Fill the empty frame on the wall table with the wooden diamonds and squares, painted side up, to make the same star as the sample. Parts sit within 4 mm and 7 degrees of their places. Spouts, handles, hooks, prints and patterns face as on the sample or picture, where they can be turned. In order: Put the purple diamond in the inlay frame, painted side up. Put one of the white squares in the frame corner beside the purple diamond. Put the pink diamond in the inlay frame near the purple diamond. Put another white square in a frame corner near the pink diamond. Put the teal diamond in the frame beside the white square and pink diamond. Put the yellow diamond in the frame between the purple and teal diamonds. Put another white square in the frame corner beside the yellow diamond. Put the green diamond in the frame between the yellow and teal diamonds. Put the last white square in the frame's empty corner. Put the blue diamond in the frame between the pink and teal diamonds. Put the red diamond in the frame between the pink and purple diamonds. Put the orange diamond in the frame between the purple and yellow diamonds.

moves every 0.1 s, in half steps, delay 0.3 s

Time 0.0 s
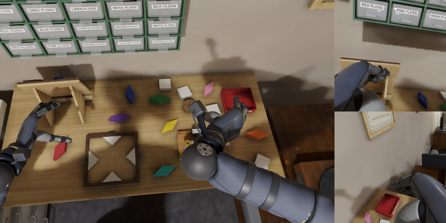C564 R540650326488566575597490524096t515488623i521606624m504606625r487607622l472604602e591626245 L429679326563563546539526411096t515512623i521394624m504394625r487393622l472396602e368714242

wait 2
R498506499499500502500
R493514498496498507500
R489522497491496513500
R484530496488494516500
R478536493485492521500e503508495
R471542491484492527500e504508493
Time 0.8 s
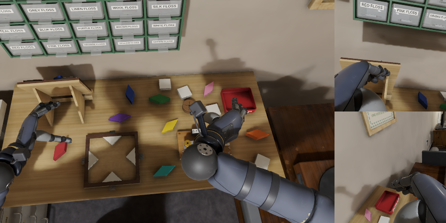C564 R539652325485567573597494525096t515488623i521606624m504606625r487607622l472604602e591626245 L429679326563563546539526411096t515512623i521394624m504394625r487393622l472396602e368714242

R463546487481492532500e505514495
R456550481477490537500e507520494
R446550477474490544500e507524494
R439544473474490550500e506526492
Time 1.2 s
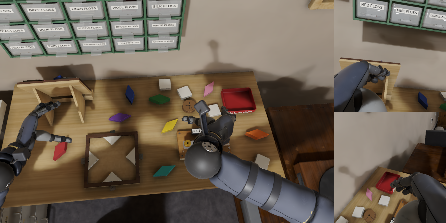C564 R533660323470570564594513530096t515488623i521606624m504606625r487607622l472604602e592628244 L429679326563563546539526411096t515512623i521394624m504394625r487393622l472396602e368714242

R432540468472492557500e504528493
R422528465471494561500e507530494
R415518460468496566500e505532497
R413502461467498571500e505538497
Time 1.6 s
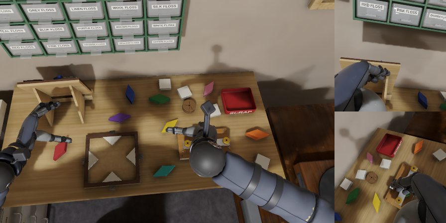C564 R520670317442566548581550530096t515488623i521606624m504606625r487607622l472604602e593633243 L429679326563563546539526411096t515512623i521394624m504394625r487393622l472396602e368714242

R414486463465502578500e503540495
R417468466461504580500
R423450475460508583500
R432436485456512586500
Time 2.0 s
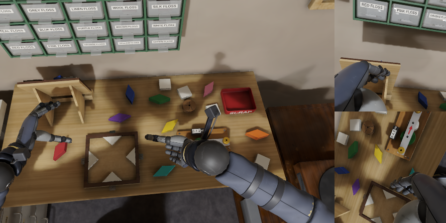C564 R501672309414539534546588514096t515488623i521606624m504606625r487607622l472604602e594639242 L429679326563563546539526411096t515512623i521394624m504394625r487393622l472396602e368714242

R446426498452516587500e501546502
R464420512449522588500e497552503
R480418528446524586500e497552505
R497428542441526584500e494548508
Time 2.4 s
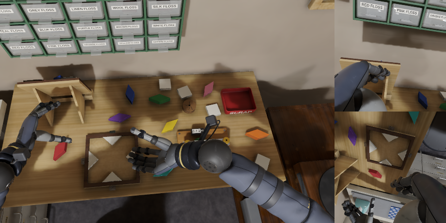C564 R485659304407493536486597483096t515488623i521606624m504606625r487607622l472604602e595646242 L429679326563563546539526411096t515512623i521394624m504394625r487393622l472396602e368714242

R512438555438528580500e492548508
R523458564433528575500e490546511
R531480572428528573500e489548513
R534504576425528567500e491542513
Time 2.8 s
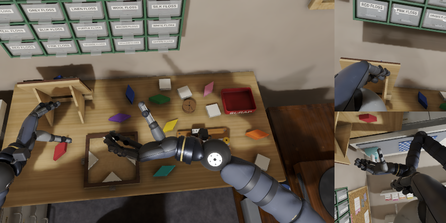C564 R483641312432462563429556457096t515488623i521606624m504606625r487607622l472604602e594656243 L429679326563563546539526411096t515512623i521394624m504394625r487393622l472396602e368714242

R533528572423526560500
R529552565421524554500
R520570553420522548500
R508586539418518542500e486532516
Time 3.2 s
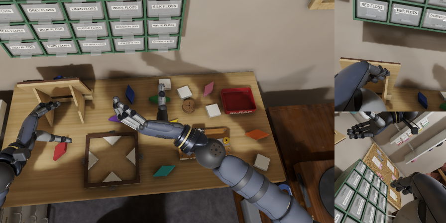C564 R491639328465479591408490463096t515488623i521606624m504606625r487607622l472604602e592664245 L429679326563563546539526411096t515512623i521394624m504394625r487393622l472396602e368714242

R498594525418514536500e484530519
R488600509419510530500e482530519
R480600493421506523500e482526519
R473596476425504520500e484524517
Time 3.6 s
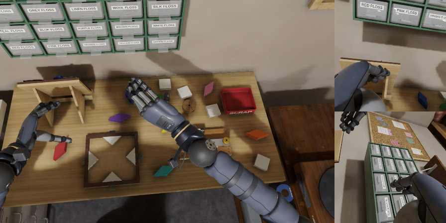C564 R495657339479528594416446497096t515488623i521606624m504606625r487607622l472604602e589672249 L429679326563563546539526411096t515512623i521394624m504394625r487393622l472396602e368714242

R468590463427500515500e486524516
R466580455433496511500e484520519
R466570449438494508500e486516516
R467560445444492506500e486514516
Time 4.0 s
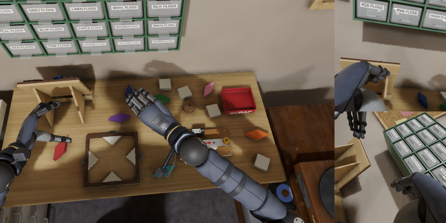C564 R490680335474571565426442534096t515488623i521606624m504606625r487607622l472604602e585679252 L429679326563563546539526411096t515512623i521394624m504394625r487393622l472396602e368714242

R470550442449492503500e487512514
R473540445455492501500e487512514
R476530448461490502500
R482524455467490500500
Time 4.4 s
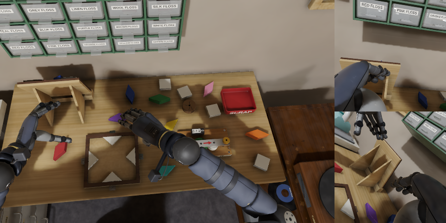C564 R482695323468591527427458554096t515488623i521606624m504606625r487607622l472604602e582683256 L429679326563563546539526411096t515512623i521394624m504394625r487393622l472396602e368714242

R486518462473492499500
R490512470479494499500
R492508477485496500500
R496504486492498500500
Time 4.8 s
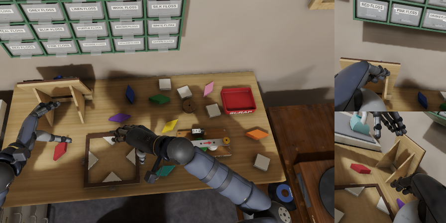C564 R478702311467594499423473558096t515488623i521606624m504606625r487607622l472604602e579685258 L429679326563563546539526411096t515512623i521394624m504394625r487393622l472396602e368714242

hold
R499500498
hold
hold
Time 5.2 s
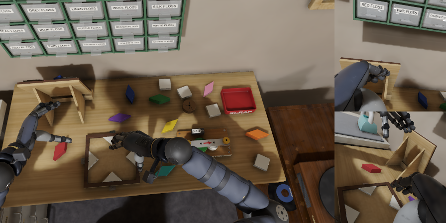C564 R477703306467594489422479559096t515488623i521606624m504606625r487607622l472604602e578685259 L429679326563563546539526411096t515512623i521394624m504394625r487393622l472396602e368714242

hold
Li499500500m500505500r500501500
Li497500500m500529496r500518501l500505503
Li495500500m501554477r501547490l503533506
Li495500500m502553460r502563461l507560489
Lm502533455r502546449l507558460
Lm501511470r501519456l502531454
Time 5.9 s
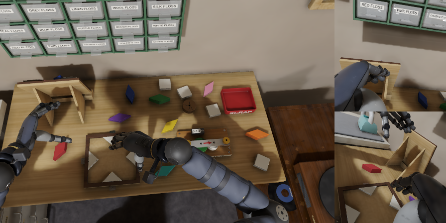C564 R477703306467594490422479559096t515488623i521606624m504606625r487607622l472604602e578685259 L429679326563563546539526411096t515512623i520394624m504402625r487397622l472396603e368714242

Lr501503479l501506468
Ll500499489
Lr501500498l501500496
hold
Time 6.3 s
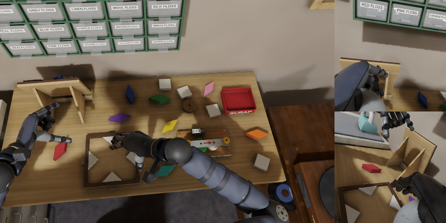C564 R477703306467594490422479559096t515488623i521606624m504606625r487607622l472604602e578685259 L429679326563563546539526411072t515512623i515395624m506456578r489460574l478462572e368714242

Ri498500500m500487500r500495501
Ri496500500m500461491r500472499l501485506
Ri495500500m501443468r501440477l505454502
Rm502453453r502441452l507436478
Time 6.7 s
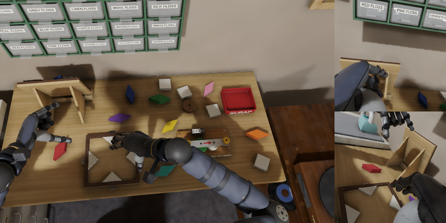C564 R477703306467594490422479559096t515488623i521606624m504606625r487607622l472604602e578685259 L429679326563563546539526411072t515512623i515395624m506456575r490460567l479461560e368714242

Ri498500500m502476459r504465447l506452454
Rr502491466l504479458
Rl501499476
Rl501500495
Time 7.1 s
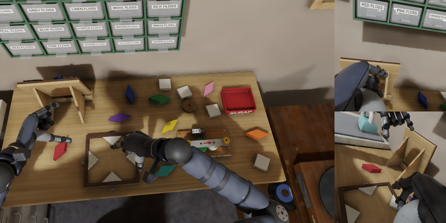C564 R477703306467594490422479559072t515488623i516604624m505546588r490543589l477547595e578685259 L429679326563563546539526411072t515512623i515395624m506456575r491460566l479461560e368714242

Rr500500499l501500498
R509494502501500498500t500508501i499492501l500501498 L491496504498500501500t500492502i500514502
R524484504502498493500t500512501i499489501l500501498 L475490515496500499500t500488502i500517502
R541472508503498487500t500513501i500488501 L451480527491500498500t500489501i500515501
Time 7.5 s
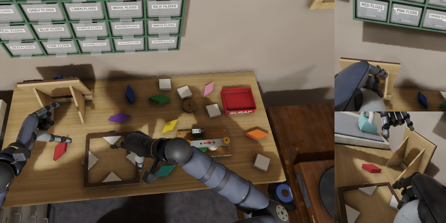C564 R477703306467594490422479559072t515488623i516605624m506544575r490540567l479538562e578685259 L429679326563563546539526411072t515512623i515395624m506456575r491460566l479461560e368714242

R558460510504498482500t500513500i500487500 L432472539487500497500t500489500i500511500
R571452512505496480500t500513500i500487500 L421466546485500498500t500491500i500504500
R580448512505496478500t500506500i500494500m500500499r500500499 L417464547483502498500t500490500i500504500
R582446514504496476500t500518499i501483499m500500497r500500497l500500498 L417464547483502498500t500499500i500503500
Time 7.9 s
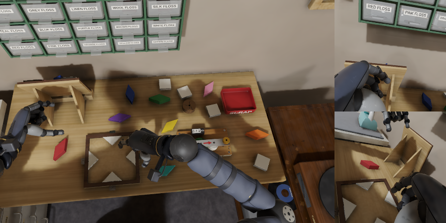C564 R483699308473596491420483557053t515500624i515593625m506544575r490540566l479539560e581681259 L422676330563564543539521410052t515501625i515412626m506456575r491460566l479461560e365711244

R580446514506496476500t500502500i500497500m500500499r500501500l501500500 L416464549485500498500t500489500i501515499m500500498r499500498l500500498
R580446514506496476500t500513499i501486499m500500499r500500499l500500499 L416466551485500498500t500498500i500502500m500500499r499500500l500500499
R580446514506498476500t500495500i500506500m500500502r500500501l500500501 L417468553483500498500
R582448514506498476500m500500501r500500501 L423472560477500498500t500500499m500500501r500500501l500500501
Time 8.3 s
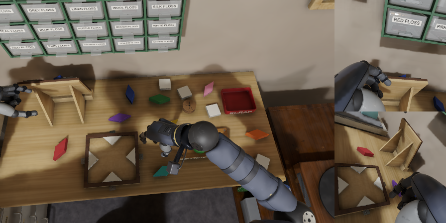C564 R501688311490599495417494555031t515515624i515577625m506544573r490540565l478539559e587669257 L404669339565568534538509408041t515492625i515417626m506456575r491460566l479461560e357700252

R582448514504496476500 L430480572472500497500
R582448514504496476500 L449496580468500496500
R580448514506496476500 L470516584466500497500
R576452513507498478500 L498530579466500497500
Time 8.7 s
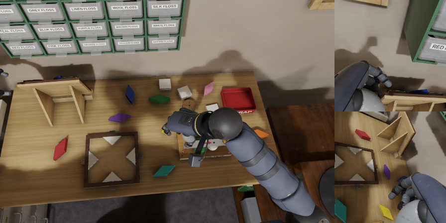C564 R519676314507600500415506553033t515514624i515580625m506544574r490540566l478539560e590660255 L387662351567571523537494407036t515488624i515419626m506456574r490460566l478461559e353687260

R570456513505498480500 L519538572466500497500
R560462509504498482500 L529542563470500497500
R548470508502498485500 L525538549477500500500
R533480506501498489500 L519530534484498500500
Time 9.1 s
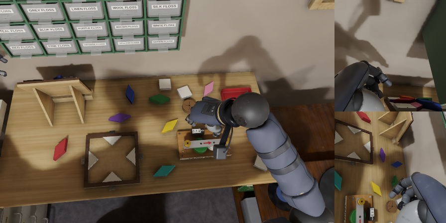C564 R536665317523597504416518552035t515512624i515581625m506544574r490540566l478539560e590656255 L382666367570571504535470411035t515487624i515419626m506456574r490460566l478461560e359670274

R515490500 L510516516
R504496499501500498500
R498498499 L498502499501500502500
L498500501
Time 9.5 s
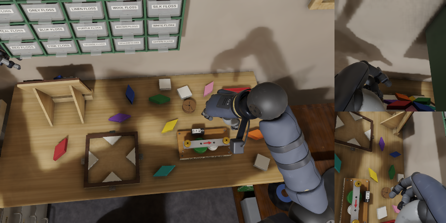C564 R546659319532595506417524550035t515512624i515581625m506544574r490540566l478539560e589655257 L387672376571569492534456417035t515487624i515419626m506456574r490460566l478461560e371655283

hold
hold
R504514515500502500500t500495500i500505500 L490488486
R507528533502504499500t500493500i500508500 L480474470502498501500
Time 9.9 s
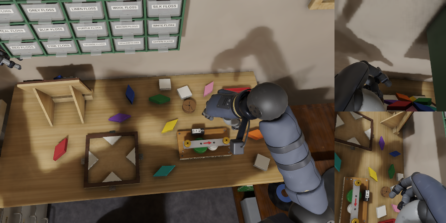C564 R546659319532594507417525551035t515512624i515581625m506544574r490540566l478539560e589655257 L387672376571570492535456417035t515487624i515419626m506456574r490460566l478461560e372654284

R508544554504506499500 L470458450505498503500
R510556570506508498500t500496500 L472454433505498505500
R513564575506512498500 L498464420505498505500
R515570575508514498500 L531484413506496507500
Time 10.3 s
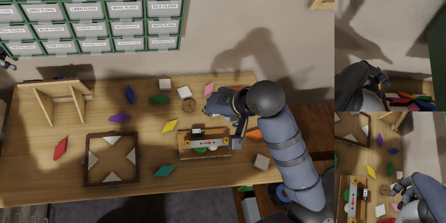C564 R547663324533594507418524553043t515507624i515587625m506544574r490540566l478539560e589656258 L385669372570571494536457417035t515487624i515419626m506456574r490460566l478461560e369656282

R517574572512518497500 L557508419508496506500
R518580568514520496500 L574524429508498506500e489568466
R516584562515524496500 L583534439505498505500
R517586558517530495500 L587538444505498505500
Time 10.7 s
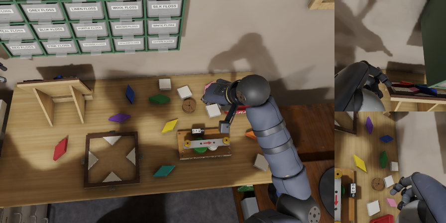C564 R549677340534594508424523561047t515505624i515589625m506544574r490540566l478539560e586661262 L386663356567575500541464416035t515488624i515419626m506456574r490460566l478461560e359668274

R517586547517532495500 L588542450505498505500
R516584539519532495500 L589544452505498505500
R515582533519532495500 L588550458508498506500
R512580530520534497500 L586554467508498506500
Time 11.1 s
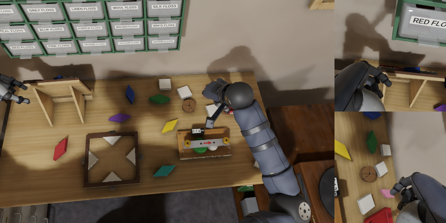C564 R553692351538592510436518574047t515505624i515589625m506544574r490540566l478539560e584667263 L401669344563577505544470415035t515488624i515419626m506456574r490460566l478461560e359682268

R512578530520534497500 L586560480508496506500
R512576530517530495500 L585566492508496506500
R510564522514524496500 L580572504508496508500
R508546514510516497500 L574574514508496508500
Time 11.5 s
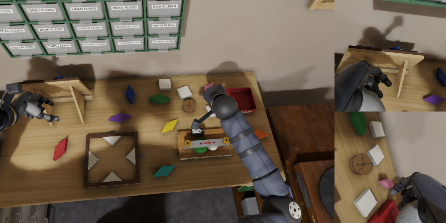C564 R557712360544589512459508591047t515505624i515589625m506544574r490540566l478539560e582675262 L422681335559580512547477415035t515488624i515419626m506456574r490460566l478461560e365692265

R504524507506508498500 L568576523510496508500
L564578533510496508500e541522500
L562578538510496508500e542516503
L560578540508496508500
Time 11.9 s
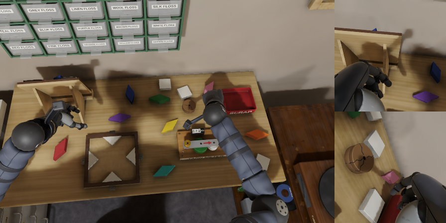C564 R559724364548587512473501596047t515505624i515589625m506544574r490540566l478539560e578683263 L439696337554582518551485415035t515488624i515419626m506456574r490460566l478461560e374700264

R500500500 L558576539508496506500
L553570536508494506500
L541556529508496506500
L528540522
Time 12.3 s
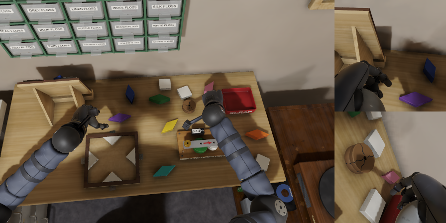C564 R559724364548587513474500597047t515505624i515589625m506544574r490540566l478539560e577684263 L452713346548584525554494416035t515488624i515419626m506456574r490460566l478461560e384704265

L513522511502498501500
hold
L498500501
hold
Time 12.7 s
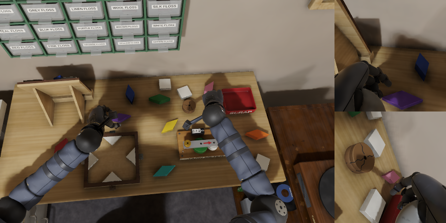C564 R559724364548587513474500597047t515505624i515589625m506544574r490540566l478539560e577684263 L460724352545584530556499417035t515488624i515419626m506456574r490460566l478461560e393706265

hold
hold
L507510511t500494501i500505500
L514520521
L514526521t500495500i500505500
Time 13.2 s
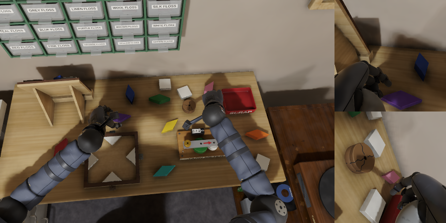C564 R559724364548587513474500597047t515505624i515589625m506544574r490540566l478539560e577684263 L460724352545584530556500417035t515488624i515419626m506456574r490460566l478461560e394706265

L510530514t500496500i500505500e509498502
L503526505t500496500i500505500e502500499
L501516502i500506500
Lt500496500i500506500
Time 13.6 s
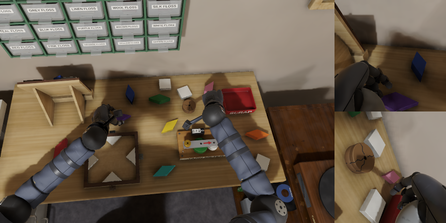C564 R559724364548587513474500597047t515505624i515589625m506544574r490540566l478539560e577684263 L462729356545584530556500417027t515482625i515423626m506456574r490460566l478461560e397705266

Lt499495500i499506500
Lt499495500i499506500
Lt500497499i500504499
Lt501492498i501509498m500500498r500500498l501500499
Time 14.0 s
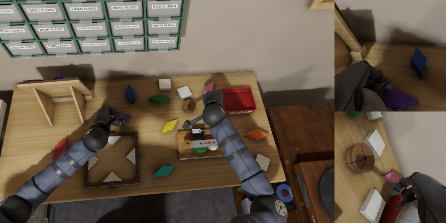C564 R559724364548587513474500597047t515505624i515589625m506544574r490540566l478539560e577684263 L463732356545584530556500417020t516478625i516430626m506456574r490460566l478461560e397706266

Lt501487496i502514496m500500497r500500497l501500497
L500490500t501485496i502514496
L499474498t501484497i502516496m500500497r500500497l501500497
L501456489502502499500m500500497r500500497l501499497
L502448477500508500500i502515496m500500497
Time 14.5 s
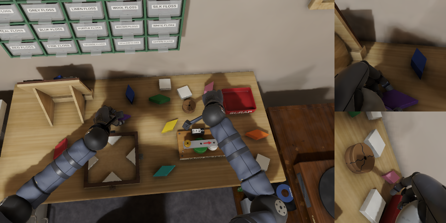C564 R559724364548587513474500597047t515505624i515589625m506544574r490540566l478539560e577684263 L463732356545584530556500417018t515476624i515432626m506456573r490460565l479461559e397706266

L507464448500518500500m500500497r500500497l500500498e469504492
L511486423500526500500t501485496m500500497l500500498e455516477
L513500408500530500500m500500497r500499497l500500498e452522467
L514502405500532500500e454520467
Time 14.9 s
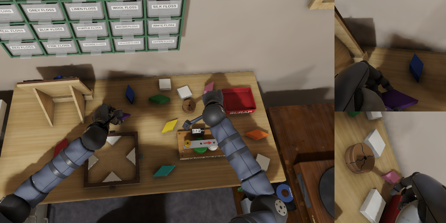C564 R559724364548587513474500597047t515505624i515589625m506544574r490540566l478539560e577684263 L463724354545584529554500416017t515476625i515432626m506456569r490460561l479460555e396705266

L514502405500532500500m500500497r500499498l500499498e458518467
L515504407498532501500e461516469
L516508411498530499500m500499498r500499498e463512470
L514514420499528498500
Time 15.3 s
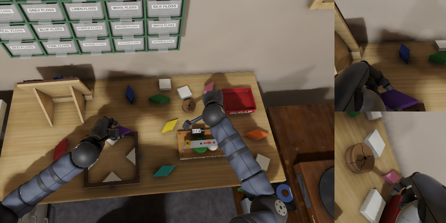C564 R559724364548587513474500597047t515505624i515589625m506544574r490540566l478539560e577683263 L466722335550584520536501407017t515476624i515432626m506456566r490459558l479460553e386708260

L509518440500520500500
L506520461498512501500r499498499l500499500
L504512484500506500500
hold
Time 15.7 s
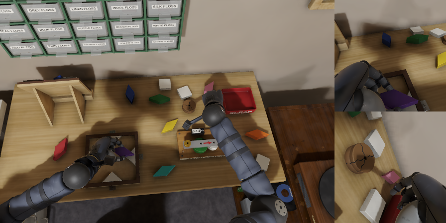C564 R559724364548587513474500597047t515505624i515589625m506544574r490540566l478539560e577684263 L470723316554584509515500401017t515476624i515432626m506455563r490458556l478459551e379711254

hold
hold
L498504499
L496510499
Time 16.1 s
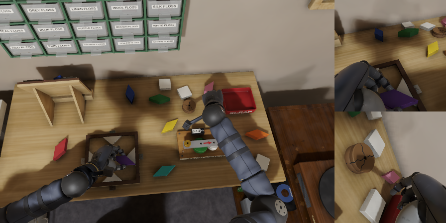C564 R559724364548587513474500597047t515505624i515589625m506544574r490540566l478539560e577684263 L470726311554584505509500400017t515476624i515432626m506455563r490457556l478458551e377713251

L498516499
L500516500
L500512500
L501508502
hold
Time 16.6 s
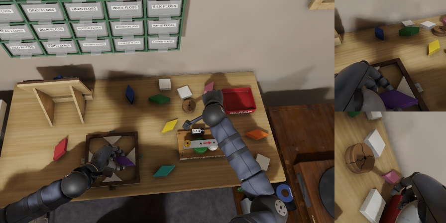C564 R559724364548587513474500597047t515505624i515589625m506544574r490540566l478539560e577684263 L470728311554584505509500400017t515476624i515432626m506455563r490457556l478458551e376713250

L502502499
hold
hold
R499508504t500505500i500494500 Lt501489498i502512497
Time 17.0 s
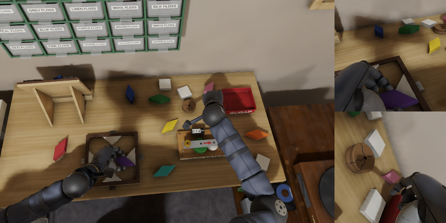C564 R559724364548587513474500597047t515505624i515589625m506544574r490540566l478539560e577684263 L470730311554584505509500400017t515476624i515432626m506455563r490457556l478458551e377714249

R498518509t500506500i500493500 Lt500496499i500504499
R496526509502502499500i500493500 Lt500501500i500499500
R498530507t500505500i500494500 L500500500t500502500i500498500
R499526502t500504500i500495500 L500496500t500503500i500497500
R500516500t500504500i500495500 L500488500t500504500i500496500
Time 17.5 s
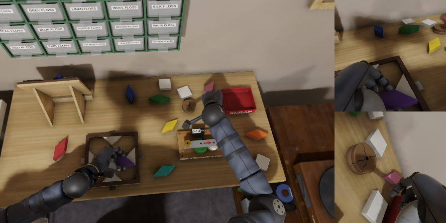C564 R559727365548587513474500597040t515509624i515583625m506544574r490540566l478539560e576684264 L470730311554584505509500400018t515477624i515431626m506455563r490457556l478458551e377714249

R500508500t500504500i500496500 L500476500t500511500i500489500m500501505r500502503l501502503
Rt500504500i499496500 L496466499t500509500m500502507r500501503l500501503
Rt500504500i499496500 L480450495495500497500t500506500m500502508r500502506l501502506e484482517
Ri500497500 L459438492490498494500m500500506r500501503l500501503e467476515
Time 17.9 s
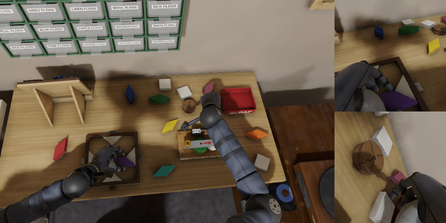C564 R558731366548587513475500597032t515514624i515577625m506544574r490540566l478539560e575687264 L470728311554584505509500400024t515480624i515427626m506455563r490457556l478458551e377714250

Rt501508499i501492499m500500498r500500498l501500498 L437434488487494491500m500499504r500500502e451474503
R499498498t501514498i502487498m500500497r500500497 L419436484485494490500r500500502l500500502
R499488498m500500497l501501497 L409444485485496491500m500500502
R498472499500498500500t501515498i502485498m500500497r500500497 L402452489488496493500m500500501r500500502
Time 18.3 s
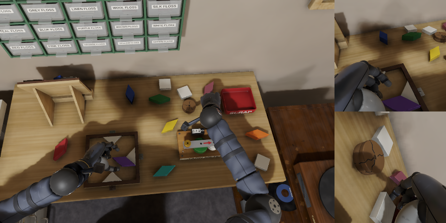C564 R558731366548587513475500597030t515515624i515576625m506544574r490540566l478539560e575687264 L465717310556583503511496401035t515488624i515419626m506457572r490459561l478461556e374710253

R491450498500494500500m500500497r500500497l501500497 L399458491490496492500r500500502l501500502
R481438492500488500500m500500497l500500498 L397464492492498494500r500500502
R465442484500478500500m500500497r500500497l500500498 L397470492493498496500
R448454476500468500500m500500497l500500498 L403476494495498497500r500501501
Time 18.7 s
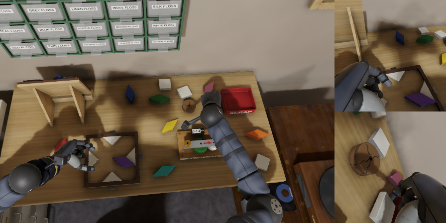C564 R558728366548587513474500596028t515516624i515575625m506544570r490540563l479540557e575686264 L445705306562579497514486402036t515488624i515418626m506456574r490459563l478461558e359704249

R441464474500462500500 L425482497495500497500e445460456
R441470472498462501500m500500497r500501497l500501498 L450488497r500501501e461470469
R439478464498462501500 L475494498
R435484457500462500500e519476485
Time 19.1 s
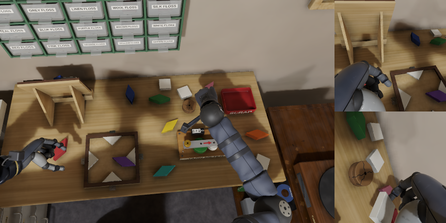C564 R549716363545586522456499590028t515516624i516575626m506544566r490540560l479540554e579681263 L424699305564576495515481403036t515488624i515418626m506456574r490459565l479461559e343696238

R431492448500462500500m500501498r500501499l500501499 L501500502500498500500
R427496443500462500500
R423504435498462501500
R422508432499462502500r499501499
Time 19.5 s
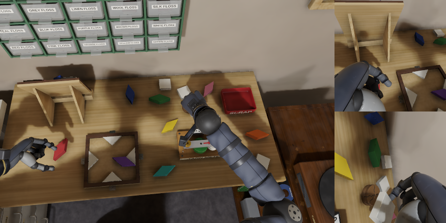C564 R535712355537586534433500574028t515516624i516575626m506544564r490541557l478541552e583676259 L419698304565576494515480403036t515488624i515418626m506456574r490460566l479461559e338692234

R424512429499464502500
R425514427498466501500
R425516427500466500500
R425518427500466500500
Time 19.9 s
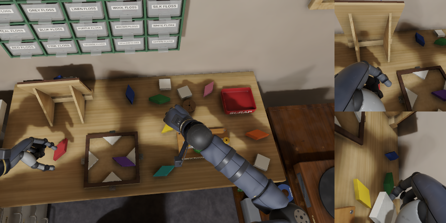C564 R519712341526586543415500553029t515516624i516575626m506545563r490542556l478542552e586674256 L419698305565576494515480403036t515488624i515418626m506456574r490460566l479461559e338692234

R425518427498466501500
R427518426498468501500
R427520426500468500500
R427520426501468502500
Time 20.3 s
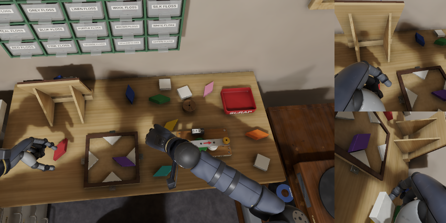C564 R502716325515586548404500530029t515516624i516575626m506545563r490542556l478542551e586675254 L420698305565576494515480403036t515488624i515418626m506456574r490460566l479461559e338692234

R428520430501468502500
R433520435498470501500
R449520449498478501500
R467518467500486500500
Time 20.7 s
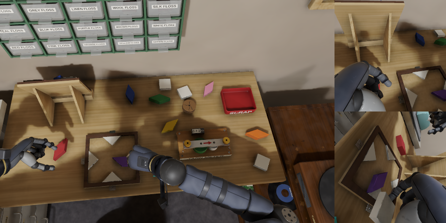C564 R486720309503586550400500506029t515516624i516575626m506545563r490542556l478542551e583681255 L420698305565576494515480403036t515488624i515418626m506456574r490460566l479461559e338692234

R485512483500492500500
R497504495
hold
hold
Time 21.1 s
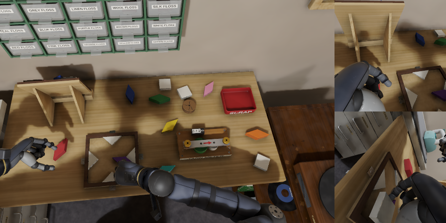C564 R476724300496586550400500492029t515516624i516575626m506545563r490542556l478542551e578688257 L419698305565576494515480403036t515488624i515418626m506456574r490460566l479461559e338692234

R500502500500502500500
R499506498500504500500
R499510496499502498500
R499512498
R499510502499500498500
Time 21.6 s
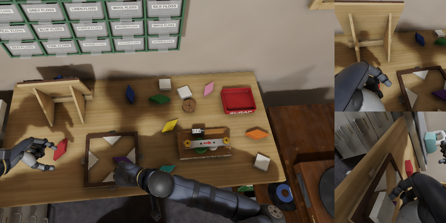C564 R476724300496587550400500491029t515516624i516575626m506545563r490542556l478542551e578689257 L420698305565576494515480403036t515488624i515418626m506456574r490460566l479461559e338692234

R497508505499498498500
R497506505501498498500
R499506502501500496500
R499508498500500494500
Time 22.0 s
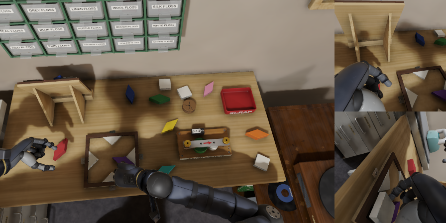C564 R476727300497587550400501492029t515516624i516575626m506545563r490542556l478542551e577690257 L420698305565576494515480403036t515488624i515418626m506456574r490460566l479461559e338692234

R499510498500500494500
R500508500501500496500
R500504500501500496500
R500502500
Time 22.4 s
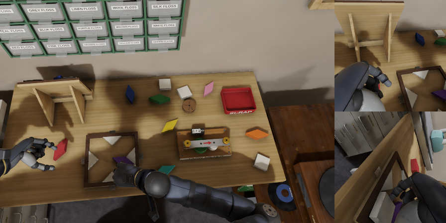C564 R476728300500587550400505491029t515516624i516575626m506545563r490542556l478542551e575691258 L420698305565576494515480403036t515488624i515418626m506456574r490460566l479461559e338692234

hold
hold
Rt501508499i501493499
R502500499t500501500i501500500
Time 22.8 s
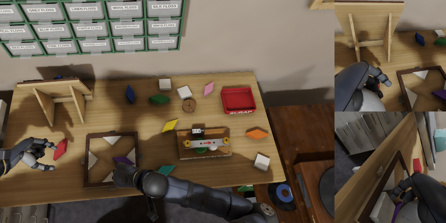C564 R476729300502586551401507491029t515516624i516575626m506545563r490542556l478542551e574692259 L420698304565576494515480403036t515488624i515418626m506456574r490460566l479461559e338692234

Rt500498500i500502500
Rt500497500i500502500
R500496500t500496500i500503500
R500490500t500495500i500506500m500499503r500499502l500500502
R500478500t500498500i499505500m500499507r501497503l500498504
R501470504500502500500m500499509r500499506l500499504
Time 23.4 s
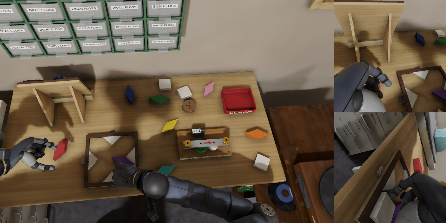C564 R476729300502586551401507492033t515514624i516577626m506545563r490542556l478542551e574692258 L420698305565576494515480403036t515488624i515418626m506456574r490460566l479461559e338692234

R507470527501512502500m500499507r500499504l501498505
R514478554501524502500m500500505r500500503l501499504
R522488575501532502500r500500502
R525494587501536502500r500500502
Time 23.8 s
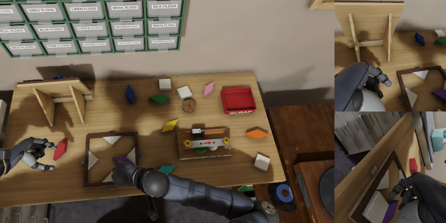C564 R476725300502586551401507492037t515511624i515583626m506544569r490540560l478540555e574691260 L420698305565576494515480403036t515488624i515418626m506456574r490460566l479461559e338692234

R530498589501538502500m500500501r500500502l500500501
R536498592502538501500r500500502
R547500591502536501500r500500502
R556500589502534501500
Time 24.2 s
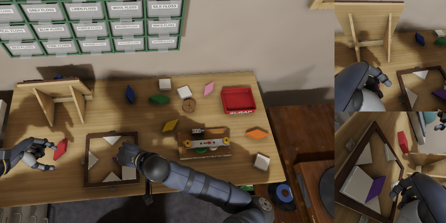C564 R481721317513586549402506517037t515511624i515583626m506544574r490540564l478539559e572692263 L420698305565576494515480403036t515488624i515418626m506456574r490460566l479461559e338692234

R564500585502530501500
R569500581502528501500
R574500578502526501500
R578500575502524501500
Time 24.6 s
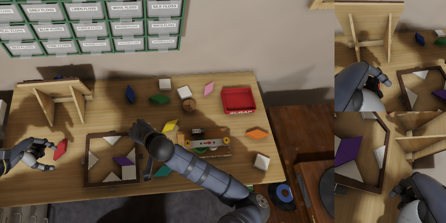C564 R492721336524586544409504542037t515511624i515583626m506543574r490540566l478539559e570692266 L419698305565576494515480403036t515488624i515418626m506456574r490460566l479461559e338692234

R581500572502522501500
R582502569501520502500
R584502567501518502500
R586502566502518501500
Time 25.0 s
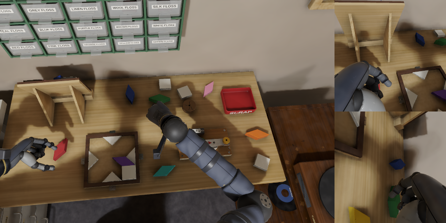C564 R508721353531586540419503558037t515511624i515583626m506543574r490540566l478539559e571690267 L420698305565576494515480403036t515488624i515418626m506456574r490460566l479461559e338692234

R585504565502518499500
R585502565502518499500
R585502565502518499500
R585502565502518501500
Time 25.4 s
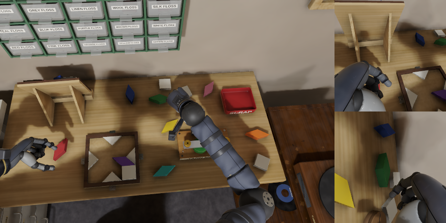C564 R527722367535587535428501569037t515511624i515583626m506543574r490540566l478539559e571687269 L420698305565576494515480403036t515488624i515418626m506456574r490460566l479461559e338692234

R583502563501516502500
R575504559500516500500
R560506546502512499500
R539510531502508499500
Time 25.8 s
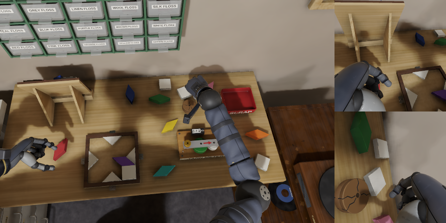C564 R545723381539587531437500578037t515511624i515583626m506543574r490540566l478539559e569685273 L420698305565576494515480403036t515488624i515418626m506456574r490460566l479461559e338692234

R518506514
R505502503 L499500498
hold
R500500500
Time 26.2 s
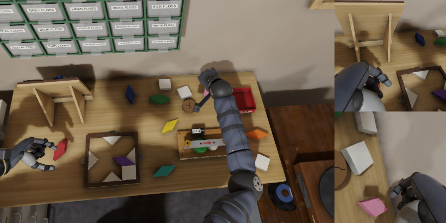C564 R557724390541587528444500583037t515511624i515583626m506543574r490540566l478539559e564684279 L420698305565576494515480403036t515488624i515418626m506456574r490460566l479461559e338692234

Rt500504500i500496500
R497508505t500505500
R494518508i500496500
R494526508t500504500i500495500
R497530505t500504500i500495500
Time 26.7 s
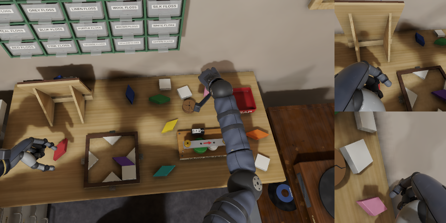C564 R557724390541587528444500583036t515511624i515582626m506543574r490540566l478539559e563684280 L419698304565576494515480403036t515488624i515418626m506456574r490460566l479461559e338692234

R499524502i500494500
R500516500t500504500i500494500
Rt500504500i500494500
R499504498t500504500i500494500
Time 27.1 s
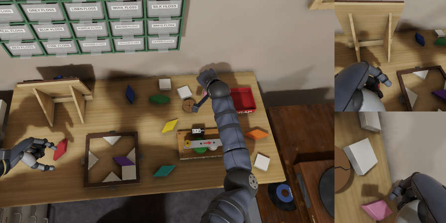C564 R556729392541587528444500583028t515517624i515576626m506543574r490540566l478539559e561685281 L419698304565576494515480403036t515488624i515418626m506456574r490460566l479461559e338692234

Rt500504500i500494500
R500500500t500504500i500496500
Ri500495499
R500498500t500509498i501490497m500500498r500501498l501500498
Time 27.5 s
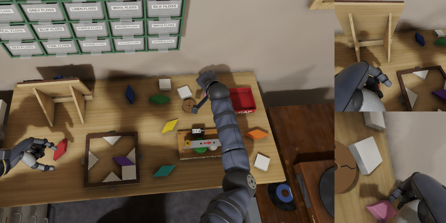C564 R556731392541587528444500583020t515521624i515569626m506543574r490540566l478539559e560686281 L419698304565576494515480403036t515488624i515418626m506456574r490460566l479461559e338692234

R500488500t501514497i502485496m500500497r500500497
R499472498m500500497l501501497
R492456492500498500500t501516497i502485496m500500497r500500497
R482448480500496500500m500500497r500500497l501501498
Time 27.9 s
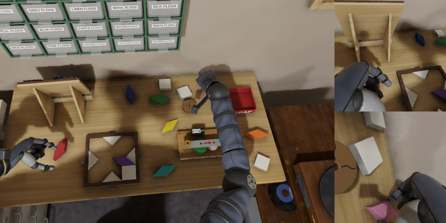C564 R556731392541587528444500583018t515522625i515567626m506543573r490540565l479539558e560686281 L419698304565576494515480403036t515488624i515418626m506456574r490460566l479461559e338692234

R462462456500488500500m500500497l500500498
R443486434500482500500m500500497r500500497l500500498
R433500425498480501500
R431502425498482501500m500500497r500501497l500501498e536500457
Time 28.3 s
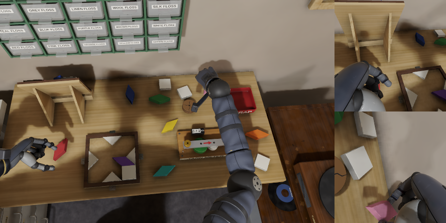C564 R553722389541586529442500581018t515523625i515567625m507544569r490540561l479540556e563684280 L419698304565576494515480403036t515488624i515418626m506456574r490460566l479461559e338692234

R425502429500484500500
R422502432500486500500m500500497r500501498l500501498
R419502434498488501500
R418502439499492502500
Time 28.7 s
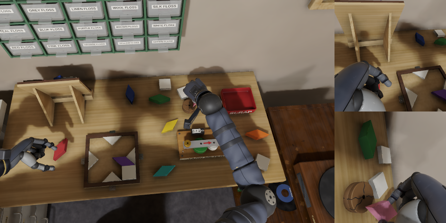C564 R539721374537586535431500573018t515523625i515567625m507544566r490541558l478541553e572685270 L419698304565576494515480403036t515488624i515418626m506456574r490460566l479461559e338692234

R414504442499494502500m500501499r499501499l500501499
R413502444498494501500
R414500446
R414500448500498500500
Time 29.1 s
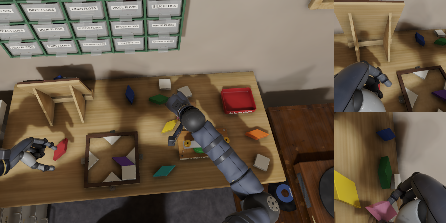C564 R521721360533587537426500567018t515523625i515567625m507544564r490541557l478541552e574687266 L419698304565576494515480403036t515488624i515418626m506456574r490460566l479461559e338692234

R412502449500498500500
R410502449
R410502449
R411500451
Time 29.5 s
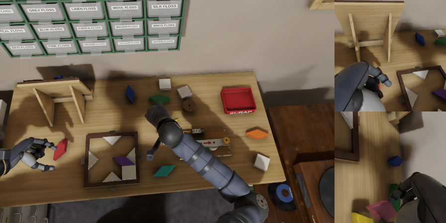C564 R503722348532587538424500565018t515523625i515567625m507545563r490542556l478542551e569692267 L419698304565576494515480403036t515488624i515418626m506456574r490460566l479461559e338692234

R411500451500498500500
R410502449
R415504452
R422504456
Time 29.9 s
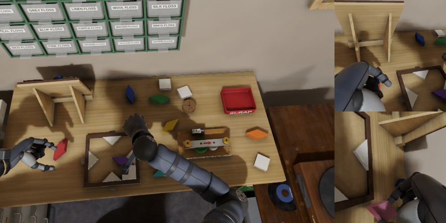C564 R484722337532587538424500565018t515523625i515567625m507545563r490542556l478542551e558700270 L419698304565576494515480403036t515488624i515418626m506456574r490460566l479461559e338692234

R441508466
R461512477
R480510489
hold
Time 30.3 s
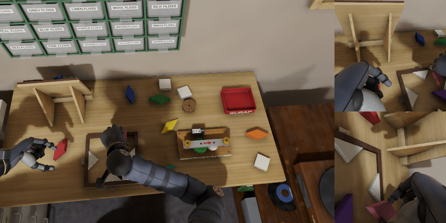C564 R466723327532587539423500564018t515523625i515567625m507545563r490542556l478542551e543707273 L419698304565576494515480403036t515488624i515418626m506456574r490460566l479461559e338692234

L500500500
hold
hold
R501502502
R502506501
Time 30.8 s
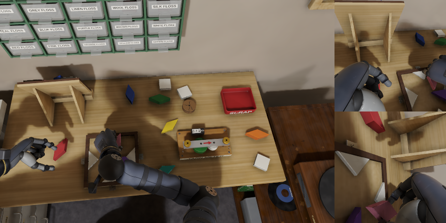C564 R463724325532587538423500564018t515523625i515567625m507545563r490542556l478542551e539710273 L419698304565576494515480403036t515488624i515418626m506456574r490460566l479461559e338692234

R502510501501500502500
R502514499
R501512498503500503500
R501512496505500505500
R501512498506500507500
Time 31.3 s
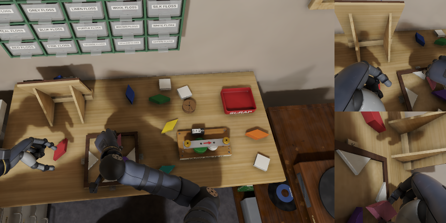C564 R463725326531587539423499564018t515523625i515567625m507545563r490542556l478542551e539710273 L419698304565576494515480403036t515488624i515418626m506456574r490460566l479461559e338692234

R501514498506500507500
R502510499
R500504500502500501500
hold
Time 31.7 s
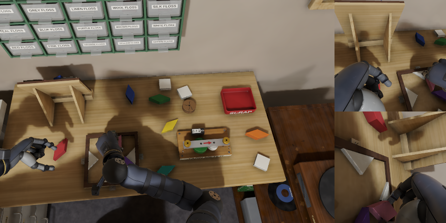C564 R463728325529587541423495564018t515523625i515567625m507545563r490542556l478542551e541711270 L419698304565576494515480403036t515488624i515418626m506456574r490460566l479461559e338692234

hold
Rt500512497i502489497r500501500
R502498499t500504499i501496499
Rt500499500i500501500r500499500
R500498500t501498500i500502500r500499500
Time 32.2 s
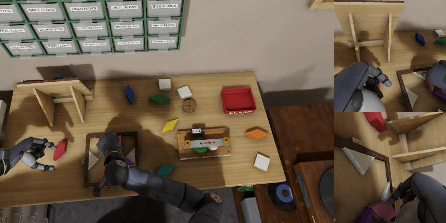C564 R463729325527586543424492564018t515523625i515567625m507545563r490542556l478542551e543712268 L419698304565576494515480403036t515488624i515418626m506456574r490460566l479461559e338692234

R500496500t501497500i500503500
R500492500t500496500i500504500
R500480500t500489500i500512500m500499505r500500503l501498502
R502468499501502502500t500484500i500518500m500500506r500499504l500499503
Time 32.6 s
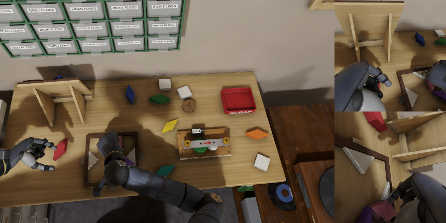C564 R463729325527586543424492564020t515521625i515568626m507545563r490542556l478542551e543711268 L419698304565576494515480403036t515488624i515418626m506456574r490460566l479461559e338692234

R512466499503510505500t500488500m500500506r500499508l500499504e503494505
R524474496505522511500m499500506r500499506l500499503e510500491
R533482493508530514500m499499505l501497504e512510476
R537488492508532516500r500500502l501498503
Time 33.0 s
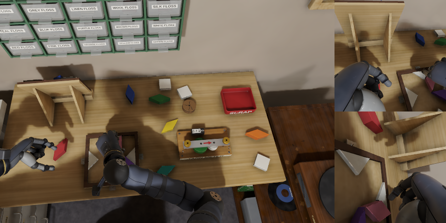C564 R463725325527586543424492565036t515511625i515580626m507544567r490541559l478541553e542711270 L419698304565576494515480403036t515488624i515418626m506456574r490460566l479461559e338692234

R538490494511532518500m500500502r500500502l501499503
R538490494511532518500
R538492494510534516500
R536492495508534516500l500501501
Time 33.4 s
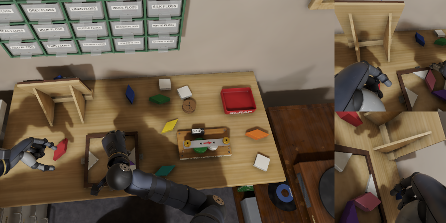C564 R469720324526587542436483575046t515505625i515588626m506543573r490540564l478539557e544712266 L419698304565576494515480403036t515488624i515418626m506456574r490460566l479461559e338692233

R535492493508532516500
R536490495510532516500
R538490494510534516500
R538490494510534516500e497510480
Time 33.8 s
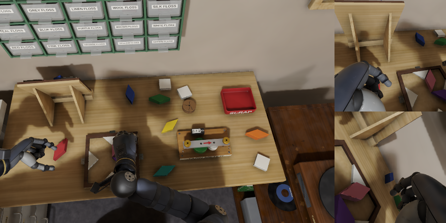C564 R478718323525587542463469587047t515504625i515588626m506544574r490540566l479539559e546715259 L419698304565576494515480403036t515488624i515418626m506456574r490460566l479461559e338692233

R537492492508532516500e497510482
R537492492508532516500e497510480
R540492494510534516500
R542492493510534516500
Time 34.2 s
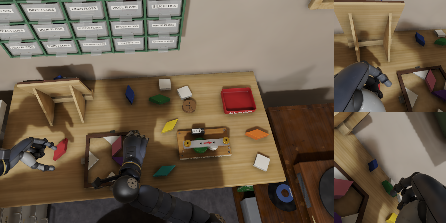C564 R485716322524587542486460591047t515504625i515588626m506544574r490540566l479539560e545718253 L419698304565576494515480403036t515488624i515418626m506456574r490460566l479461559e338692233

R544494493508534516500
R544494495509532518500e488516468
R546494494511532518500e473524451
R550496493510534516500e461526444
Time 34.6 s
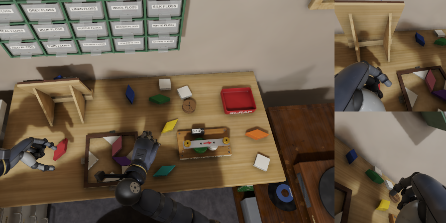C564 R494714320523587543517453587047t515504625i515588626m506544574r490540566l479539560e545720248 L419698304565576494515480403036t515488624i515418626m506456574r490460566l479461559e338692234

R551498491510534516500e462522448
R554498492510532516500e463518452
R558500493508532516500e471512462
R562500492508534516500
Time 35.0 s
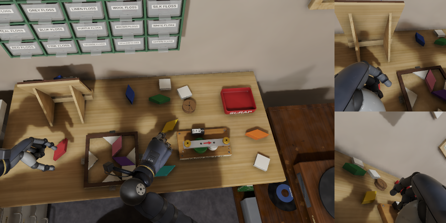C564 R504713319522587543543452576047t515504625i515588626m506544574r490540566l479539560e540725239 L419698304565576494515480403036t515488624i515418626m506456574r490460566l479461559e338692234

R563500490510534516500
R566502491510532516500e483506474
R570504490508532516500e486504477
R572506489508534516500e493502483
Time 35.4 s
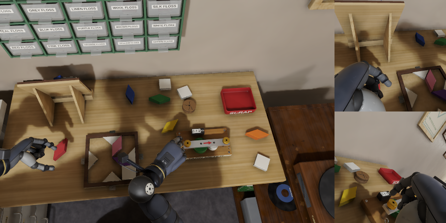C564 R517713317521587544566454559047t515504625i515588626m506544574r490540566l479539560e534727231 L419698304565576494515480403036t515488624i515418626m506456574r490460566l479461559e338692234

R578508490510534516500e500500485
R582510491510534516500e501500487
R588510489508532516500e503500489
R592512488508532516500e502498491
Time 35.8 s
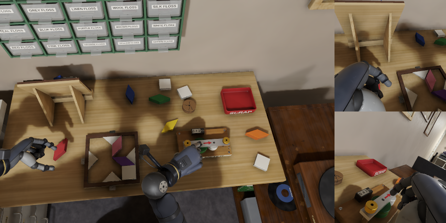C564 R531714315521587544584460538047t515504625i515588626m506544574r490540566l479539560e532728226 L419698304565576494515480403036t515488624i515418626m506456574r490460566l479461559e338692234

R594514488510534516500e503500495
R596514487510534516500e502500501
R596514487508534516500e504500507
R596514489508534516500e504498515
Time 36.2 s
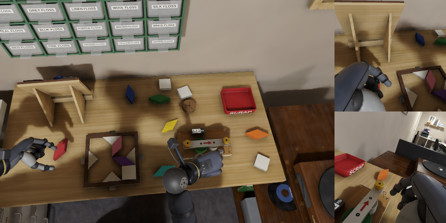C564 R550716313521587545594470514047t515504625i515588626m506544574r490540566l479539560e533728223 L419698304565576494515480403036t515488624i515418626m506456574r490460566l479461559e338692234

R598514489510534516500e506498521
R598514487510532516500e509498525
R594514488508532516500e506498531
R586516490508530514500e498498540
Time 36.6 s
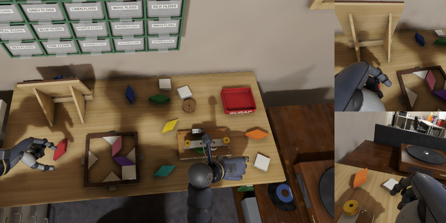C564 R571719311521586546598482488047t515504625i515588626m506544574r490540566l479539560e533728225 L419698304565576494515480403036t515488624i515418626m506456574r490460566l479461559e338692234

R568516492507524511500
R546514494504516507500
R524506496501508504500
hold
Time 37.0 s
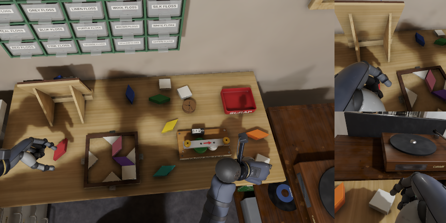C564 R591722309521586547594496465047t515504625i515588626m506544574r490540566l479539560e534727231 L419698304565576494515480403036t515488624i515418626m506456574r490460566l479461559e338692234

hold
hold
R508510506500502500500t500504500i500496500
R518520514
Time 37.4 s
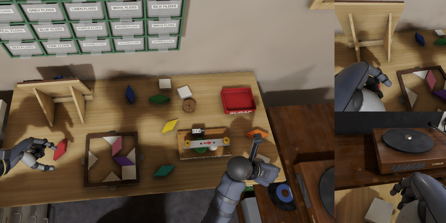C564 R597724308521586547591500458047t515504625i515588626m506544574r490540566l479539560e535727234 L419698304565576494515480403036t515488624i515418626m506456574r490460566l479461559e338692234

R520526513500502500500
R513528509t500503500i500496500
R505524503502502499500t500503500i500496500
R500516500t500503500i500496500
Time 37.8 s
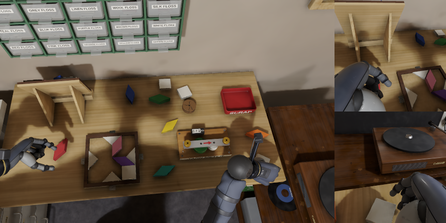C564 R599726309522586547590500457043t515507625i515586626m506544574r490540566l479539560e535727235 L419698304565576494515480403036t515488624i515418626m506456574r490460566l479461559e338692234

R500508500t500503500i500496500
Rt500503500i500495500
Rt500503500i500495500
Rt500504500i500494500
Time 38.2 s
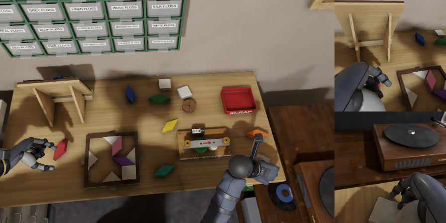C564 R601731310523585547590500456037t515510625i515581626m506544574r490540566l479539560e534727234 L419698304565576494515480403036t515488624i515418626m506456574r490460566l479461559e338692234

Rt500504500i500494500
R500498500t500499500i500499500
R500488500t501505499i501494499m500500499r500500499
R498472501t501511499i501489498m500500497r500500497l500500497
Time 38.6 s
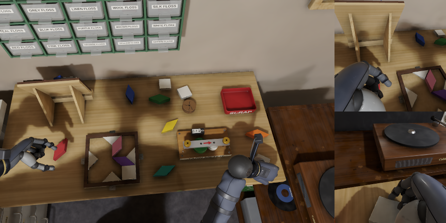C564 R601731311523585547590500456031t515513625i515576626m506544574r490540566l479539560e534727234 L419698304565576494515480403036t515488624i515418626m506456574r490460566l479461559e338692234

R491452506500498500500t501516498i501485497l501500497e519492516
R481436513500494500500i501486497m500500497r500500497
R458436528500484500500t501516498i502484497m500500497r500500497l501501498
R435444544500476500500m500500497l501500498
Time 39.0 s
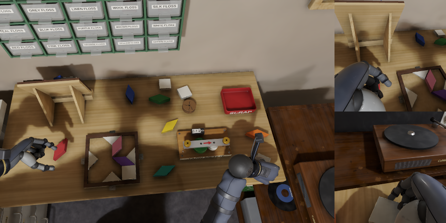C564 R601729311523585547590500456030t515514624i515574626m506544573r490540565l479539559e534727235 L419698304565576494515480403036t515488624i515418626m506456574r490460566l479461559e338692234

R422450551499472498500m500500497r500500497l500500498
R421452552500472500500m500500497r500500497l500500498
R418456550500470500500e498490538
R413460548500468500500m500500497r500501497l500501498e497490536
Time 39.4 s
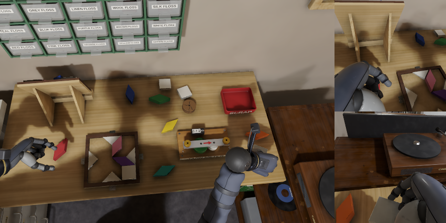C564 R592716316518585549594500466029t515515624i515573625m506544569r490540562l479540556e537725242 L419698304565576494515480403036t515488624i515418626m506456574r490460566l479461559e338692234

R409466540500466500500e491492529
R406474535501464502500e483496521
R402484528501462502500m500501498r500501499l500501498e480500511
R402492520500460500500
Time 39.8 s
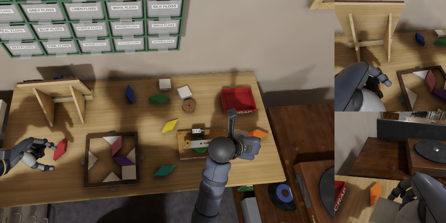C564 R574706327507585552599499487029t515515624i515573625m506544566r490540559l479540553e536723249 L419698304565576494515480403036t515488624i515418626m506456574r490460566l479461559e338692234

R404500513500460500500
R406504510501462502500r499501499
R406508506501462502500e482508486
R405512502500460500500e493508481
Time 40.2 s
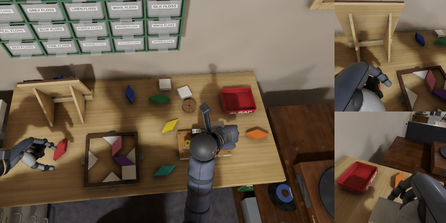C564 R552702333493585551599499515029t515514624i515573625m506544563r490541557l478541551e532723252 L419698304565576494515480403036t515488624i515418626m506456574r490460566l479461559e338692234

R407516500500460500500e509506479
R408518497500462500500e516502481
R408520495501462502500e508504481
R408520495501460502500
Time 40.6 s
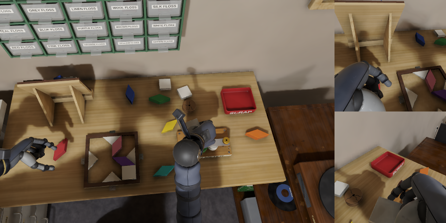C564 R531704334478585547591500542030t515515624i515573625m506545563r490542556l478542551e528725250 L419698304565576494515480403036t515488624i515418626m506456574r490460566l479461559e338692234

R408520495500460500500
R408520495500462500500
R408522495499462502500e495502497
R408520497501460502500e507496504
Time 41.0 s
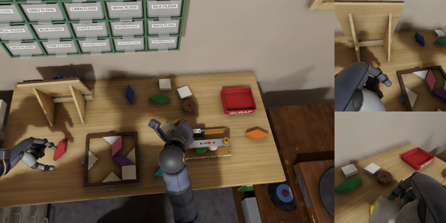C564 R511708333466585539575500566030t515515624i515573625m506545563r490542556l478542551e529726246 L419698304565576494515480403036t515488624i515418626m506456574r490460566l479461559e338692234

R408520497500460500500e509494510
R406520498500462500500e507494517
R406520498500462500500e499494519
R406520498501462502500e489496520
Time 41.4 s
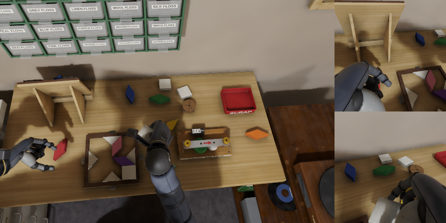C564 R490712332456585528553500585030t515515624i515573625m506545563r490542556l478542551e528726245 L419698304565576494515480403036t515488624i515418626m506456574r490460566l479461559e338692234

R406520498501460502500
R408520495500460500500
R408520497500462500500e500486539
R415522498501466502500e504484540
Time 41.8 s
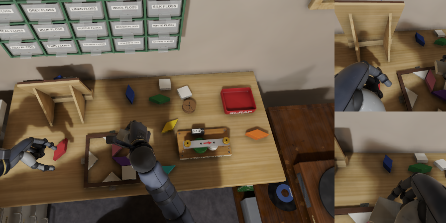C564 R470717330450586514527500596030t515515624i515573625m506545563r490542556l478542551e527725249 L419698304565576494515480403036t515488624i515418626m506456574r490460566l479461559e338692233

R435524498501474502500
R456520499501482502500
R479510499
R494504500500498500500
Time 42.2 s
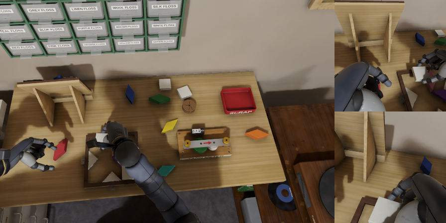C564 R450721329448586500499500600030t515515624i515573625m506545563r490542556l478542551e526723256 L419698304565576494515480403036t515488624i515418626m506456574r490460566l479461559e338692234

hold
hold
R504510501502500499500
R504520501504500501500
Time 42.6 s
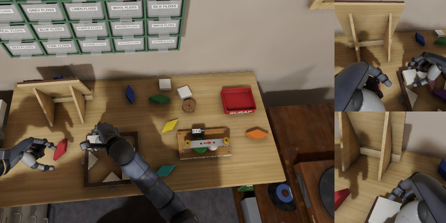C564 R444724328448585495491500600030t515515624i515573625m506545563r490542556l478542551e524722258 L419698304565576494515480403036t515488624i515418626m506456574r490460566l479461559e338692234

R504522499506500500500
R501518498509502502500
R499512498
R498506501504500499500
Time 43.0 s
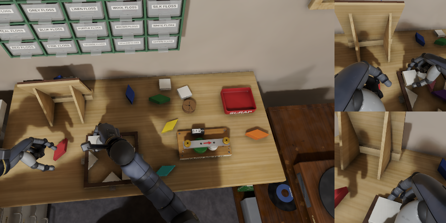C564 R445726329448585497491499600030t515515624i515573625m506545563r490542556l478542551e525723256 L419698304565576494515480403036t515488624i515418626m506456574r490460566l479461559e338692234

R499502502502500499500
hold
hold
Rt501512499i501489498r500501500
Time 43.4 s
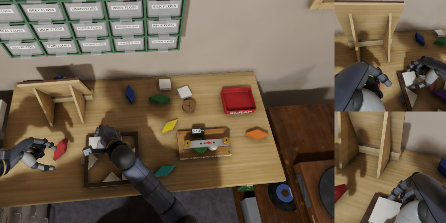C564 R445729329448585501492494599029t515515624i515573625m506545563r490542556l478542551e526724253 L419698304565576494515480403036t515488624i515418626m506456574r490460566l479461559e338692234

Rt500504500i500496500 L500498500
Rt500499500i500501500r500499500
Rt500498500i500502500r500499500
R500496500t500497500i500503500
R500490500t500496500i500504500 L504502499
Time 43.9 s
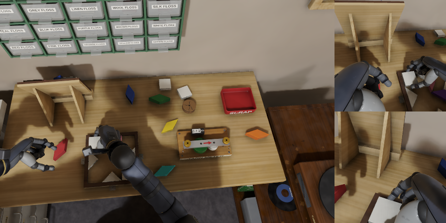C564 R444729329448585501492494599031t515514625i515574626m506545563r490543556l478542551e526724253 L419697304565576494515480403036t515488624i515418626m506456574r490460566l479461559e338692234

R500478500t500496500i500507500m500499505r500500503l500499503 L520504499
R504466501t500499500m500498507r500499504 L545508497502502501500
R527456507498496501500t500501500m500499509r500499508l501498506 L573510493
R554452517498492499500t500502500m500500506l501499503 L593512492503502503500
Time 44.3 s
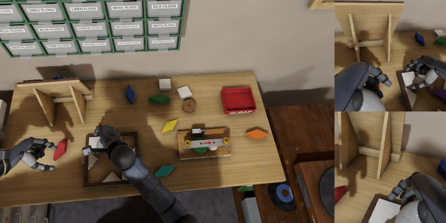C564 R444727329448585501492494599036t515510625i515578626m506545563r490542556l478542551e525724254 L420698304565576494515480403036t515488624i515418626m506456574r490460566l479461559e338692234

R577454525498490499500m500501504l500500502 L607512491505504505500
R591454530498488501500r500500502l500500502 L610512492505504505500
R599462530498488501500r500500502 L609514490505502503500
R601472529496488499500m500500501 L607516491505502503500
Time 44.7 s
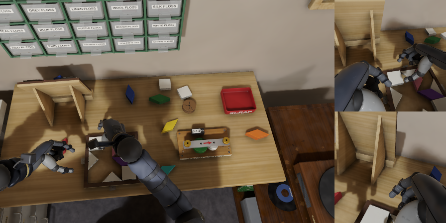C564 R450719330448585499489495599038t515510625i515582626m506543572r490540563l479540556e529721259 L433700303564577495514481403036t515488624i515418626m506456574r490460566l479461559e347698242

R603486529496488499500l500500502 L607518491505502505500
R604500526498490499500 L607518491505504505500
R606514524498492501500l501500501 L607522491507504502500e587510531
R603522523498492501500 L606526493507504504500
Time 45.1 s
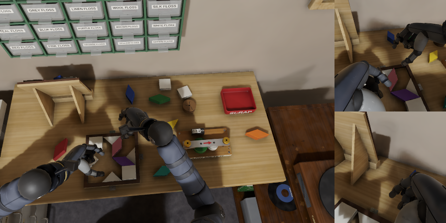C564 R473711337449585492479497598037t515511625i515583626m506544574r490540566l478539558e543714263 L459703301561579496512486402036t515488624i515418626m506456574r490460566l479461559e366705254

R601530521498492501500 L600534496508504506500
R601536521498494499500 L597544497510504506500
R599538522499494498500 L587556500510506506500e562508500
R589536518499494498500 L575562501510506506500e549506497
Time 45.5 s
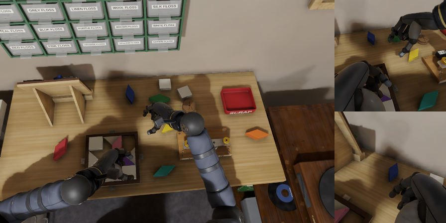C564 R495714343449585487473499596037t515511625i515583626m506544574r490540566l479540559e556709260 L482708300558581498510491401036t515488624i515418626m506456574r490460566l479461559e385707261

R568530513 L552554503507504504500e534504497
R544524509500498500500 L533540502505502503500e519496503
R520514505500498500500 L515520502e506494507
hold
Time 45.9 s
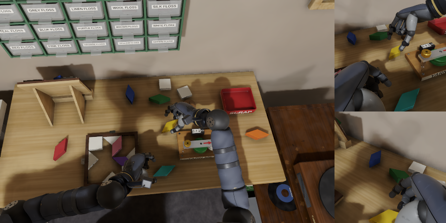C564 R515722347450585484469500595037t515511625i515583626m506544574r490540566l479540559e563705258 L500720300554584502506498400036t515488624i515418626m506456574r490460566l479461559e400709262

hold
hold
L512510505t500496500i500504500e503488512
L523520510t500495500i500505500e508478523
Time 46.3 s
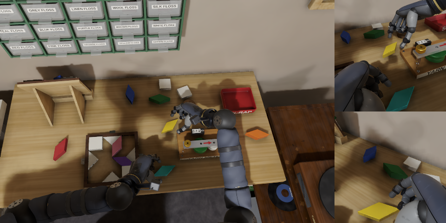C564 R519724348451585484468500595037t515511625i515583626m506544574r490540566l479540559e564705257 L503724301553585503505500400036t515488624i515418626m506456574r490460566l479461559e402709263

L521526511e507474525
L515528509t500496500i500506500e501480520
R499500498 L507524504t500496500i500506500e499490511
L502516499t500496500i500506500
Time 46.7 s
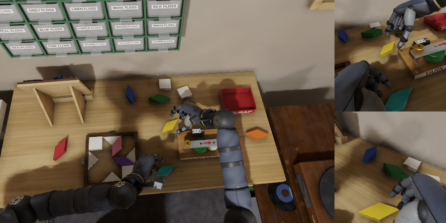C564 R519724348451585484468500595037t515511625i515583626m506544574r490540566l479540559e564704257 L506727302553585503505500400030t515485625i515422626m506456574r490460566l479461559e403706265

L499508498t500496500i500506500
Lt500496500i500506500
L498500501t500495500i500506500
Lt500499500
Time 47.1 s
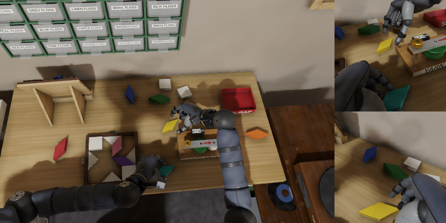C564 R519724348451585484468500595037t515511625i515583626m506544574r490540566l479540559e564705257 L507731303553585503505500400024t515481625i515428626m506456574r490460566l479461559e404704268

Lt500495499i500506498r500500499
L500498500t501489498i502511497m500500497r500500497l500500497
L500488500t501484496i502515495e498482515
L498472501502502499500i502514496m500500497r500500497l501500497e495466530
L491452504500504500500t501484496i501515496m500500497r500500497l501499498e487462530
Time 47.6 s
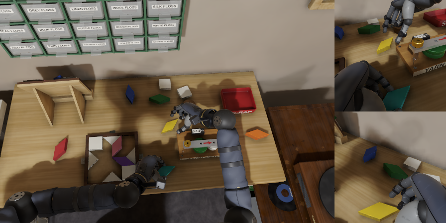C564 R519724348451585484468500595037t515511625i515583626m506544574r490540566l479540559e564705257 L507731303553585503505500400019t515479625i515432626m506456574r490460566l479461559e403704268

L477440508500508500500i502515496m500500497l501499498e476476519
L448440522500520500500t501485497m500500497r500500497l500500498e440474516
L420452533500530500500m500500497r500499497l500500498
L405462539500536500500
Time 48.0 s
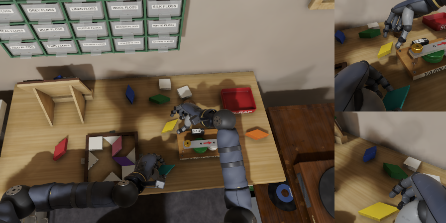C564 R519724348451585484468500595037t515511625i515583626m506544574r490540566l479540559e564705257 L507726304553585502504500400018t515477624i515433625m506456571r490460562l479460556e402699272

L400474537500538500500m500500497r500499497l500499498
L397488533500538500500
L396502529498538501500m500500497r500499498l500499498
L397518527498538501500e409452476
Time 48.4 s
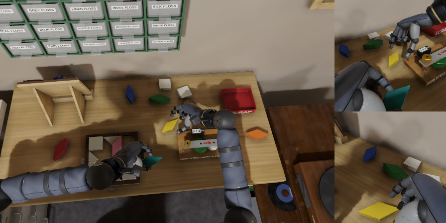C564 R519724348451585484468500595037t515511625i515583626m506544574r490540566l479540559e564705257 L492715309552585492485500401018t515477624i515433625m506456567r490459559l479460554e384692275

L399530524500538500500
L402534522499536498500m500499499r500499499
L411536517499532498500
L433532511500526500500
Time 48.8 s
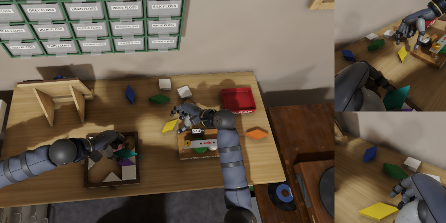C564 R519724348451585484468500595037t515511625i515583626m506544574r490540566l479540559e564705257 L470715315548585478458500409018t515477624i515433625m506456564r490459557l478459551e362681271

L458526505500518500500
L480516503
hold
hold
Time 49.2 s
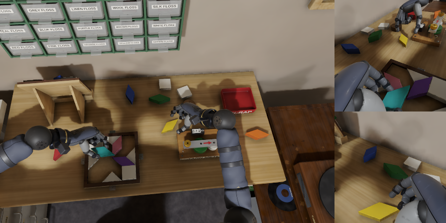C564 R519724348451585484468500595037t515511625i515583626m506544574r490540566l479540559e564705257 L451722318542585468439500421018t515477624i515433625m506455563r490458556l478459551e353679265

L501500498
hold
hold
L499502498
L501506496
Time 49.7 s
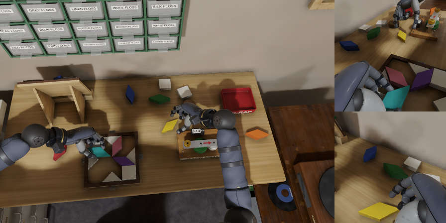C564 R519724348451585484468500595037t515511625i515583626m506544574r490540566l479540559e564705257 L448724319541585466436500423018t515477624i515433625m506455563r490458556l478459551e353680264

L501510496499500502500
L499512498497500503500
L501512504497500503500
L503512505497500503500
L503512505495500505500
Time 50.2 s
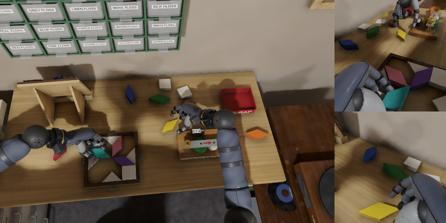C564 R519724348451585484468500595037t515511625i515583626m506544574r490540566l479540559e564705257 L448725318541585466436499423018t515477624i515433625m506455563r490458556l478459551e353681264

L501512502493500506500
L498508501495500505500
hold
L500502500
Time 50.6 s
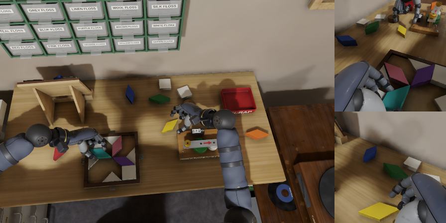C564 R519724348451585484468500595037t515511625i515583626m506544574r490540566l479540559e564705257 L449728319538585463436495423018t515477624i515433625m506455563r490458556l478459551e355681266

hold
hold
hold
R494500502t500504500i500496500
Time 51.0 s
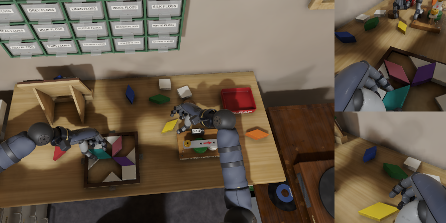C564 R519724348451585484468500595037t515511625i515583626m506544574r490540566l479540559e564704257 L449729319536585461436492423018t515477624i515433625m506455563r490458556l478459551e356681267

R488502501
R482504501t500504500i500496500
R482508501t500499500i500499500
R482512501t500504499i500495499m500500499r500500499
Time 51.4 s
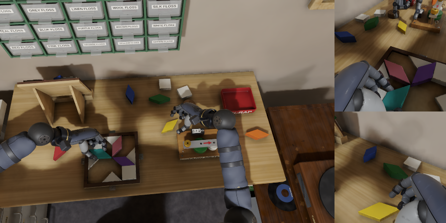C564 R519724348451585484468500595037t515511625i515582626m506544574r490540566l479540559e563705257 L449729319536585461436492423018t515477624i515433625m506455563r490458556l478459551e356681266

R484516500t500502500i500498500m500500501r500499500
R492520500t500504500i500495500m500500499r500500499
R498522501t500501500i500501500m500500501r500500501
R500520500r500501500
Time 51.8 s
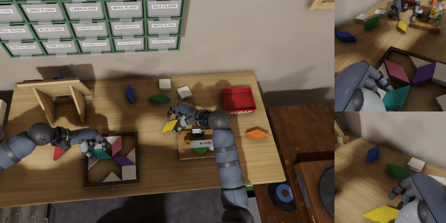C564 R515726348451585484468500595032t515514625i515578626m506544574r490540566l479540559e562706258 L449729319536585461436492423018t515477624i515433625m506455563r490458556l478459551e356681266

R500514500
R499508498
hold
hold
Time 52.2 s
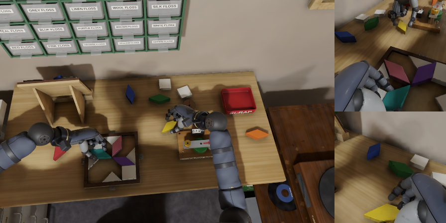C564 R514730348451585484468500595027t516517624i515576625m506544574r490540566l479540559e560707257 L449729319536585461436492423018t515477624i515433625m506455563r490458556l478459551e356681266

Rr500499500
Rt500504500i500496500 Lt501488498i501511497
R500500500t500505500 Lt500496499i500504499
R500502500i500495500 Lt500501500i500499500
Rt500504500i500496500 Lt500502500i500498500
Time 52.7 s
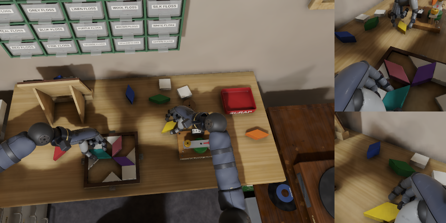C564 R514731348451585484468500595028t515517624i515577625m506544575r490540566l479540559e560707257 L449729319536585461436492423018t515477624i515433625m506455563r490458556l478459551e356681266

Rt500503500i500496500 Lt500503500i500497500
R500500500t500503500i500496500 L500496500t500504500i500496500
Rt499500500i499496500 L500488500t500511500i500488500m500501505r500500503l500501501
Rt500503499i500497499m500500499 L500476500t500508500m500502507r500501504l501502505
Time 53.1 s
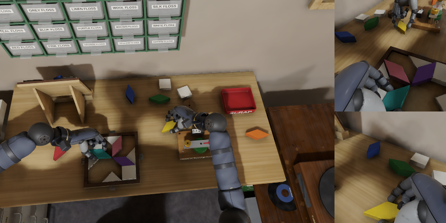C564 R514731348451585484468500595020t516523624i515571625m506544575r490540566l479539559e560707257 L449729319536585461436492423021t515479624i515431626m506455563r490458556l478459551e356681266

R500498500t500509498i501492498m500500497r500501498l500500498 L497468497499498498500t500505500m500501509r500502508l500501504
R500488500t501515497i502488497r500500497 L488462478498488499500m500500506l500501503
R499472498i502488497m500500497l500500497 L476462457495476497500m500499504l500500502e448474468
R492450492t501514497i501487497m500500497r500500497 L468464442493468498500m500500502r500500502
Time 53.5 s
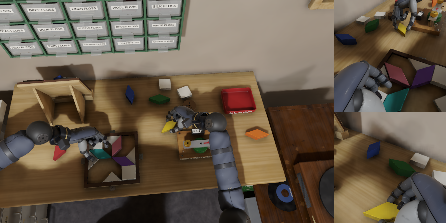C564 R514731348451585484468500595019t515523624i515570625m506544574r490540566l479539559e560707257 L449725319537585461437492423035t515488624i515420626m506457568r490458559l478460554e355680267

R477436483i501486497m500500497r500500497l501501498 L464468435493464496500r500500502l501500502
R452442467m500500497r500500497l501501498 L464470435493462496500m500500501
R431454450m500500497r500500497l501501498 L463472439493462496500l500500502
R418464441498496501500 L460468450491462496500l500500502
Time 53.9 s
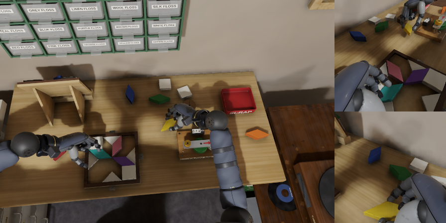C564 R513724347451585484468500595017t515525624i515569625m506544570r490540562l479540556e561706258 L444718310545583466452491413036t515488624i515419625m506456573r490460565l478460557e346675261

R413472438498494501500m500500497r500501497l500500498 L457466462491462496500
R413482438500488500500 L453464479493462496500
R413492436500482500500m500500497r500501498l500500498 L450462497493464496500
R413504436498474501500 L447458518491464496500
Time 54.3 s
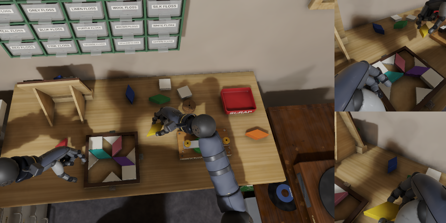C564 R498714336451586483467500594017t515525624i515569625m506544567r490540560l479541554e562707256 L436711298556580476478487403036t515488624i515419625m506456574r490460566l478461559e334672247

R413516438498468501500e464522505 L445458533493466496500
R416524439501464502500m500501499r499501499l500501499 L454466537495474497500
R418528439501462502500 L468478529496482499500
R423532442500464500500 L485488514
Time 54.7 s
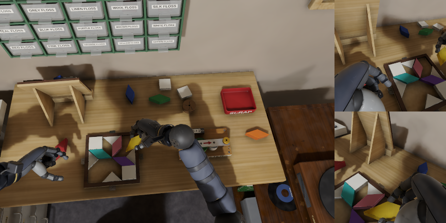C564 R480714322455586475453500588017t515525624i515569625m506544564r490541557l479541552e557710256 L425702299563577489504482402036t515488624i515419625m506456574r490460566l479461559e328667237

R428534447500466500500r500502499 L495496505
R446530458500474500500 L498500501500500500500
R464524472500482500500
R482514488
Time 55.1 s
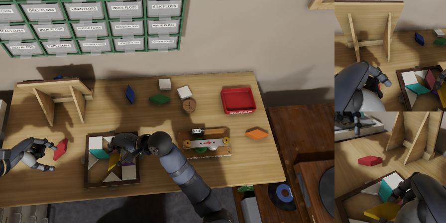C564 R463720309463586464431500573017t515525624i515569625m506545563r490542556l478542551e550714258 L419698304565576494515480403036t515488624i515419625m506456574r490460566l479461559e327664235

hold
hold
R501502498498498501500
R501506498498496501500
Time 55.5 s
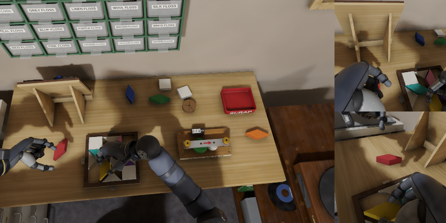C564 R456724304467586460423500564017t515525624i515569625m506545563r490543556l478542551e545716259 L419698304565576494515480403036t515488624i515419625m506456574r490460566l479461559e327664235

R500510500
R500512500499500498500
R500512500497500497500
R499512502497500495500
R499512502496500493500
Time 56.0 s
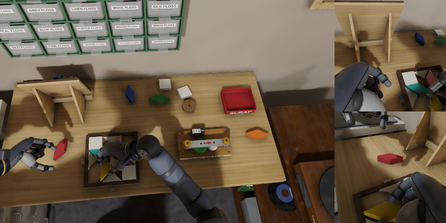C564 R456725303467585459422500563017t515525624i515569625m506545563r490543556l478542551e545716258 L419698304565576494515480403036t515488624i515419625m506456574r490460566l479461559e327664235

R499512502494500493500
R500508500495500495500
hold
hold
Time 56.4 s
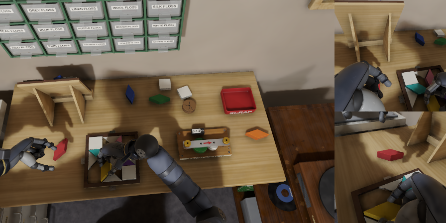C564 R456728304471585457422505563017t515525624i515569625m506545563r490543556l478542551e544716259 L419698304565576494515480403036t515488624i515419625m506456574r490460566l479461559e327664235

hold
Rt500507499i501493499
Rt499500500i500499500
R500498500t500498500i500501500
Rt500497500i500503500
R500496500t500497500i500504500
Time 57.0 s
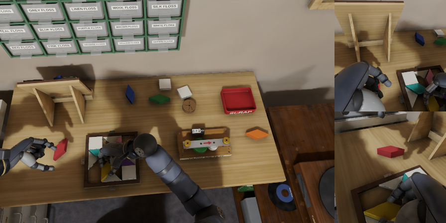C564 R456729303472585455423508563017t515525624i515569625m506545563r490543556l478542551e543716260 L419698304565576494515480403036t515488624i515419625m506456574r490460566l479461559e327664235

R500492500t500493500i500508500m500499503r500499502l500499501
R500480500t500485500i500515500m500500506r500500504l501497503
R504466501500502500500t500485500i500514500m500500506r500499504l501498505
R519450508501510498500m500500506r500497504l500499504
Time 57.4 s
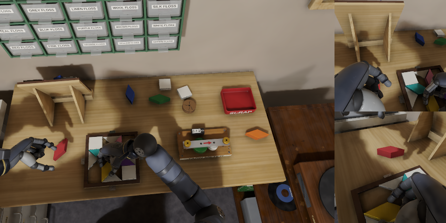C564 R456728304472585455423508563022t515522624i514572625m506545563r490543556l478542551e543716261 L419698304565576494515480403036t515488624i515419625m506456574r490460566l479461559e327664235

R537436515501520498500m500499505r500497504l500500502
R552428524501530498500m500499504r500500503l500501503 L502500499
R560424525499536498500m500500503r500501504e529480509
R565422526501538496500r500500502l500500503e528476513
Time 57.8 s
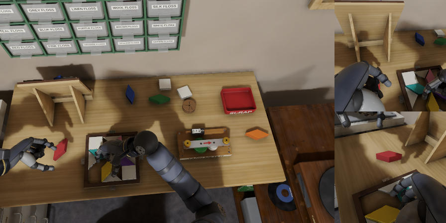C564 R458721304472585456425508565044t515507624i514587626m506544569r490542560l479539555e544714263 L419698304565576494515480403036t515488624i515419625m506456574r490460566l479461559e327664235

R565422526501538496500r500500502
R563422529501538496500r500499501
R563422529501536496500
R563424527501536496500
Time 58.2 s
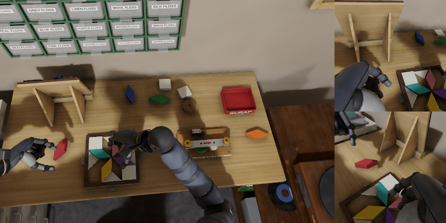C564 R470705310464586465443509582046t515505624i514588626m506544574r490541565l478540558e551709265 L419698304565576494515480403036t515488624i515419625m506456574r490460566l479461559e327664235

R561428527501538496500e536448526
R560434530501538496500e549436520
R560442532501538496500e557426512
R557454535501536496500e545438507
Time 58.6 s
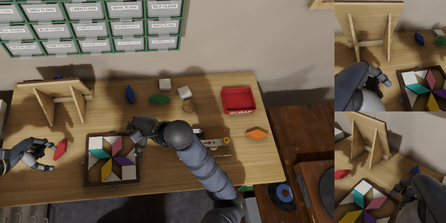C564 R483689317458588477468509594046t515505624i514588626m506544574r490540566l478539559e557701270 L419698304565576494515480403036t515488624i515419625m506456574r490460566l479461559e327664235

R554466540501536496500e536448503
R552478542501538496500e531452500
R549488545501538498500e522468498
R548500547501538498500
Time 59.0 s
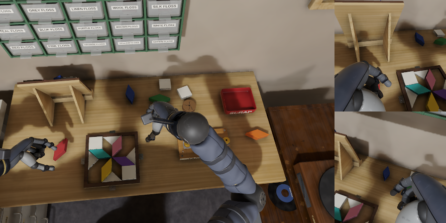C564 R496676324456589490496509600046t515505624i514588626m506544574r490540566l478539559e567687273 L419698304565576494515480403036t515488624i515419625m506456574r490460566l479461559e327664235

R545512552501538496500
R542528557501538496500
R539540560503538495500
R535556561503538495500
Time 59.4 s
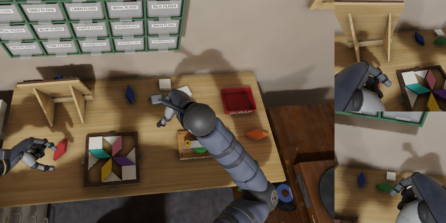C564 R505673333457590501521508597046t515505624i514588626m506544574r490540566l478539559e572680273 L419698304565576494515480403036t515488624i515419625m506456574r490460566l479461559e327664235

R531566564501538496500
R529574565501536496500
R527580565503534495500
R526582566503534495500
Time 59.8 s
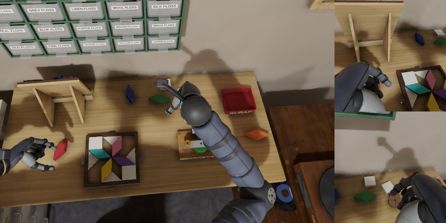C564 R515681347463591515550506586046t515505624i514588626m506544574r490540566l478539559e570682274 L419698304565576494515480403036t515488624i515419625m506456574r490460566l479461559e327664235

R524582566501534498500
R524580566501534498500
R524580566503534495500
R523578562503532495500
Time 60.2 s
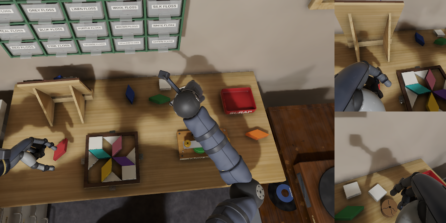C564 R522698362471592525571504570046t515505624i514588626m506544574r490540566l478539559e564688276 L419698304565576494515480403036t515488624i515419625m506456574r490460566l479461559e327664235

R521574557501530498500
R516560543501524498500
R510542529501514498500
R504522514501506498500
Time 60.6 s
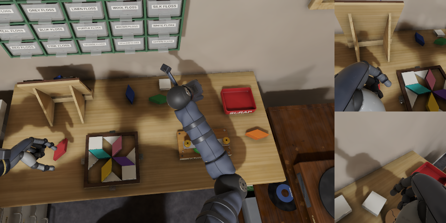C564 R527715376480593531586502551046t515505624i514588626m506544574r490540566l478539559e554693280 L419698304565576494515480403036t515488624i515419625m506456574r490460566l479461559e327664235

R501506504
hold
hold
R503510510t500504500i501497500
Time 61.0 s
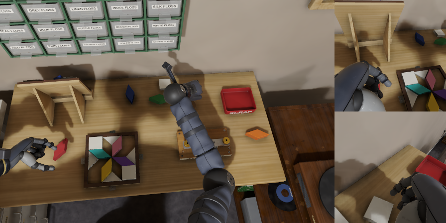C564 R530724383485593534592500540046t515505624i514588626m506544574r490540566l478539559e547694284 L419698304565576494515480403036t515488624i515419625m506456574r490460566l479461559e327664235

R503518518t500505500i501496500
R503526518
R501528512501502502500t500504500i500496500
R502524506t500504500i500495500
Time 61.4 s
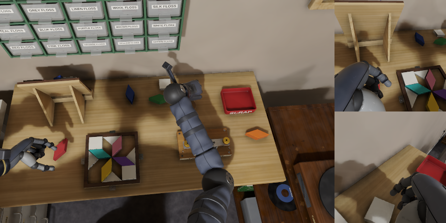C564 R530725384485593534592500540044t515507624i515587626m506544574r490540566l478539559e547694284 L419698304565576494515480403036t515488624i515419625m506456574r490460566l479461559e327664235

R501516502500500500500t500504500
R499508498t500503500i500495500
Rt500503500i500495500
R500500500t500503500i500495500
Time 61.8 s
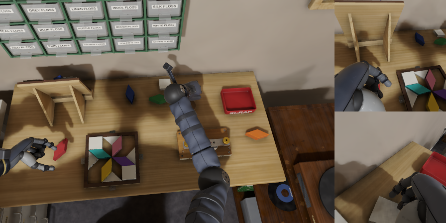C564 R531730387485593534592500539036t515512624i515581626m506544574r490540566l478539559e544695285 L419698304565576494515480403036t515488624i515419625m506456574r490460566l479461559e327664235

Rt500504500i500495500
Rt500501500i500499500
R500498500t501506499i501494499m500500499r500500499
R500488500t501512499i501488498m500500497r500500497l501500497
R498474499t501514498i501485497
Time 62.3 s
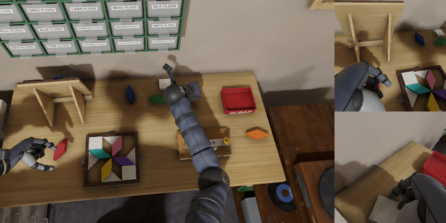C564 R531731387485593534592500540031t515514624i515577626m506544574r490540566l478539559e544695285 L419698304565576494515480403036t515488624i515419625m506456574r490460566l479461559e327664235

R491456490500496500500t501514498m500500497r500500497
R481446476500488500500t501516498i502485497m500500497r500500497l501501498
R464462449500478500500i502485497m500500497l501501498
R446486427500468500500m500500497r500500497l500501498e547516457
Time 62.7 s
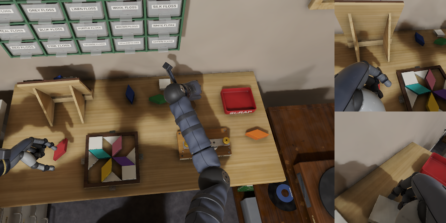C564 R530729387485593534592500540029t515516624i515575625m506544572r490540563l479539557e544695285 L419698304565576494515480403036t515488624i515419625m506456574r490460566l479461559e327664235

R436500415500462500500
R434502414500462500500m500500497r500501497l500500498
R433502416498462501500
R433502416498460501500m500500497r500501498l500501498
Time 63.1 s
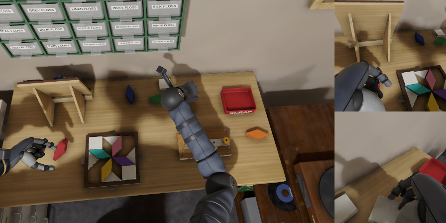C564 R523721377480593532585500553028t515516625i515575625m506544568r490540560l479540555e551696280 L419698304565576494515480403036t515488624i515419625m506456574r490460566l479461559e327664235

R433502416498460501500
R435502416499462502500m500501498r499501499e527502468
R433502416501462502500e524500473
R433504416500462500500
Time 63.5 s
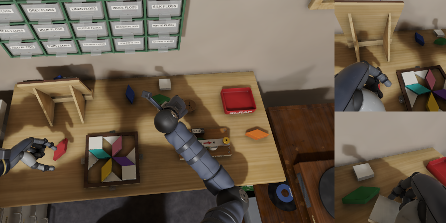C564 R509721359473593525567499575028t515516625i515575625m506544565r490541558l479541553e559699271 L419698304565576494515480403036t515488624i515419625m506456574r490460566l479461559e327664235

R431502419498462501500m500500499r500501499l500500499
R430500421498464501500
R428502422498466501500
R426502422500468500500
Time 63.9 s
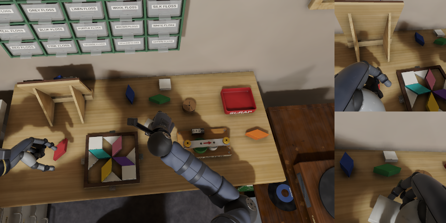C564 R494721340467593517543499590029t515516625i515575625m506545563r490542557l478542552e563700265 L419698304565576494515480403036t515488624i515419625m506456574r490460566l479461559e327664235

R424502425500470500500e480514503
R422502430498470501500
R417500435498474501500
R413502438501480502500
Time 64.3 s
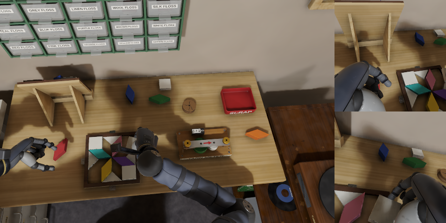C564 R479721323464593508519500598029t515516625i515575625m506545563r490542556l478542551e562703263 L419698304565576494515480403036t515488624i515419625m506456574r490460566l479461559e327664235

R412504442501482502500
R418506447498484501500
R438510460500488500500e449520511
R460512473500492500500e470512506
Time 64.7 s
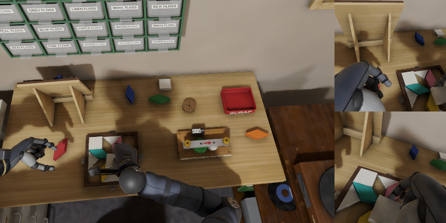C564 R461722308463593501501500600029t515516625i515575625m506545563r490542556l478542551e552708265 L419698304565576494515480403036t515488624i515419625m506456574r490460566l479461559e327664235

R480508487e485506500
hold
hold
hold
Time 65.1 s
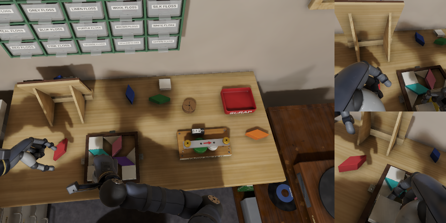C564 R448723299463593497492500600029t515516625i515575625m506545563r490542556l478542551e541713267 L419698304565576494515480403036t515488624i515419625m506456574r490460566l479461559e327664235

R500502500
R500504500
R500510500498500501500
R502514501
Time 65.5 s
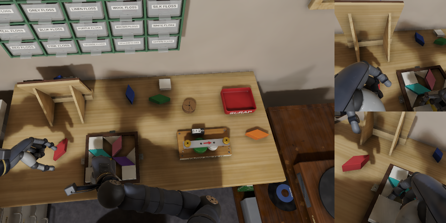C564 R447724298463593497491500600029t515516625i515575625m506545563r490542556l478542551e541713266 L419698304565576494515480403036t515488624i515419625m506456574r490460566l479461559e327664235

R505510503498500499500
R505506503498500499500
R502504501498500501500
R500506500496500501500
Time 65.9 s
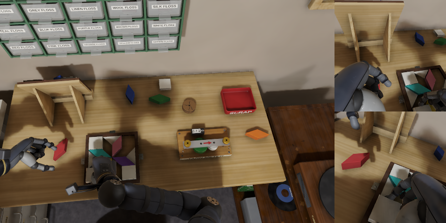C564 R447726298463593496491501600029t515516625i515575625m506545563r490542556l478542551e541714265 L419698304565576494515480403036t515488624i515419625m506456574r490460566l479461559e327664235

R500508500494500500500
R501510502494500500500
R499508502496500499500
R499506498
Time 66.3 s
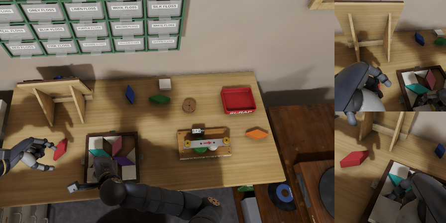C564 R447727299463593493491504600029t515516625i515575625m506545563r490542556l478542551e542714265 L419698304565576494515480403036t515488624i515419625m506456574r490460566l479461559e327664235

R499502498498500501500
hold
hold
R500498500t500511498i501489498r500501500
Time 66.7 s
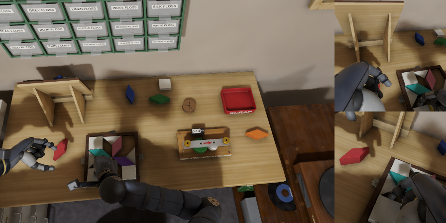C564 R447729299463593490491507599029t515516625i515575625m506545563r490542556l478542551e541714265 L419698304565576494515480403036t515488624i515419625m506456574r490460566l479461559e327664235

Rt500504500i500496500r500501500
Rt500499500i500501500r500499500
R500498500t500498500i500502500r500499500
R500496500t500497500i500503500
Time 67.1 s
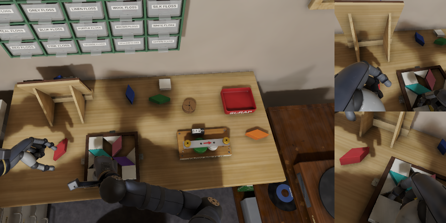C564 R447729299463592490491507599029t515516624i515575625m506545563r490543556l478542551e541714265 L419698304565576494515480403036t515488624i515419625m506456574r490460566l479461559e327664235

R500490500t500496500i500504500
R500480500i500505500m500499505r500500503l500499504
R502466501m500499506r500499504l500499503
R518452514m500500506r500499507l501498506
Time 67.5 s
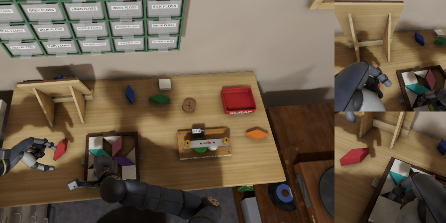C564 R447728299463592490491507599033t515513625i515578625m506545563r490542556l478542551e541714265 L419698304565576494515480403036t515488624i515419625m506456574r490460566l479461559e327664235

R536442528m500500506l501499503
R554436542m500500506r500499504l500500503e535460532
R563434550r500500502l500500502e545454530
R568444561500504500500t500501500r500500502e550456518
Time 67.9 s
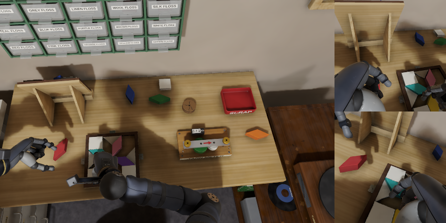C564 R449720301463592490491507599038t515511625i515582625m506544569r490541562l478540556e540712268 L419698304565576494515480403036t515488624i515419625m506456574r490460566l479461559e327664235

R570460569502508501500r500500502
R572480576503512503500l501500501
R571496581503514505500
R567508584503516505500
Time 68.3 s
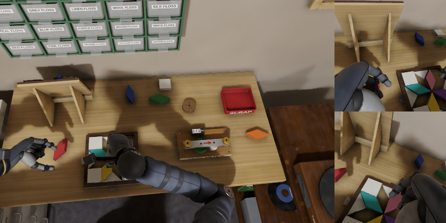C564 R463707312463592491493507600037t515511625i515582625m506544574r490541565l478539558e549703274 L419698304565576494515480403036t515488624i515419625m506456574r490460566l479461559e327664235

R565516584503518505500l500500501
R564524585504520507500
R561528583506522507500
R561532583506522507500
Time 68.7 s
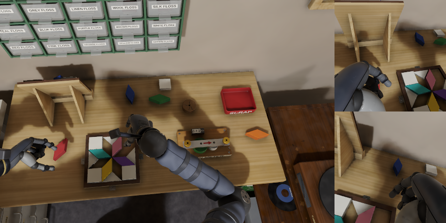C564 R477706330459591497503505600037t515511625i515582625m506544574r490540566l479539559e559698271 L419698304565576494515480403036t515488624i515419625m506456574r490460566l479461559e327664235

R561532583506520507500
R559534584504520507500
R559534582503522505500
R556532580505522505500
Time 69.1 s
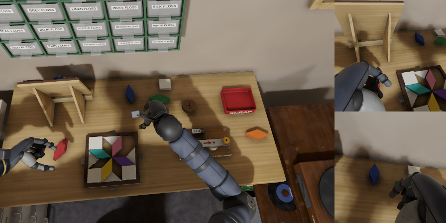C564 R490712349454589506518502598037t515511625i515582625m506544574r490540566l479539560e562698268 L419698304565576494515480403036t515488624i515419625m506456574r490460566l479461559e327664235

R553530575505520505500
R540524560505514505500
R527516540503510503500
R513508519
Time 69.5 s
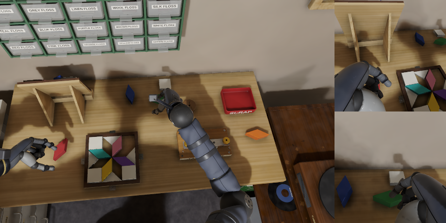C564 R503719366452586516533501595037t515511625i515582625m506544574r490540566l479539560e560699269 L419698304565576494515480403036t515488624i515419625m506456574r490460566l479461559e327664235

hold
hold
hold
hold
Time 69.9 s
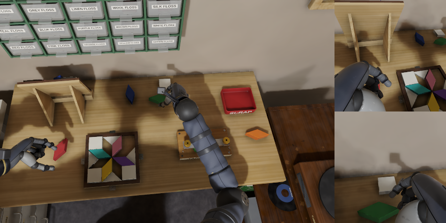C564 R508722374451585520538501592037t515511625i515582625m506544574r490540566l479539560e558699271 L419698304565576494515480403036t515488624i515419625m506456574r490460566l479461559e327664235

hold
R490508509t500504500i500495500
R480518518
R480524520t500504500i500495500e483504513
R489526513t500504500i500495500
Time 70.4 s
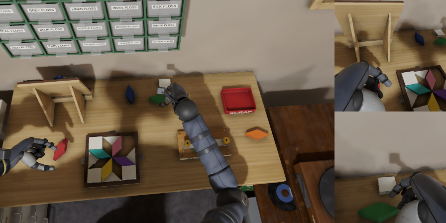C564 R508722374451585520538500592037t515511625i515582625m506544574r490540566l479539560e558700271 L419698304565576494515480403036t515488624i515419625m506456574r490460566l479461559e327664235

R495522505t500504500i500495500
R500516500t500504500i500495500
Rt500504500i500495500
Rt500505500i500495500
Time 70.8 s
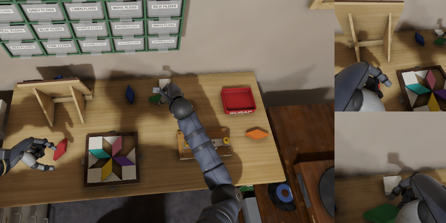C564 R504727378451585520538500593029t515516625i515576625m506544574r490540566l479539560e554701273 L419698304565576494515480403036t515488624i515419625m506456574r490460566l479461559e327664235

Rt500505500i500495500
Rt500505500i500495500
R500500500t500501500i500499500
R500498500t500506498i500494498m500500499r500500499l500500499
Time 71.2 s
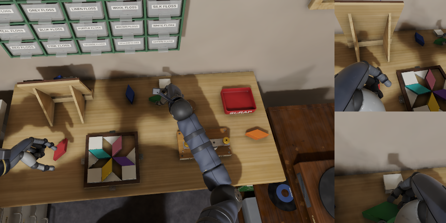C564 R504729378451585520538500592021t515521625i515570626m506544574r490540566l479539560e554701273 L419698304565576494515480403036t515488624i515419625m506456574r490460566l479461559e327664235

R500488500t501512497i501488497m500500497r500500497l500500497
R498474499t501515496i502485496l501500497
R491454490m500500497r500500497
R482442478t501515497m500500497r500500497l501501498
R463452452t501514497m500500497l500500498
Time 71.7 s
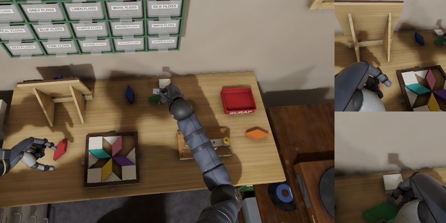C564 R504728378451585520538500592018t515523624i515568625m506544573r490540565l479539559e554701273 L419698304565576494515480403036t515488624i515419625m506456574r490460566l479461559e327664235

R442470430m500500497r500500497l500500498
R431482419500500500500m500500497r500500497l500500498
R430486415
R430488415500498500500m500500497r500501497l500501498e492518484
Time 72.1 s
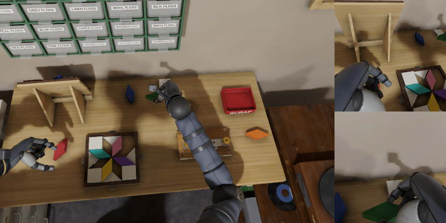C564 R500718372451585520538500592017t515524624i516568625m507544569r490540561l479540556e555700273 L419698304565576494515480403036t515488624i515419625m506456574r490460566l479461559e327664235

R431490417500494500500
R431494417498490501500
R433500416498486501500m500501498r499501499l500501498
R433504416500480500500
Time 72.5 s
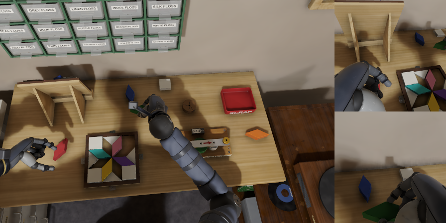C564 R486714355451585521538499592017t515524624i516568625m507544566r490540559l479540553e554705269 L419698304565576494515480403036t515488624i515419625m506456574r490460566l479461559e327664235

R433508416500474500500
R435514418498468501500r500502499e496512486
R436520420498466501500e499508488
R438524421500464500500
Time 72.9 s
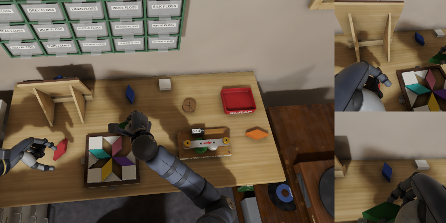C564 R471714336449585516529499596018t515524624i516568625m507545563r490541557l478541551e550709266 L419698304565576494515480403036t515488624i515419625m506456574r490460566l479461559e327664235

R441524426500466500500
R456524443500474500500
R472522464498482501500
R487512483
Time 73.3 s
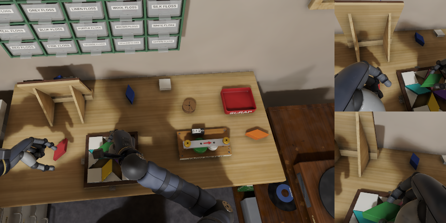C564 R457717318447585503505500600018t515524624i516568625m507545563r490543556l478542551e549712263 L419698304565576494515480403036t515488624i515419625m506456574r490460566l479461559e327664235

hold
R500500500
hold
hold
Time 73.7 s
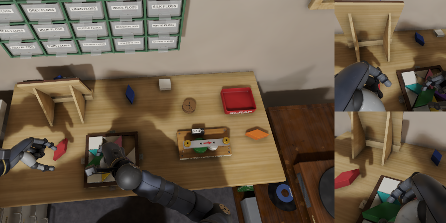C564 R450722309448585495491500600018t515524624i516568625m507545563r490543556l478542551e548713260 L419698304565576494515480403036t515488624i515419625m506456574r490460566l479461559e327664235

R501502502
R499504502500502500500
R498510501
R500514500500502500500
R504514499
R504510499
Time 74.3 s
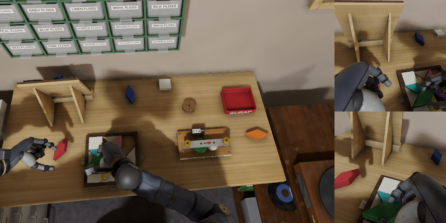C564 R450722310447585495492500600018t515524624i516568625m507545563r490543556l478542551e548714260 L419698304565576494515480403036t515488624i515419625m506456574r490460566l479461559e327664235

R502508499
R502510499
hold
hold
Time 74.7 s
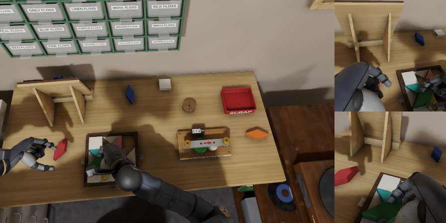C564 R451725309447585496493500600018t515524624i516568625m507545563r490543556l478542551e548714259 L419698304565576494515480403036t515488624i515419625m506456574r490460566l479461559e327664235

R500500500
hold
Rt501511498i501489497
Rt500504499i500496499
R500498500t500499500i500501500
Rt500498500i500502500
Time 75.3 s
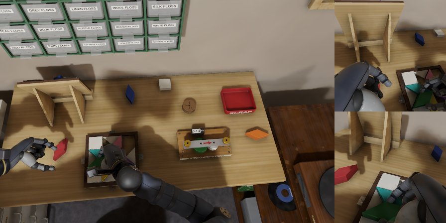C564 R451726309447585496493500600018t515524624i516568625m507545563r490543556l478542551e549714258 L419698304565576494515480403036t515488624i515419625m506456574r490460566l479461559e327664235

Rt500497500i500503500
R500496500t500496500i500504500
R500490500t500488500i500513500m500499505r500498503l500499504
R500480500t500485500i500517500m500500506l500499503
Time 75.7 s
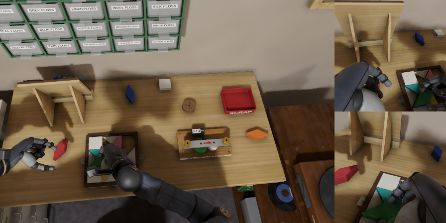C564 R451726309447585496493500600021t515521624i515570625m507545563r490543556l478542551e549714258 L419698304565576494515480403036t515488624i515419625m506456574r490460566l479461559e327664235

R505468503500502500500m500500506r500498507l501498506
R523458517500512500500m500500506r500499504l500499503
R544454534500524500500m500499505
R562450546501532502500r500500502l500500502e517482516
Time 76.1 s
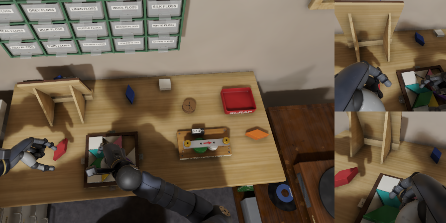C564 R451723310447585496493500600040t515509624i515584626m507544568r490541559l478541554e548714259 L419698304565576494515480403036t515488624i515419625m506456574r490460566l479461559e327664235

R572448553502536499500m500500502
R576446554502538499500r500500502
R574446555500540500500r500500502l501500502
R571450556500540500500r500500502
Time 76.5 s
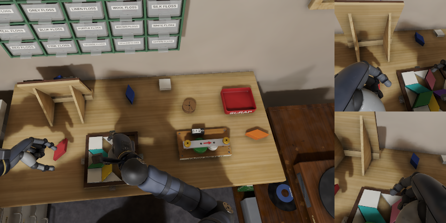C564 R461712318447584506511500599046t515505624i515588625m507544573r490541563l478540557e550712262 L419698304565576494515480403036t515488624i515419625m506456574r490460566l479461559e327664235

R569454558500538500500
R567462559500538500500
R563468560500538500500e497480530
R557478561502540499500e493480529
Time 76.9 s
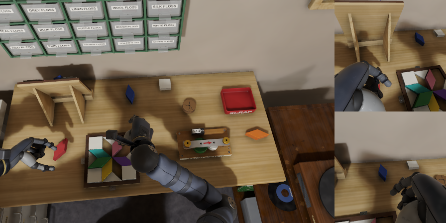C564 R477701330451584521539500592046t515505624i515588625m507544574r490541565l479539559e551708267 L419698304565576494515480403036t515488624i515419625m506456574r490460566l479461559e327664235

R552488565502540499500
R547502568500538500500
R543512569500538500500
R537522571502540499500
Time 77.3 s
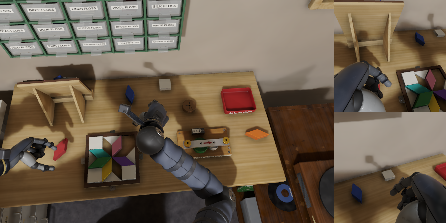C564 R490695344458584535564500577046t515505624i515588625m507544574r490541566l479539559e550704273 L419698304565576494515480403036t515488624i515419625m506456574r490460566l479461559e327664235

R530534575502540499500
R525546578502538499500e462496527
R521556579500538500500e456494528
R519560580500540500500e446492529
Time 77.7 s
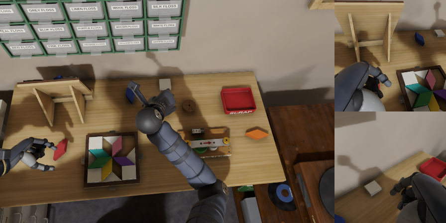C564 R499698360470584545583500556046t515505624i515588625m507544574r490541566l479539559e545702278 L419698304565576494515480403036t515488624i515419625m506456574r490460566l479461559e327664235

R517562580502540499500e438486533
R516564576502536499500
R514564571502532499500
R511554551502524499500
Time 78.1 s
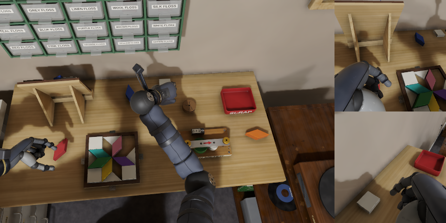C564 R505710377483584551595500530046t515505624i515588625m507544574r490541566l479539559e535701284 L419698304565576494515480403036t515488624i515419625m506456574r490460566l479461559e327664235

R506540531500516500500
R504522514
hold
hold
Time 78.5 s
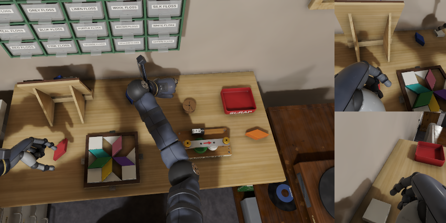C564 R508722390495584554600500509046t515505624i515588625m507544574r490541566l479539559e522697290 L419698305565576494515480403036t515488624i515419625m506456574r490460566l479461559e327664235

hold
R504510514t500505500i500496500
R509520525i500495500
R508526523t500505500i500495500
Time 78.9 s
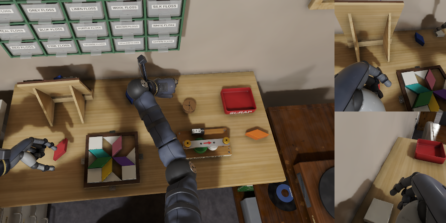C564 R508724391496584554600500508046t515505624i515588625m507544574r490541566l479539559e520695291 L419698304565576494515480403036t515488624i515419625m506456574r490460566l479461559e327664235

R504528515t500505500i500495500
R502524508t500504500i500495500
R501516502t500504500i500495500
Rt500504500i500495500
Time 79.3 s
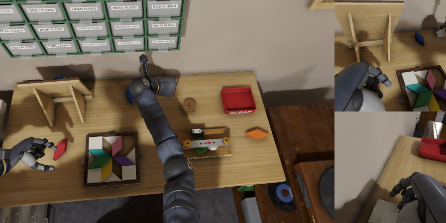C564 R509728395496584554600500508039t515510624i515583625m507544574r490541566l479539559e518693293 L419698304565576494515480403036t515488624i515419625m506456574r490460566l479461559e327664235

R499504498i500495500
Rt500504500i500495500
Rt500501500i500498500
R500500500t501507499i501493499m500500499r500500499l500500499
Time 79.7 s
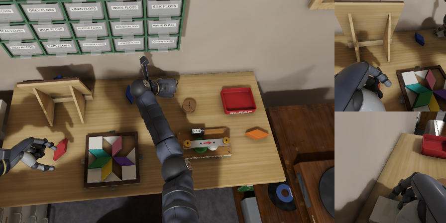C564 R510731396496584554600500508032t515514624i515578625m507544574r490541566l479539559e516693293 L419698304565576494515480403036t515488624i515419625m506456574r490460566l479461559e327664235

R500498500t501512499i501488498m500500497r500500497l500500497
R500488500t501514498i501486497
R500472500t501515498i502485497m500500497r500500497
R501450496t501515498m500500497r500500497l501501498
R499434488500496500500t501516498m500500497l501501498
R499434463500484500500i501486498m500500497r500500497l501501498e553518482
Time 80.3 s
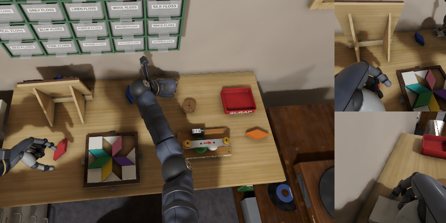C564 R510731396496584554600500508029t515516624i515575625m507544572r490541563l479539557e516693293 L419698304565576494515480403036t515488624i515419625m506456574r490460566l479461559e327664235

R497442435500474500500m500500497l500500498e577534463
R496448414500466500500m500500497r500501497l500500498
R494448406500462500500
R494450405500460500500t501514498i502484497m500500497r500501498l500501498
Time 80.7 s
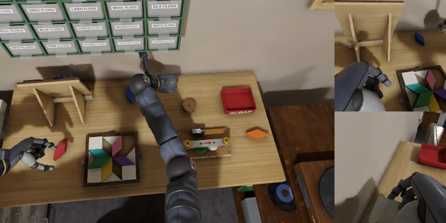C564 R509718393493584554599500513028t515516624i516575625m507544568r490541560l479540555e522694292 L419698304565576494515479403036t515488624i515419625m506456574r490460566l479461559e327664235

R492452405500460500500
R492452405498462501500m500501498r499501498e569506457
R492452407498462501500e567496462
R491454411500460500500
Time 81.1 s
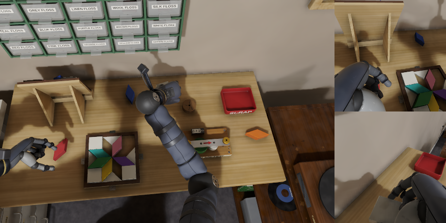C564 R508707373479584551593500538028t515517624i515576626m507544565r490541558l479541553e539702281 L419698304565576494515480403036t515488624i515419625m506456574r490460566l479461559e327664235

R490460414500460500500
R485468419498460501500
R482474424498460501500
R478482433498460501500
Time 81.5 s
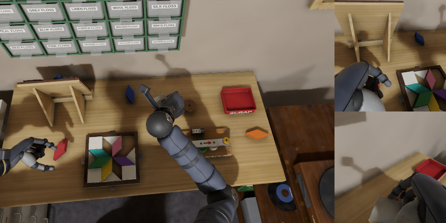C564 R505697353466583543578499562029t515517624i516575625m507545563r490542556l478541552e553702273 L419698304565576494515480403036t515488624i515419625m506456574r490460566l479461559e327664235

R476490440498462501500
R471504452500462500500e531494467
R465518462500460500500
R457538476499460502500
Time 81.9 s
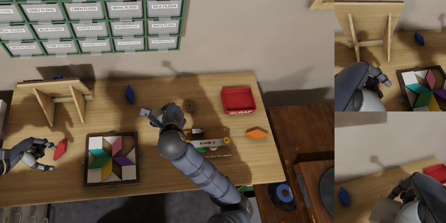C564 R501691337455584531557500582029t515517624i516575625m507545563r490542556l478541552e562701265 L419698304565576494515480403036t515488624i515419625m506456574r490460566l479461559e327664235

R450556492499462502500
R444572506500462500500
R440582516500464500500
R441586520500466500500
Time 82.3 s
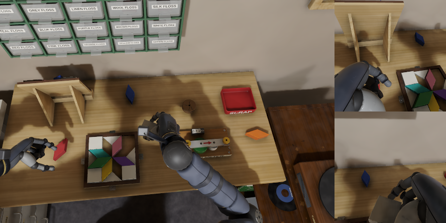C564 R494694328448584517531500595029t515517624i516575625m507545563r490542556l478541552e566701259 L419698304565576494515480403036t515488624i515419625m506456574r490460566l479461559e327664235

R442582517500468500500
R456566514501476502500
R473548509502484501500
R487526505502492499500
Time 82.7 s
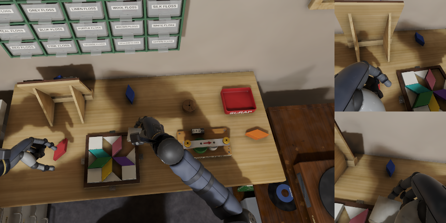C564 R481711329446584502505500600029t515517624i516575625m507545563r490542556l478541552e563706256 L419698304565576494515480403036t515488624i515419625m506456574r490460566l479461559e327664235

hold
hold
hold
R506508498
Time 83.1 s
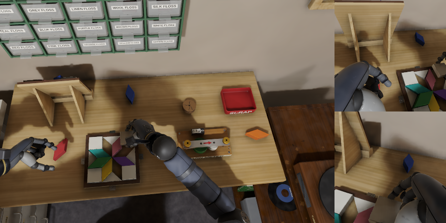C564 R474722331446584495491500600029t515517624i516575625m507545563r490542556l478541552e559708257 L419698304565576494515480403036t515488624i515419625m506456574r490460566l479461559e327664235

R508518500500502500500
R506522500
R502520499502500501500
R497514497
R493508498502498499500
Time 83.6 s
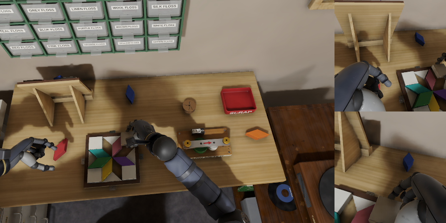C564 R475724331446584496492500600029t515517624i516575625m507545563r490542556l478541552e560708256 L419698304565576494515480403036t515488624i515419625m506456574r490460566l479461559e327664235

R493504498502498499500
R498504499502500501500
R499508498504500501500
R501510498506500500500
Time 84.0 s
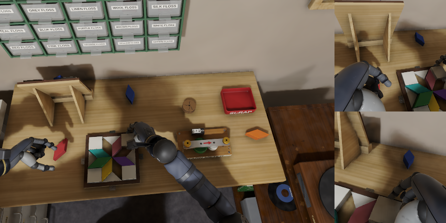C564 R475727331445584496491499600029t515517624i516575625m507545563r490542556l478541552e560709254 L419698304565576494515480403036t515488624i515419625m506456574r490460566l479461559e327664235

R502510499
R502506501502500499500
R501502502502500499500
hold
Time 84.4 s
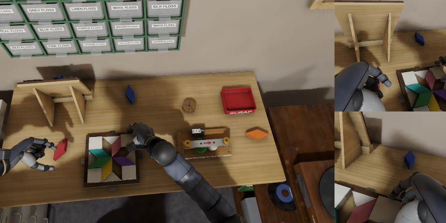C564 R474728331445584498491496599029t515517624i516575625m507545563r490542556l478541552e560710252 L419698304565576494515480403036t515488624i515419625m506456574r490460566l479461559e327664235

R500500500
hold
Rt501511498i500489498r500501500
Rt500504500i500496500r500501500
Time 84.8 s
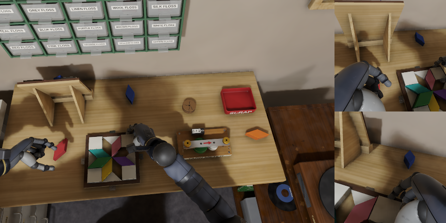C564 R475729331445584500491494599029t515517624i516575625m507545563r490542556l478541552e560710252 L419698304565576494515480403036t515488624i515419625m506456574r490460566l479461559e327664235

R500498500t500499500i500501500r500499500
Rt500498500i501502500r500499500
Rt500497500i500503500
R500496500t500496500i500504500
R500490500t500496500i500505500m500499505r500500503l500499501
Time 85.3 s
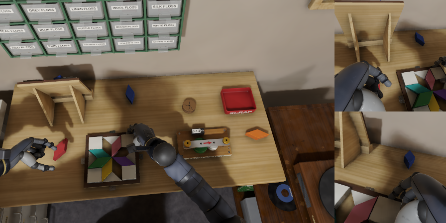C564 R475729331445584500491494599030t515515625i515576626m507545563r490543556l478541552e560710252 L419698304565576494515480403036t515488624i515419625m506456574r490460566l479461559e327664235

R502480499t500498500m500499506r500499504l501498506
R502466501500502500500i500502500m500500506r500499507
R504446509500506500500m500500506l500499503
R511428518498514501500m500500505r500500504l500500502
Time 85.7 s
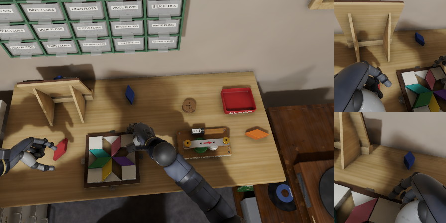C564 R475728331445584500491494599036t515512625i516581626m507545564r490542557l478541552e560710252 L419698304565576494515480403036t515488624i515419625m506456574r490460566l479461559e327664235

R518416530498522501500m500499504r500500502l500500502
R523410541498530501500r500500502
R525410547498534501500
R523414550498536501500l500500501e470474568
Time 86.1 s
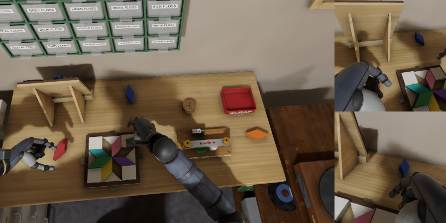C564 R476717333445584503496494600038t515511625i516583626m507544572r490541564l478539557e559708256 L419698304565576494515480403036t515488624i515419625m506456574r490460566l479461559e327664235

R520432551498538499500
R512454553498538499500
R502482555498538501500
R496508557498538501500
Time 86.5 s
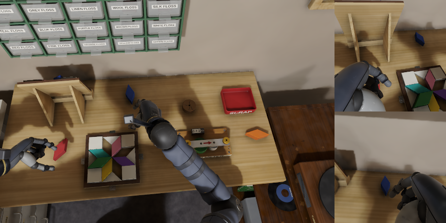C564 R481698343447583514520496598037t515511625i516583626m507543574r490541565l478539559e554704269 L419698304565576494515480403036t515488624i515419625m506456574r490460566l479461559e327664235

R489536559498538501500
R482558558498538499500
R476576558498538499500
R474584559498538501500e437512510
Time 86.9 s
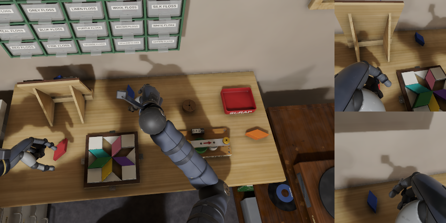C564 R482693355452584527547498588037t515511625i516583626m507543574r490541566l478539559e544702279 L419698304565576494515480403036t515488624i515419625m506456574r490460566l479461559e327664235

R473586557500536500500e437508510
R476580552500532500500e437504510
R481564538500524500500
R488546524500516500500
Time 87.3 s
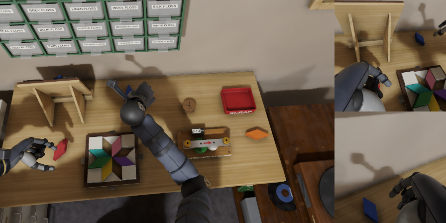C564 R478707368462585537569500572037t515511625i516583626m507543574r490541566l478539559e531705282 L419698304565576494515480403036t515488624i515419625m506456574r490460566l479461559e327664235

R494524510
R499508502500502500500
hold
hold
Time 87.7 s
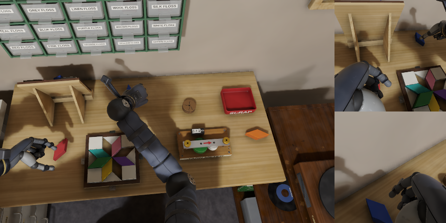C564 R474721377469585543581500558037t515511625i516583626m507543574r490541566l478539559e520705283 L419698304565576494515480403036t515488624i515419625m506456574r490460566l479461559e327664235

R497508513t500504500i499496500 L487510499501494502500
R496518524 L473522499503488503500
R496524524t500504500i500496500 L458536497503480505500
R496526516t500504500i500495500 L450544497504476509500
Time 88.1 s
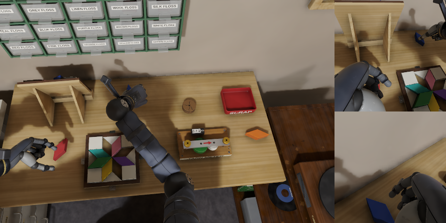C564 R474722378470585544582500557037t515511625i516583626m507543574r490541566l478539559e519705283 L419698304565576494515480403036t515488624i515419625m506456574r490460566l479461559e327664235

R498524507t500504500i500495500 L453546502505472511500
R500516500t500504500i500494500 L463544510507470511500e499512490
R502508499t500504500i500494500 L480542518507468511500e510522514
Rt500504500i500494500 L493536522505468511500
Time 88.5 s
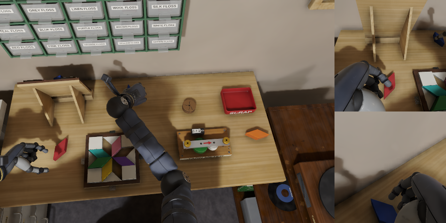C564 R473727382470585544582500557029t515516625i515577626m507543574r490541566l478539559e516704284 L410706304560579506531484406036t515488624i515419625m506456574r490460566l479461559e325665229

Rt500504500i500494500 L507532527505468511500
Rt500505500i500494500 L514530531505470511500
Rt500505500i500493500 L519530532507472511500
Rt500505499i501494499 L518528528507474511500
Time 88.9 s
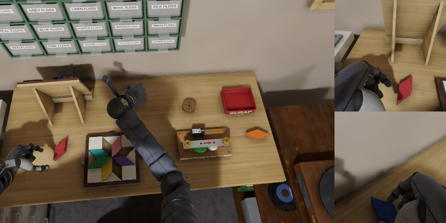C564 R473729382470585544582500557021t515520625i515570626m507543574r490541566l478539559e516705284 L405714309551583522553490416036t515488624i515419625m506456574r490460566l479461559e326670230

R500488500t501510498i502489497m500500497r500500498l501500498 L514524521504478507500
R499474498t501515496i502485495r500500497 L508518514502486506500
R497450495m500500497l501501497 L504508507501492504500
R493438483t501517496i502484495m500500497r500500497e505488511
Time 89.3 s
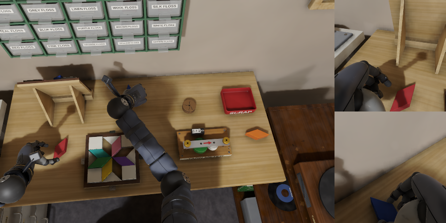C564 R473729382470585544582500557019t515521625i515567626m507543574r490541566l478539559e516705284 L409721316539585535569498427036t515488624i515419625m506456574r490460566l479461559e335680242

R482444455m500500497r500500497l501500498e506500500 L500500500
R472462425m500500497l500500498e504518482
R464476404m500500497r500500497l500500498e499528471
R461482399e494530470
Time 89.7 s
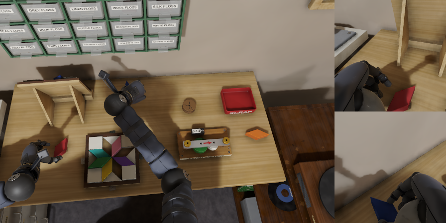C564 R472718380470585544582500557018t515522624i515566625m507543570r490541562l479540556e516703286 L409722317535586538573500431036t515488624i515419625m506456574r490460566l479461559e339684245

R460488397498496501500m500500497r500501497l500501498e494530470
R463494398498492501500e496530468
R467502397500488500500e505530464
R471512398500482500500m500501498r500501498l500501498e514530459
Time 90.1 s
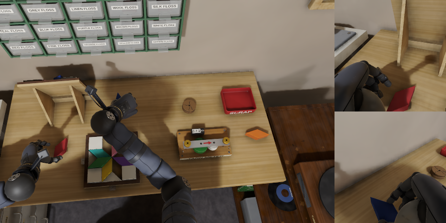C564 R465713360469585544582500558018t515522624i515566625m507544566r490540559l479540554e517708281 L409722317535586537573500431036t515488624i515419625m506456574r490460566l479461559e339684245

R476522401500474500500e527530454
R480530408498472501500e533528452
R486530429498478501500
R490524455500484500500
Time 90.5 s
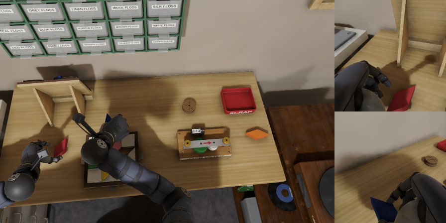C564 R458713338465584540575500566018t515522624i515566625m507544564r490542557l478541552e518714273 L409722318535586538573500431036t515488624i515419625m506456574r490460566l479461559e339684245

R494514479
hold
hold
hold
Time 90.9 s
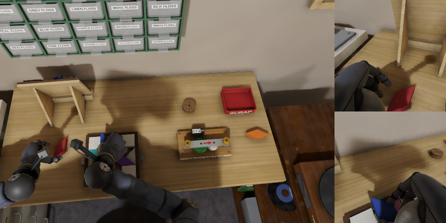C564 R456719325459585535564500576018t515522624i515566625m507545563r490542556l478542551e524719265 L409722318535586538573500431036t515488624i515419625m506456574r490460566l479461559e339684245

R501502504
R502508506500502500500
R503514505
R501516502
R500518500498500501500
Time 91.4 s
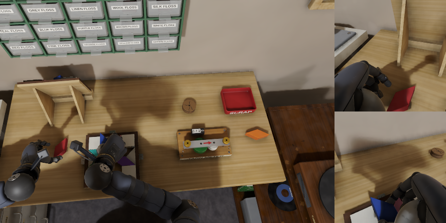C564 R455719325459585534564500577018t515522624i515566625m507545563r490542556l478542551e524719264 L409722318535586538573500431036t515488624i515419625m506456574r490460566l479461559e339684245

R500516500496500501500
R501512498
R501506496499498502500
R501504496499498502500
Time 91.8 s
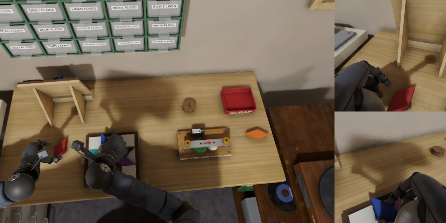C564 R455723325459585534565500576018t515522624i515566625m507545563r490542556l478542551e525720263 L409722318535586537573500431036t515488624i515419625m506456574r490460566l479461559e339684245

R501506498499500502500
R500510500495500503500
R501514502493500506500
hold
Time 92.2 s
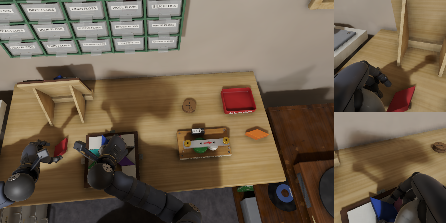C564 R456724325458585532564503576018t515522624i515566625m507545563r490542556l478542551e526720262 L409722318535586538573500431036t515488624i515419625m506456574r490460566l479461559e339684245

R502504501
hold
hold
Rt501513498i502488497r500501500 L505508511t500496500i500504500
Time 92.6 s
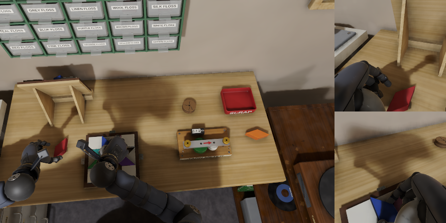C564 R456727325456585530564507576018t515522624i515566625m507545563r490542556l478542551e526721260 L409722318535586537573500431036t515488624i515419625m506456574r490460566l479461559e339684245

Rt500504499i500496499 L510518522t500495500i500505500
Rt500499500i500501500r500499500 L510526522i500505500
R500500500t500498500i500502500r500499500 L506526515t500496500i500506500e508506508
R499496498t500497500i500503500 L504522507t500496500i500506500
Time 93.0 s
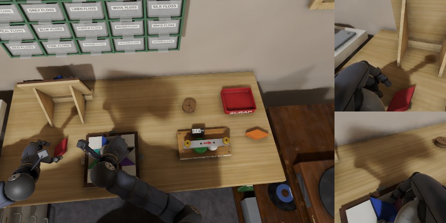C564 R456727325456584530564507576018t515522624i515566625m507545563r490542556l478542551e526721260 L409723318535586538573500431035t515488624i515419626m506456574r490460566l479461559e339684246

R499488498t500496500i500504500e501494510 L501514502t500496500i500506500
R500476500t500490500i500514500m500499505r500500503l500498504 L500508500t500496500i500506500
R506468500t500493500i500512500m500500506r500499503l500499503 Lt500496500i500506500
R532468504500498500500t500496500m499501507r500499507l501498506 Lt500496500i500506500
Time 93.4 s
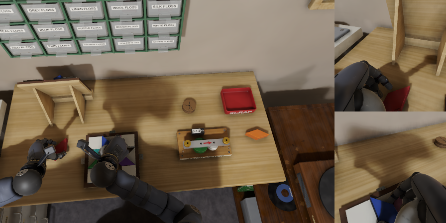C564 R456726325456585530564507576022t515519625i515568626m507545563r490542556l478542551e526721260 L411728322535586537573500431026t515482624i515426626m506456574r490460566l479461559e342686248

R564470506m499500506 Lt500499500i500502500
R589474508500496500500m499499505l500500503e577484492 Lt500494499i501506498m500500499r500500499
R601478509r500500502l500500502e593478484 L500498500t501489498i502511497m500500497r500500497l500500498
R608478511502496499500m500500502r500500502l500500502 L500488500t501485497i502515496l501500497
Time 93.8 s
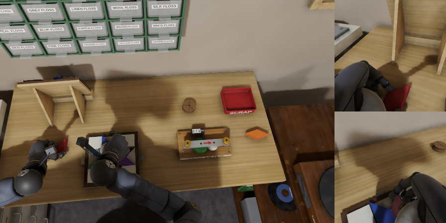C564 R458720325455585530564507577036t515512625i515581626m507544569r491541560l478540555e527719263 L411729322535586538573500431020t515479625i515432626m506456574r490460566l479461559e342686248

R606478509501494498500 L500472500m500500497r500500497
R606478509501494498500r500500502 L504452499500502500500t501484496i502515496m500500497r500500497l501499498
R608478509502496499500e595456461 L515436500500506500500i502514496m500500497l500500498
R608480511502496499500e594448455 L546438500500516500500m500500497r500500497l500500498
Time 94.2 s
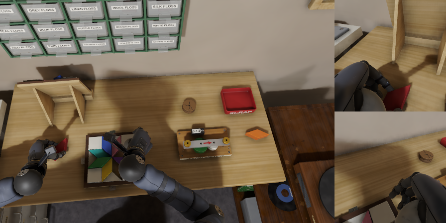C564 R476716327455584529562507578036t515512625i515582626m506543573r491540564l478540558e546715259 L411729322535586537573500431018t515478624i515433625m507456572r490460564l478461558e342686248

R608480511e586442450 L577452501500526500500
R608480509500496500500 L596462502500532500500t501485497m500500497r500500497l500499498
R608482509502496499500 L602470502500534500500e543492553
R608484509501496498500 L604478502500536500500e547492552
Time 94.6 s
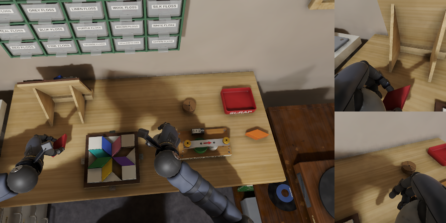C564 R502711329454585528559505581036t515512625i515582626m506544574r491540566l479539559e566706251 L415716322537586536569500427018t515477624i515433625m507456568r491460561l479460555e342683252

R608488509501496498500 L605490497500538500500m500500497r499499498l500499498e549498545
R608492509502496499500e528468441 L604506495499538498500e551506538
R610496508502496499500e515486446 L602520496499538498500e552510532
R609500506502496499500 L596534495500536500500t502485497m500499499r500498499e550514526
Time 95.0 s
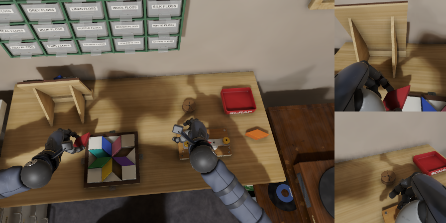C564 R525707332454585527556504583036t515512625i515582626m506544574r491540566l479539559e582692238 L437710322545586525548500413018t515478624i515434625m507456566r491460558l479459553e352681263

R609504506501496498500 L587538494502534499500e547516521
R609512505501496498500 L567536495501526498500e537514513
R607520505501496498500 L543528497499516498500
R606526503501496498500 L520516499
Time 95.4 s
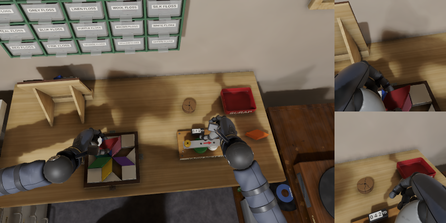C564 R548706333453584526553503585036t515512625i515582626m506544574r491540566l479539559e586687227 L459713321550586511523500403018t515478624i515434625m507456563r490459556l478459551e363683270

R604530502502496499500 L504506499500502500500
R604534502502496499500
R602536502501494498500
R598536501
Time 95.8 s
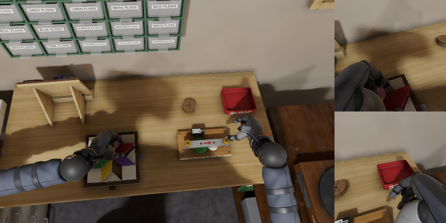C564 R571709335453585525550502586036t515512625i515582626m506544574r491540566l479539559e586687222 L470719320552586505509500400018t515478624i515434625m507455563r490458556l478458551e369685272

R591536501501496498500 L500500500
R570532500
R548524500501498498500
R523514500
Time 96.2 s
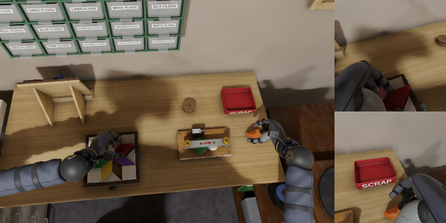C564 R593717335452584524547501588036t515512625i515582626m506544574r491540566l479539559e586687224 L469719320552586505509500400018t515478624i515434625m507455563r490458556l478458551e369685272

hold
hold
hold
L502508501
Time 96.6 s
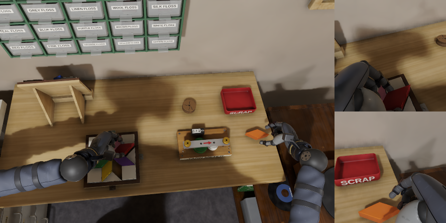C564 R604722335452585524546500589036t515512625i515582626m506544574r491540566l479539559e586687228 L470719320552586505509500400018t515478624i515434625m507455563r490458556l478459551e369685272

L502518501
L502524501
L500522500
L496514499
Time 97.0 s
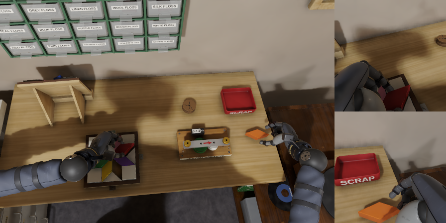C564 R604722335453585524546500589036t515512625i515582626m506544574r491540566l479539559e586687228 L470720320552586505509500400018t515478624i515434625m507455563r490458556l478458551e369686272

L492506500
L494504500
L498506501
L500508500
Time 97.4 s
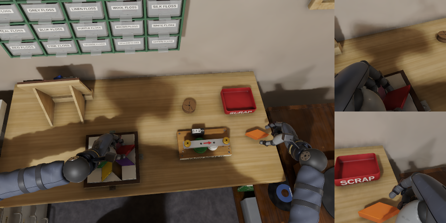C564 R604722335453585524546500589036t515512625i515582626m506544574r491540566l479539559e586687228 L470724320552586505509500400018t515478624i515434625m507455563r490458556l478459551e369688271

L500510500
hold
hold
hold
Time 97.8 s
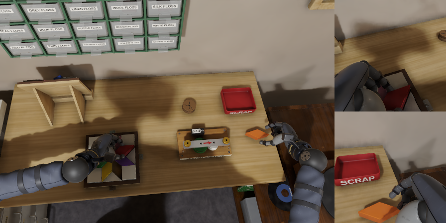C564 R604722335453585524546500589036t515512625i515582626m506544574r491540566l479539559e586687228 L469725320552586505509500400018t515478624i515434625m507455563r490458556l478458551e369688270

R492508510t500505500i500495500 Lt500492499i501507499
R484516519 Lt500499500i500501500
R484524519i500495500 Lt500501500i500499500
R489526513t500504500i500494500 Lt500503500i500498500
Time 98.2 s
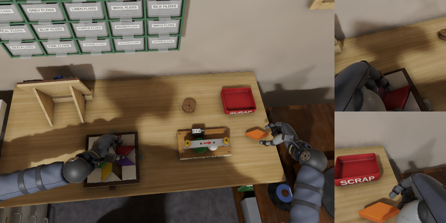C564 R604722335453585524546500589036t515512625i515582626m506544574r491540566l479539559e586687228 L469726320552586505509500400018t515478624i515434625m507455563r490458556l478459551e369689270

R495522505t500504500i500494500 L499496498t500504500i500497500
R499514502t500504500i500494500 L499488498t500508500i500490500m500501503r500501502l500501501
R500508500t500504500i500494500 L498478501t500508500i500488500m500501507r500503503l500501504
Rt500504500i500494500 L496466499m500502507r500502506l500501503
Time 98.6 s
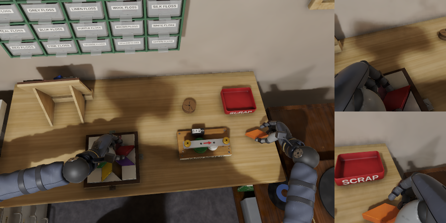C564 R601727339453585524546500589028t515517625i515576626m506544574r491540566l479539559e585689231 L469726320552586505509500400021t515480625i515431626m507455563r490458556l478459551e369689270

Rt500505500i500494500 L477452492495498495500t500502500m500501507r500501504l501502504e474472503
Rt500501500i500498500 L456442481487496489500m500500505r500500503l501501504e450466490
Rt500506499i501493498m500500499r499500499 L435436474482494486500r500500502l501501504e434466476
R498498499t501511497i502488496m500500497r500500497l500500498 L425434468481492484500r500500502e425464466
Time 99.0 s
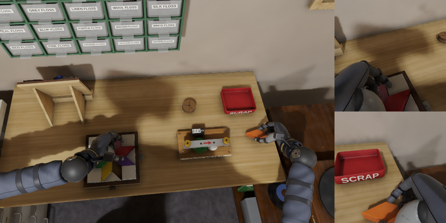C564 R601729339453585524546500589020t515521625i515569626m506544574r491540566l479539559e585690231 L469722320552586505509500400034t515488625i515420626m507457568r490460559l478460554e368687271

R498488501t501516496i502485495l501500497 L417442468484494486500m499500501r500500502l500500502
R500472500500498500500m500500497r500500497 L409452470487496489500r500500502
R496450501500496500500i501486497m500500497r500500497l501501498e516472498 L402464472490496492500r500500502
R488436503500494500500m500500497l500500498 L398474473495498495500
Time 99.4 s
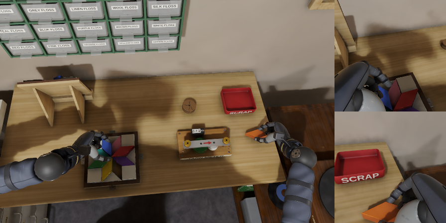C564 R601729339453585524546500589019t515522625i515567625m506544573r490540565l478539559e585690231 L457708315559580498513488402035t515488625i515419626m507457573r490460563l479461558e355680267

R467440509500482500500m500500497r500500497l500500498 L398482475497500497500
R448454514500468500500 L404488480
R441466518500462500500m500500497r500500497l500501498 L424494487e455464429
R439474520500462500500 L450498490
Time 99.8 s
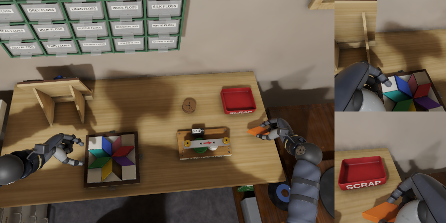C564 R600720339452585523543500590018t515523624i515567626m506544569r490540562l479540556e587685231 L437700308564576495515480403035t515488625i515419626m506457574r490460565l479461560e337673252

R439476520500462500500 L476498496
R439476518500462500500m500500497r500501498l500501498
R437476519500462500500 L498502501
R434476517501462502500
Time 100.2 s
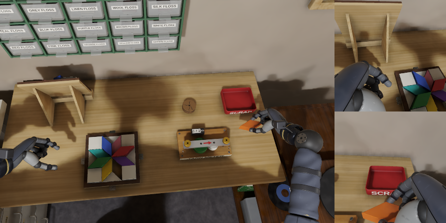C564 R588711342448585510519500598018t515523624i515567626m506544566r490540559l479541553e588681237 L420698305565576494515480403035t515488625i515419626m506457574r490460566l479461560e327666236

R433480511501462502500m500501499r499501499
R429484506500462500500 L500500500
R426488501500464500500
R425490497500464500500i503485496r500502499
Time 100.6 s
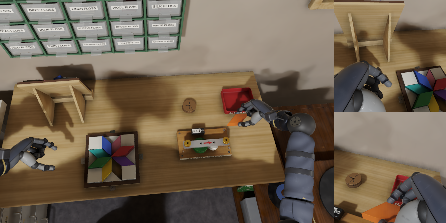C564 R574706345447585495491500600018t515523624i515567626m506544563r491541557l478541551e587679248 L419698304565576494515480403035t515488625i515419626m506457574r490460566l479461560e327665235

R421494492500462500500
R418496486500462500500
R412500482498462501500
R411504478498462501500
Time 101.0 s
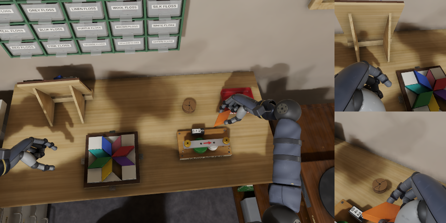C564 R559704345451585481464500593018t515523624i515567626m506545563r490542556l478542551e583681256 L419698304565576494515480403035t515488625i515419626m506457574r490460566l479461560e327665235

R408508472501462502500
R406510467501462502500
R403514461500462500500
R403516459500464500500
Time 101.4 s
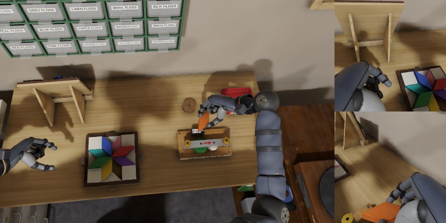C564 R541703341459585467439501579018t515523624i516567626m506545563r490543556l478542551e577684263 L419698305565576494515480403035t515488625i515419626m506457574r490460566l479461560e327665235

R402518457501466502500
R403518455501466502500
R403520453498464501500
R403520455500464500500
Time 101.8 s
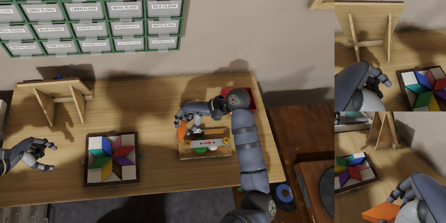C564 R521706333469585457420500559018t515523624i516567626m506545563r490543556l478542551e571689267 L419698305565576494515480403035t515488625i515419626m506457574r490460566l479461560e327665235

R401520456500464500500
R401518456500464500500
R403518453500466500500
R403520453500466500500
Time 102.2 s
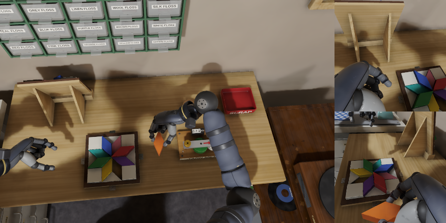C564 R500711322481585451407500536018t515523624i516567626m506545563r490543556l478542551e563695271 L419698304565576494515480403035t515488625i515419626m506457574r490460566l479461560e327665235

R406520456498466501500
R413520459500468500500
R434520468501476502500
R457518478501484502500t502514497
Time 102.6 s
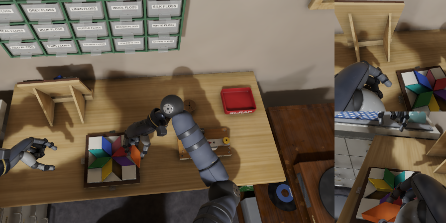C564 R480715312495585448401500511018t515523624i516567626m506545563r490543556l478542551e550700277 L419698304565576494515480403035t515488625i515419626m506457574r490460566l479461560e327665235

R481510491
hold
R500500500
hold
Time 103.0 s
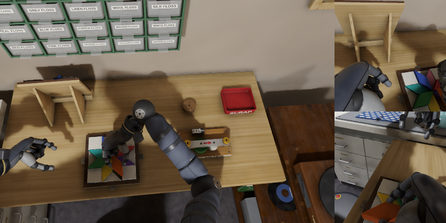C564 R466719305505585447400500492018t515523624i516567626m506545563r490543556l478542551e539702281 L419698305565576494515480403035t515488625i515419626m506457574r490460566l479461560e327665235

hold
R501508498500504500500
R501516498500508500500
R501522498
R502522499
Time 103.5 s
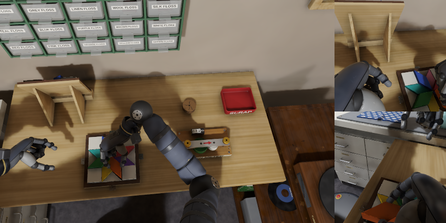C564 R465719305505585447400500491018t515523624i516567626m506545563r490543556l478542551e538703281 L419698305565576494515480403035t515488625i515419626m506457574r490460566l479461560e327665235

R499516502
R500508506500498500500
R499504504
R501504502
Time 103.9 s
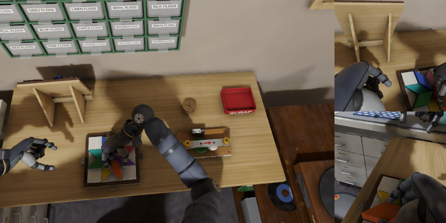C564 R465723304503585447400500495018t515523624i516567626m506545563r490543556l478542551e540704279 L419698304565576494515480403035t515488625i515419626m506457574r490460566l479461560e327665235

R500508500
R500510500
hold
hold
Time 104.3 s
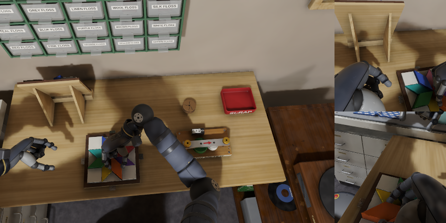C564 R465725305503585447400500494018t515523624i516567626m506545563r490543556l478542551e539704279 L419698305565576494515480403035t515488625i515419626m506457574r490460566l479461560e327665235

hold
Rt501507499i500492498
Rt499500500i500499500
Rt500498500i500502500
R500498500t500498500i501503500
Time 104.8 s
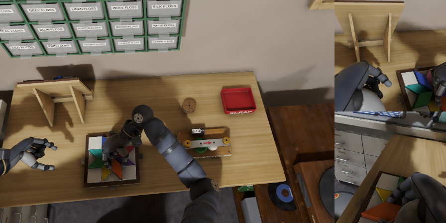C564 R465726305503585447400500494018t515523624i516567626m506545563r490543556l478542551e539705279 L419698305565576494515480403035t515488625i515419626m506457574r490460566l479461560e327665235

R500496500t500497500i500504500
R500490500t500493500i500510500m500499503r500499502l500499502
R500478500t500485500i500516500m500499507r500496503l500499504
R503466497t500487500i500515499m500498507r500499505l500499503
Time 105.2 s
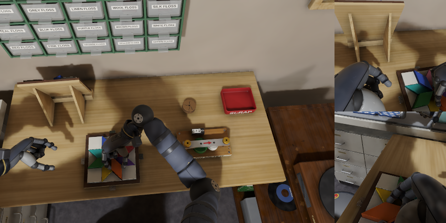C564 R465726305503585447400500494022t515520624i516569626m506545563r490543556l478542551e539705279 L419698305565576494515480403035t515488625i515419626m506457574r490460566l479461560e327665235

R511452480t500492500m500499507r500499503l501499505
R521438463t500498500m500500505r500501505
R530428451i499501500r500499505l501499504
R535422443m500501502r500499505e555470496
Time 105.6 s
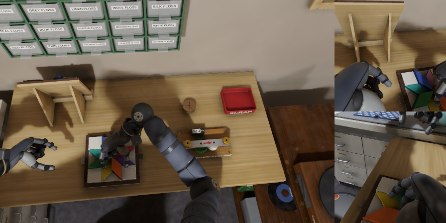C564 R465721305503585447400500494040t515508625i516584626m506543568r490540559l478540554e539703280 L419698305565576494515480403035t515488625i515419626m506457574r490460566l479461560e327665235

R534424441r500500502e562458500
R531428446r500500501l500500501e549464499
R524444458
R516462473
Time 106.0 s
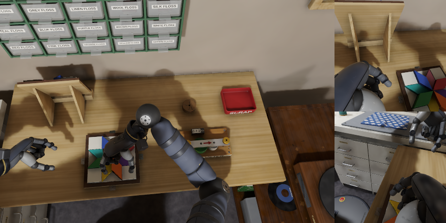C564 R471707296503585448400500494044t515506625i515588625m506543573r490540565l479539559e547700279 L419698304565576494515480403035t515488625i515419626m506457574r490460566l479461560e327665235

R509480485
R503494495
hold
hold
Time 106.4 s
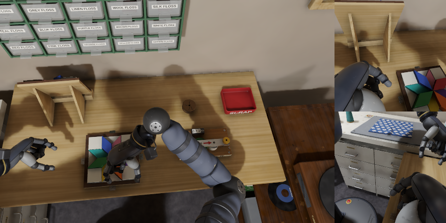C564 R476694287503585448400500494045t515506625i515587625m506544574r490540566l479539560e555694278 L419698304565576494515480403035t515488625i515419626m506457574r490460566l479461560e327665235

hold
hold
hold
hold
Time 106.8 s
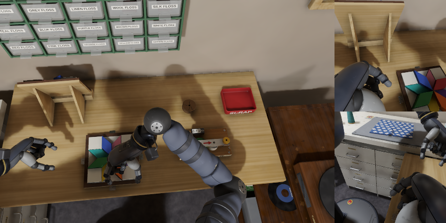C564 R477694286503585447400500494045t515506625i515587625m506544574r490540566l479539560e556694278 L419698305565576494515480403035t515488625i515419626m506457574r490460566l479461560e327665235

hold
hold
hold
hold
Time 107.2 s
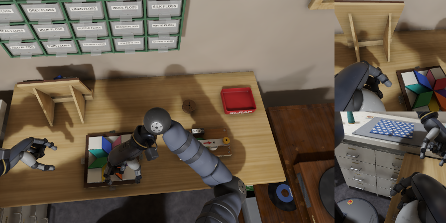C564 R477694286503585447400500494045t515506625i515587625m506544574r490540566l479539560e556694278 L419698305565576494515480403035t515488625i515419626m506457574r490460566l479461560e327665235

hold
hold
hold
hold
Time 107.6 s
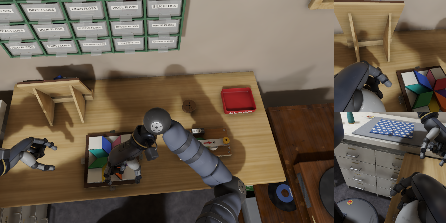C564 R477694286503585447400500494045t515506625i515587625m506544574r490540566l479539560e556694278 L419698305565576494515480403035t515488625i515419626m506457574r490460566l479461560e327665235

done
